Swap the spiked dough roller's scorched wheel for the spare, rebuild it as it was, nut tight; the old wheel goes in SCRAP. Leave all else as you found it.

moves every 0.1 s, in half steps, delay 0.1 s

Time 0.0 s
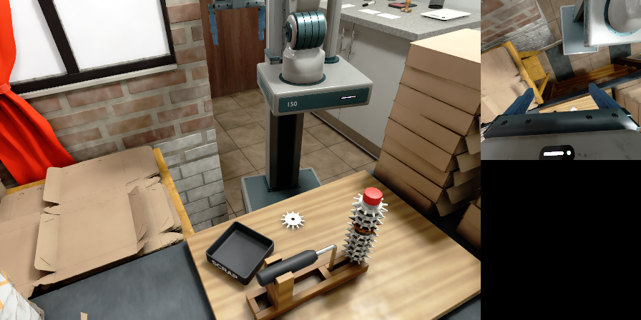C537 R497559458500600500599500514110e541475531

hold
B505500500
B518500500
B534500500
B546500500
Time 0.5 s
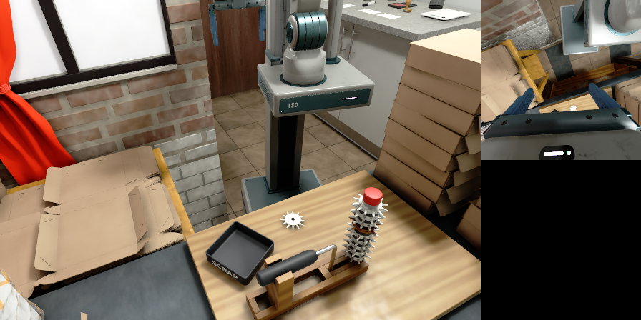C537 R497559454500600499599500514110e542475528

B550500500
B544500500
B530500499
hold
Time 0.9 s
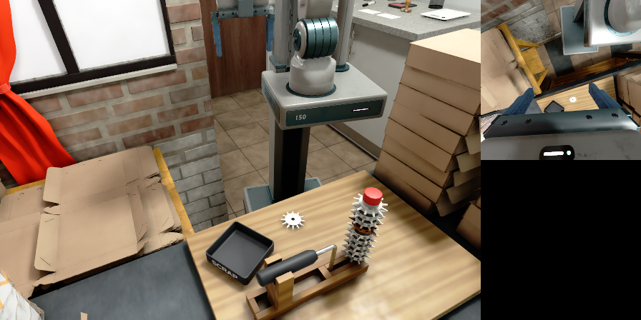C537 R501559432500600500599500515110e545475508

hold
hold
hold
hold
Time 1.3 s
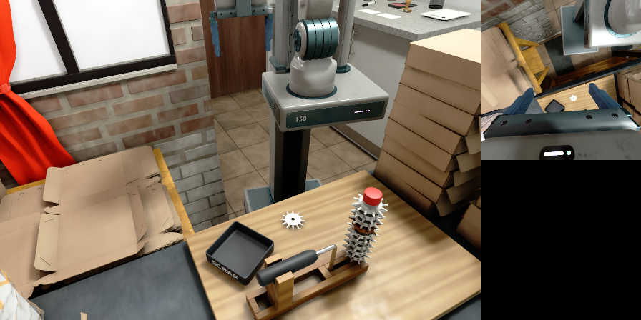C537 R499559434500600500599500514110e545476508

hold
hold
hold
hold
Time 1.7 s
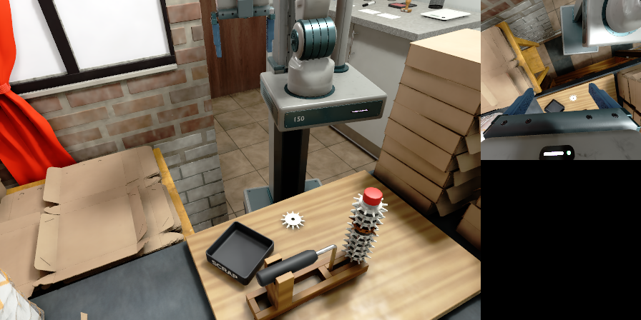C537 R501559432499600500599501514110e545476508

hold
R502504497500506500500
R510508480500516500500
R522512457498534499500
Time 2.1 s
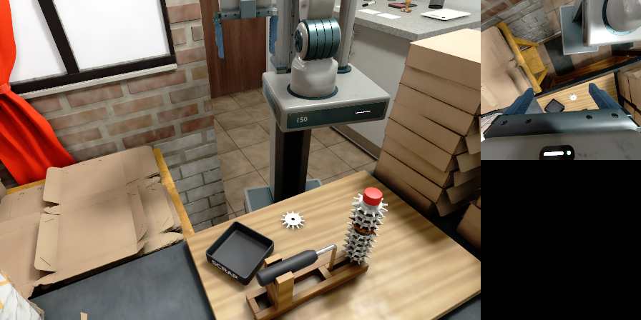C537 R502559431499600500599501513110e545475507

R537516438498552499500
R547518426500568500500
R549518422500576500500
R550516425500580500500
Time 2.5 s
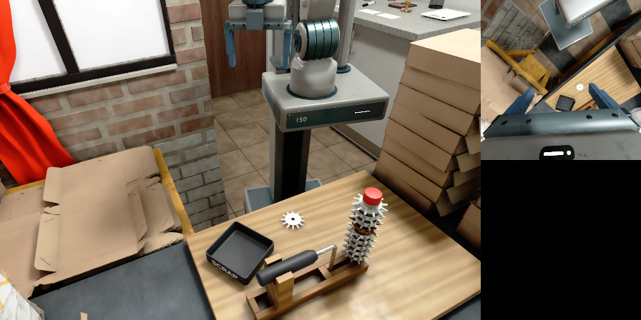C537 R510563417500600500595500470110e548474495

R547514430499582502500
R543516435500582500500
R538516439498580499500
R534514443498580499500
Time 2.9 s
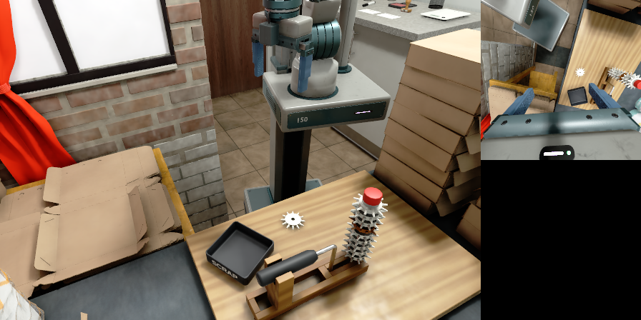C537 R520566401500600501562501421110e551474480

R533512445498582499500
R536514443500582500500
R537514441499582502500
R536514443499582502500e534520427
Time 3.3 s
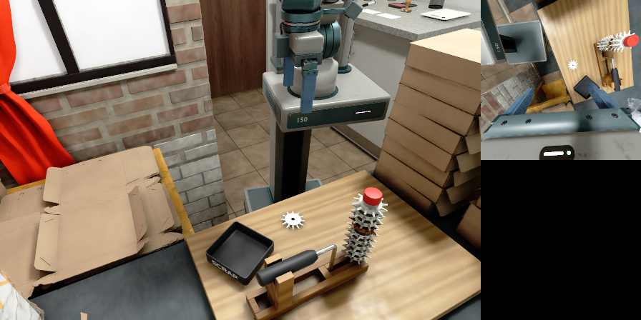C537 R526569390500600501514501401110e555475468

R536514443500582500500
R538514439500580500500
R537516438497580501500
R537516438497582501500
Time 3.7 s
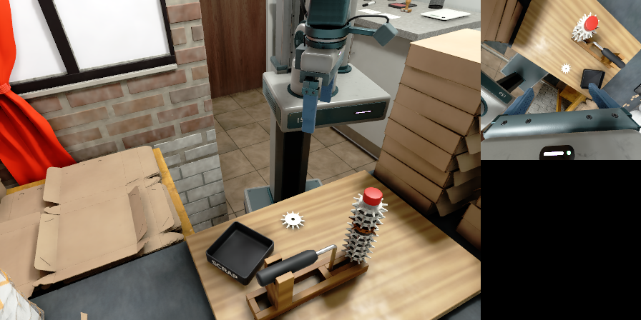C537 R535572375500600501449501414110e561479456

R541516436500582500500
R543516428500580500500
R546518423500578500500
R545518425498572499500
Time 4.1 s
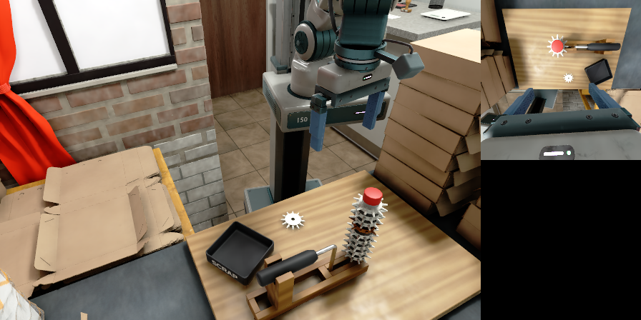C537 R544575359500600501409500458110e570486442

R543518428497562501500
R534512446499544502500
R521508466500526500500
R507504488
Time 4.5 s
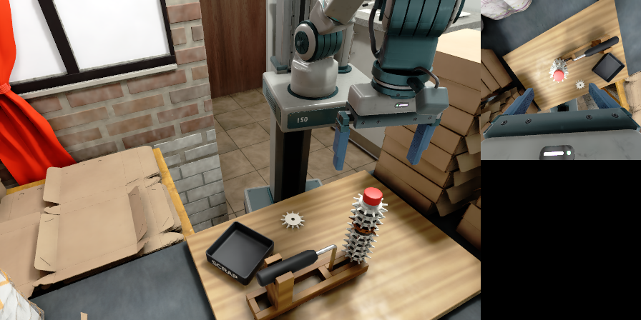C537 R553578346500600501400500497110e577496430

R500502500
hold
R501500503
hold
hold
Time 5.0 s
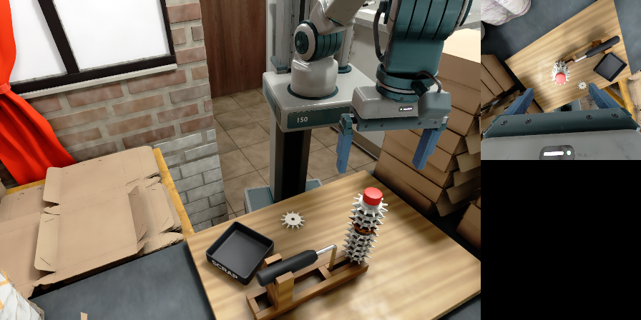C537 R553579344500600500400500499110e578498428

R500500504
R498500506
hold
hold
R501502503
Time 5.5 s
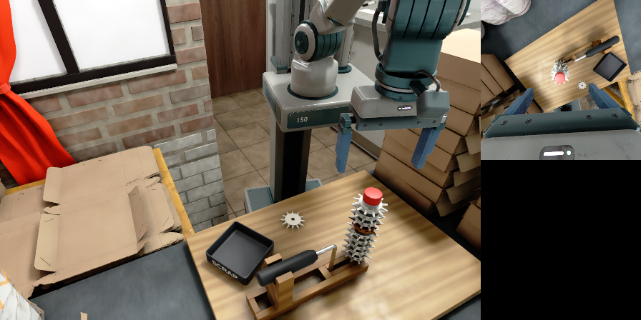C537 R553579345500600500400500499110e578498429

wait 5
R501510503499502502460
R502522501499502502460
R503540499500502500460
R502556497500502500476
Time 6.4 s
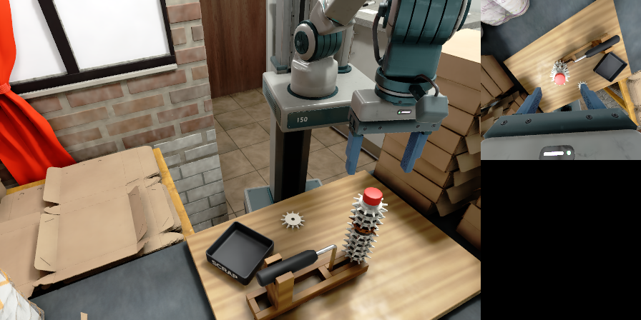C537 R553581345500600500400500500070e578498428

R501560498
R502552501
R501536503
R501522503498502499500
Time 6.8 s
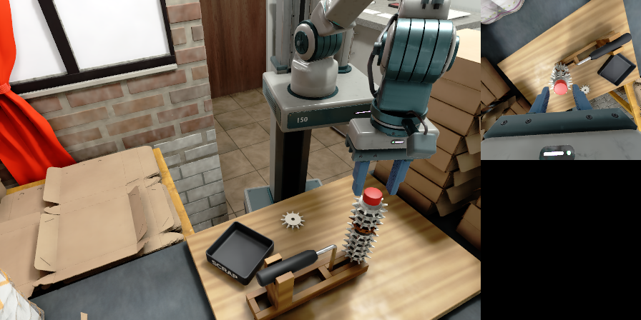C537 R553592344500600500400500501046e580502424

hold
hold
hold
R501502503500500500460
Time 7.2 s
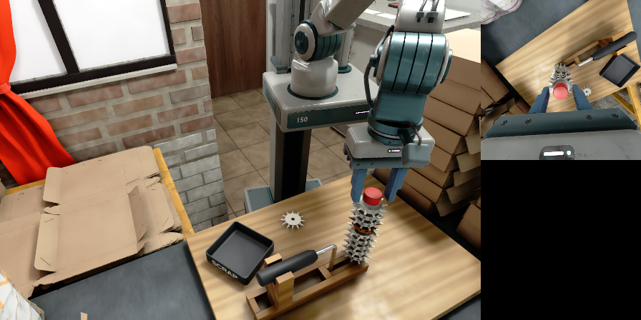C537 R553595344500600500400500502046e580503424

R501502503500500500460
R501500503500500500460
hold
R501500503500478500500
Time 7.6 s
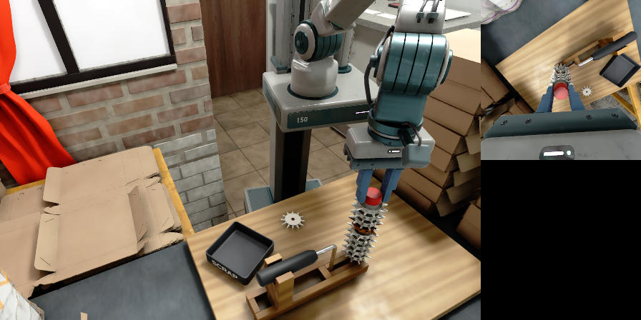C537 R553595344500600500400500502028e580503424

R501500503500442500500
R501500503500412500500
R501500503500394500500
R501500503500388500500
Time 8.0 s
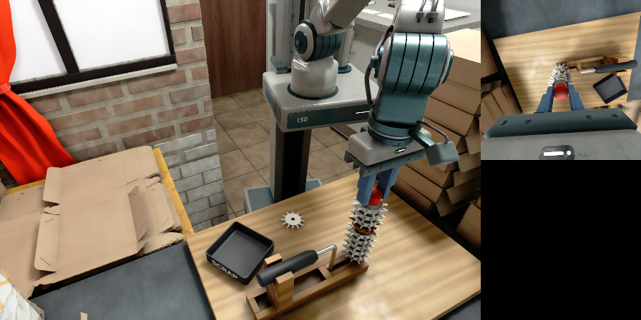C537 R553595344500600500410500457028e577501424

R501500503498388499500
R501500503498388499500
R501500503500386500500
R501500503500386500500
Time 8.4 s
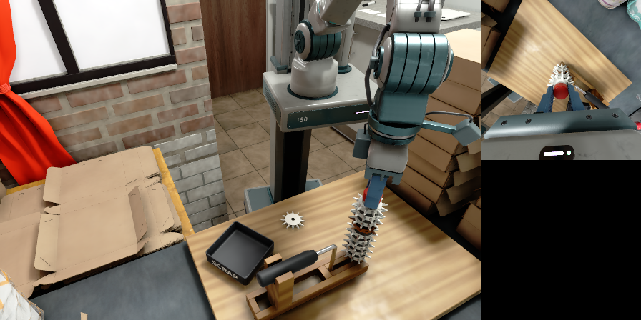C537 R553595344500600500471500404028e570499425

R501500503500388500500
R501500503498388499500
R501500503500388500500
R501500503500388500500
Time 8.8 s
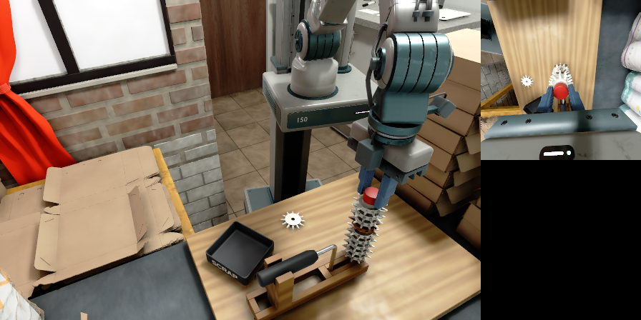C537 R553595344500600500552500414028e563497425

R501500503500386500500
R501500503500386500500
R501500503500388500500
R501500503501388498500
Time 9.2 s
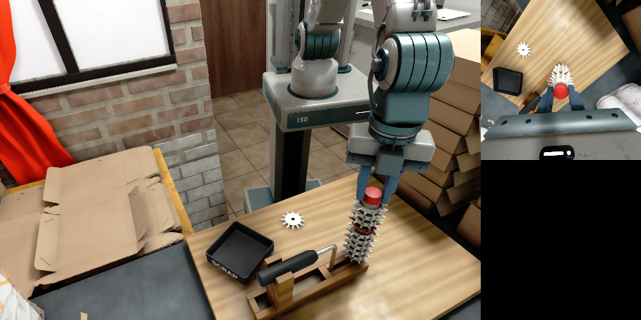C537 R553595344500600500598500481028e557497426

R500502504501388498500
R500502504500386500500
R500502504500386500500
R501502503502388501500
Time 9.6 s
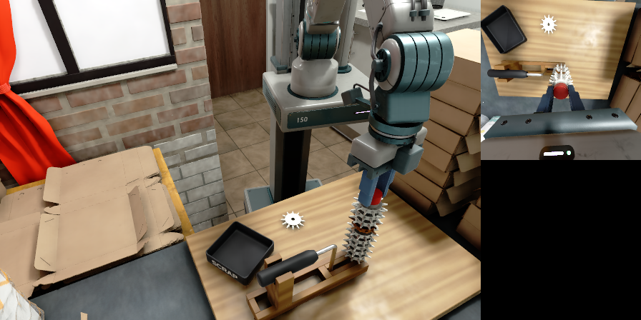C537 R553595344500600500580500560028e550496426

R501502503502388501500
R499502502502388501500
R498502503500388500500
R498502503500386500500
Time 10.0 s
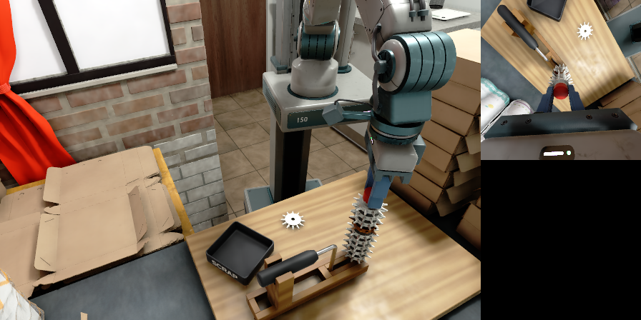C537 R553595344500600500509500600028e544497426

R499502502502386501500
R499502502502388501500
R498502503502388501500
R500502504500388500500
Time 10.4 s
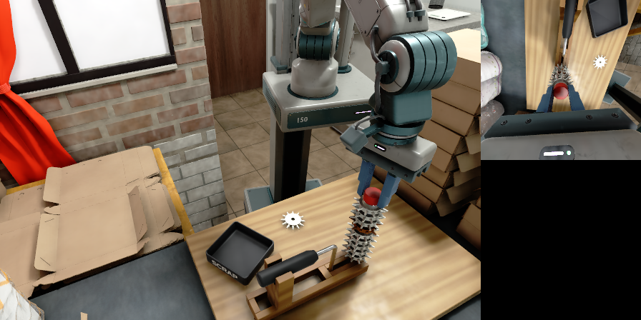C537 R553595344500600500441500580028e537499425

R500502504502388501500
R501502503502390501500
R499504502502398501500
R498502503501426503500e476526482
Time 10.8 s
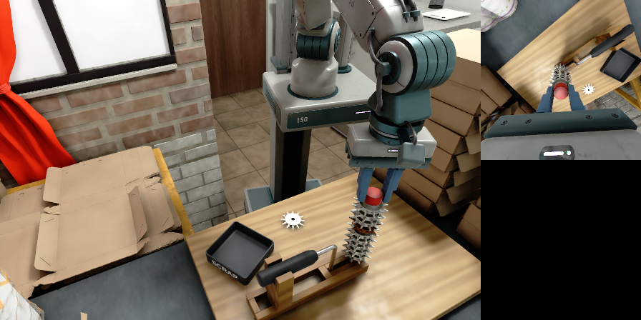C537 R553595344501600500400501502028e531501425

R498502503499464502500
hold
hold
hold
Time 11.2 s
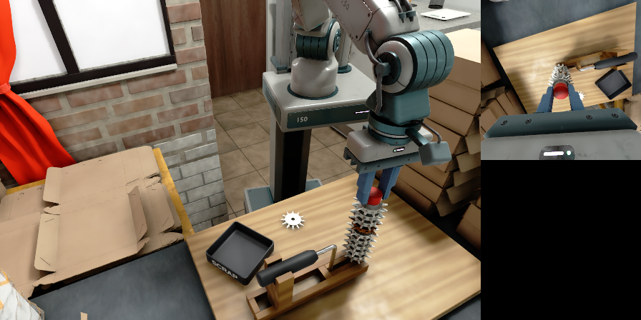C537 R553595344501600500403501477028e526503425

R499504502501502503513
hold
R501502503499500502500
R502498504
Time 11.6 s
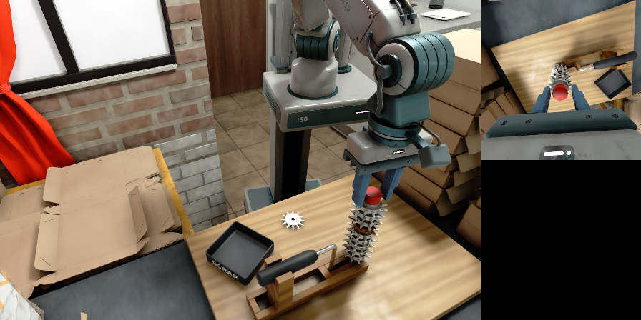C537 R553595344500600500403500478041e527503424

R502498504500522500500
R501500503500560500500
R501500503500592500500
R502500504498610499500
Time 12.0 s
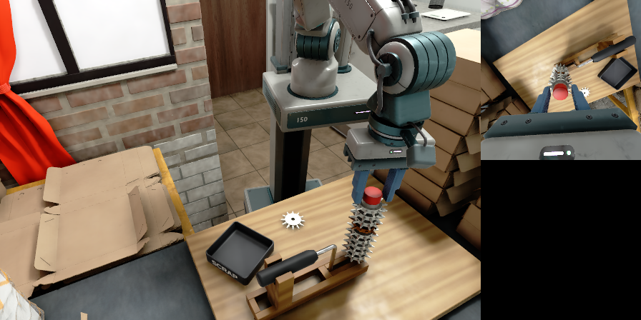C537 R553595344500600500400500506041e529502425

R501500503497618501500
R501500503499620502500
R501500503500620500500
R501500503500620500500
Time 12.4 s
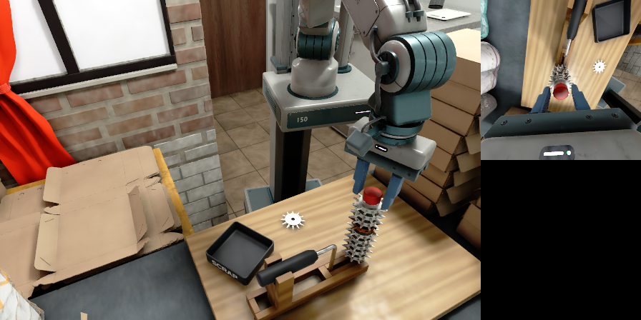C537 R553595344500600500440500580041e536499425

R499500502500622500500
R501500503499622502500
R501500503499620502500
R501500503500620500500
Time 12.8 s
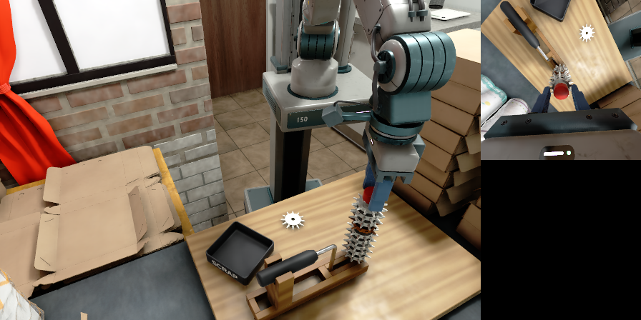C537 R553595344500600500514500599041e543498426

R501500503498620499500
R501500503500620500500
R500500504500620500500
R501502503500622500500
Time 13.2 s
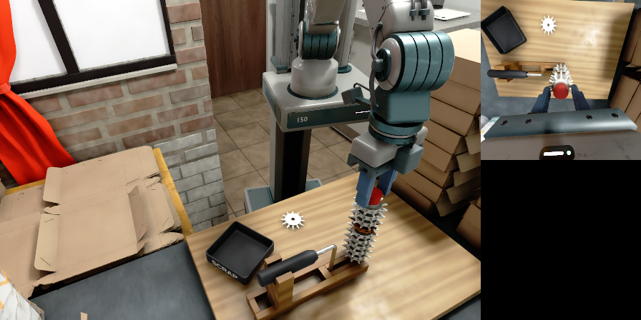C537 R553595344500600501591499541041e550497426

R501502503499622502500
R501500503499620502500
R501500503500620500500
R500502504500620500500
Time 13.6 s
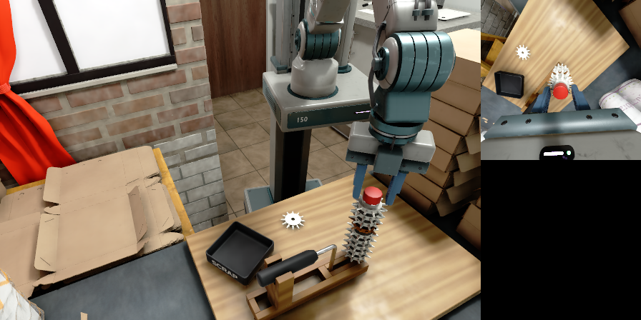C537 R553595344500600500589500455041e557496426

R499502502500620500500
R501500503500620500500
R501500503500622500500
R500500504500622500500
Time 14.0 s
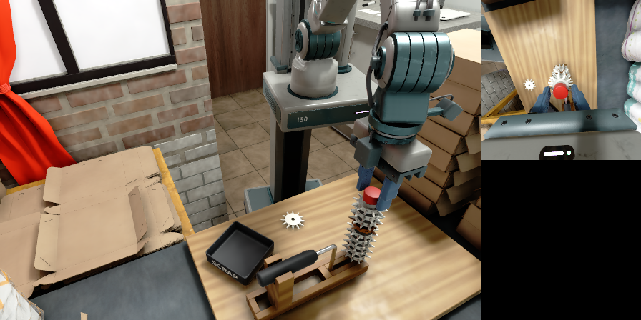C537 R553595344500600500521500402041e564497425

R501502503499620502500
R501502503499620502500
R501500503500620500500
R501500503500620500500
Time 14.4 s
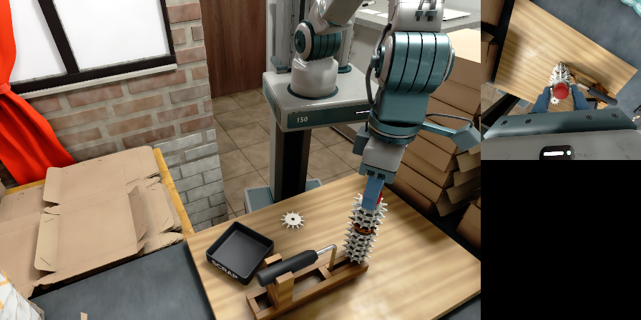C537 R553595344500600500437500423041e571499425

R499502502500616500500
R501500503500606500500
R501500503499578502500
R501500503499538502500
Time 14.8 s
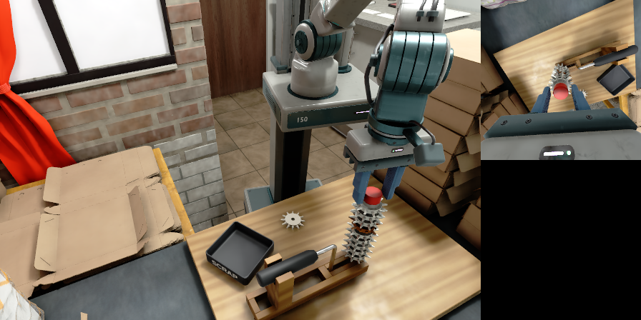C537 R553595344500600500400500492041e578502424

R500502504500510500500
hold
hold
R501500503
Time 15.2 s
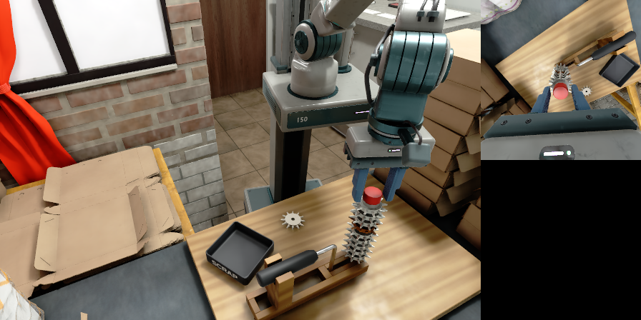C537 R553595344500600500400500502041e579502424

R501500503500500500460
hold
hold
hold
R499500502500492500500
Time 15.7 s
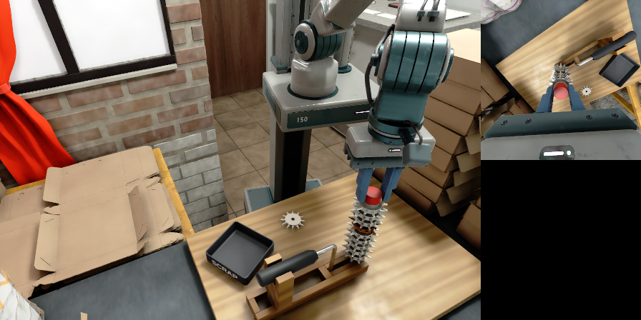C537 R553595344500600500400500502029e579502424

R499500502500462500500
R501500503500426500500
R501500503498402499500
R501500503498392499500
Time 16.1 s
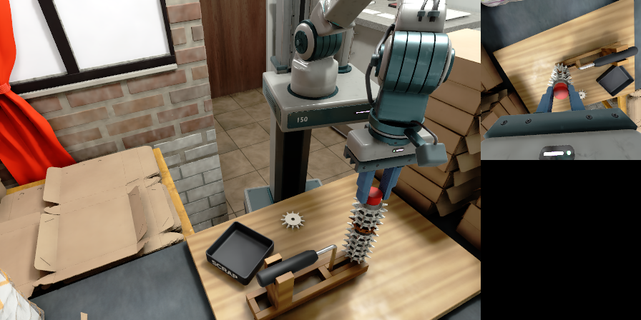C537 R553595344500600500403500474029e577501424

R501500503500388500500
R501500503500388500500
R501500503500388500500
R501500503498386499500
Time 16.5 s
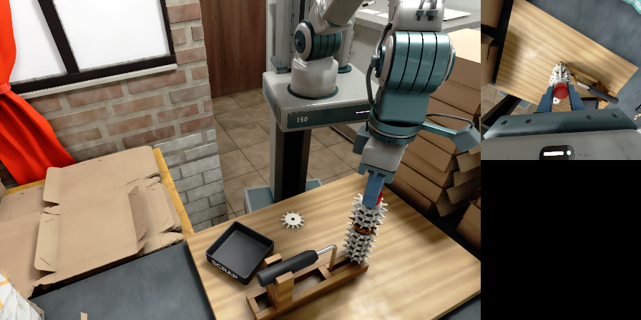C537 R553595344500600500452500412029e570499425

R501500503501386498500
R501500503500388500500
R501500503500388500500
R500500504500388500500
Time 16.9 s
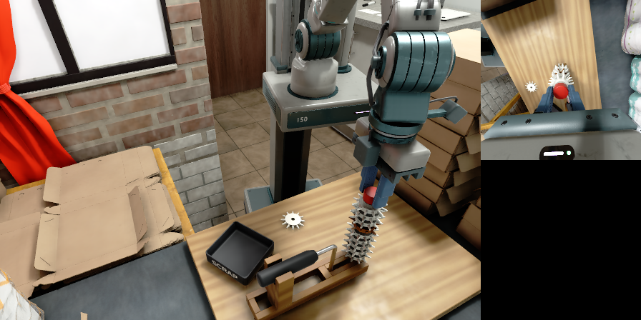C537 R553595344500600500523500403029e564497425

R501500503501388498500
R501500503500386500500
R501500503500386500500
R500500504500388500500
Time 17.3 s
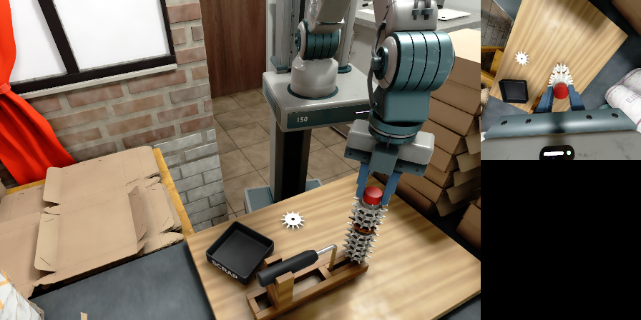C537 R553595344500600500587500451029e557496426

R500500504500388500500
R501500503502386501500
R501500503502386501500
R499500502502388501500
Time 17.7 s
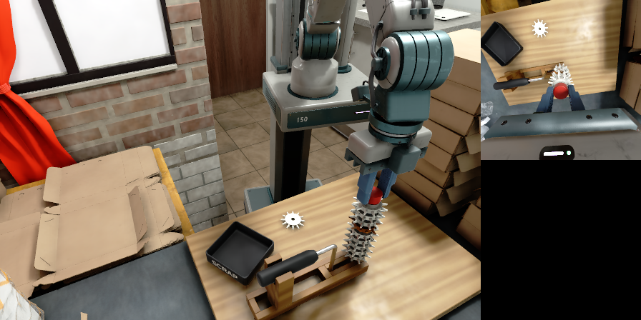C537 R553595344500600500591500542029e551496426

R498500503500388500500
R500500504500388500500
R500500504500388500500
R501500503502388501500
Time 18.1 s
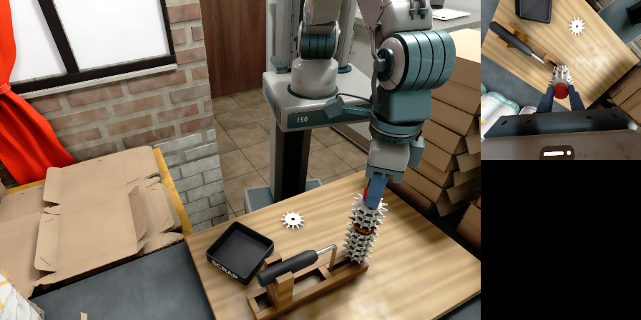C537 R553595344500600500530500595029e545497426

R499500502502386501500
R499500502500386500500
R500500504500388500500
R500500504500388500500
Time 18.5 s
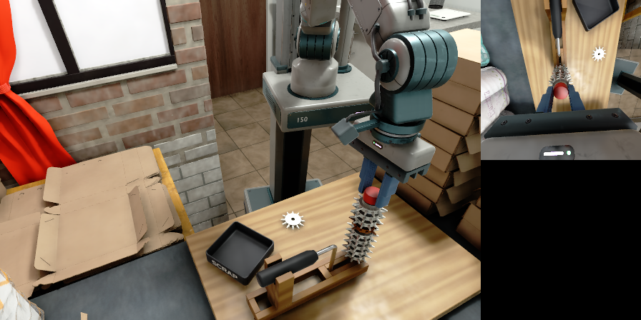C537 R553595344500600500458500591029e538498426

R501500503502386501500
R501500503502388501500
R500500504502396501500
R500500504500410500500e466532483
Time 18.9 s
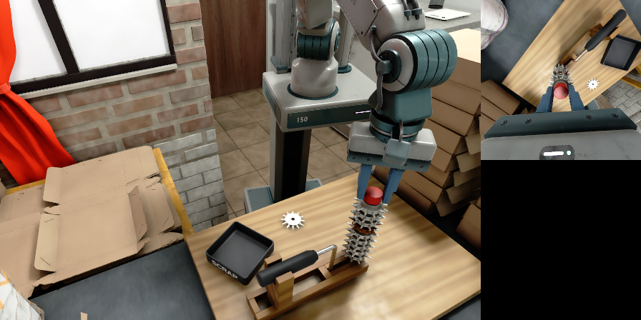C537 R553594344500600500402500520029e531501425

R500500504500444500500
hold
hold
R501500503501500503500
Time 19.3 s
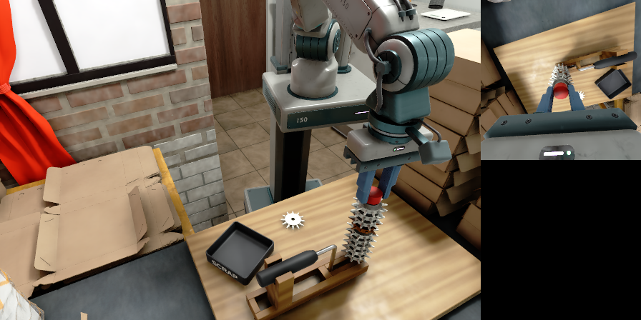C537 R553594344501600500403501477029e526503425

hold
R501500503499500502513
hold
hold
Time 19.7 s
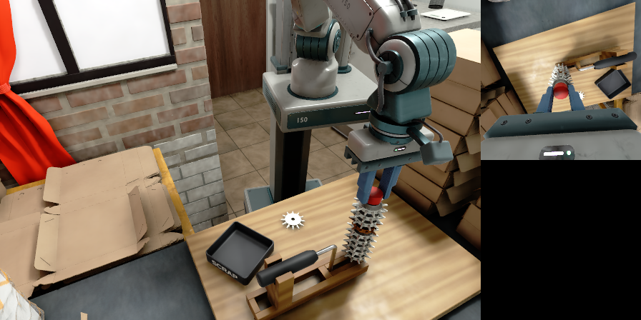C537 R553594344501600500403500477029e526503425

hold
R501502503502506501500
R500502504500540500500
R501502503500578500500
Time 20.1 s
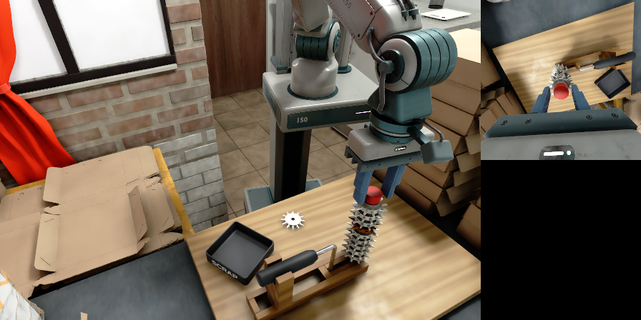C537 R553594344500600500403500478042e527503425

R501500503500604500500
R501500503498616499500
R499498502497620501500
R500498504499620502500
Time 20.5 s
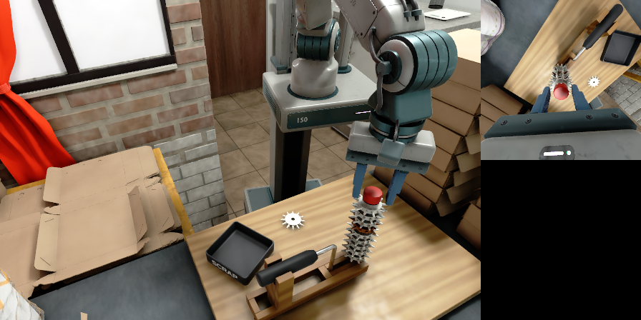C537 R553595344500600500412500547042e532501425

R501500503500620500500
R501502503500620500500
R501500503500620500500
R501500503499620502500
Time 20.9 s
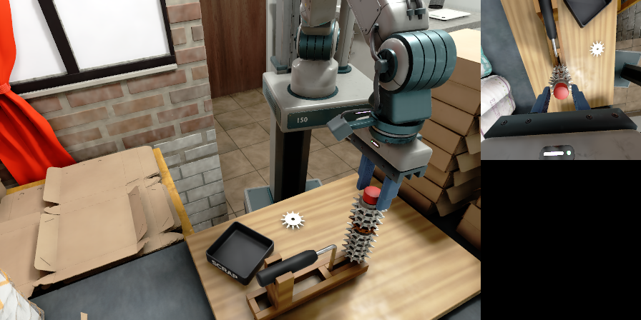C537 R553595344500600500481500598042e540498426

R501500503499622502500
R501500503500622500500
R500500504498620499500
R500502504500620500500
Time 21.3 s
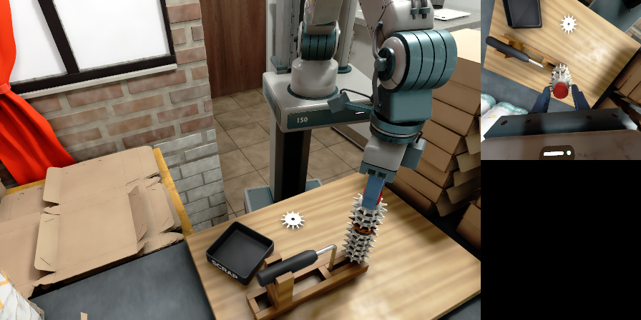C537 R553594344500600501565500576042e547497426

R501502503500620500500
R502502501500620500500
R501500503499620502500
R500500504499622502500
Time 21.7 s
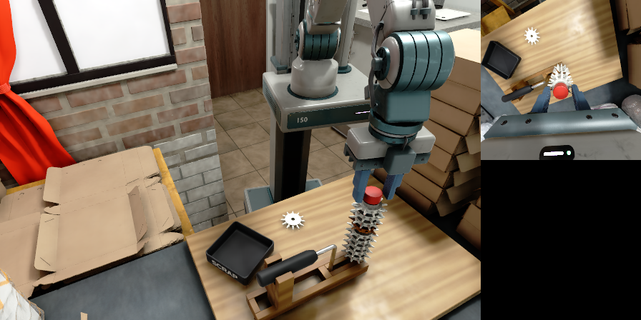C537 R553595344500600500600500509042e554497426

R501500503500622500500
R501502503500620500500
R499502502500620500500
R501500503500620500500
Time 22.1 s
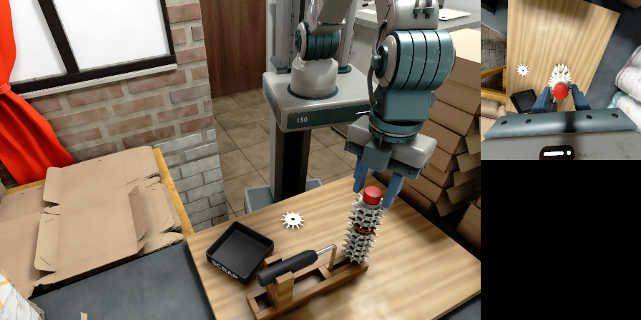C537 R553594344500600500561500421042e561497426

R501500503500620500500
R501500503499620502500
R501502503499622502500
R501502503500622500500
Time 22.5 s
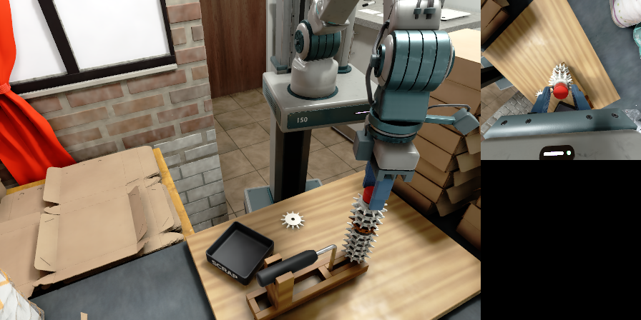C537 R553594344500600500487500401042e567498425

R501502503500620500500
R501500503500618500500
R500500504499610502500
R499500502499596502500
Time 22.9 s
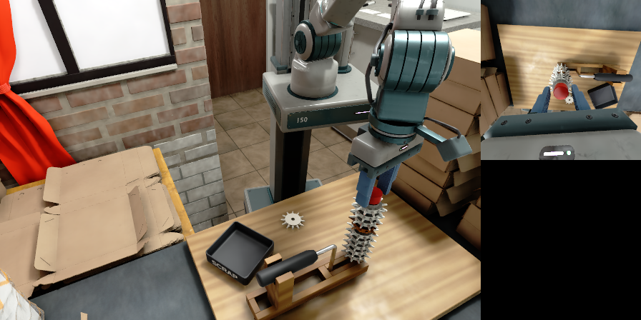C537 R553594344500600500410500457042e575501424

R501502503500558500500
R501502503500522500500
hold
hold
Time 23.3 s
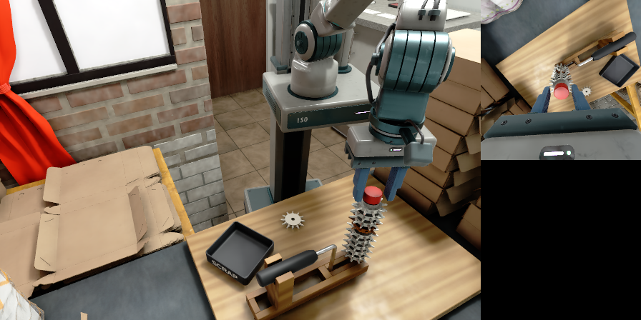C537 R553594344500600500400500501042e579502424

R501500503500498500460
R501500503500498500460
R498500503500500500463
hold
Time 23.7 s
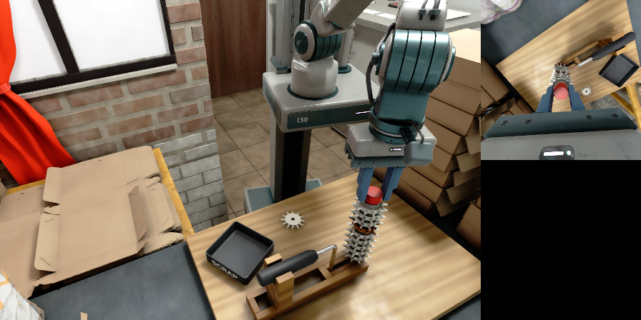C537 R553594344500600500400500502029e579502424

R501500503500494500500
R501500503500462500500
R501500503499426502500
R500500504500402500500
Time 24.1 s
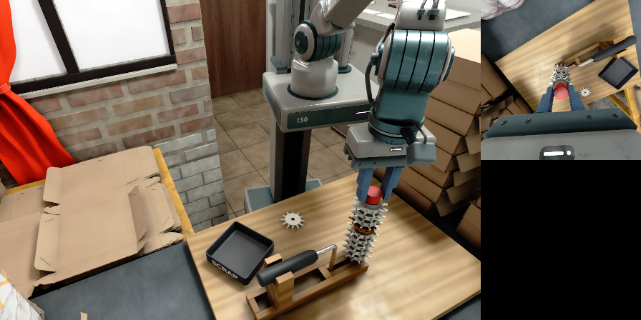C537 R553594344500600500400500490029e577502424

R498500503500392500500
R499500502500388500500
R501500503500388500500
R501500503500388500500
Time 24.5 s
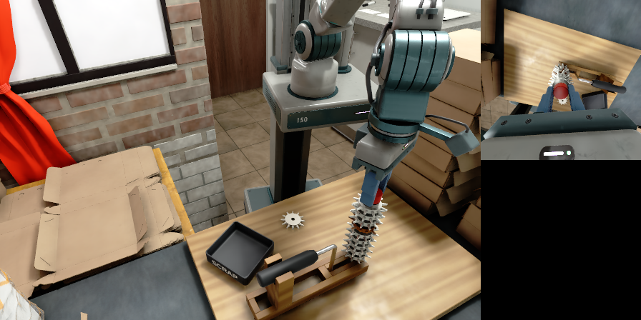C537 R553594344500600500427500431029e571499425

R501500503500386500500
R501500503500386500500
R501500503500388500500
R501500503501388498500
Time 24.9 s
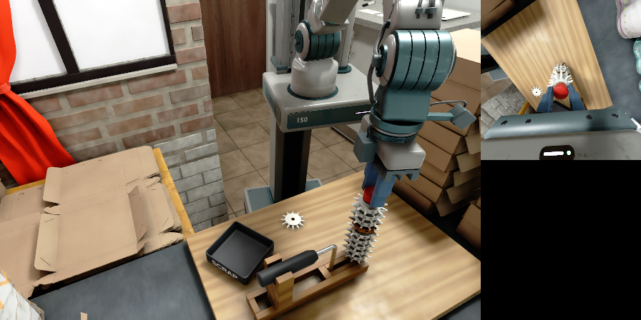C537 R553594344500600500513500401029e565497426

R499500502501386498500
R501500503500386500500
R500500504500388500500
R500500504500388500500
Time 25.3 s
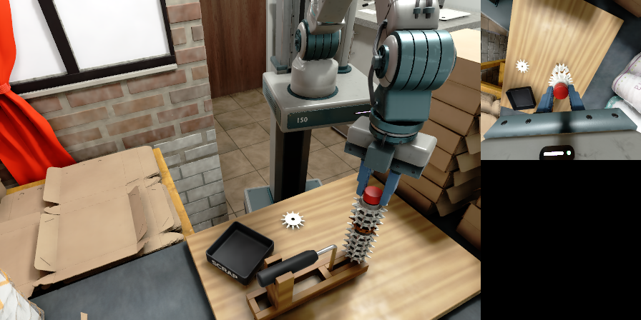C537 R553594344500600500576500435029e558497426

R499500502500388500500
R501500503502388501500
R501500503502388501500e465514485
R500500504500386500500
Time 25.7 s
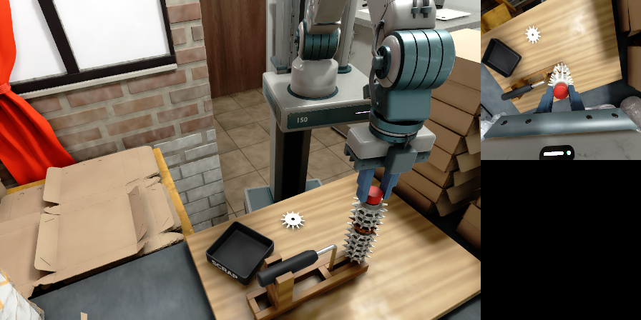C537 R553594344500600500599500512029e552496426

R498500503500386500500
R501500503500388500500
R501500503502388501500
R501500503502386501500
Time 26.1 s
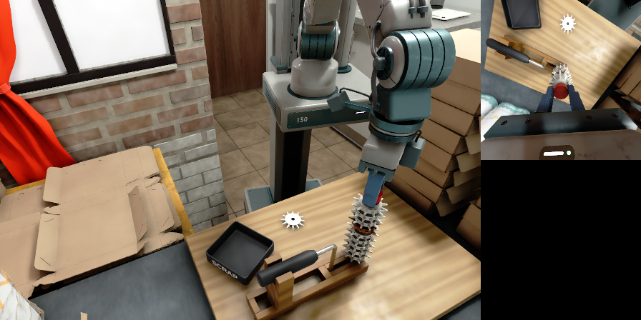C537 R553594344500600500549500587029e545497426

R501500503500386500500
R500500504500388500500
R500500504500388500500
R501500503502388501500
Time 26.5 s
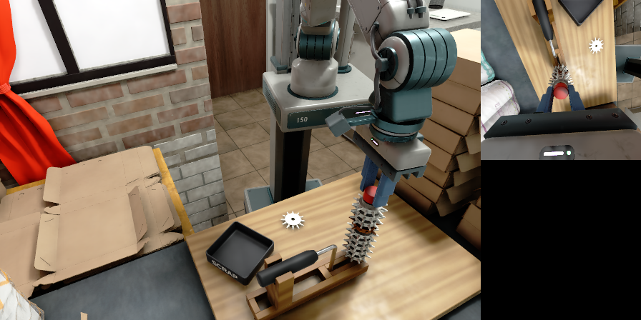C537 R553594344500600500468500595029e538498426

R501500503502388501500
R500500504502388501500
R500500504500388500500
R500500504502394501500
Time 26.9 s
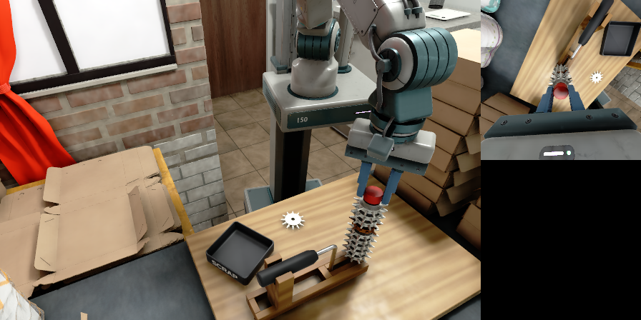C537 R553594344500600500409501540029e531501426

R501502503502408501500e470532481
R501500503501444503500
hold
hold
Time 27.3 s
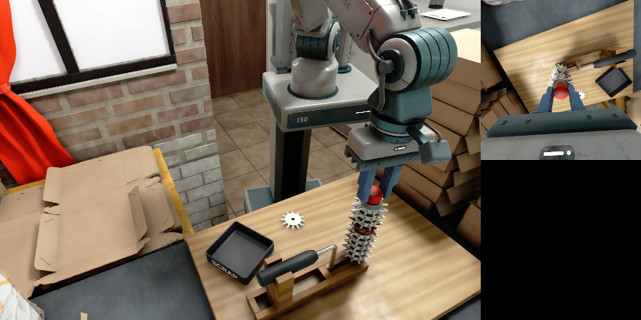C537 R553594344501600500402501478029e525504425

hold
R498500503500500500513
hold
hold
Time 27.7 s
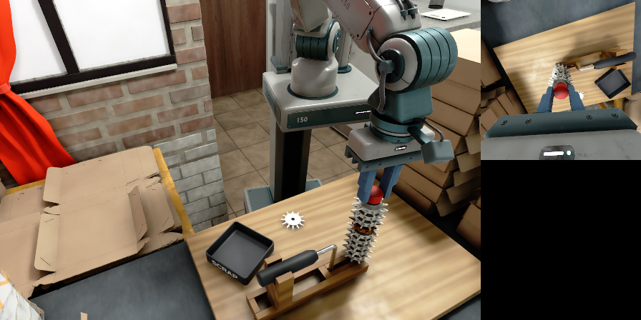C537 R553594344501600500403501477037e525504425

hold
R501502503499522502500
R501502503499560502500
R501500503500592500500
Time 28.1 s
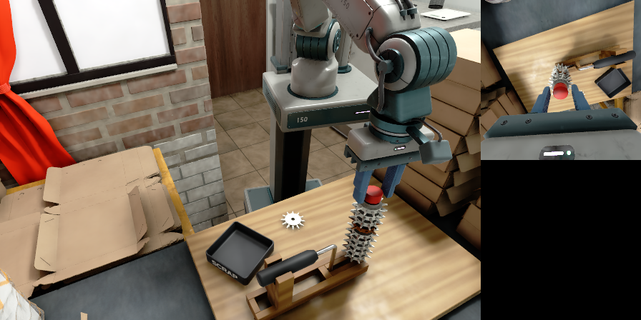C537 R553594344500600500402500479042e526504425

R502500504498610499500
R501500503497618501500
R501500503499620502500
R501500503500620500500
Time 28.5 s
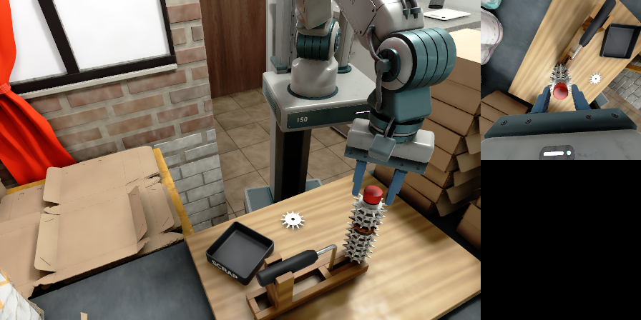C537 R553594344500600500411500546042e532500426

R501502503500622500500
R500500504500622500500
R501500503497620501500
R499500502497620501500
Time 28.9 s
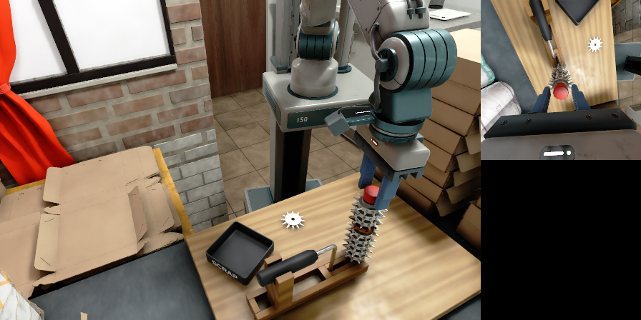C537 R553594344500600500492500600042e540498426

R501502503500620500500
R501500503500620500500e526510486
R501500503500622500500
R500500504500622500500
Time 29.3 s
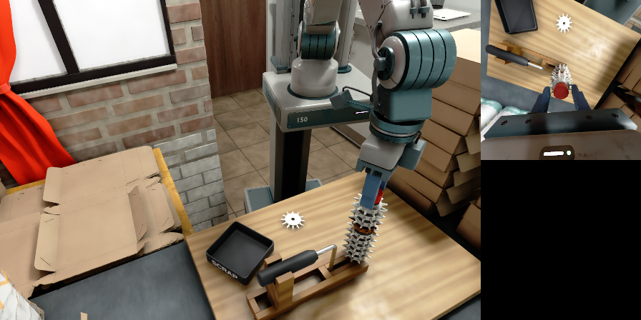C537 R553594344500600500572500569042e546497426

R501502503500620500500
R501502503500620500500
R501502503500620500500
R501500503499620502500
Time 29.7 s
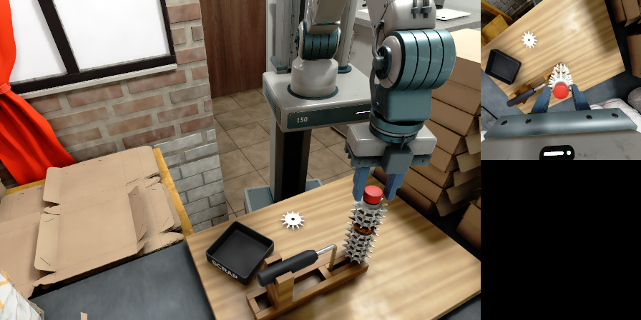C537 R553594344500600501599500487042e553496426

R501500503499620502500
R501502503500622500500
R500502504500622500500
R499502502500620500500
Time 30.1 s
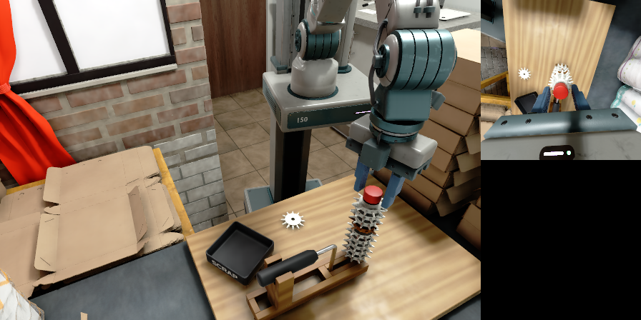C537 R553594344500600500561500421042e560497426

R501500503499620502500
R501500503499620502500
R501502503500620500500
R501502503498620499500
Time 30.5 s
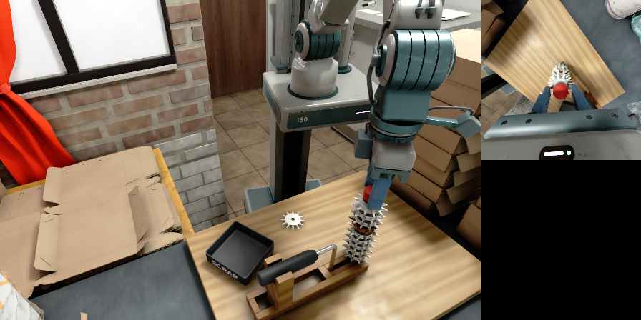C537 R553594344500600500466500406042e567498425

R499502502499622502500
R500500504500616500500
R501502503500606500500
R501500503500578500500
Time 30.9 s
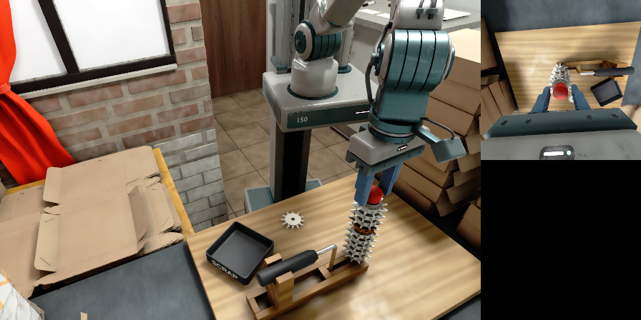C537 R553594344500600500406500467042e574500425

R501500503500538500500
hold
hold
hold
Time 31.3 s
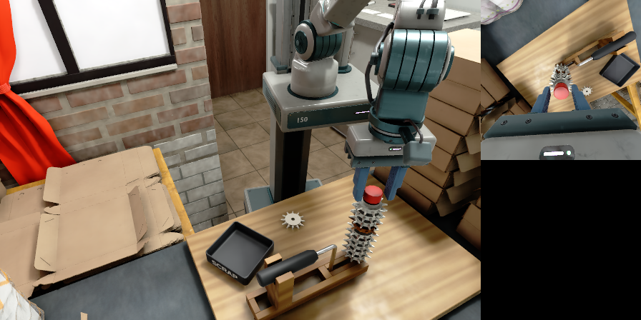C537 R553594344501600500400501502042e577501424

R501500503499500502460
R501500503499500502460
R501500503500500500471
hold
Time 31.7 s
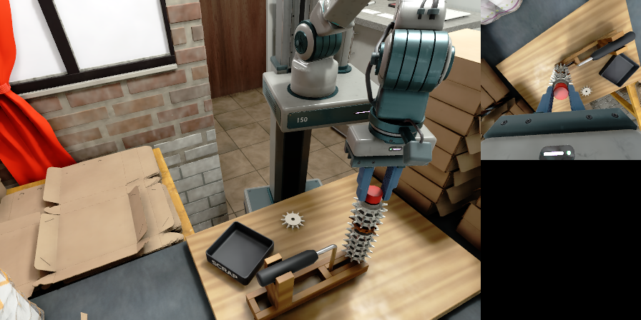C537 R553594344500600500400500502028e577501424

R501500503500478500500
R500500504500442500500
R498500503500412500500
R499500502500396500500
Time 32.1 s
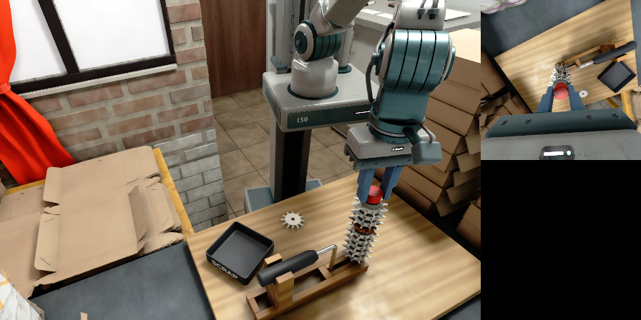C537 R553594344500600500402500483028e575501425

R501500503500390500500
R501500503498388499500
R500500504498388499500
R501500503498386499500
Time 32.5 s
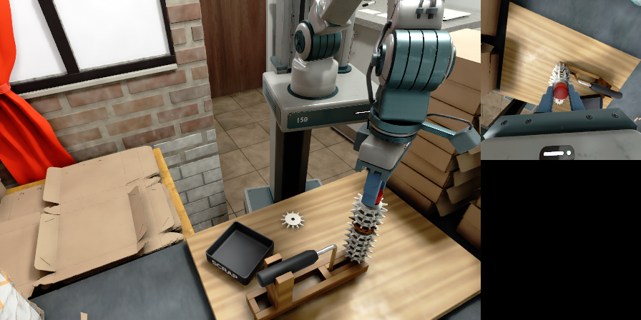C537 R553594344500600500443500418028e569498425

R501500503500386500500
R499500502500388500500
R499500502500388500500
R501500503500388500500
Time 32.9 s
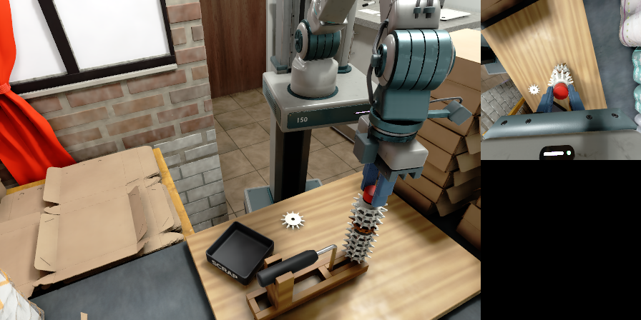C537 R553594344500600500513500401028e562497426

R501500503500388500500
R501500503500388500500
R501500503500386500500
R501500503500386500500
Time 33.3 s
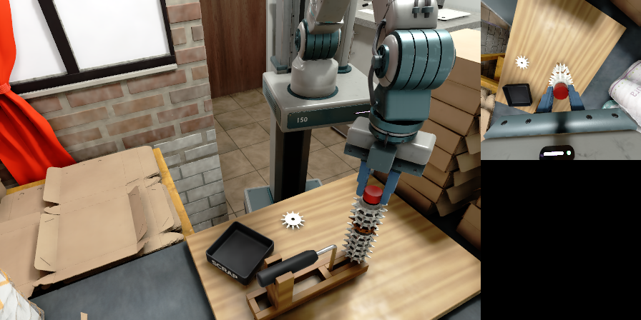C537 R553594344500600500587500451028e556496426

R501500503500388500500
R501500503500388500500
R500500504500386500500
R500500504502386501500
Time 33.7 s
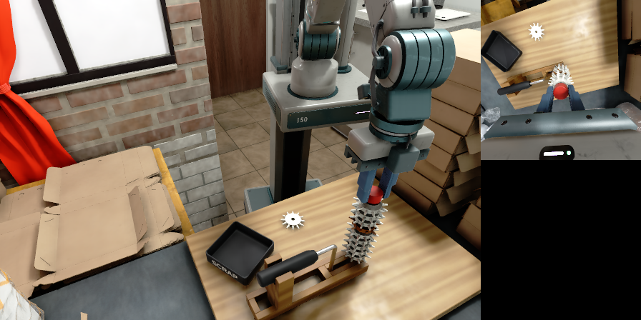C537 R553594344500600500595500532028e550496426

R501500503502388501500
R501500503500388500500e463520484
R501500503500388500500
R500500504501388498500
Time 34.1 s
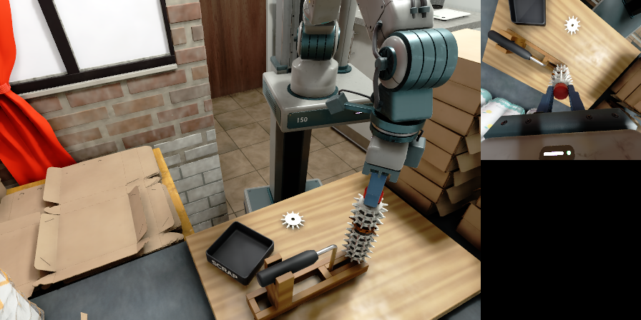C537 R553594344500600500539500592028e543497426

R501500503502386501500
R501502503502386501500
R500500504502388501500
R500500504503388499500
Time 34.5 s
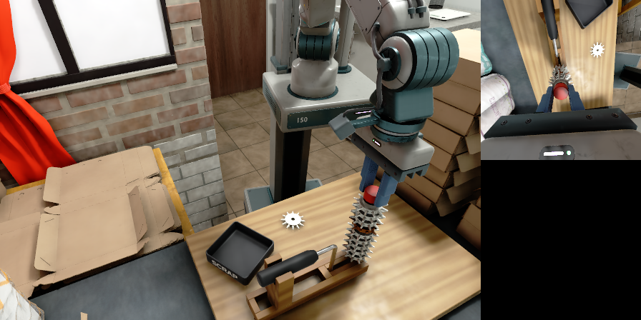C537 R553594344499600500468500595028e536499426

R500502504503388499500
R501502503502388501500
R501502503500392500500
R501502503500398500500
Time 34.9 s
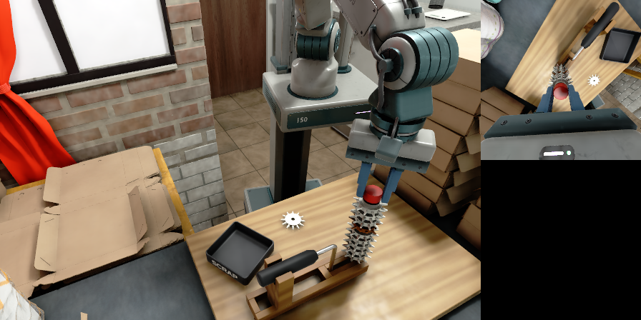C537 R553594344500600500408500540028e530502425

R501498503500426500500
R501492503500464500500
R501488503
hold
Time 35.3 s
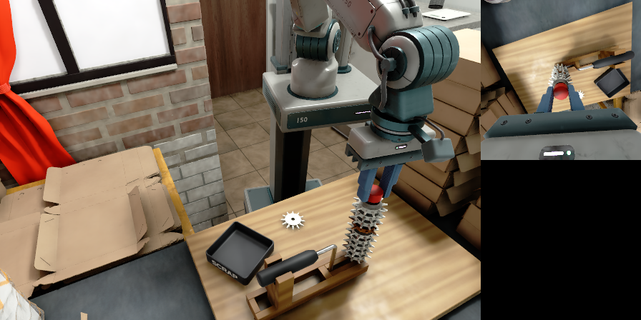C537 R553593344499600500403499477028e525504425

hold
hold
hold
R501490503
R500480507500502500500
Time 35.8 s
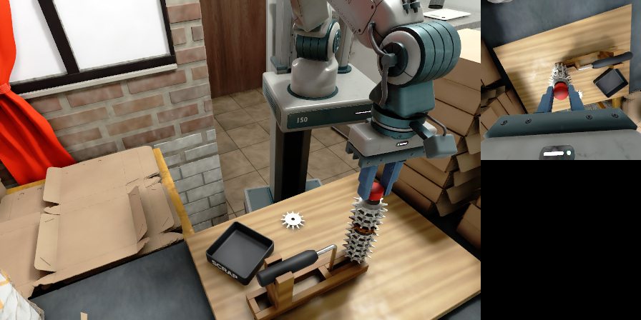C537 R553592344499600500403499477028e526503425

R496482521500510500500
R492494540500518500500
R484514563501534498500
R480536580501550498500
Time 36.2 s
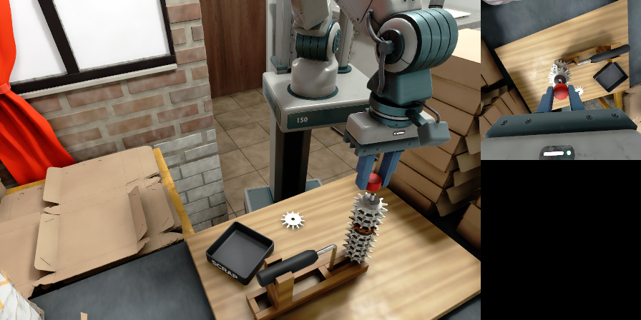C537 R553589346499600500402499482028e526500429

R479554586500562500500
R479562586500572500500
R480568580500578500500
R481572575500578500500
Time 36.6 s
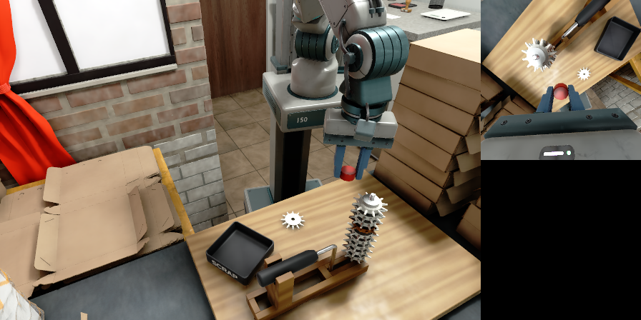C537 R548599364500600500404500528028e527492439

R482578569500578500500
R484580566499578502500
R486586560499574502500
R489590552500568500500
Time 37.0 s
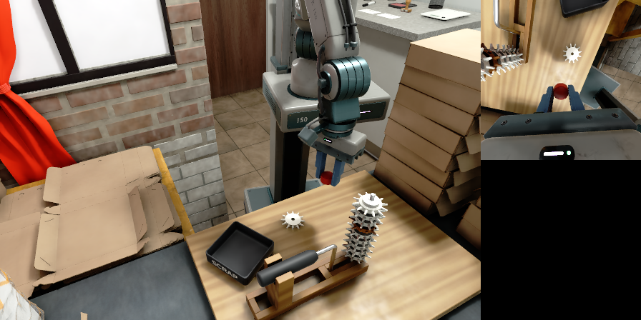C537 R544616379500600500435500576028e530491439

R491590537500556500500
R495582523500542500500
R498566511500524500500
R500552504499510502500
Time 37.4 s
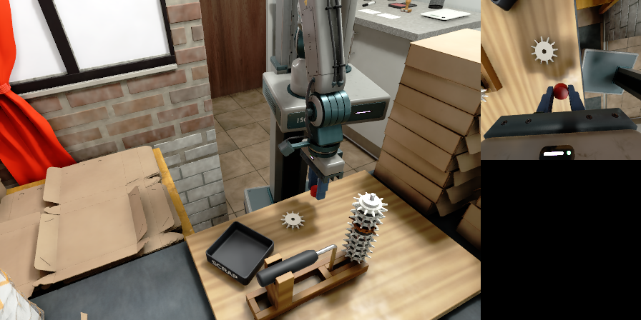C537 R542634387500600500472500596028e533497430

R499536502
R501522503
R501510503
hold
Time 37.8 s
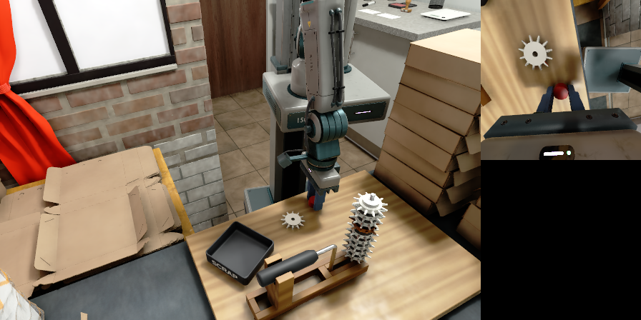C537 R542643388500600500477500597028e535502423

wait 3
R502502501
hold
hold
R500502500
hold
R501502503498500499540
R501502503498500499540
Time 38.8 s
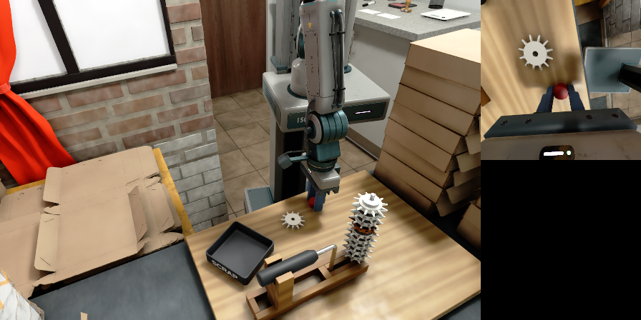C537 R542643387500600500476500597028e535502423

R501502503500500500539
hold
R501500503
R499488502
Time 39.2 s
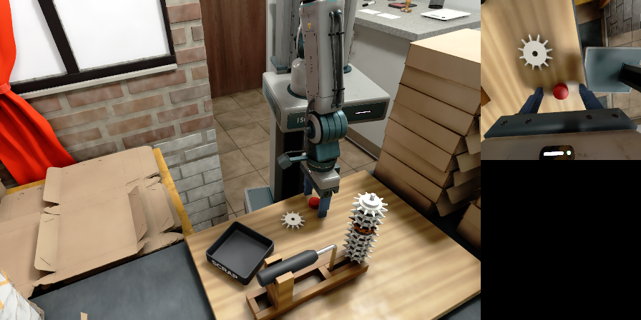C537 R542643387500600500476500597072e535502423

R499470502
R502442501
R502418501500502500500
R502404497
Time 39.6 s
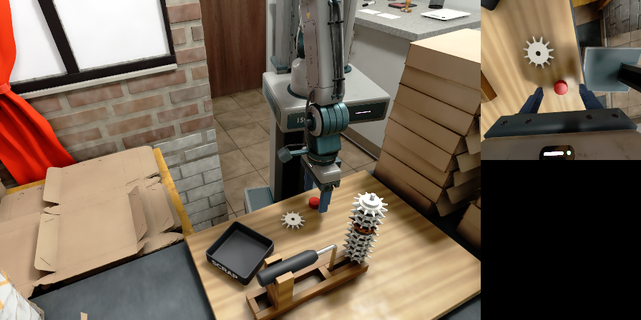C537 R542639387500600500476500597072e534498428

R505400489500502500500
R507400478501504498500
R509402470501504498500
R511406460500504500500
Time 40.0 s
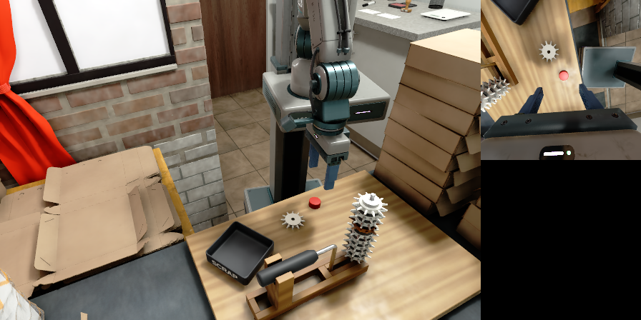C537 R543615384500600500479500598072e535487443

R513412449
R517424435500504500500
R521436426
R523450415500504500500
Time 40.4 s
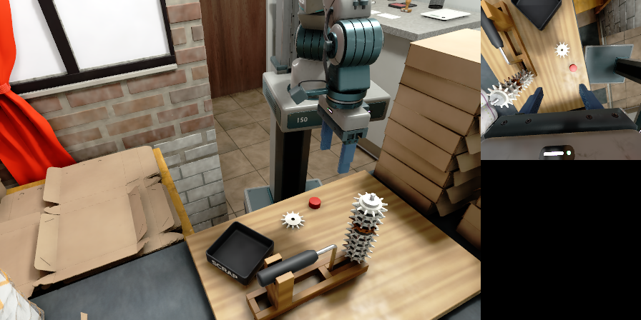C537 R545598375500600500480500598072e538484447

R524462409
R524476409500502500500
R524488413500502500500
R517498435
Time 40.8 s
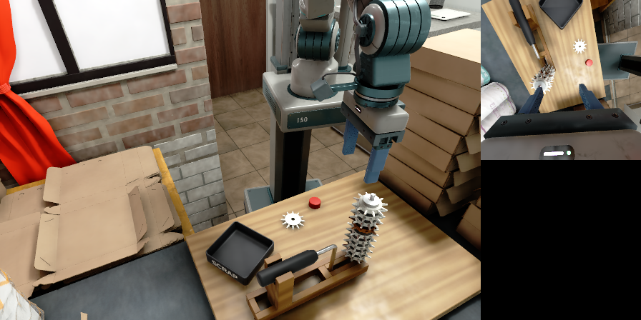C537 R551587354500600500483500599072e538491436

R510502461
R504502486497502501500
R502502497
hold
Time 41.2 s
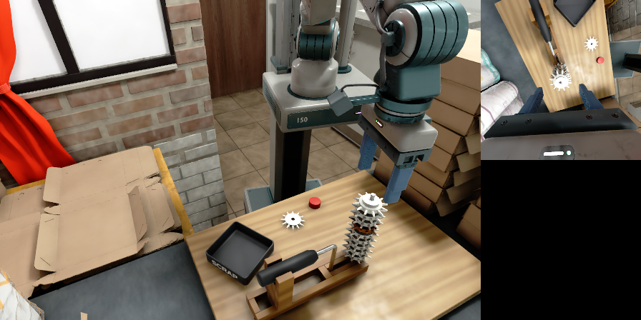C537 R553586344500600500484500599072e539496428

hold
R500516504
R500534504
R500552504
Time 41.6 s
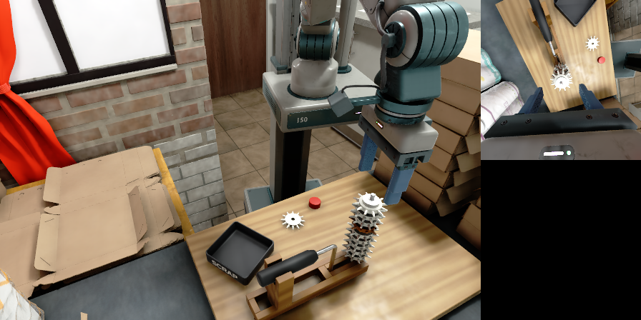C537 R553588344500600500485500599072e539496428

R501560503
R501566503
R501564503
R500550504
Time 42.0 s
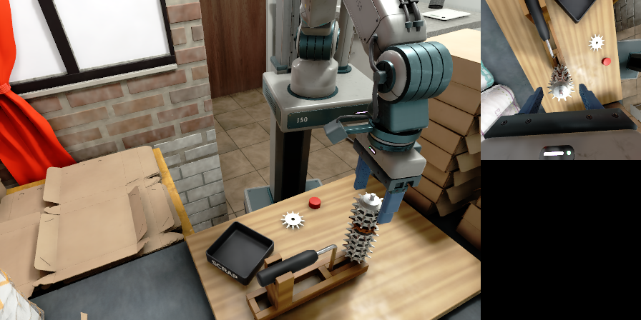C537 R553598344500600500484500599072e539500424

R500532504500498500500
R501516503
hold
hold
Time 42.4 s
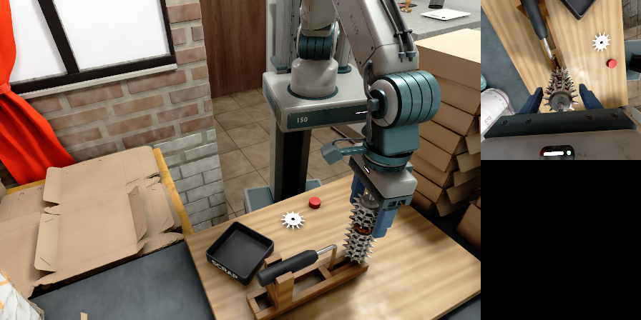C537 R553608344500600500484500599072e538503421

hold
hold
R501500503500500500495
hold
R501500503500500500495
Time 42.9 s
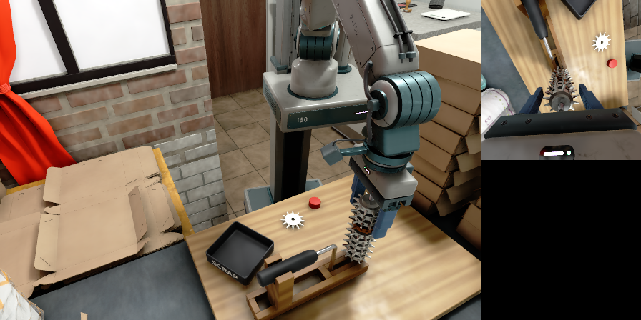C537 R553608344500600500484500599071e538503421

hold
R501502503500500500495
hold
R501502503500500500495
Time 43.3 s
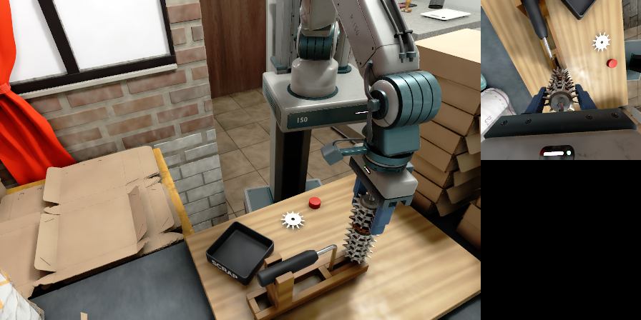C537 R553608344500600500484500599057e538503421

hold
R501498503498500499495
R501486503
R499470502500500500504
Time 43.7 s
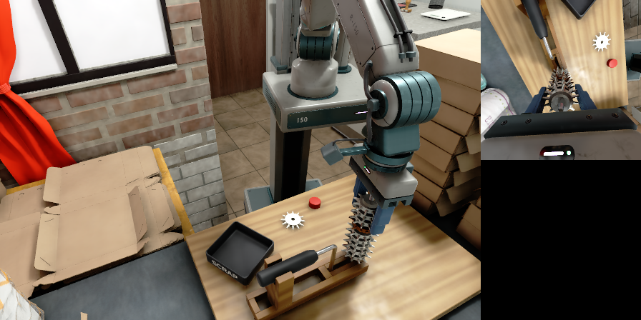C537 R553607344500600500484500599056e538503421

R499454502
R501444503
R500436504
R498438506
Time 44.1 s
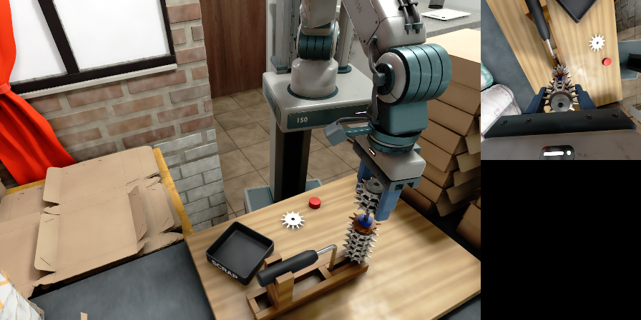C537 R554597344500600500484500599056e539500424

R502452515
R508468529
R512494548
R514518563
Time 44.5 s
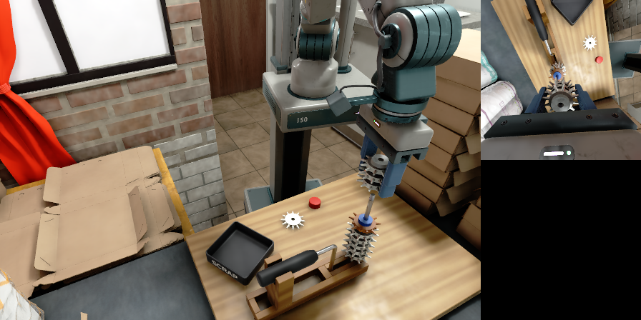C537 R554588348500600500484500599056e540495430

R515536566
R513540558
R511544550
R510544544
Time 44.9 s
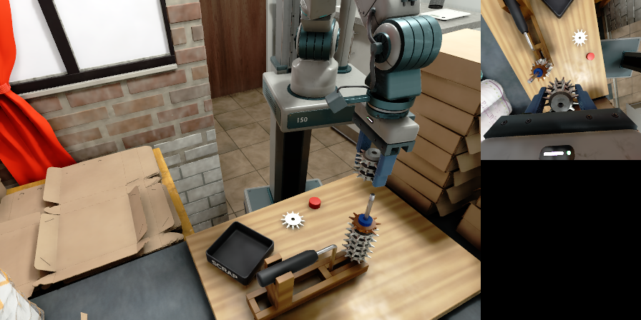C537 R557595360500600500484500599056e541490437

R509542539
R506542535
R506542532
R508542529
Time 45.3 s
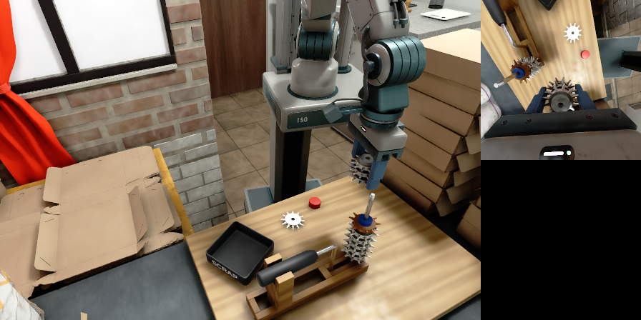C537 R559603367500600500484500599056e542489437

R507542526
R506544525
R503544521
R503542518
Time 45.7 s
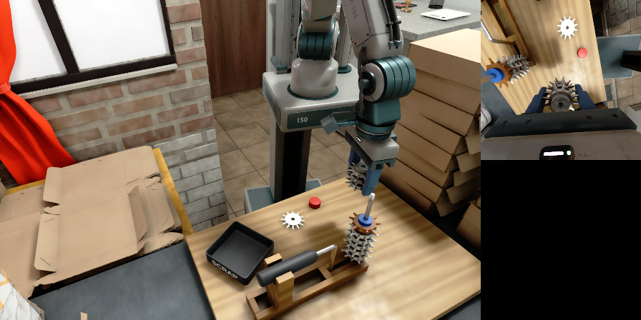C537 R560614373500600500484500599056e542490435

R504542517
R505542515
R503544514
R502542511
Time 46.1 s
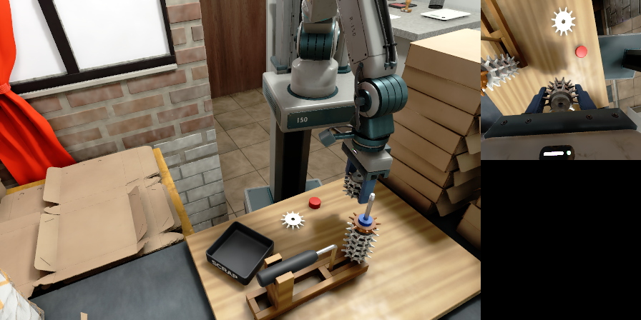C537 R561623376500600500484500599056e543493431

R501542510
R502542508
R500544507
R501544506
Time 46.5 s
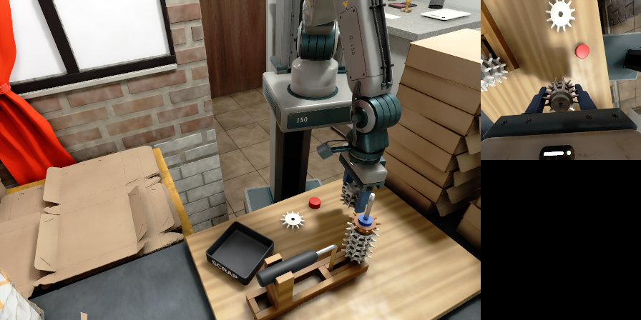C537 R561632377500600500484500599056e544498426

R501542503
R501540503
R501534503
R501526503
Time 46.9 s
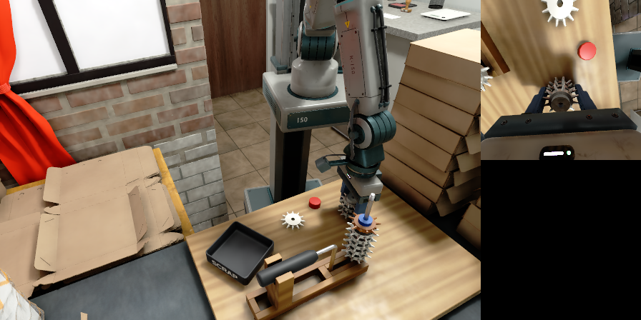C537 R561641378500600500484500599056e545503420

hold
R501504503
hold
hold
R499502502500500500516
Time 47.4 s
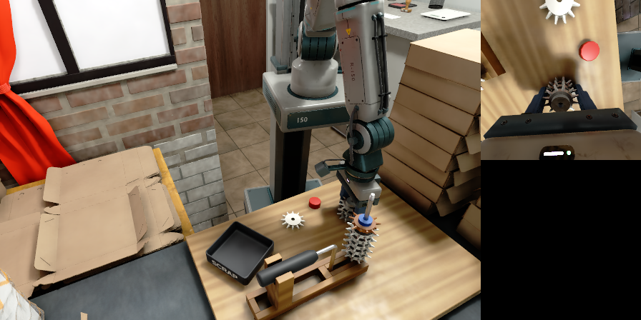C537 R561643378500600500484500599056e546505418

hold
hold
hold
R501498503
R501484503
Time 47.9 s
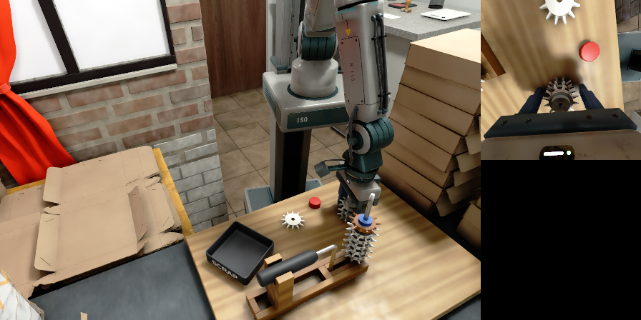C537 R561643378500600500484500599072e546505418

R501466503
R501442503
R499420502
R498404496
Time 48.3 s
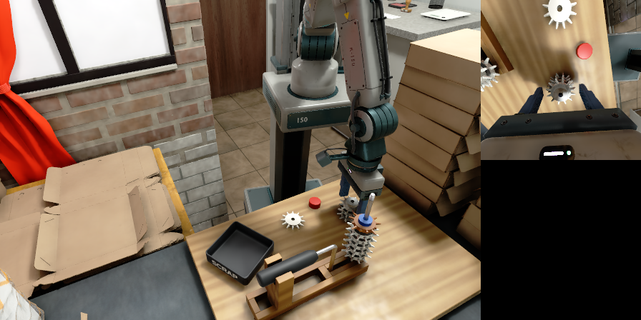C537 R561634378500600500484500599072e545501422

R498398489
R495396473
R491400461
R488406448
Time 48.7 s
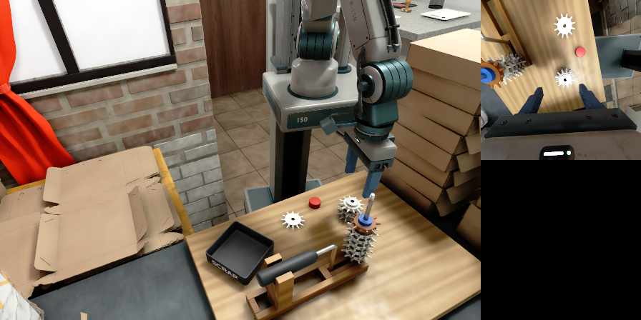C537 R560614375500600500484500599072e542491435

R485412438
R484420428
R481428422
R482442420
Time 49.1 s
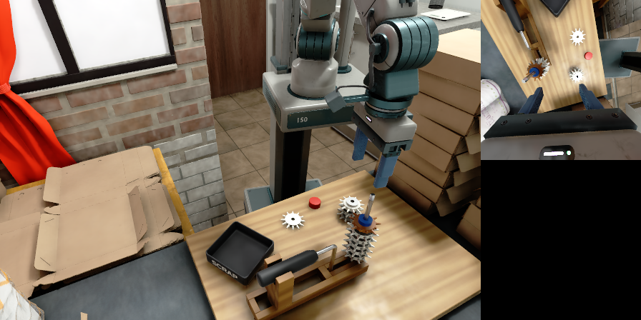C537 R557593359500600500484500599072e541489438

R482458424
R486484447
R491504469
R498510489
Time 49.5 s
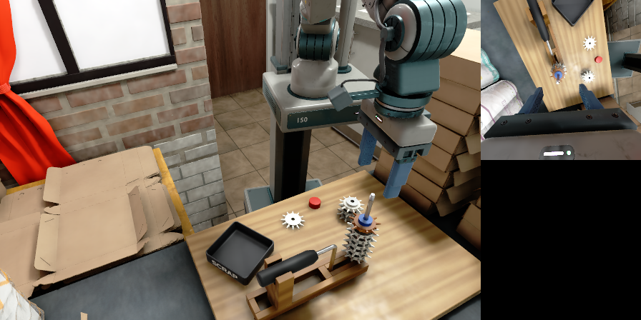C537 R554586345500600501484500599072e539495430

hold
hold
hold
hold
R501514503
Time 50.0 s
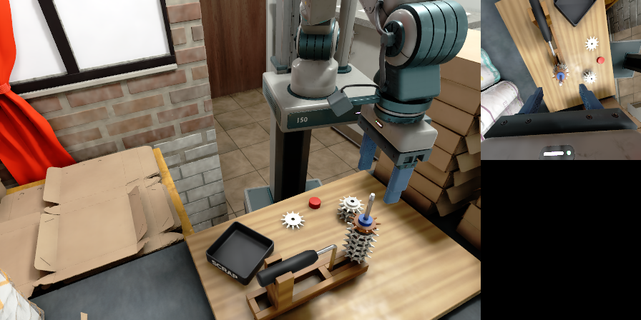C537 R553587344500600500484500599072e539496428

R501530503
R501546503
R501556503
R501562503
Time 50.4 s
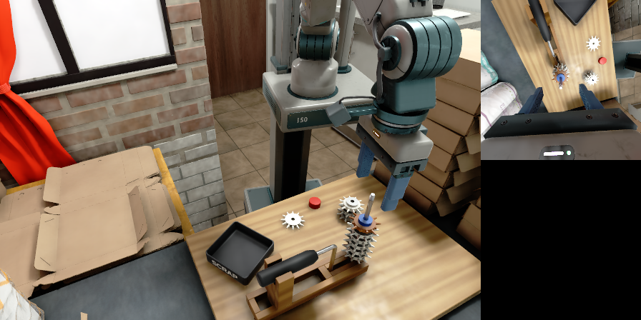C537 R553592344500600500484500599072e539498427

R501564503
R499562502
R499556502
R501542503
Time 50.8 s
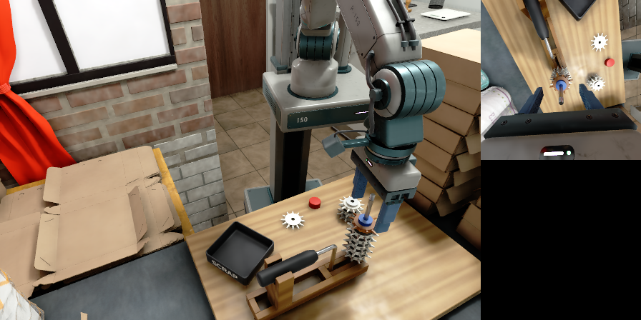C537 R553605344500600500484500599072e538502422

R501526503
R501512503
hold
hold
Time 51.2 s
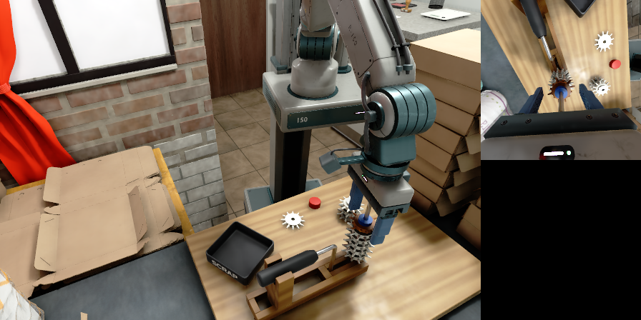C537 R553612344500600500484500599072e538505419

R501500503
hold
R501500503500500500495
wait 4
R501502503500500500495
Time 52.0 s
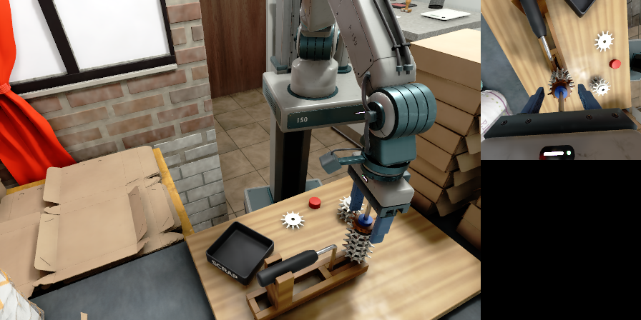C537 R553612344500600500484500599067e538505420

hold
R501500503500500500495
hold
R499500502498500499495
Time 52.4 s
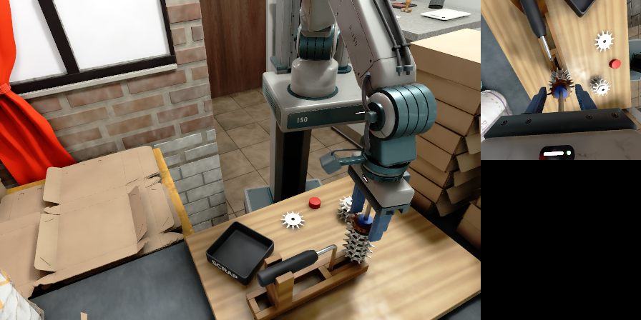C537 R553612344500600500484500599057e538505419

hold
hold
R501494503
R501482503500500500495
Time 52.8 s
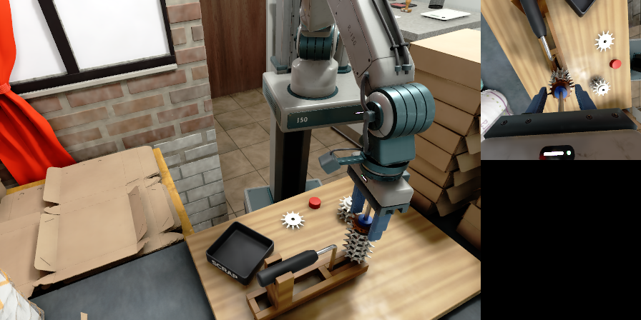C537 R553612344501600500484500599055e538505420

R501460503
R500436504
R501422503
R500420504
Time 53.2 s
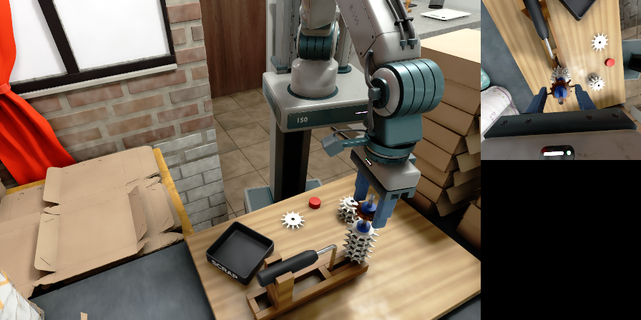C537 R553601344501600500484500599055e538501423

R495434504
R488454504
R470480507
R444506510
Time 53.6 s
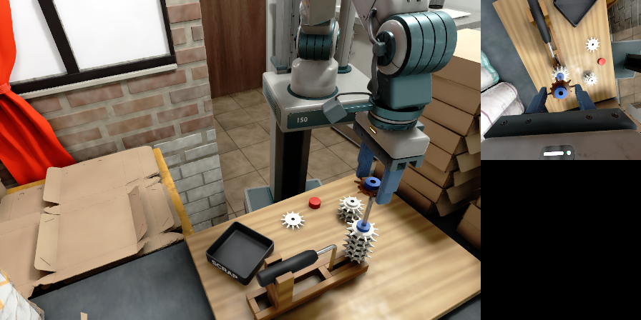C537 R551589344501600500484500599055e538497428

R422526515
R411540517
R409546516500502500500
R411550517
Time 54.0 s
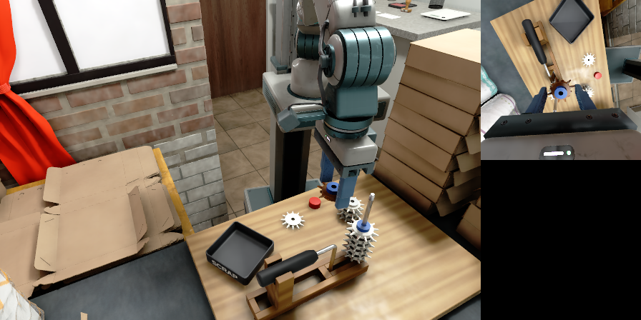C537 R535595347501600500484500599055e532497429

R411554517
R412554515499502502500
R415556515
R415556515
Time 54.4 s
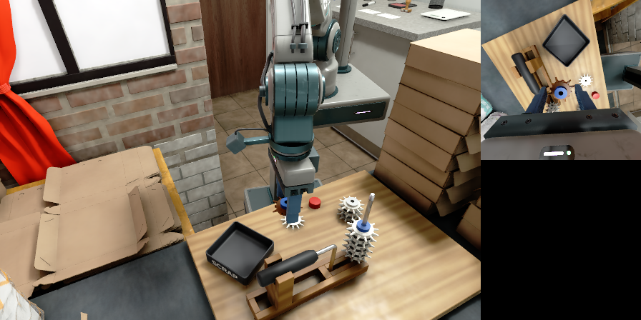C537 R518605349501600500485500599055e523502429

R418558517
R425556514
R441548510500502500500
R460536508
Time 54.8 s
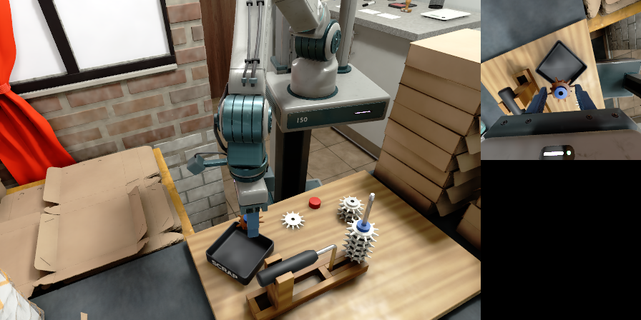C537 R500617352500600500485500599055e513509427

R480522506
hold
hold
hold
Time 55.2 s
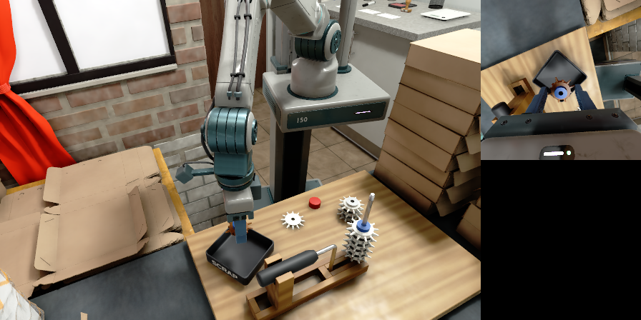C537 R495622352500600500486500599055e510512426

hold
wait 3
R499514502
R496532502
R494554501
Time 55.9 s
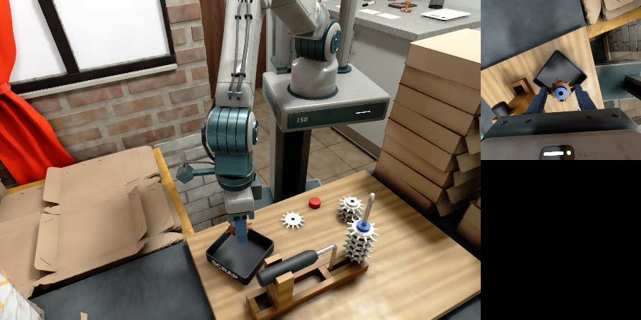C537 R495623352500600500486500599055e510513426

R496566502
R498566503
R498556503
R501542503
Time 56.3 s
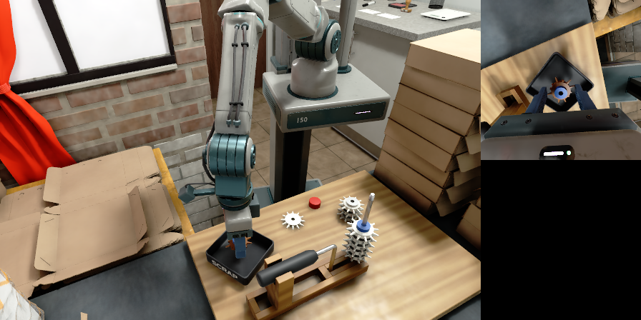C537 R494635352500600500486500599055e508520422

R501530503
hold
R501504503
hold
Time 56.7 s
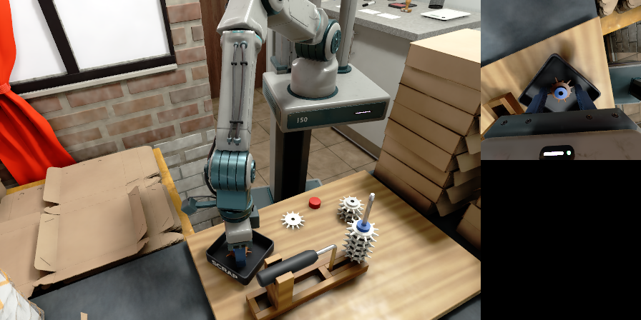C537 R493642352500600500487500599055e507524419

hold
hold
R502500501500500500510
R502500501500500500509
hold
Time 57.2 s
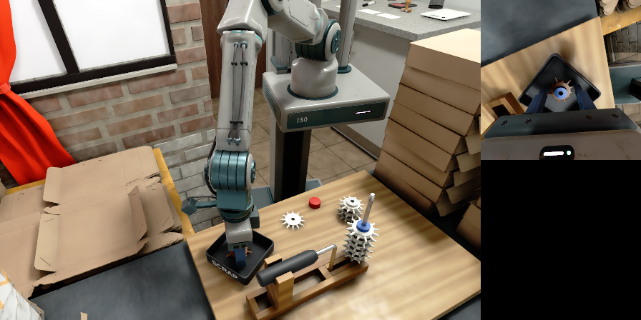C537 R494642352500600500487500599065e507524419

hold
R501496503
R501486503
R501484503
hold
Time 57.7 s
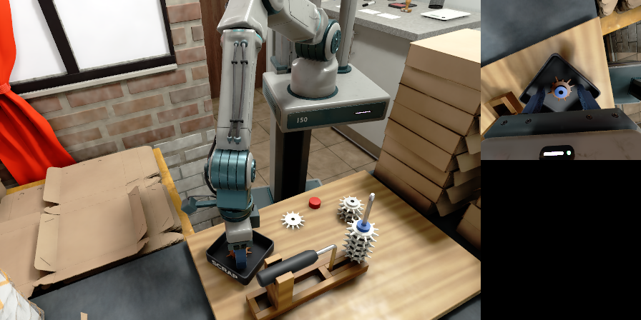C537 R494641352500600500487500599064e507523420

hold
hold
R501500503500500500460
R501500503500500500460
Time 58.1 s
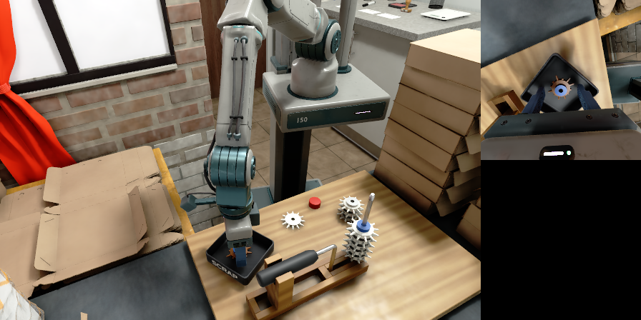C537 R494640352500600500487500599064e507522420

R501500503500500500469
hold
R501492503
R501478503
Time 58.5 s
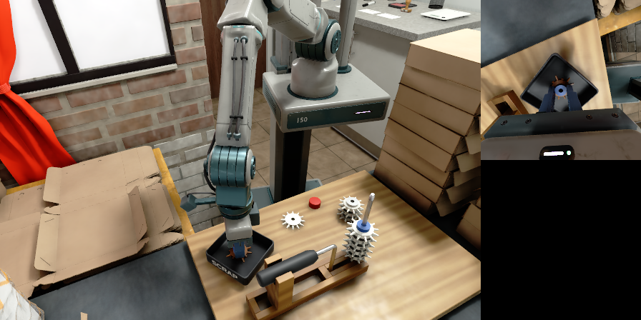C537 R494640352500600500487500599023e507522420

R504462505
R512448510
R533444523
R560454543
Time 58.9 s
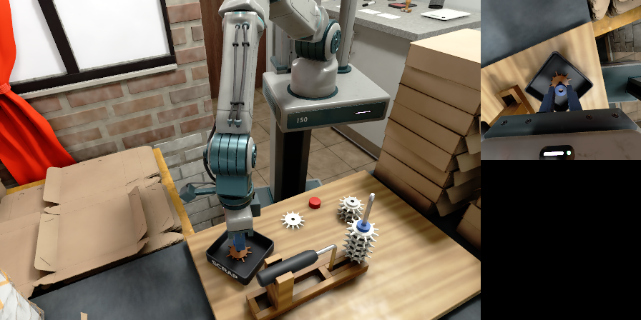C537 R495632353500600500486500599023e509517423

R581472556
R589486561
R592496560
R587502560500500500500
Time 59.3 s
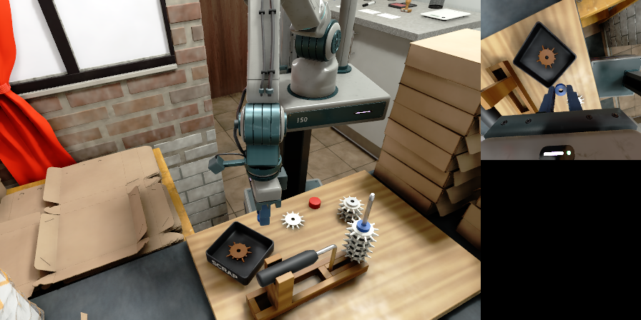C537 R510625363500600500487500599023e517504429

R572504550
R551506535
R528504520
R511502509
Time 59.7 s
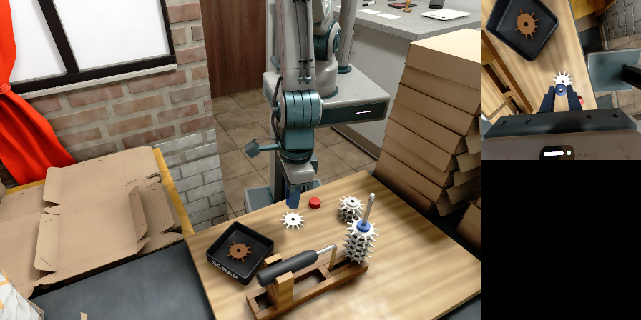C537 R525625373500600500487500599023e525498432

hold
hold
hold
hold
R501512503
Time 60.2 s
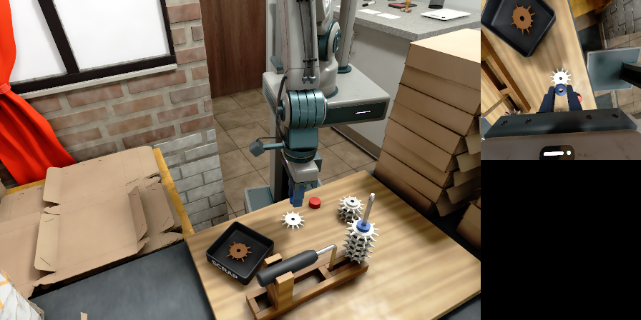C537 R527626374500600500487500599023e526497432

R501524503
R499540502500502500500
R499550502
R499550502
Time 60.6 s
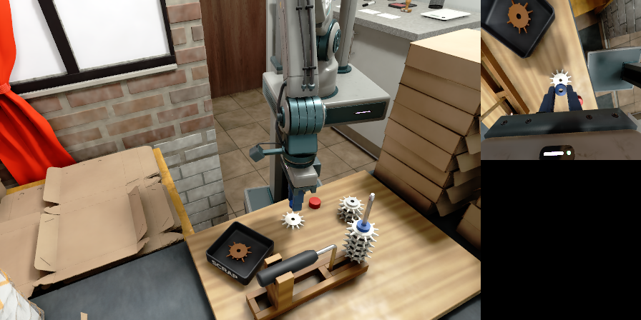C537 R526630374500600500487500599023e525500429

R501542503
R501530503
R501520503
R501510503
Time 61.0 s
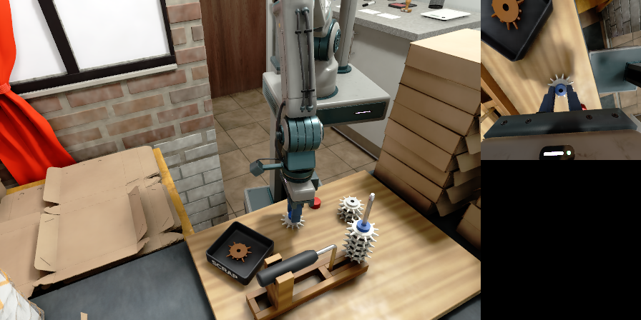C537 R526639374500600500488500599023e524505424

hold
hold
R499500502500500500540
R499500502500500500540
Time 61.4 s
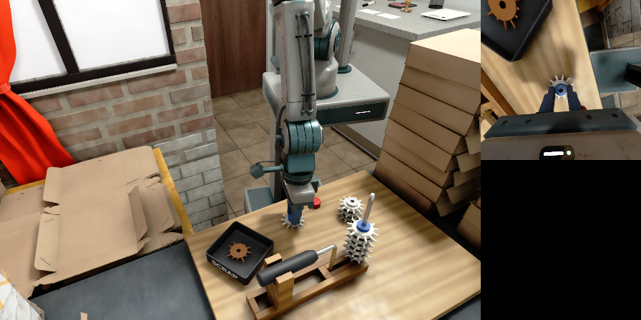C537 R526640374500600500487500599023e524506423

R501500503500500500540
R502500501500500500517
hold
hold
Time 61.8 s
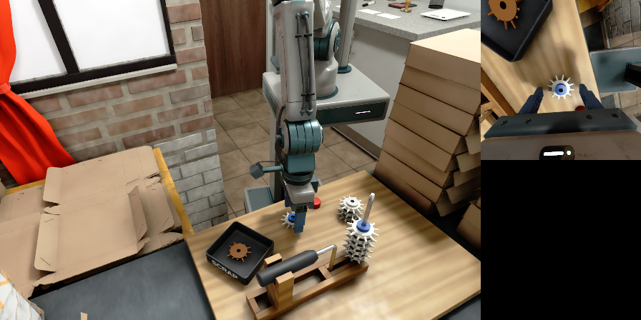C537 R526640374500600500487500599072e524506424

R501508503
R501518503
R499520502
hold
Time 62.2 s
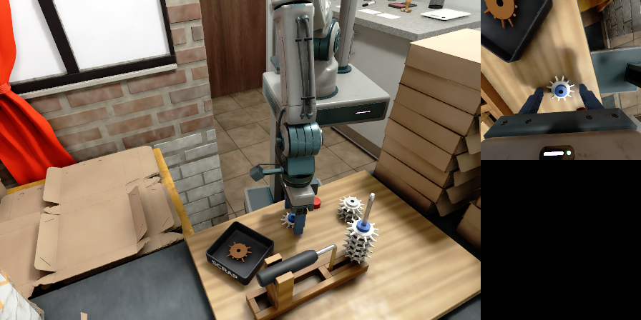C537 R526643374500600500487500599072e524507422

hold
R501500503
hold
R501500503500500500493
R501500503
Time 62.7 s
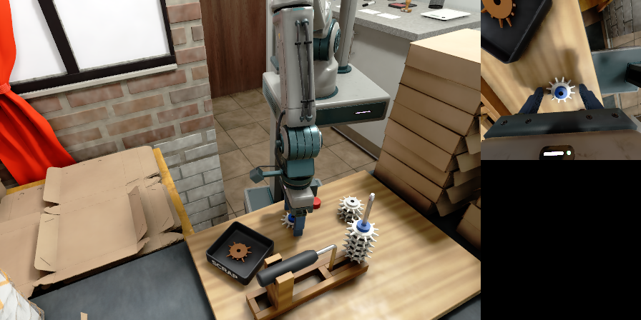C537 R526643374500600500487500599072e524508422

hold
R501502503500500500493
hold
R501500503500500500493
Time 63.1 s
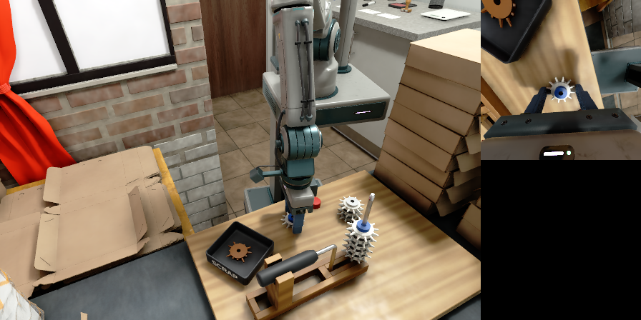C537 R526643374500600500487500599058e524508422

hold
R500500500498500499493
R500494500
R501480503499500502493
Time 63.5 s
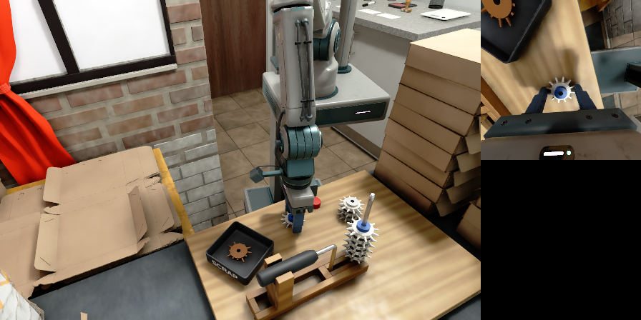C537 R526643374500600500487500599055e524508422

R501458503
R503436502500500500500
R502422501
R504418500
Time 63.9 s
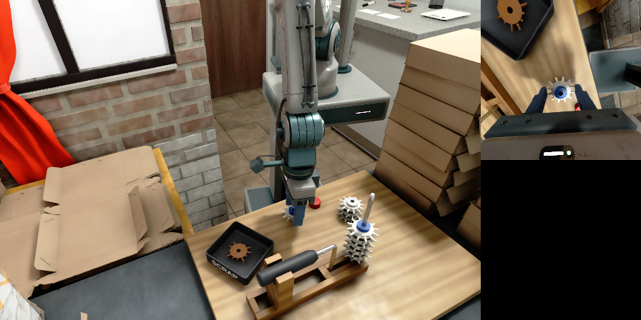C537 R526635374500600500488500599055e525502427

R508418495
R513420491
R516420486500498500500
R522420481
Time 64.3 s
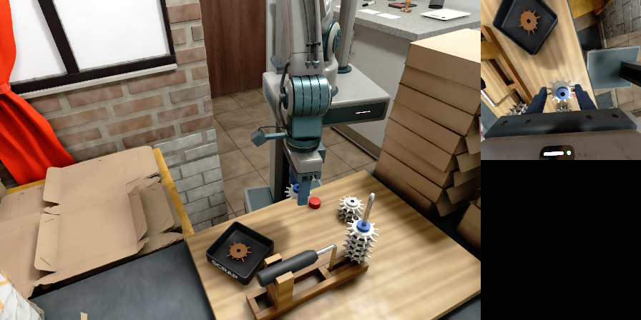C537 R528617373500600500487500599055e527493437

R528422475
R535426470500498500500
R542432463
R547440456
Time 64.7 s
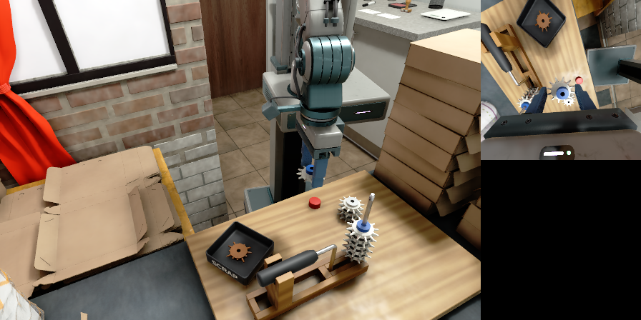C537 R534600367500600500486500599055e532489442

R553450450
R558460446500498500500
R562472442
R563484441
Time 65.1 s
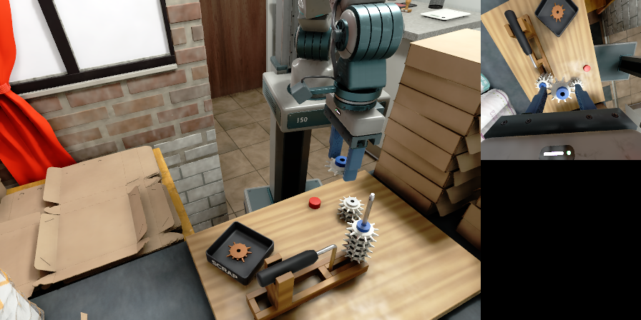C537 R545588357500600500485500599055e537490438

R555494450
R539500465
R522502481
R509502494
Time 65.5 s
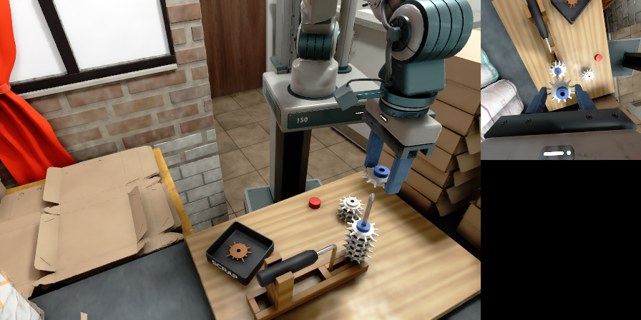C537 R556586346500600500485500599055e541495430

hold
hold
hold
hold
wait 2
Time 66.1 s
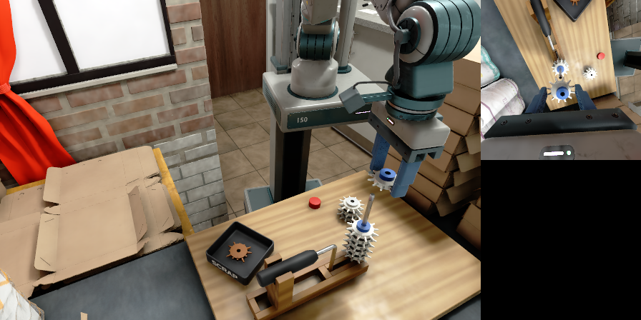C537 R557586344500600500485500599055e541496429

R498502503
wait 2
R501500503
R500500504
R494500510
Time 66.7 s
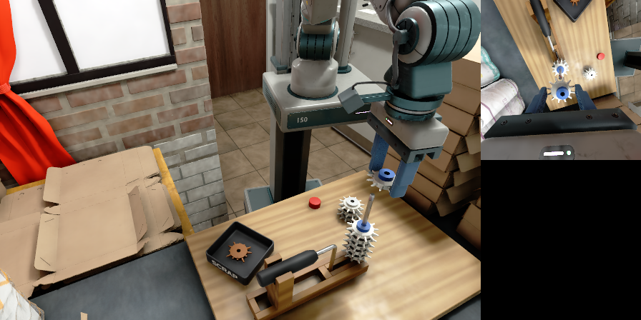C537 R557586344500600500485500599055e541496429

R483500520
R468502536
R452506550
R444518559
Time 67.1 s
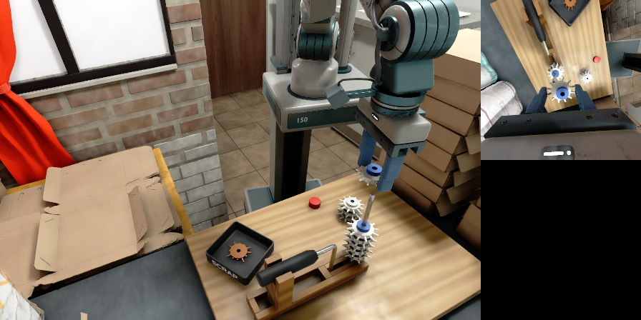C537 R552587350500600500485500599055e540493432

R439530563
R443544561
R449554555
R456566548
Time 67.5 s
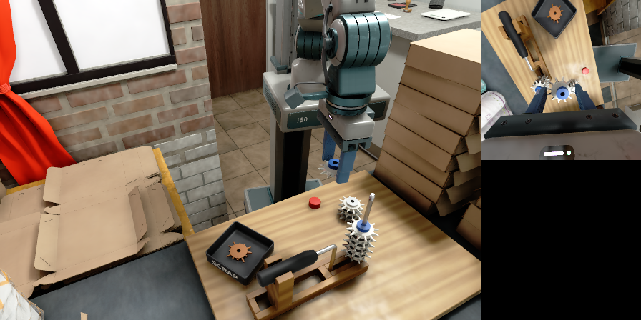C537 R540594362500600500485500599055e535489440

R460574541
R467582534
R475586529
R481590523
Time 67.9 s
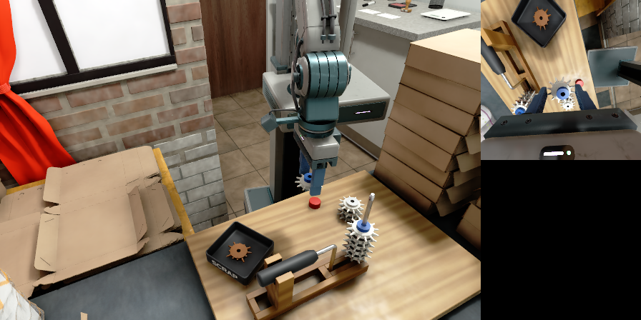C537 R531610370500600500485500599055e530491439

R484590518
R490592512
R495590508
R500580504
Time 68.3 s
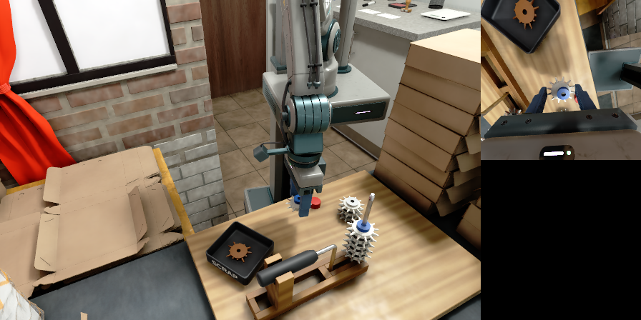C537 R528630373500600500485500599055e526499430

R501566503
R499546502
R499528502
hold
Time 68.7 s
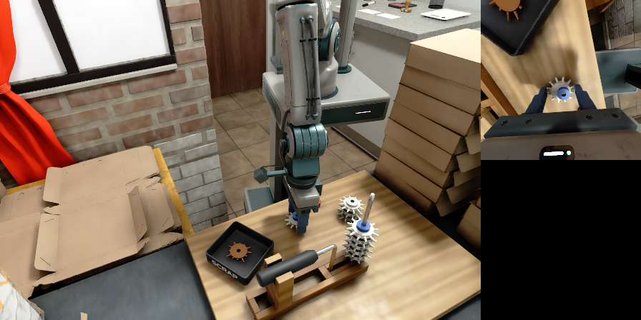C537 R528642373500600500485500599055e525507422

hold
R501500503
hold
R501500503500500500512
R502500501
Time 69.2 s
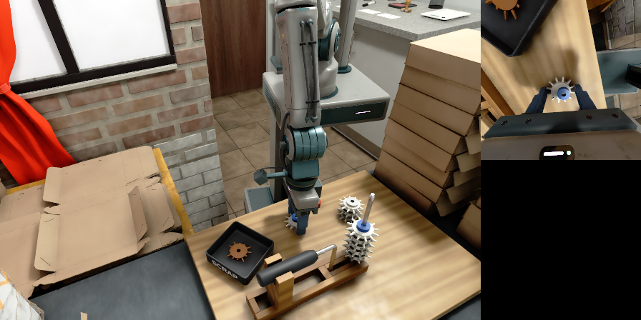C537 R528643373500600500485500599055e525508421

hold
hold
R501500503
R502492508
R501484513
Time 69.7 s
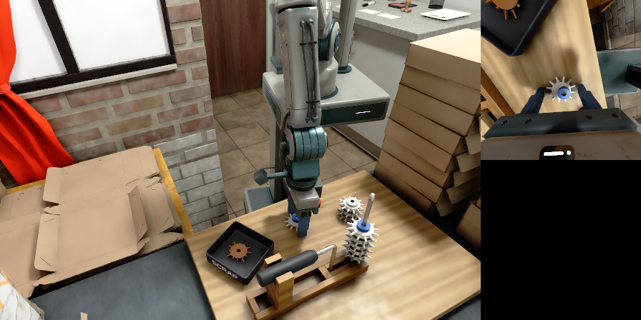C537 R528643373500600500485500599067e525508421

R501488510
R501498506
hold
hold
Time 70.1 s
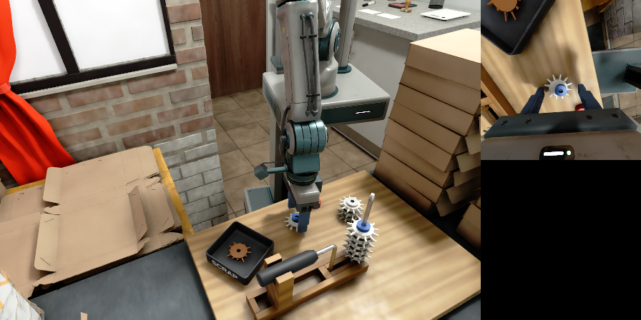C537 R528641374500600500485500599067e525506423

R501500503500500500495
hold
R501500503500500500495
hold
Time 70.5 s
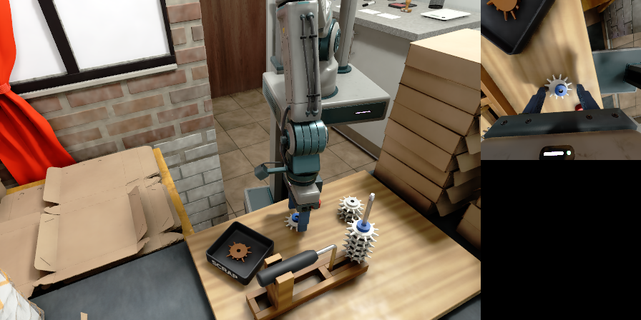C537 R529641374500600500485500599062e525506423

R501500503500500500495
hold
R500502500498500499495
hold
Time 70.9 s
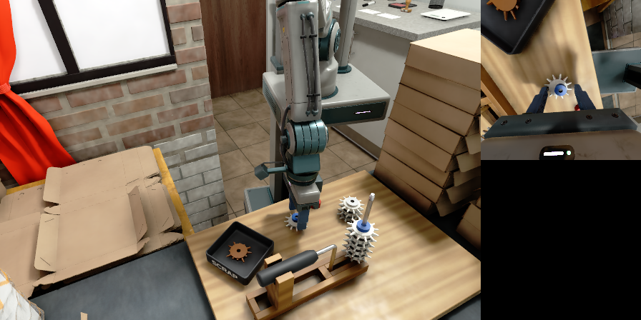C537 R529641374500600500485500599053e525506423

R501502503500500500495
hold
R501500503500500500495
hold
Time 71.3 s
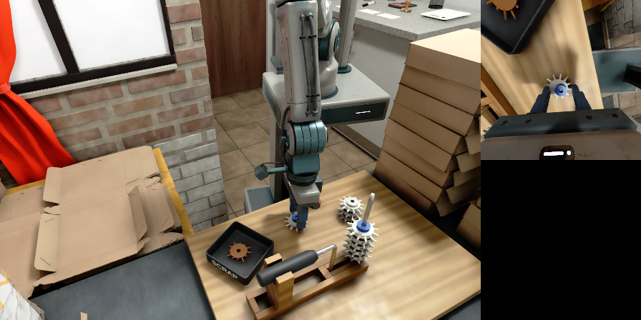C537 R529641374500600500485500599043e525506423

R499500502500500500495
hold
R501502503500500500495
hold
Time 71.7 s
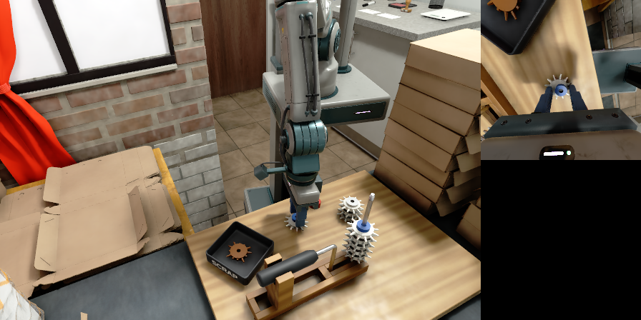C537 R528641374500600500485500599033e525506423

R501500503500500500495
hold
R501500503499500502495
hold
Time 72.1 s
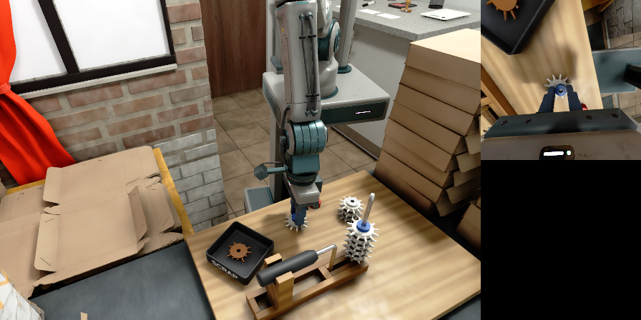C537 R529641374500600500485500599023e525506423

R500502500
R499500497
R498500496501500498495
R498500496
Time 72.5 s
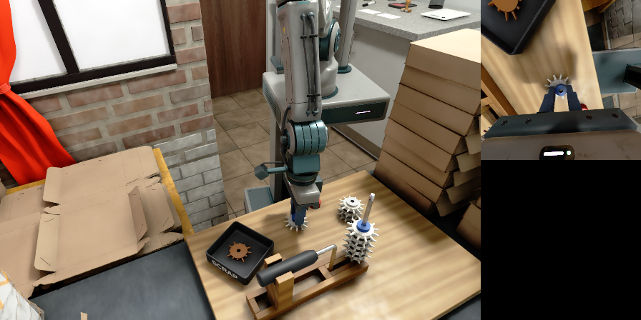C537 R528641374500600500485500599022e526506423

R499502497
R500502500
hold
hold
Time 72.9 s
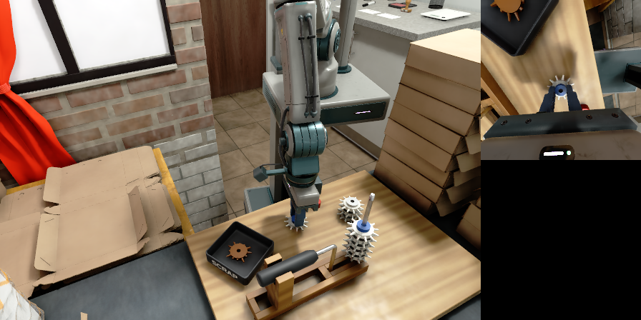C537 R528641373500600500485500599022e525507423

R501502503498500499540
R501502503500500500540
R501502503500500500540
R502500501499500502518
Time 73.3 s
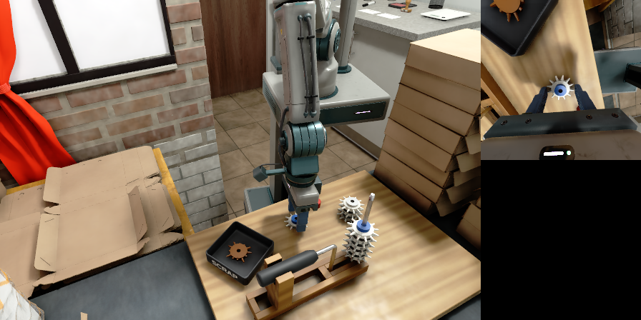C537 R528641373501600500485500599054e524507423

hold
hold
R499506502
R499516502
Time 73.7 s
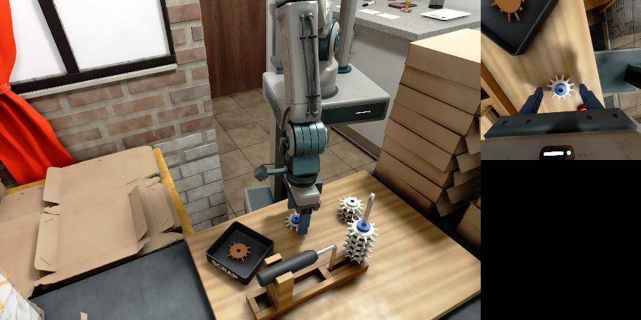C537 R528641373500600500485500599072e525506423

R501516503
hold
R501502503
hold
hold
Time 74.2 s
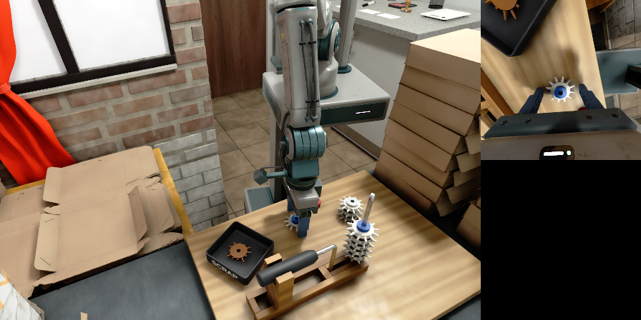C537 R528643373500600500485500599072e525508421

R502500501500498500496
hold
hold
R499502502500500500496
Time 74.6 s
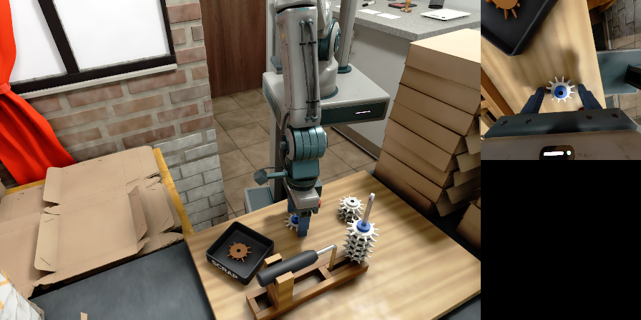C537 R528643373500600500484500599068e525508421

hold
R501500503500502500496
R501500503
R501500503500500500496
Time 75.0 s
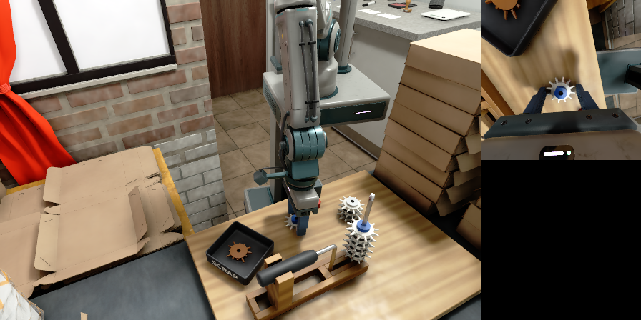C537 R528643373500600500485500599060e525508421

hold
R501502503498500499496
hold
R501502503500500500500
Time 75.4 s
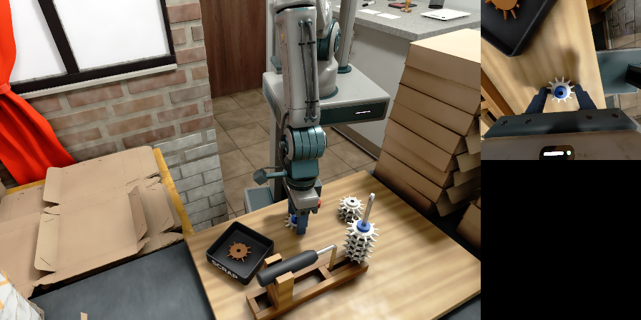C537 R528643373500600500485500599056e525508421

R500498500
R500490500
R501476503
R500462504
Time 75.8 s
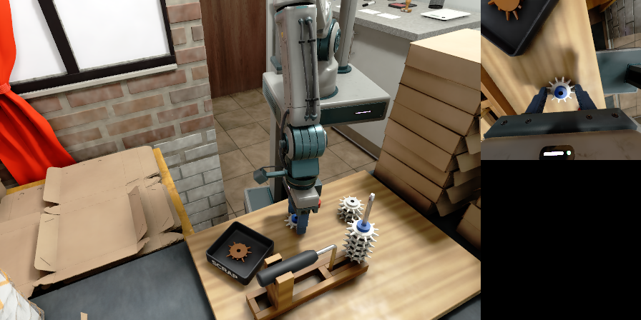C537 R528642373500600500485500599056e525507422

R501452503
R501448503
R501456503
R501470503
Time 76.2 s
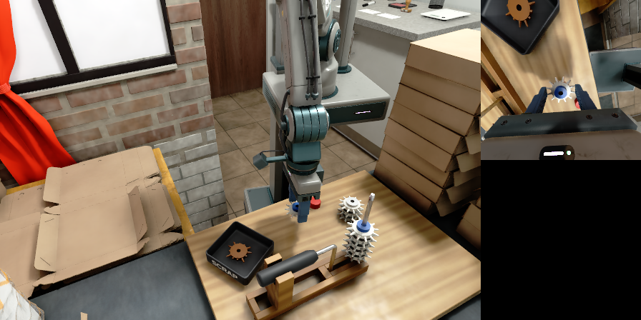C537 R528631373500600500485500599056e525501428

R501484503
hold
hold
hold
R502486501
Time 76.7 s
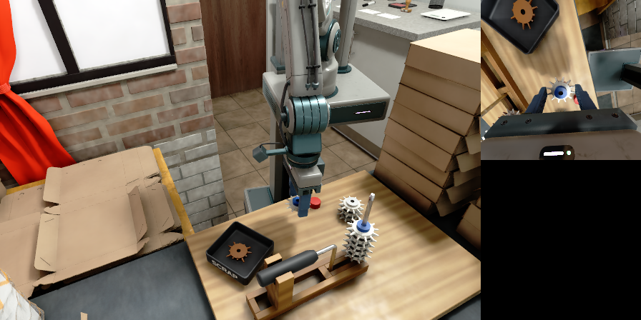C537 R528628373500600500485500599056e525499430

R502466501
R504442498
R510424492
R517416485
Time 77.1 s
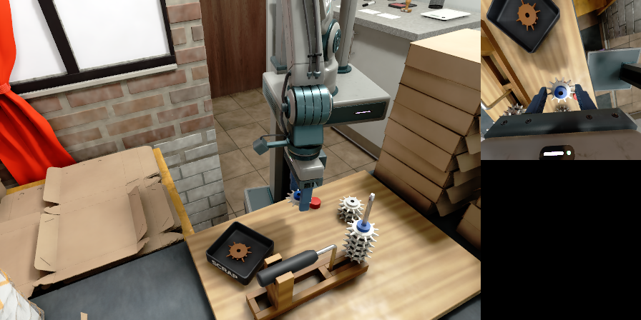C537 R528623373500600500484500599056e526496434

R524416480
R532422473
R539426465
R546434458
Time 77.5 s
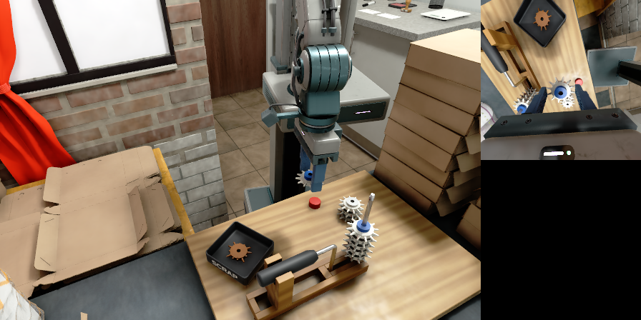C537 R533603368500600500485500599056e531490441

R549442453
R554452449
R556460445500498500500
R560470443
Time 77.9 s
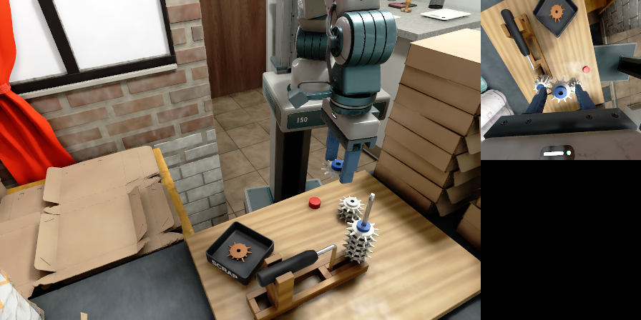C537 R544590358500600500484500599056e536490438

R559480445
R547494456
R532504473
R514506490
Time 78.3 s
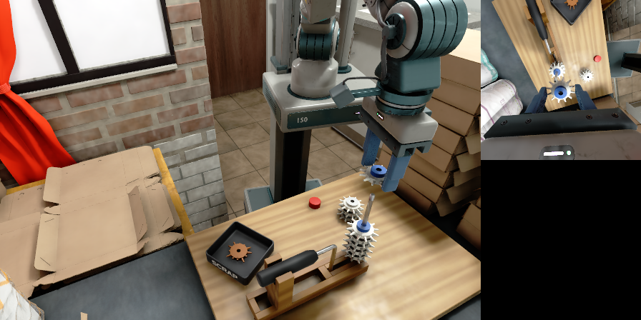C537 R556585346500600501484499599056e540495430

R503502499
hold
hold
R490506501
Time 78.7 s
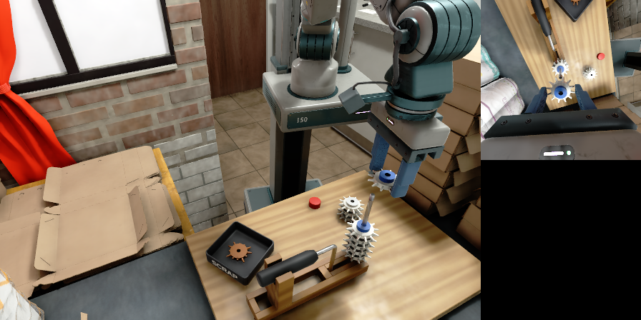C537 R557586344500600500484500599056e541496428

R481510500
R477516499
R478518501
R489518502
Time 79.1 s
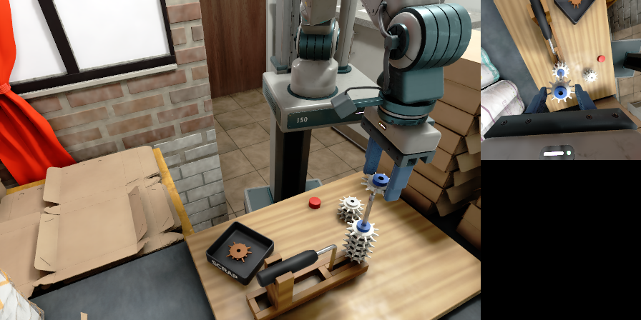C537 R554588344500600500484500599056e539497428

R498516503
R505516503
R507514504
R505512503
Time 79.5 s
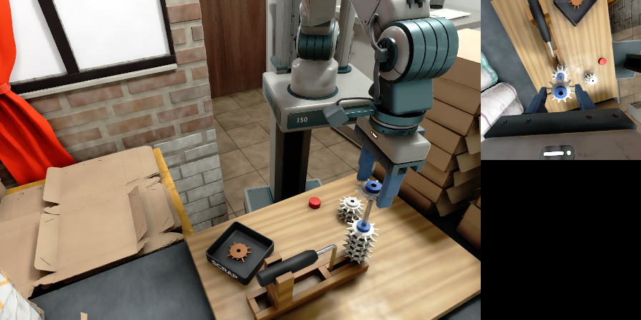C537 R553592344500600500484500599056e539498427

R501508503
hold
R500502504
hold
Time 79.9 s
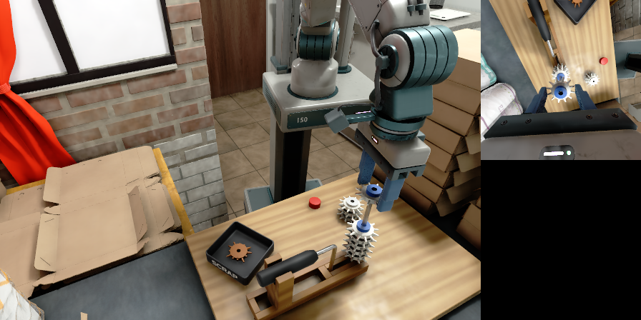C537 R553593344500600500484500599056e539498426

hold
R501510503
R501520503
R501526503
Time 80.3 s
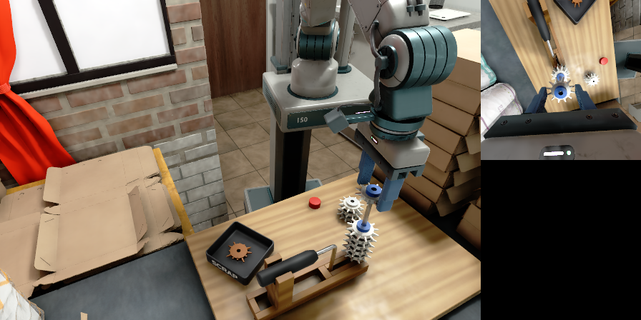C537 R553594344500600500484500599056e539498426

R501528503
R499538502
R499546502
R499550502
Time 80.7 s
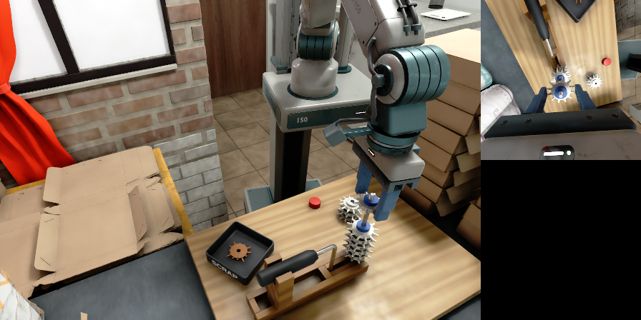C537 R553599344500600500484500599056e538500424

R501548503
R501540503
R501526503
R501514503
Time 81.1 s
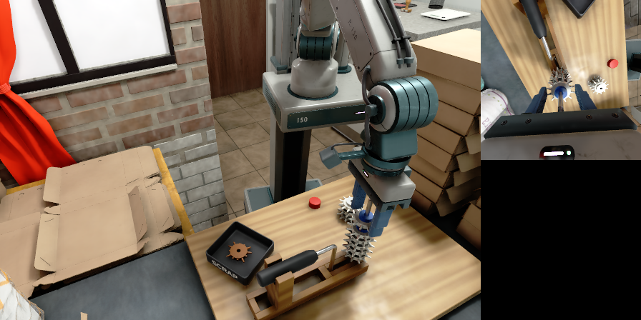C537 R553610344500600500484500599056e538504420

hold
R501500503
hold
R501500503500500500516
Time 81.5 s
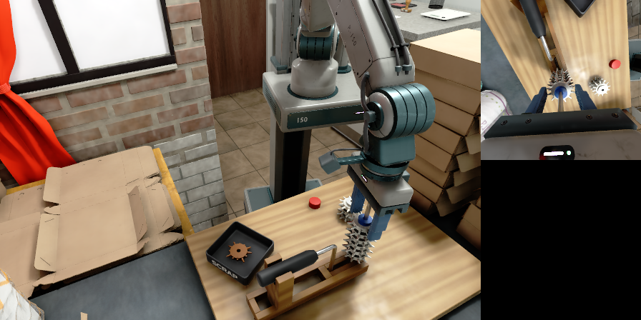C537 R553612344500600500484500599056e538505420

hold
hold
hold
R501498503
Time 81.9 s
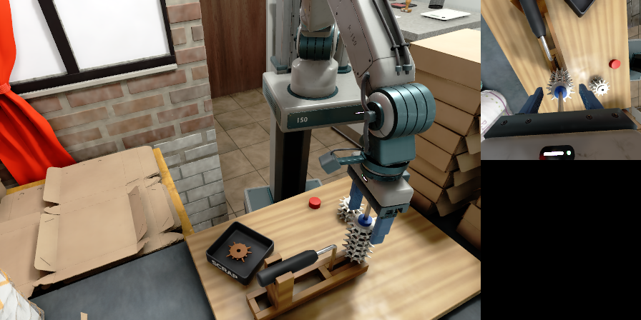C537 R553612344500600500484500599072e538505420

R501488503
R501472503
R501448503
R501428503
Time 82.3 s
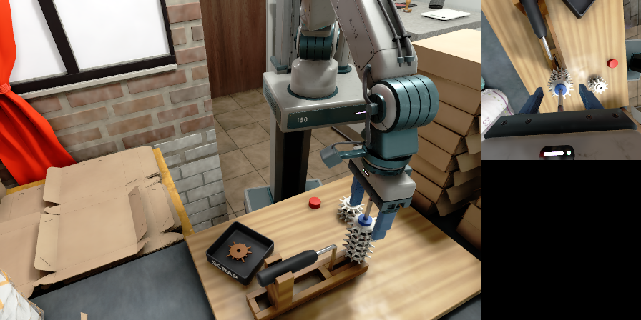C537 R553608344500600500484500599072e538504421

R501418503
R500420504
R501434513
R506452528
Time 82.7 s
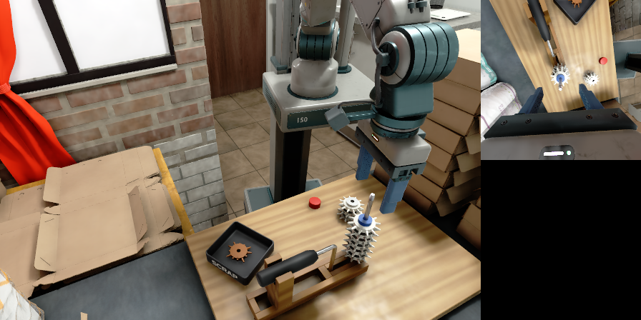C537 R553593344500600500484500599072e539498427

R512476555
R520498581
R522522592
R520544588
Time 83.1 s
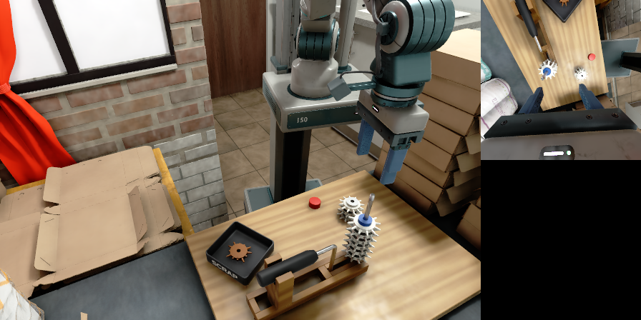C537 R556587357500600500484500599072e541490436

R517566577500500500500
R517578567
R512586555
R509592541
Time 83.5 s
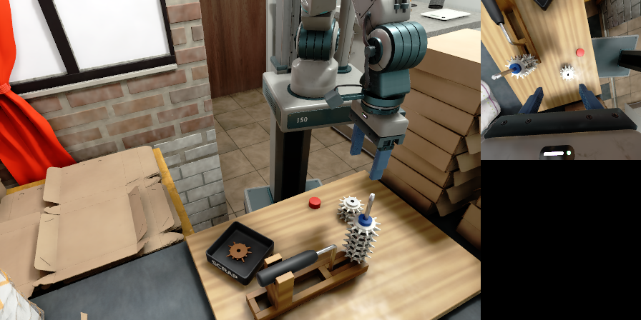C537 R560601372500600500484500599072e543486442

R506594528
R504588517
R501566510
R501542506
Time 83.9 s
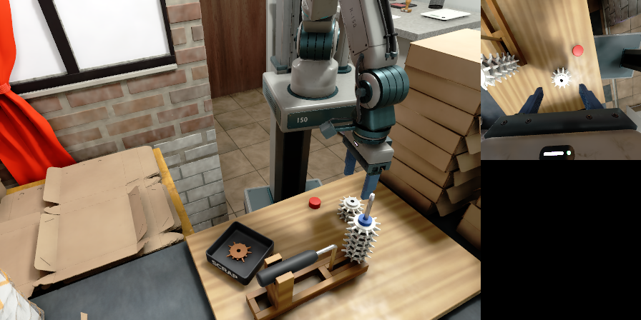C537 R561618377500600500484500599072e543491434

R501520503
hold
hold
hold
R501514503
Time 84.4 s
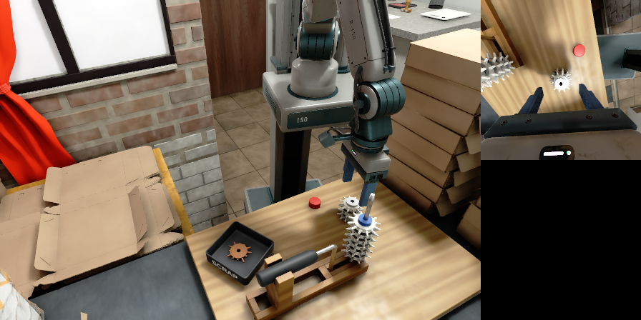C537 R561624378500600500484500599072e543494430

R501530503
R501548503500502500500
R501558503
R501562503
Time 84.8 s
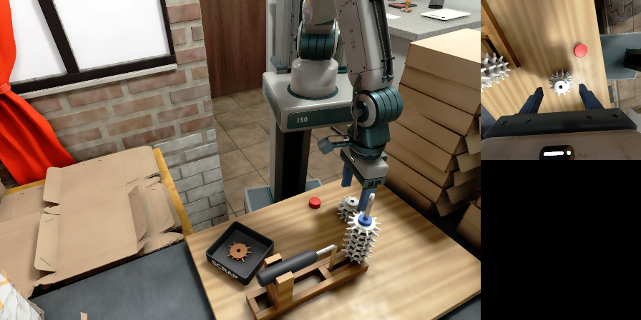C537 R561629378500600500484500599072e544497427

R499560502
R499546502
R501528503
R501512503
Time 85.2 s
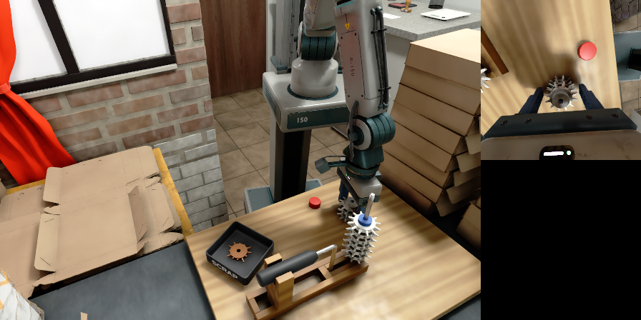C537 R561641378500600500485500599072e545504419

hold
hold
hold
R501502503500500500495
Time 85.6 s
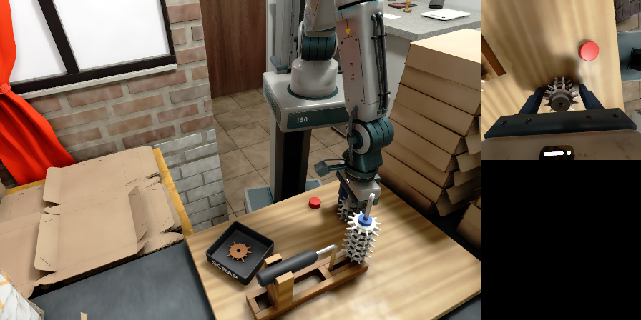C537 R561643378500600500485500599072e546505418

hold
R502500501500500500495
hold
R499500502500500500495
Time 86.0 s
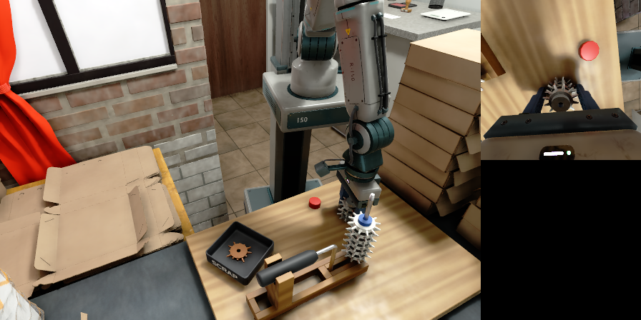C537 R561643378500600500485500599062e546505418

R499502502
R501502503500500500495
hold
R501502503500500500495
hold
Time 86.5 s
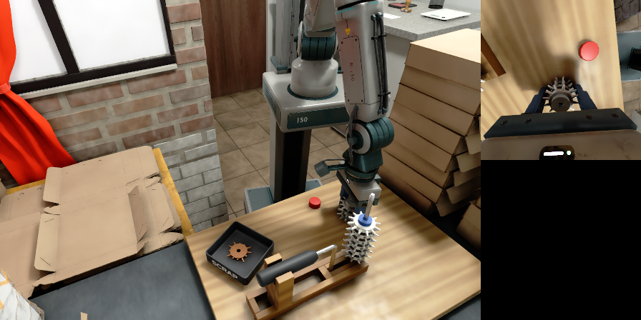C537 R561643378500600500485500599056e546505418

R499494502500500500504
R499480502
R501462503
R501444503
R501432503
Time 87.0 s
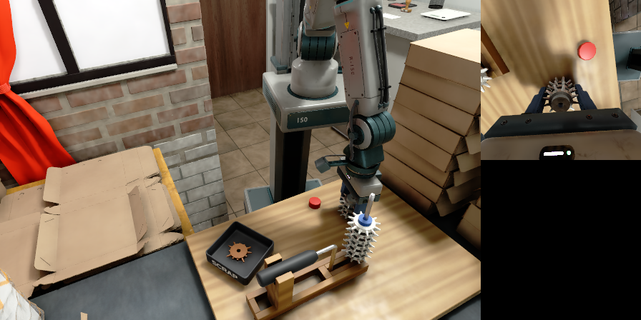C537 R561639378500600500484500599056e545502421

R501428503
R500430500
R499430494
R498430489
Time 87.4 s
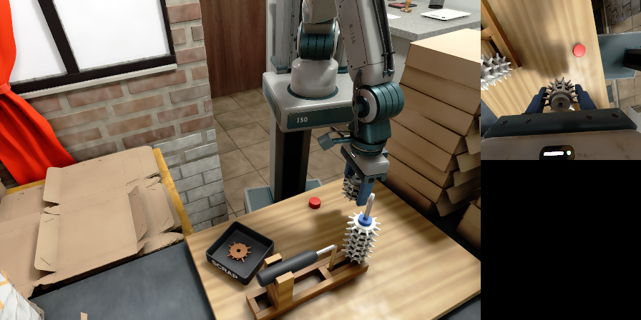C537 R561626378500600500485500599056e543494430

R498430485
R498430477
R498432470
R496432462
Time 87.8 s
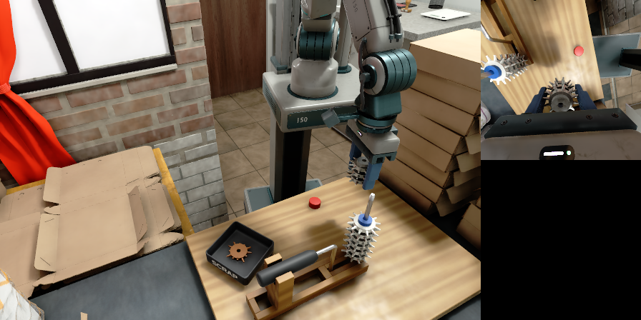C537 R561610375500600500485500599056e542488438

R492434452
R491438443
R493444436
R492452431
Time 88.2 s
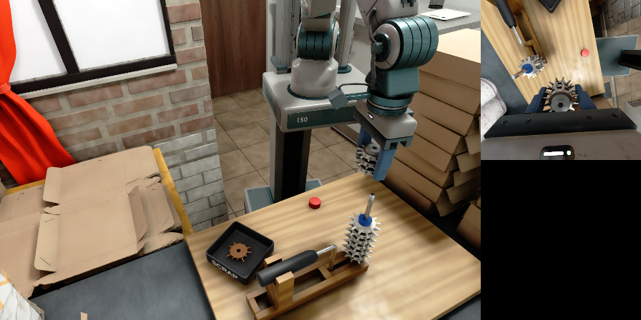C537 R559594363500600500485500599056e542488439

R492462426
R491478435
R494494454
R496502476497500501500
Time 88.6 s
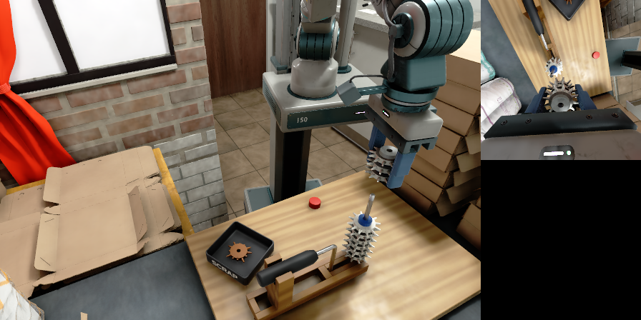C537 R558586348500600501485499599056e541494431

R500504493
hold
hold
hold
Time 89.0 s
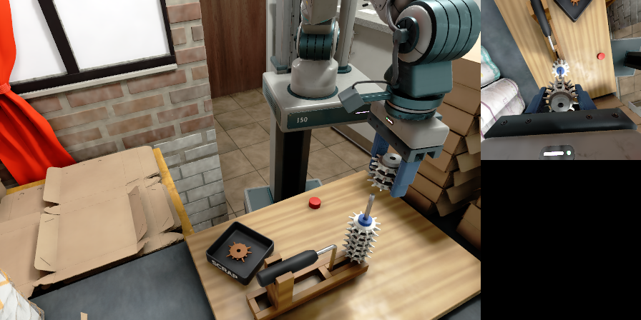C537 R557586344500600500485500599056e541496429

R490504501
R481508500
R477514499
R478518501
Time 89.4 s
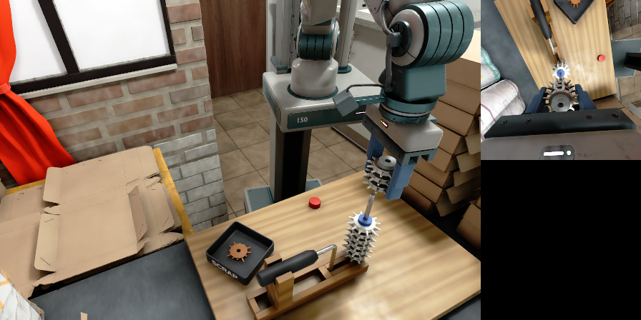C537 R555587344500600500485500599056e540496428

R489520502
R498518503
R505514503
R507512504
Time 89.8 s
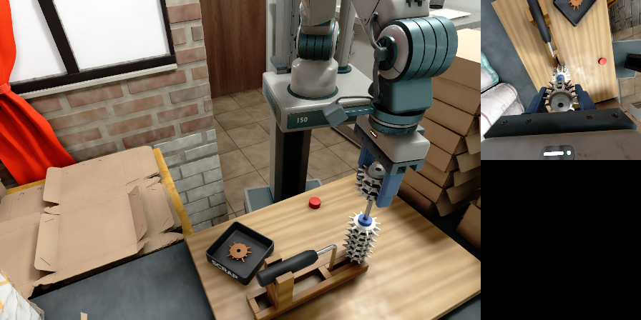C537 R553591344500600500485500599056e539497427

R503512502
R501510503
hold
hold
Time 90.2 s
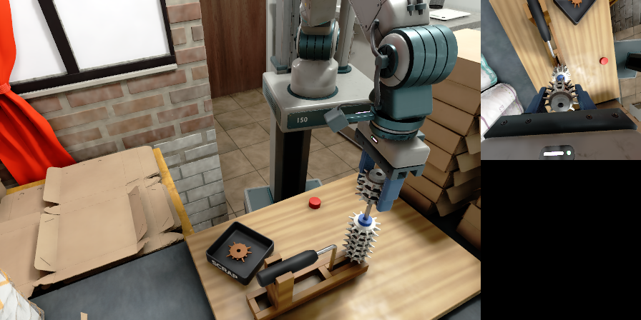C537 R553593344500600500484500599056e539498426

hold
R499510502
R501520503
R501528503e492524476
R501528503
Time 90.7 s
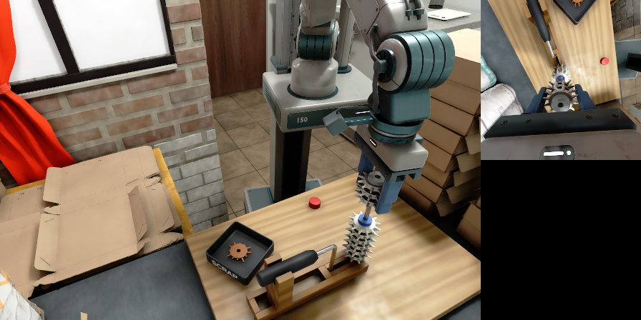C537 R553595344500600500485500599056e539499426

R498528503
R501530503
R501530503
R501528503
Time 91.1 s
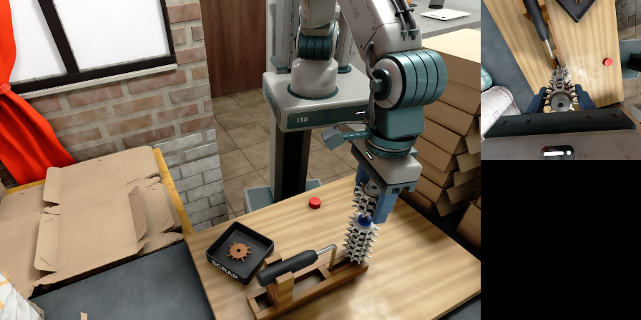C537 R553602344500600500485500599056e537501424

R500526504
R501522503
R501512503
hold
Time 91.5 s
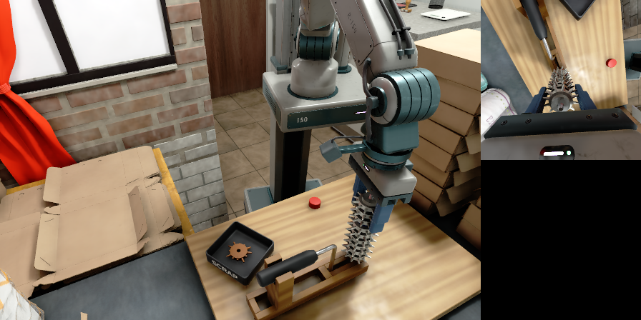C537 R553607344500600500485500599056e537503422

hold
hold
R499502502500500500516
hold
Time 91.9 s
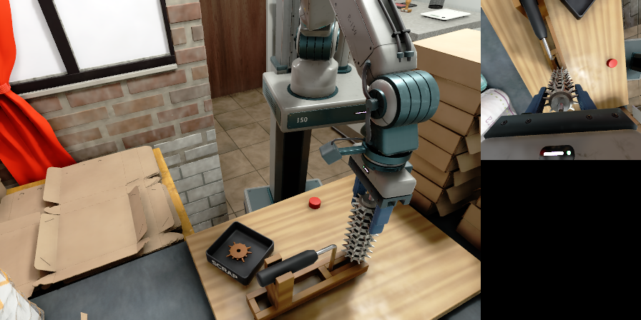C537 R553608344500600500485500599056e537503421

hold
R501500503
R501496503
R501484503
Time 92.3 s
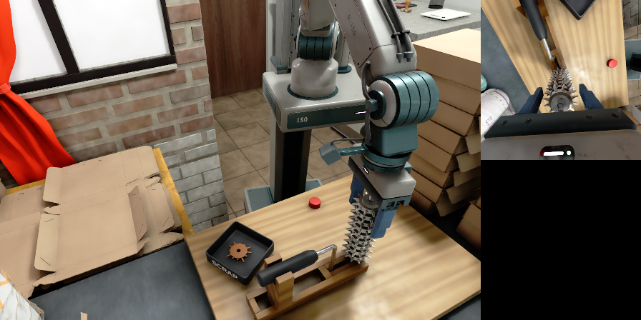C537 R553608344500600500485500599072e537503421

R501468503
R501444503
R501426503
R501424506500498500500
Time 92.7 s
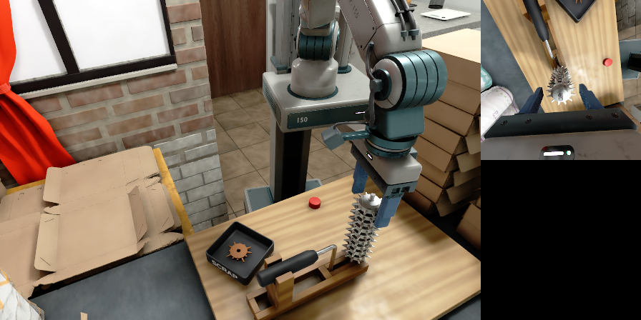C537 R553599344500600500485500599072e537501424

R499438513
R492460540500494500500
R483482568500488500500
R479506589500482500500
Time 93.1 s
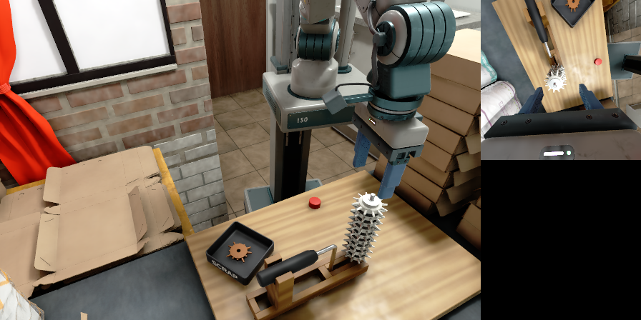C537 R552587349500600500481500598072e538494431

R476526598502478501500
R477544597502476501500
R477556592500474500500
R480570584501472498500
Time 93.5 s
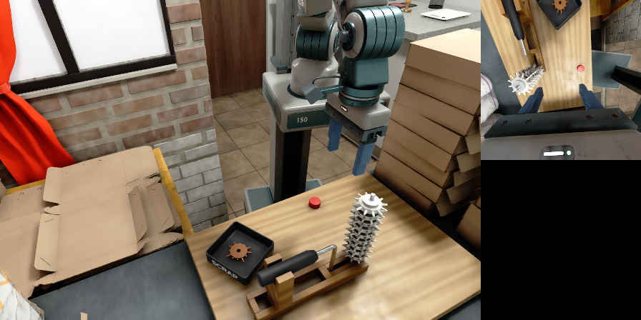C537 R547593369500600500465500594072e537486444

R481578575501472498500
R485588561500474500500
R489594552500476500500
R494598536500478500500
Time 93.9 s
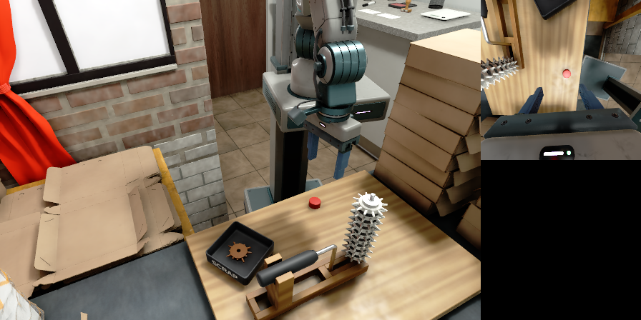C537 R543608382500600500449500586072e533486446

R495594523500482500500
R499572513500488500500
R500544507
R500520504
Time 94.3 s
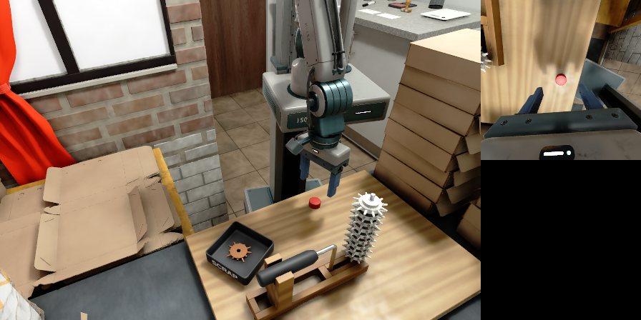C537 R542628387501600500438500578072e529493436

hold
hold
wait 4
R500500500
hold
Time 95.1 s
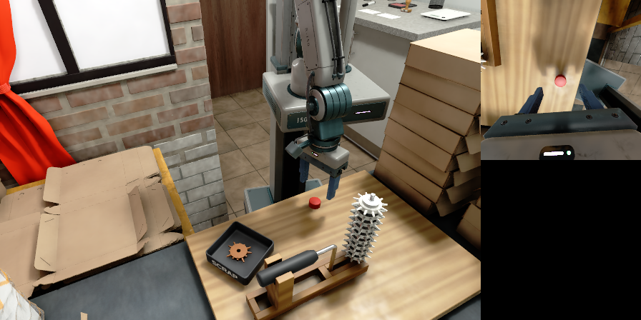C537 R542629388500600500438500578072e530494434

hold
R501502503
R501504503500498500476
R501516503
R501530503
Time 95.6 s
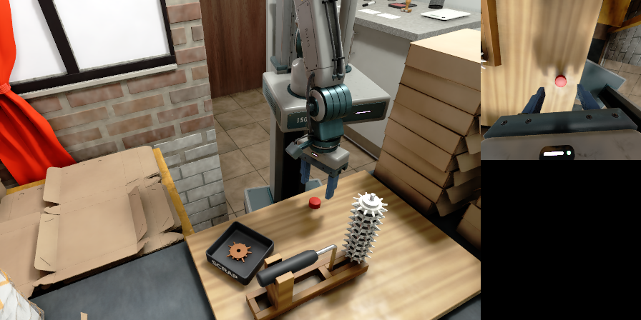C537 R542630387500600500437500578064e529495434

R502548501
R502558501
R501550503
R499532502
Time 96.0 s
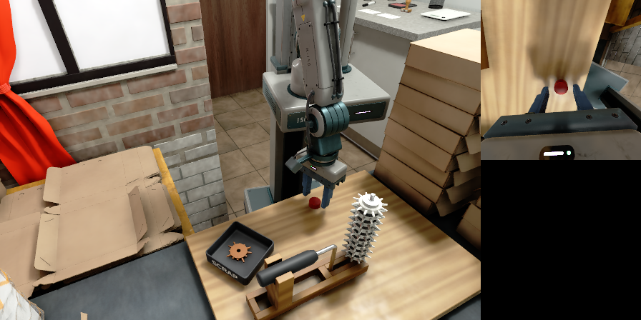C537 R542640387500600500437500578048e530500427

R499514502
hold
hold
R502500501500500500460
R502500501500500500460
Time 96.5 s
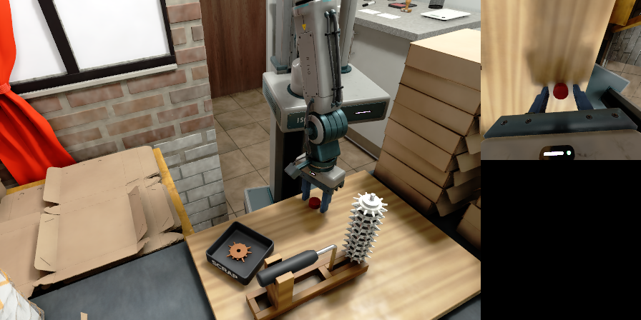C537 R542643387500600500437500578048e531503424

R501502503500500500460
R501502503500500500490
R501500503500500500490
R501488503500500500490
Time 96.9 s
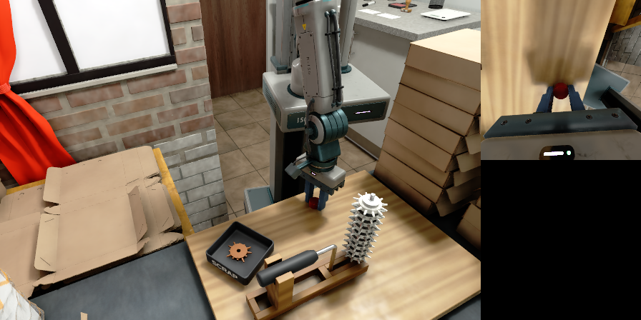C537 R542643387500600500437500578029e531503424

R501474503
R499458502499496502500
R501444498499490502500
R504428490500480500500
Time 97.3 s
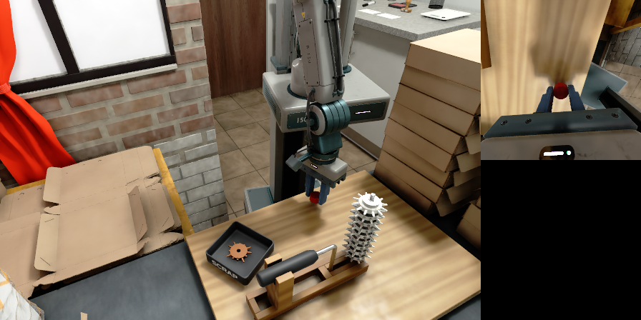C537 R542638387500600500436500577029e530499428

R506416480501468498500
R508410469500458500500
R511412460502452501500
R515416450502446501500
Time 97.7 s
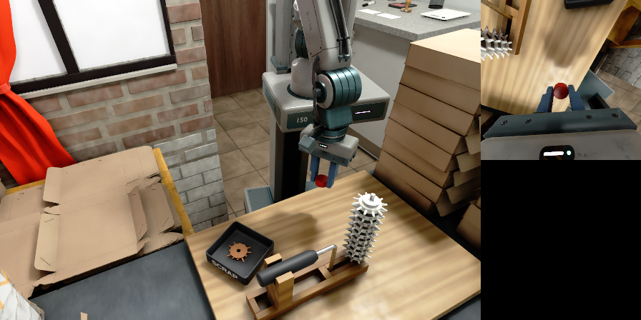C537 R543620383500600500421500561029e527492439

R516422441500444500500
R516426437501444498500
R517430435501444498500
R519434432500446500500
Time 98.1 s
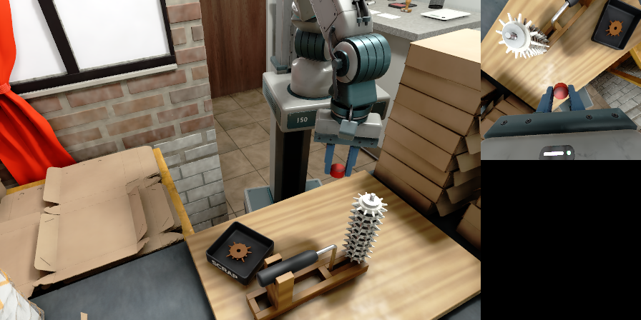C537 R547600369500600501402500520029e525491441

R520438427500450500500
R522444428500458500500
R518456434498466499500
R514472452498478499500
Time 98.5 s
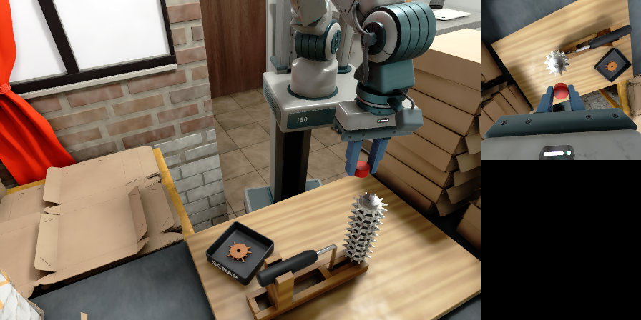C537 R551589355500600501401500489029e524496435

R509488470500488500500
R506498487499494502500
hold
hold
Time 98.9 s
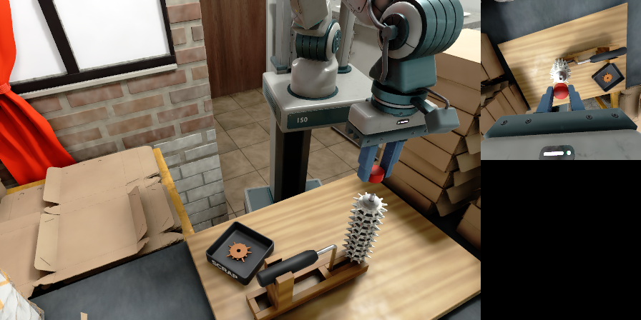C537 R553585347500600500403500477029e525500429

hold
hold
hold
R500506496
R501512487
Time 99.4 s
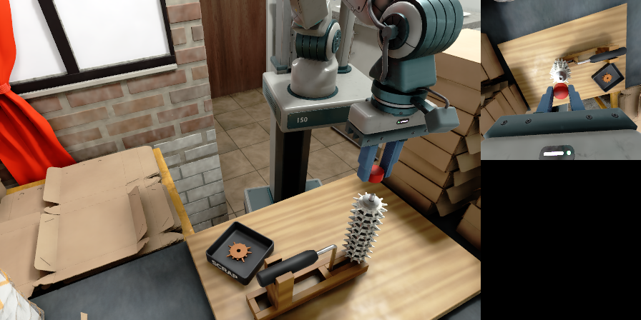C537 R553585347500600500403500477029e525500430

R503520483
R504522486
R503520495
R501518503498500499500
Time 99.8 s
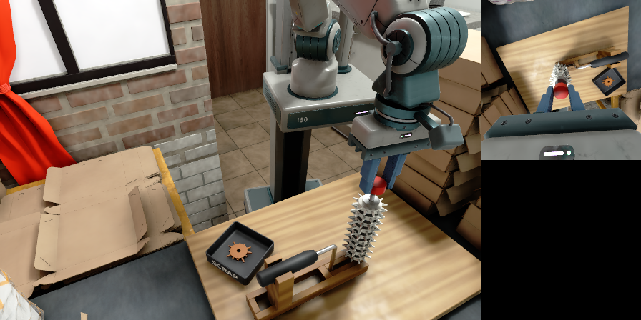C537 R553589343500600500403500477029e525503426

R500516507
R497514508
R500514504
R501514503500506500500
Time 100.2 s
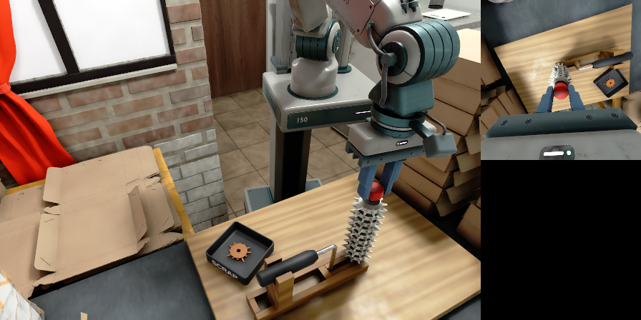C537 R553592344500600500403500477029e524504425

R502510501500538500500
R501504503500574500500
R501502503497598501500
R501502503497608501500
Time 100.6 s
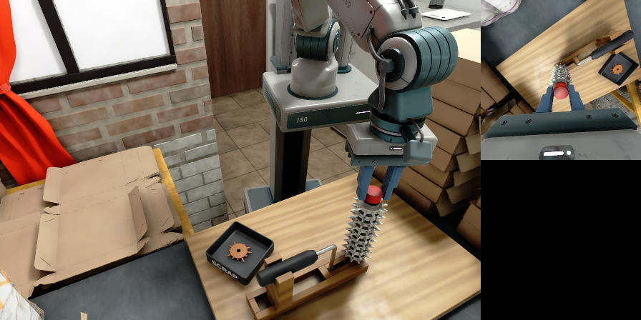C537 R553594344500600500401500514029e526503425

R501502503499612502500
R501502503500612500500
R501502503500612500500
R501502503499614502500
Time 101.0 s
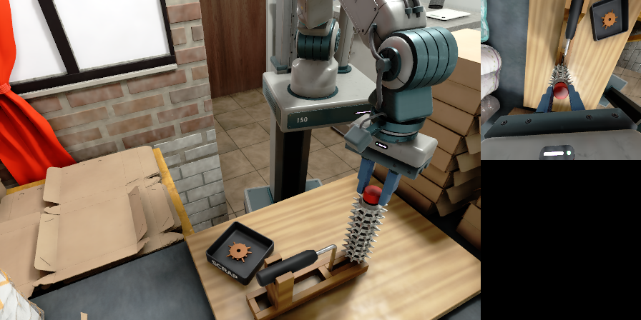C537 R553594344500600500443500582029e533500426

R501502503499614502500
R501502503497612501500
R501502503497612501500
R501502503500612500500
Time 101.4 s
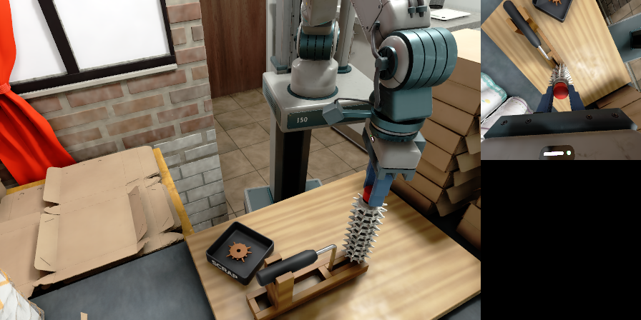C537 R553594344500600500522500597029e540498426

R499502502500612500500
R501502503499612502500
R501502503499614502500
R501502503499614502500
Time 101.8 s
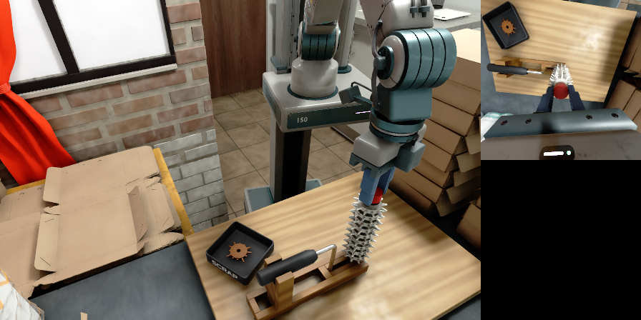C537 R553594344500600500587500549029e547497426

R499502502499612502500
R500502504499612502500
R500502504499612502500
R501502503499612502500e524512484
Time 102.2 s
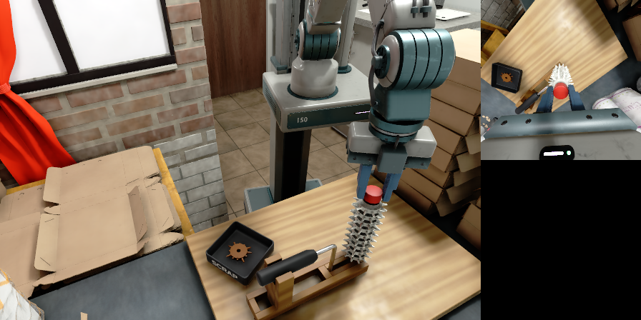C537 R553594344500600500598500478029e553496426

R501502503500614500500
R499502502500614500500
R501502503502612501500
R501502503502612501500
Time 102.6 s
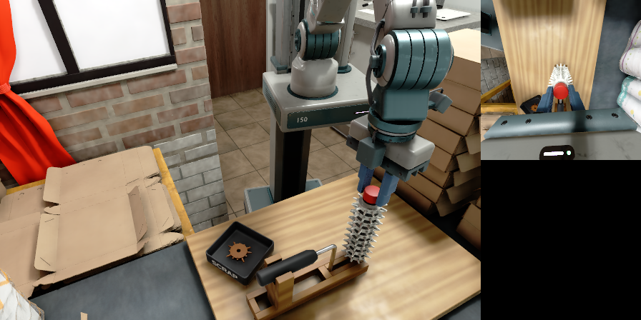C537 R553594344501600500540500408029e558496426

R500502504500612500500
R500502504500614500500
R501502503502614501500
R501502503502612501500
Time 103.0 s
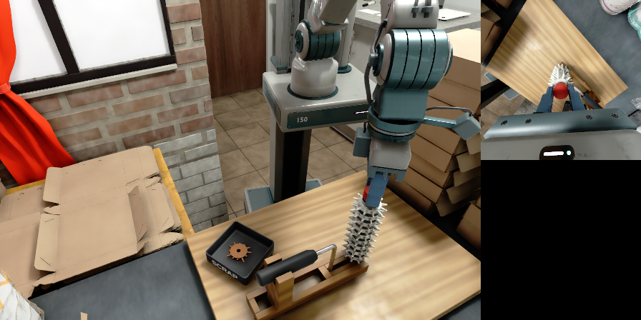C537 R553594344501600500459500409029e565497426

R500502504500612500500
R500502504500612500500
R501502503500604500500
R501502503502590501500
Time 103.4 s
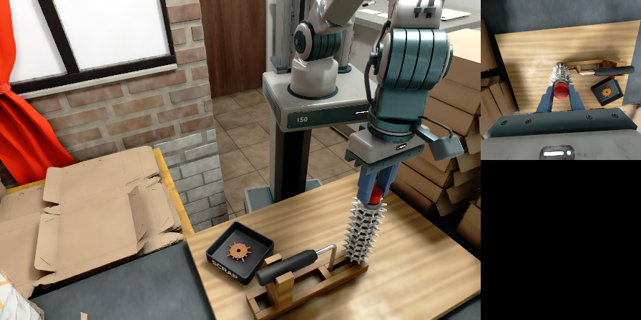C537 R553594344500600499405500468029e572499425

R501502503501556498500
hold
R501502503500504500500
hold
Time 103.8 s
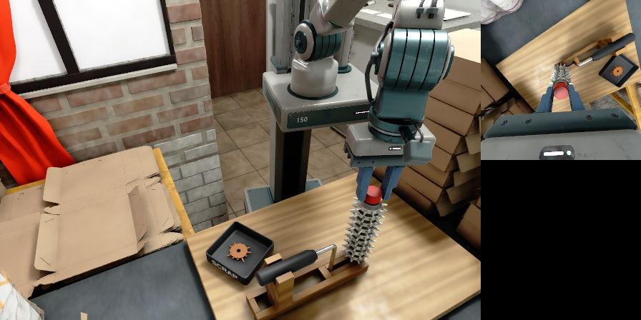C537 R553594344500600499400500501029e576500425

hold
R501502503501498498513
hold
R501502503500500500500
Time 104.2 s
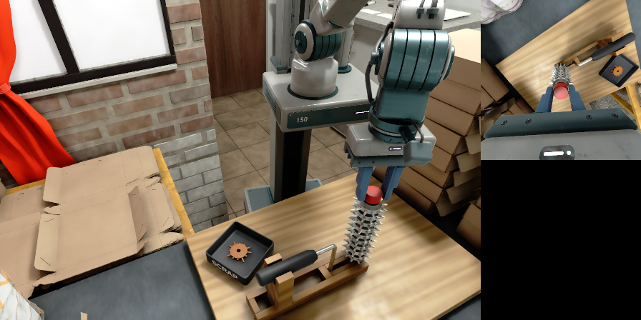C537 R553594344500600500400500501042e576501425

hold
R500500504500494500500
R501500503500460500500
R501500503500422500500
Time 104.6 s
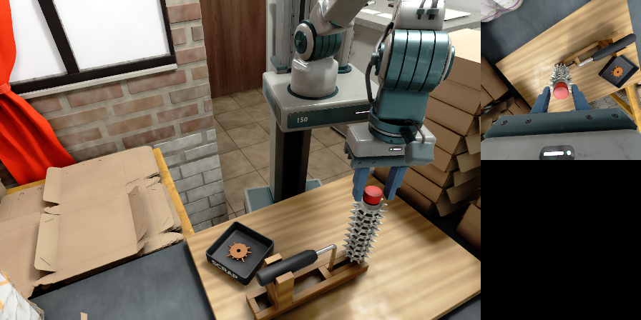C537 R553594344500600500400500496042e575501424

R499500502498396499500
R498500503498386499500
R500500504500380500500
R501500503500380500500
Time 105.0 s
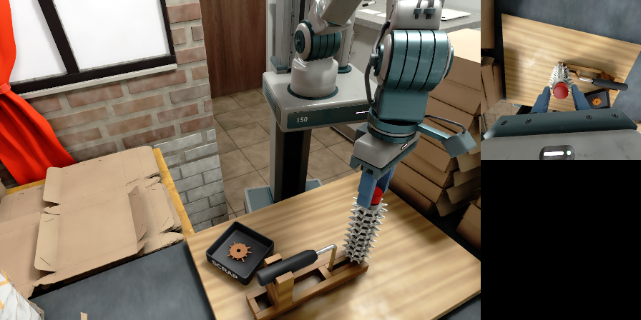C537 R553594344500600500431500428042e570498425

R501500503500380500500
R501502503500380500500
R501502503500378500500
R501500503500378500500
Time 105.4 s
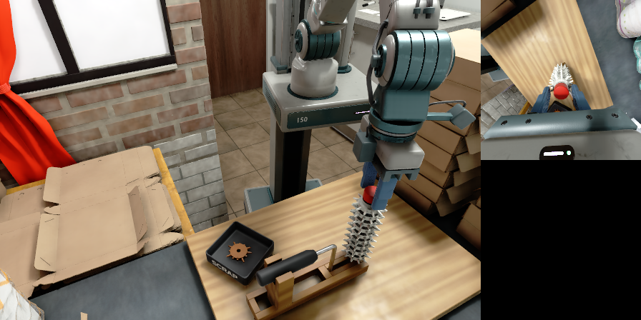C537 R553594344500600500513500401042e563497426

R499500502500380500500
R501500503500380500500
R501502503500380500500
R501502503500380500500
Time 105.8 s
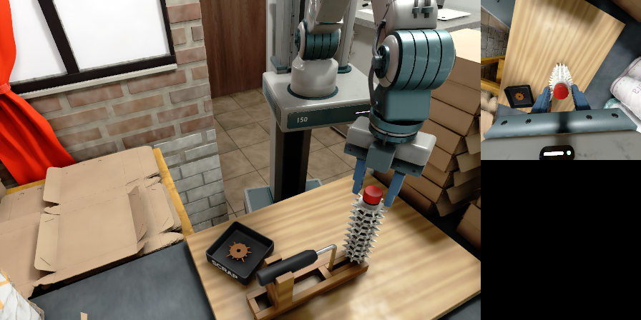C537 R553594344500600500579500439042e556496426

R501502503502380501500
R501500503502378501500
R501500503500378500500
R498500503501380498500
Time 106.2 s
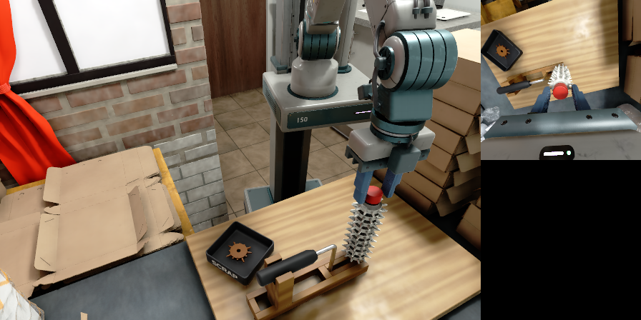C537 R553594344499600500594500534042e550496426

R498502503500380500500e462518485
R501502503500380500500
R501500503500380500500
R501500503500380500500
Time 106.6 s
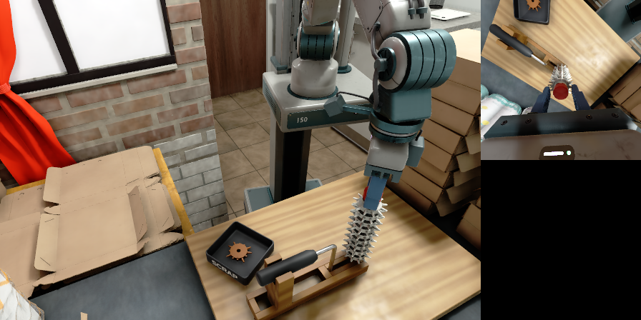C537 R553594344500600500532500595042e542497426

R501502503500378500500
R501502503502378501500
R501500503502380501500
R501502503500380500500
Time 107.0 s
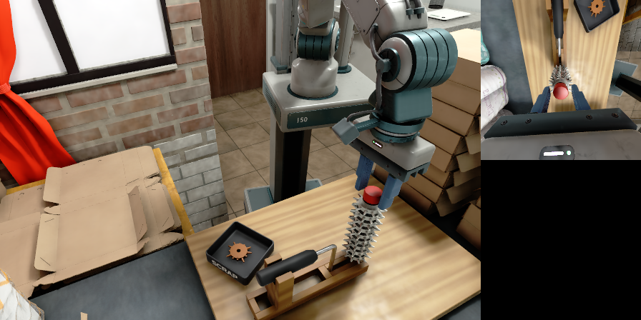C537 R553594344499600500446500584042e535499426

R501502503501380498500
R501500503501380498500
R501502503500388500500
R501502503500404500500
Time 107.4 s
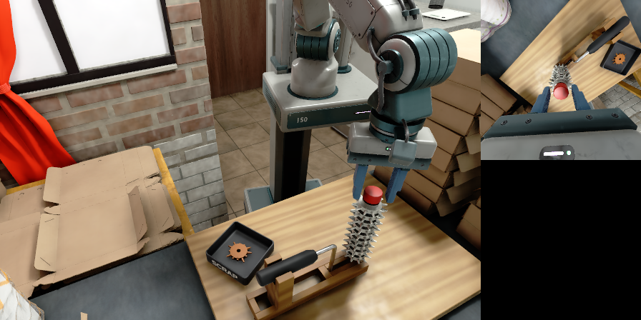C537 R553594344500600500401500512042e528503425

R501500503500442500500
hold
hold
hold
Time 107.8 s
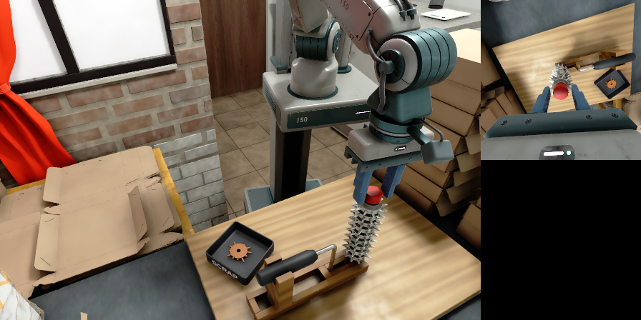C537 R553594344500600500403500477042e524504425

R501502503500500500460
R501502503500500500460
R501500503500500500471
hold
R501500503500506500500
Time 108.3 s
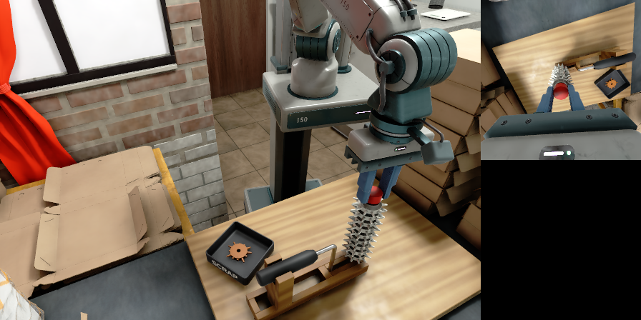C537 R553594344500600500403500477028e524504425

R501502503500538500500
R501502503500574500500e516504489
R500502504498598499500
R501502503498608499500
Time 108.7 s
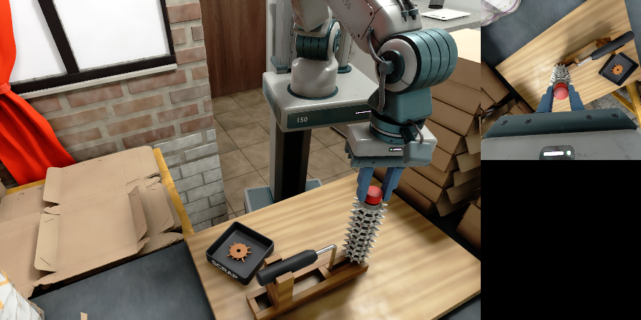C537 R553594344500600500401500513028e526504425

R501502503500612500500
R502502501500614500500
R501502503497614501500
R501502503497612501500
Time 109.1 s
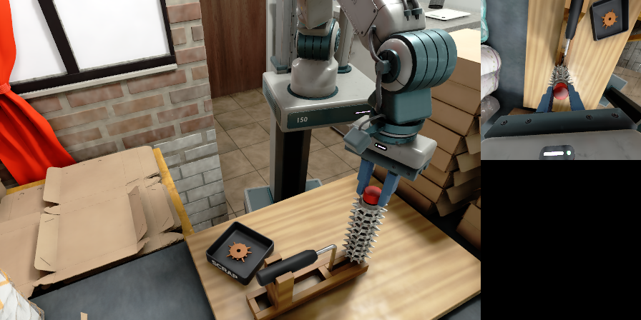C537 R553594344500600500443500582028e533500425

R501502503498612499500
R501502503500612500500
R501502503499612502500
R501502503499612502500
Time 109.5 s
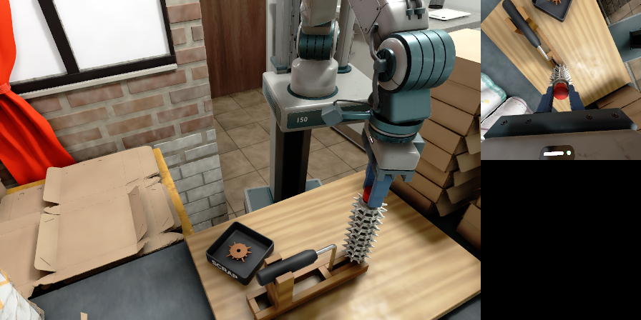C537 R553594344500600500522500597028e540498426

R501502503497614501500
R501502503497614501500
R499502502499612502500
R500502500499612502500
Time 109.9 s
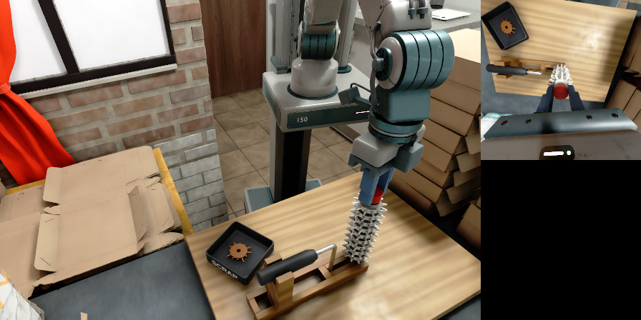C537 R553595344500600500587500549028e547497426

R499502502499612502500
R501502503499612502500
R501502503499614502500
R501502503501614503500
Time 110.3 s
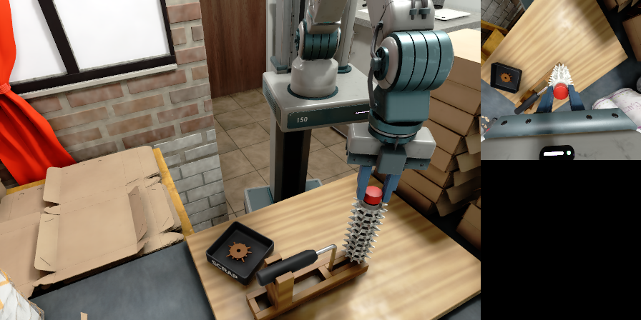C537 R553595344501600500598499478028e553496426

R500502504501612503500
R500502504499612502500
R500502504500612500500
R501502503502612501500
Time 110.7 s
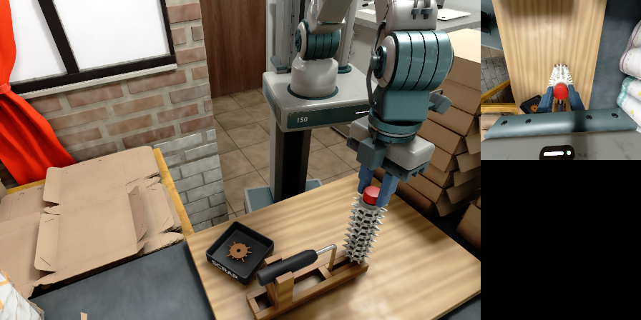C537 R553595344500600499540499408028e559496426

R501504503502614501500
R500504504502614501500
R500504504500612500500
R500504504502612501500e525520483
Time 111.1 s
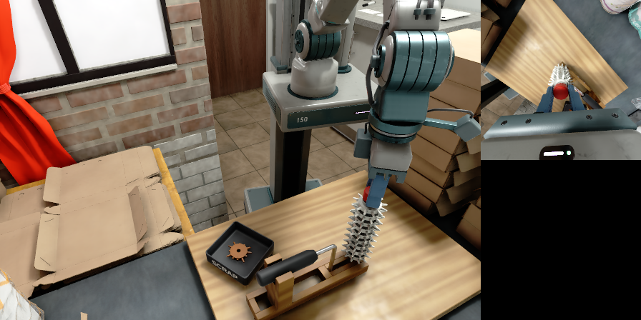C537 R553595344500600499459500409028e566498425

R501504503503614499500
R501504503501612498500
R501504503500604500500
R501504503501590498500
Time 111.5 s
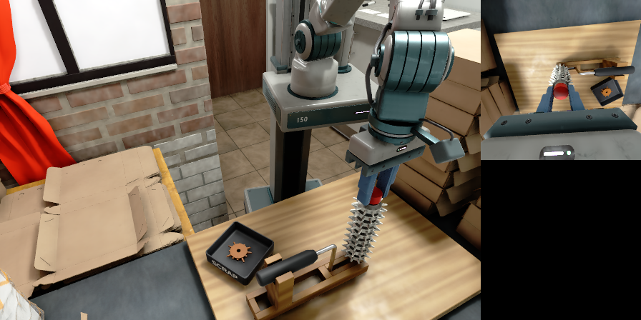C537 R553595344500600500405500468028e572499425

R501504503501556498500
hold
hold
hold
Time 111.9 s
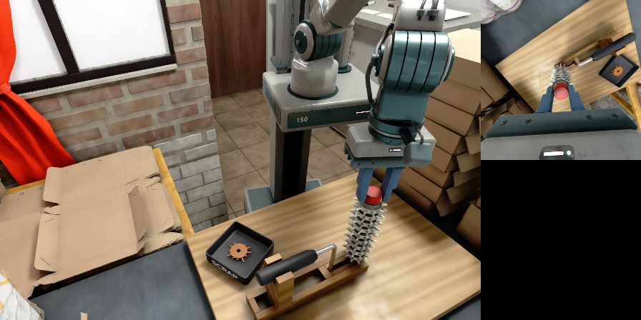C537 R553595344500600500400500501028e576501424

R501504503500500500513
hold
hold
hold
R500500504501478498500
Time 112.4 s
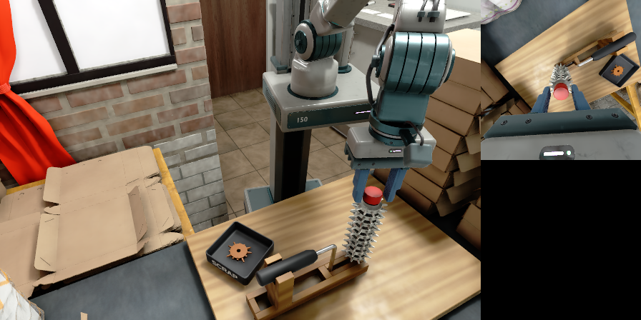C537 R553595344500600500400500502041e576501424

R500500504501440498500
R499500502500408500500
R499500502498388499500
R501500503498382499500
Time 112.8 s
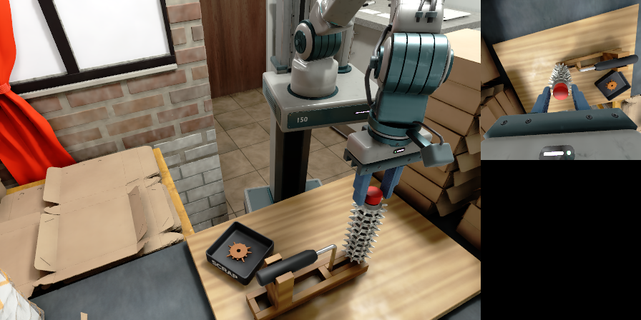C537 R553595344500600501407500464041e572500424

R500500504500380500500
R501500503500378500500
R501500503500378500500
R501500503500380500500
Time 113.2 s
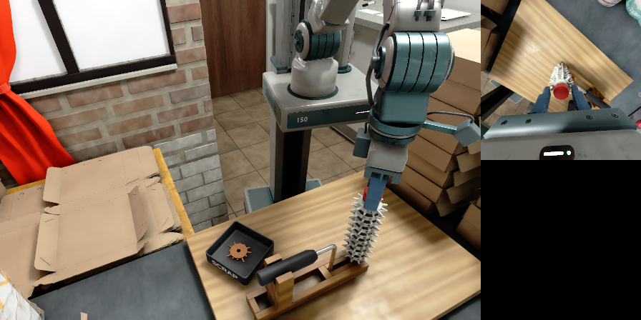C537 R553595344500600500459500409041e565498425

R501500503500380500500
R499500502500380500500
R499500502500380500500
R501500503500380500500
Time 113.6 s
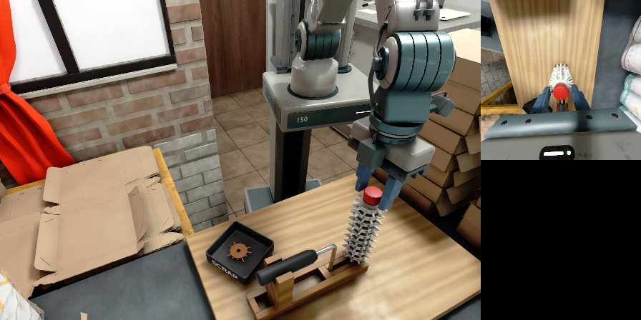C537 R553595344500600500555500416041e559497426

R501502503500378500500
R500502504501378498500
R500502504503380499500
R501500503500380500500
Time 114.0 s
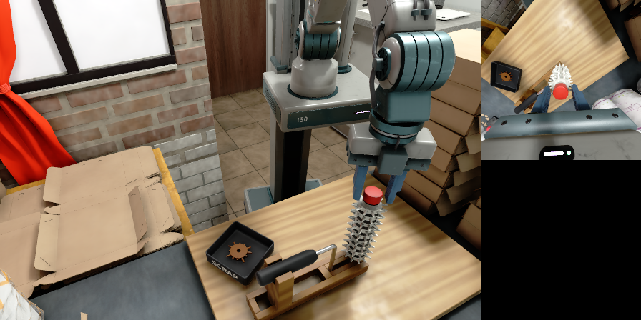C537 R553595344500600500600500491041e552496426

R502500501500380500500
R499500502500380500500
R499502502500380500500
R501502503500378500500
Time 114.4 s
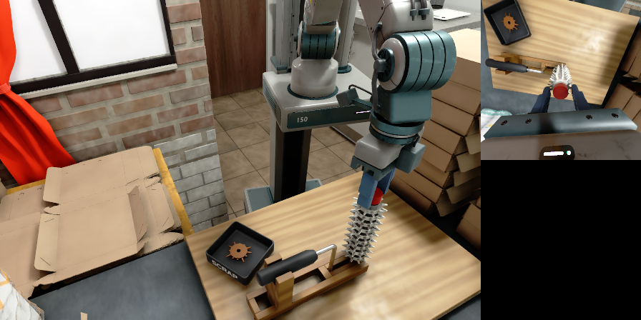C537 R553595344500600500570500571041e545497426

R501500503500378500500
R500500504500380500500e462524485
R500502504500380500500
R501502503500380500500
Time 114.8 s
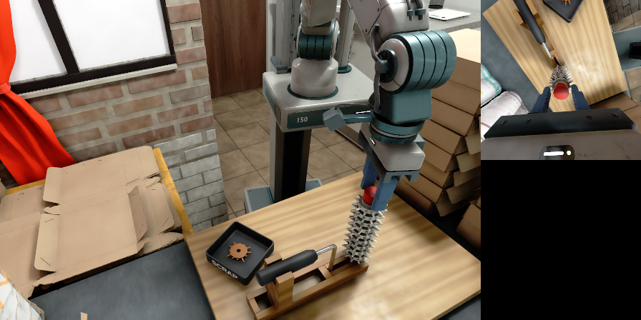C537 R553595344500600500499500600041e538499426

R502500501500380500500
R501500503502380501500
R500500504502378501500
R501502503501384498500
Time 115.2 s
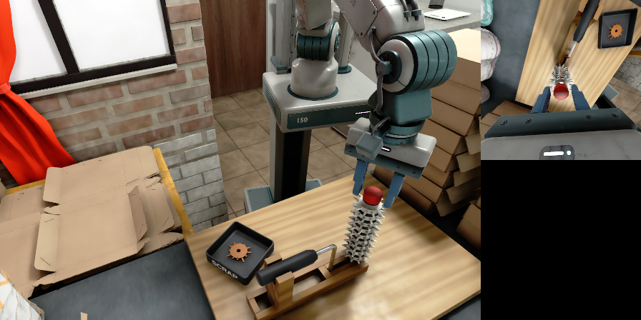C537 R553595344500600500415500553041e531502425

R501502503501394498500
R501502503500422500500
R501500503500462500500
hold
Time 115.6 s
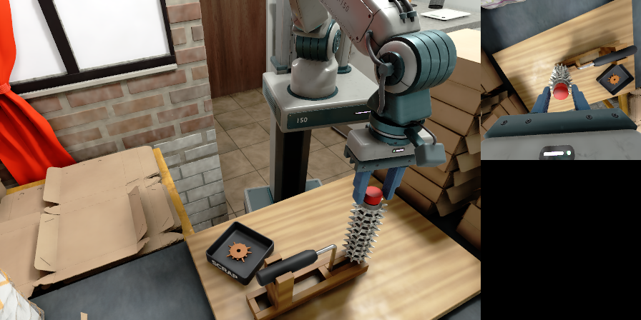C537 R553595344500600500402500481041e524505425

hold
R501500503500502500460
hold
hold
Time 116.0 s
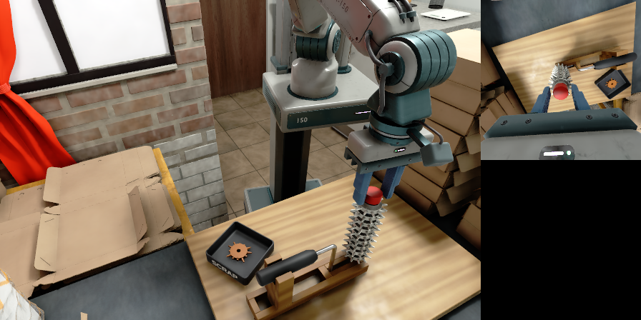C537 R553595344500600500403500477041e524505424

hold
R501502503500506500500
R501502503498538499500
R501502503497574501500
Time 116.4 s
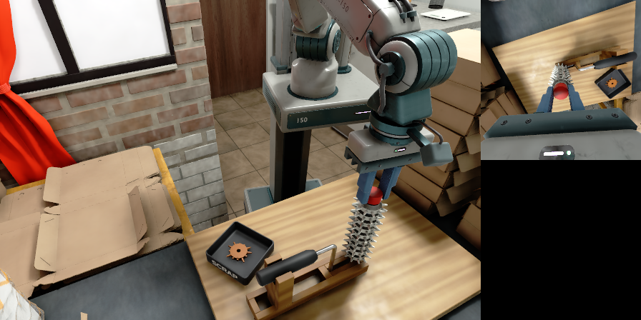C537 R553595344500600500403500478028e524505424

R501502503499598502500
R501502503499608502500
R501502503499612502500
R500502504499612502500
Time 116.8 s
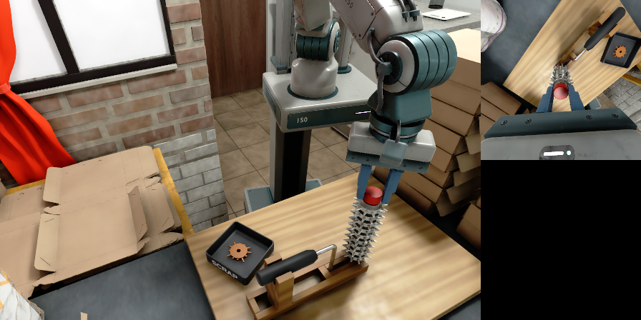C537 R553595344500600500410500543028e530502425

R500502504499612502500
R501502503499612502500
R501502503500612500500
R501502503500614500500e526506486
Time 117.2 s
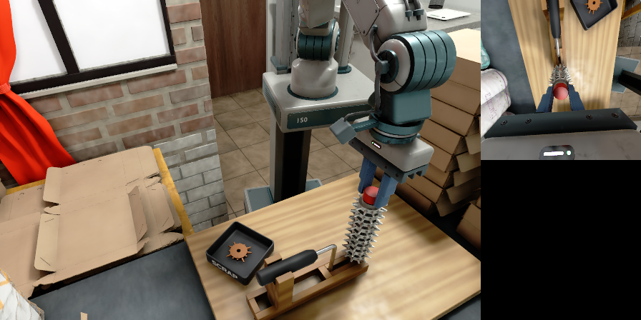C537 R553595344500600500471500596028e537499426

R501502503499614502500
R501502503499612502500
R501502503499612502500
R501502503500612500500
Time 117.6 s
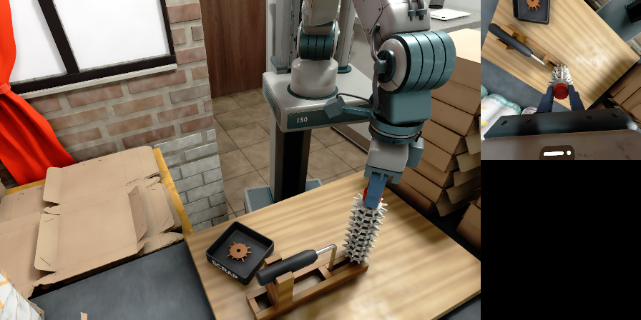C537 R553595344500600500551500586028e543498426

R501502503500612500500
R501502503499614502500
R501502503499614502500
R499502502499612502500
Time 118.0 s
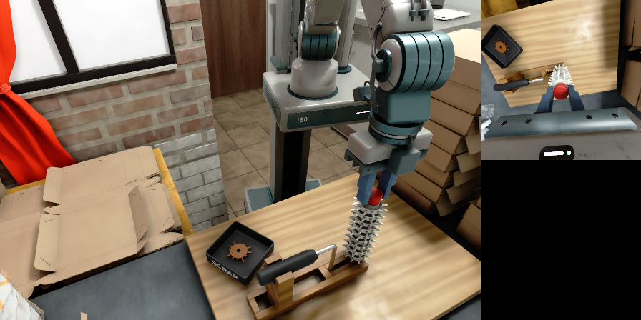C537 R553595344500600501598500519028e550497426

R499502502499612502500
R500502504499612502500
R500502504499612502500
R501504503500614500500
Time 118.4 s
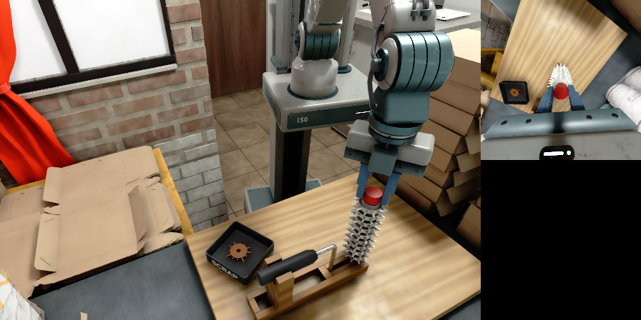C537 R553595344501600500580500441028e556497426

R501504503502614501500
R501504503502612501500
R500504504500612500500
R500504504500612500500
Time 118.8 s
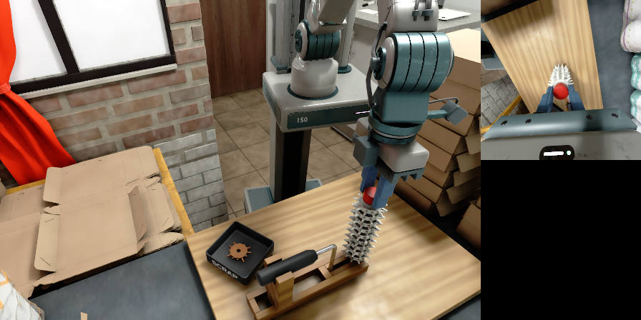C537 R553595344500600500520500402028e562497425

R501504503502612501500
R501504503502614501500
R501504503500614500500
R500504504500612500500
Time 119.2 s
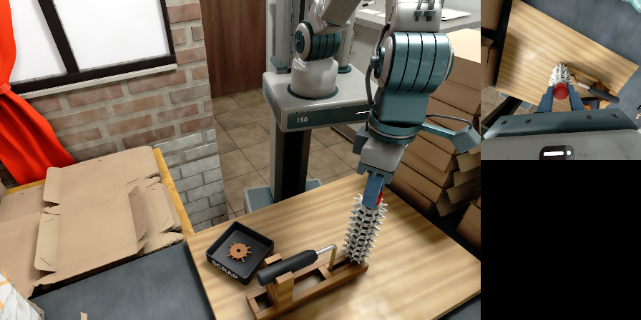C537 R553595344500600500433500426028e569499425

R500504504500604500500
R501504503500590500500
R501504503500556500500
hold
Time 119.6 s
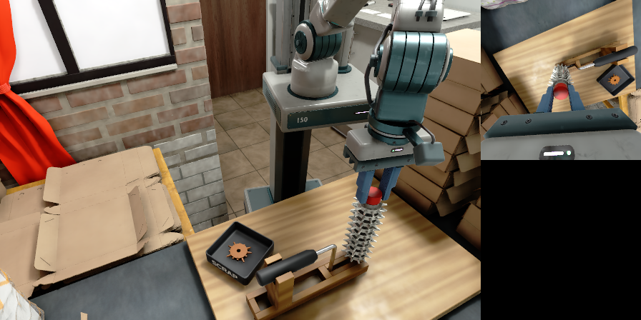C537 R553595344500600499400500492028e576501425

hold
hold
R501504503501500498513
hold
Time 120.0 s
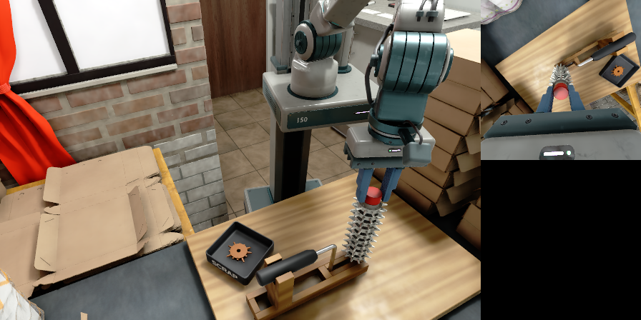C537 R553595344500600499400500502028e577501424

hold
hold
R500500504499478502500
R499500502499440502500
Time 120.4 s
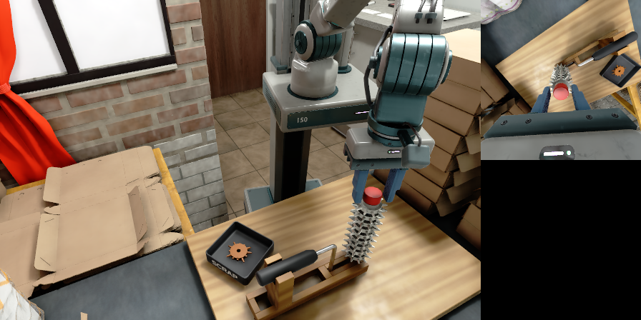C537 R553595344500600500400500502041e576501424

R501500503500406500500
R501500503500388500500
R501500503500382500500
R501500503500380500500
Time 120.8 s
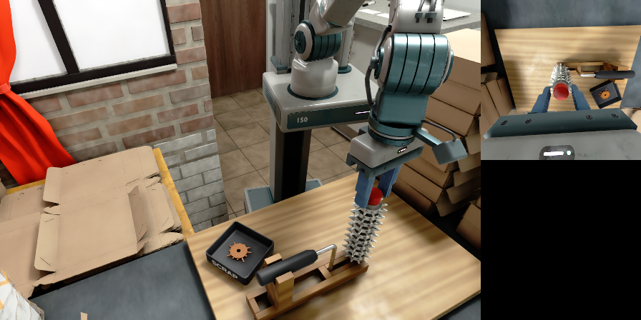C537 R553595344500600500417500444041e572499425

R499500502500380500500
R498500503500380500500
R500500504500378500500e460504489
R501502503501378498500
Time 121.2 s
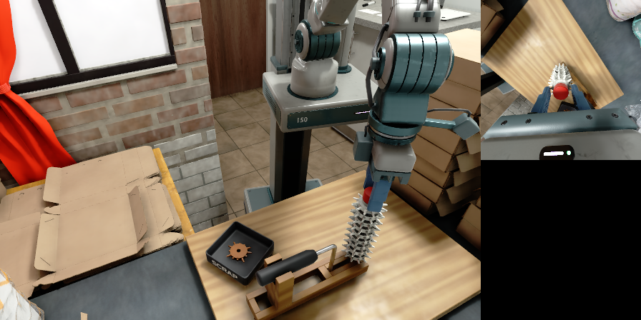C537 R553595344500600500491500400041e564498425

R501500503501380498500
R501500503500380500500
R501500503500380500500
R501502503500380500500
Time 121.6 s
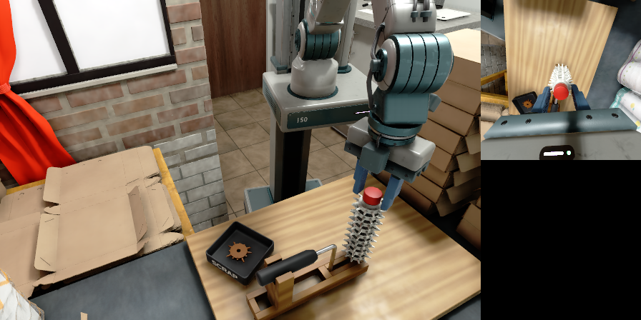C537 R553595344500600500572500431041e556497426

R501502503500380500500
R501500503500378500500
R501500503500378500500
R499502502500380500500
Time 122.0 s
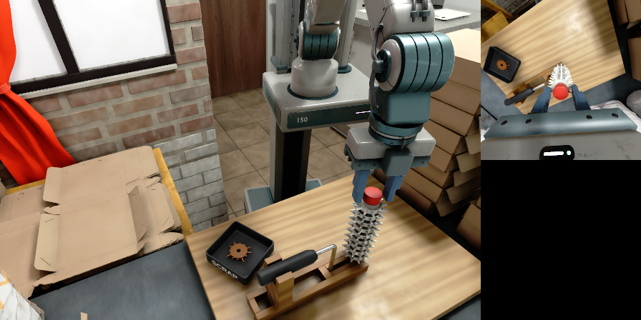C537 R553595344500600500600500501041e550497426

R499502502500380500500
R501500503500380500500
R501500503500380500500
R500500504502380501500
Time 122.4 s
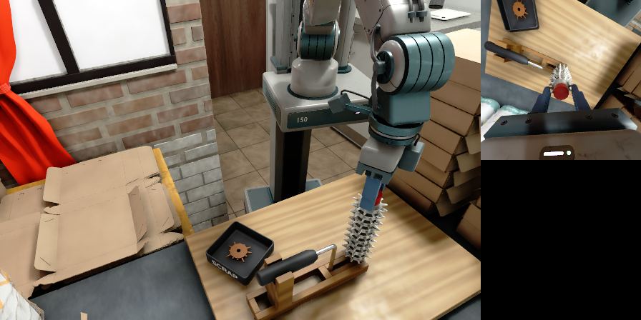C537 R553595344500600500562500579041e543498426

R500502504502378501500
R501502503500378500500
R501500503500380500500
R501500503500380500500e460528484
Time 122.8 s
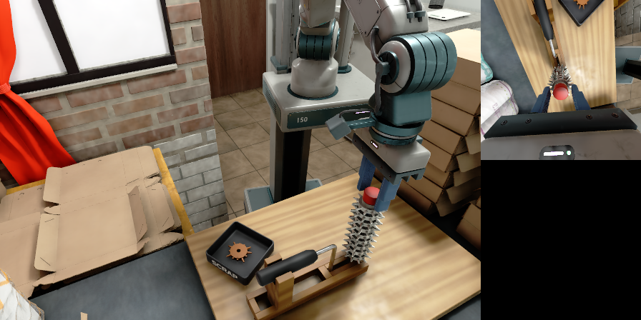C537 R553595344499600500477500597041e536499425

R501502503501380498500
R499502502501380498500
R501500503500384500500
R501500503500394500500
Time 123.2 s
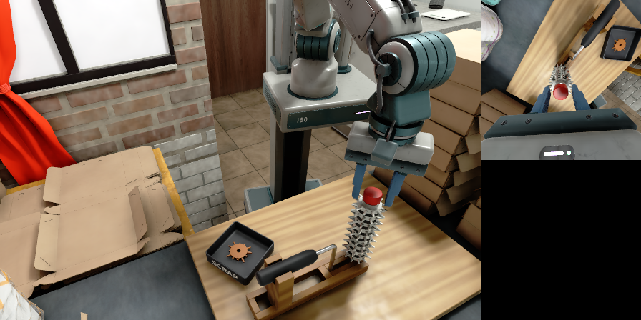C537 R553595344500600500406500533041e528503425

R501500503500422500500
R499502502500462500500
R502502504
hold
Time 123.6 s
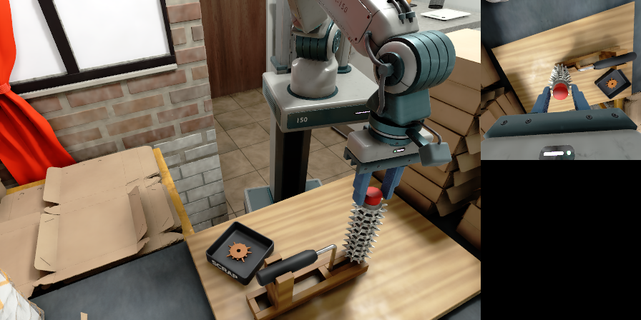C537 R553595344500600500403500477041e523505424

hold
hold
R501500503500500500460
hold
hold
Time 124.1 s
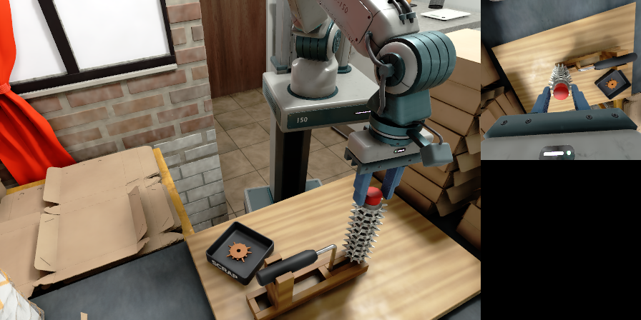C537 R553595344500600500403500477037e524505424

hold
R501500503500508500500
R501500503500538500500
R501502503500574500500
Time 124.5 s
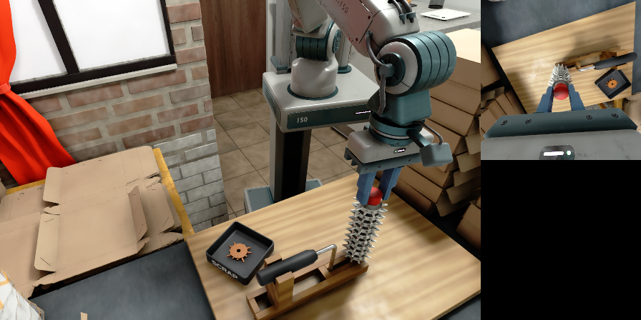C537 R553595344500600500402500479029e524505424

R500502504499598502500
R500502504497608501500
R501502503498612499500
R501502503500612500500
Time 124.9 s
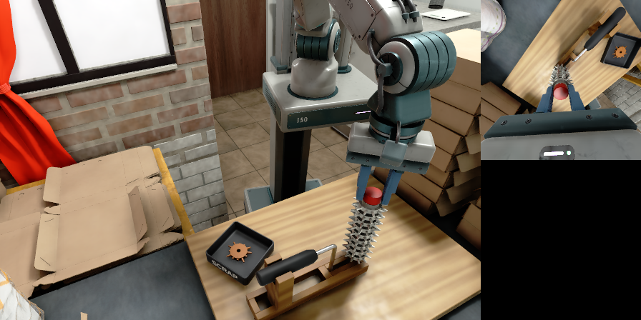C537 R553595344500600500410500543029e529502425

R501502503500612500500
R501502503499612502500
R501502503499614502500
R501502503499614502500
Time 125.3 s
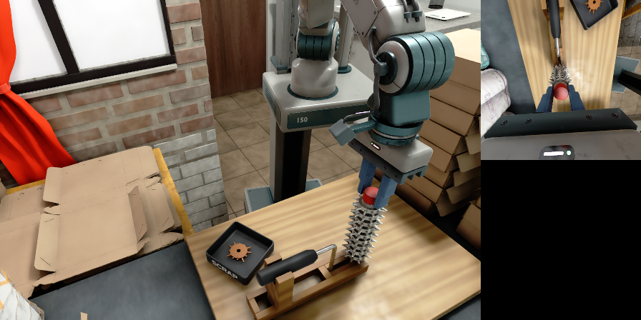C537 R553595344500600500461500592029e536499426

R501502503499612502500
R501502503499612502500
R499502502500612500500
R499502502497612501500
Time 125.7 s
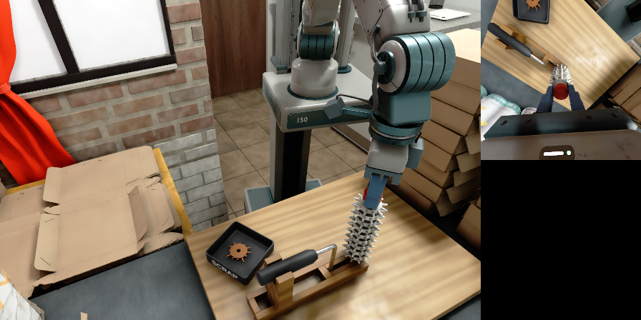C537 R553595344500600500542500591029e543498426

R501502503499614502500
R501502503499614502500
R499502502499612502500
R499502502499612502500
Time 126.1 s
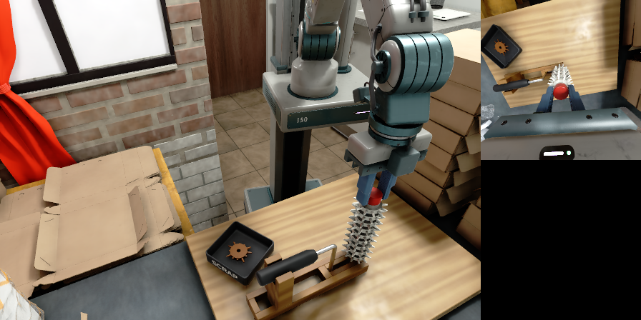C537 R553595344501600501598499519029e550497426

R501502503499612502500
R501502503499612502500
R500502504499612502500
R498502503501614503500
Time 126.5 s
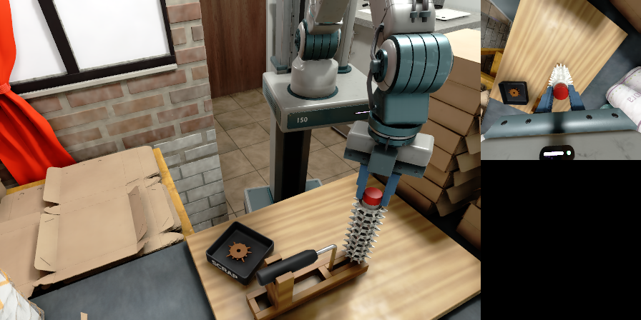C537 R553595344501600500581499441029e556497426

R499502502502614501500e525516483
R501502503502612501500
R500502504500612500500
R500504504500612500500
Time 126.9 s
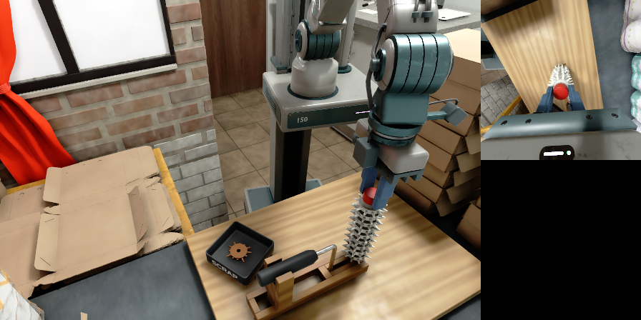C537 R553595344501600500520500402029e562497425

R501504503502614501500
R501504503502614501500
R500504504502614501500
R500504504500614500500
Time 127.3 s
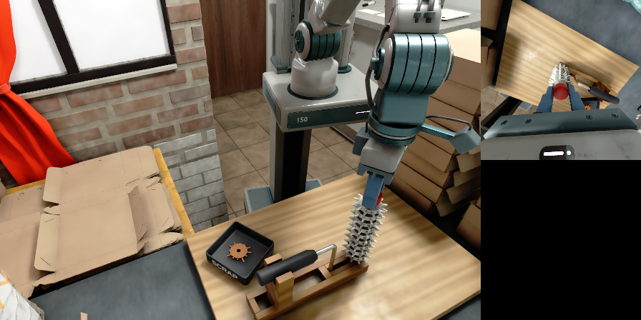C537 R553596344500600500433500425030e569499425

R501504503500608500500
R501504503500594500500
R499504502500560500500
hold
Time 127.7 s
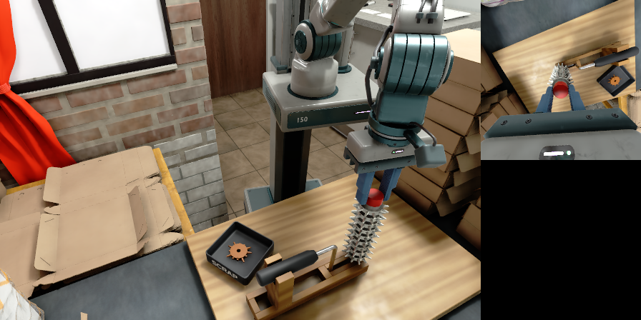C537 R553596344500600500400500491030e575501424

hold
hold
R499502502500502500540
R498502503500502500540
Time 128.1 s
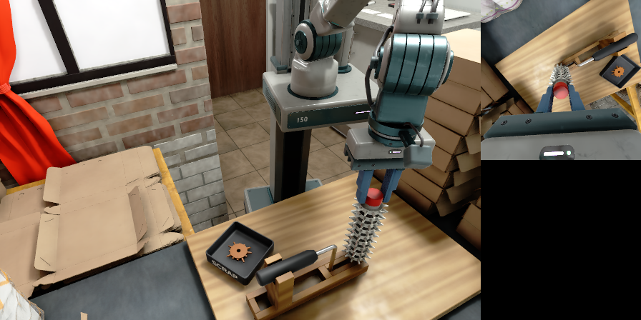C537 R553596344500600500400500500029e576501424

R501502503500500500540
R501502503500500500540
R501502503500500500530
hold
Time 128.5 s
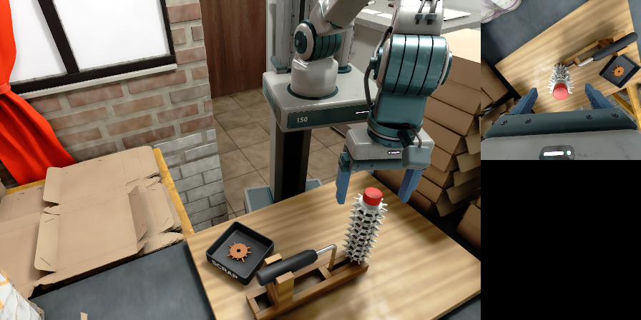C537 R553596344500600500400500501095e576501424

R501492503
R501482503
R501460506
R500436507
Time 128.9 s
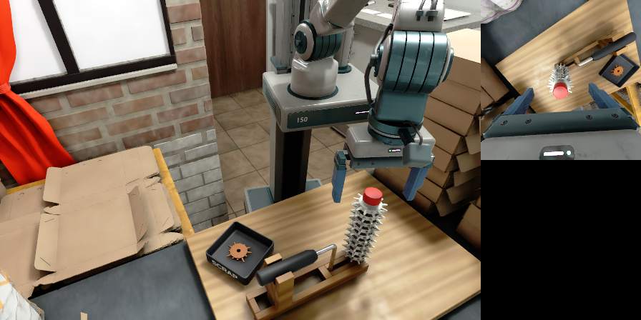C537 R553594344500600500400500501110e576501424

R500420514
R499418523
R500432526
R501454522
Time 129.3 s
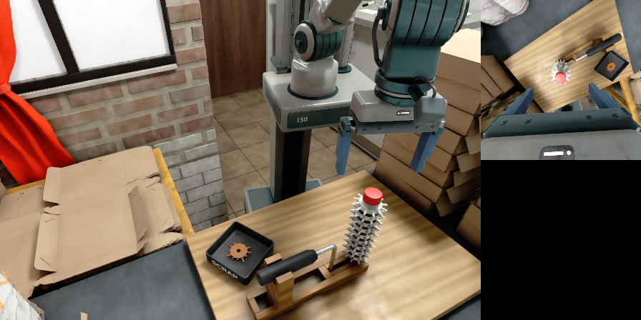C537 R553579346500600500400500501110e575495431

R500476514
R500492507
hold
hold
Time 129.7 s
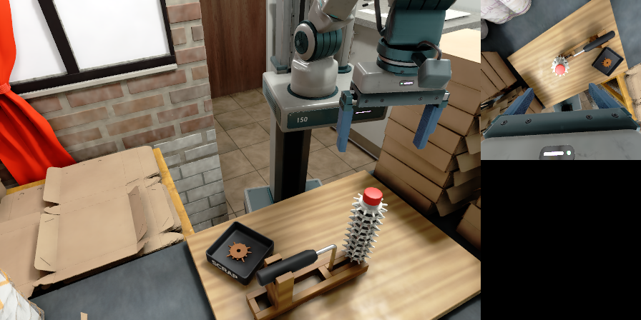C537 R553572349500600500400500501110e574492435

hold
hold
hold
hold
R500500504
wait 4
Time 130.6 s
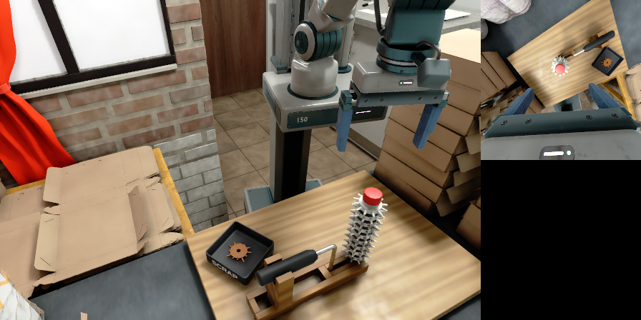C537 R553572349500600500400500501110e574492435

hold
hold
hold
hold
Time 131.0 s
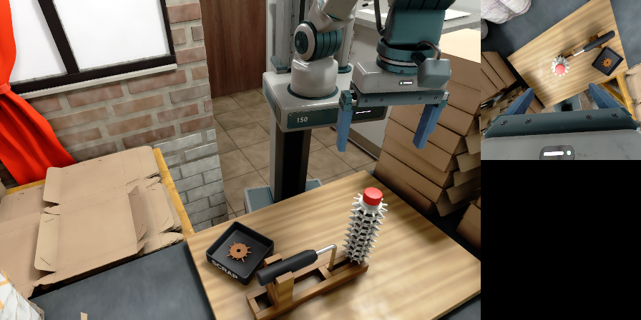C537 R553572349500600500400500501110e574492435

hold
hold
hold
hold
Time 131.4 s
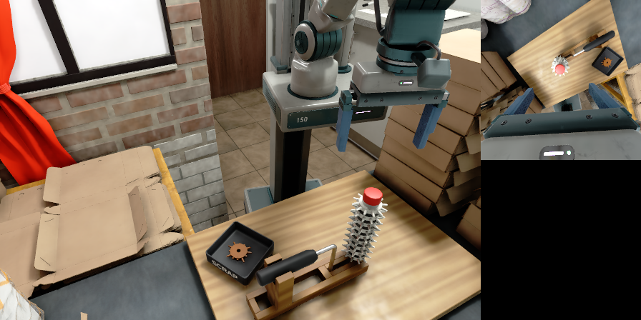C537 R553572349500600500400500501110e574492435

done
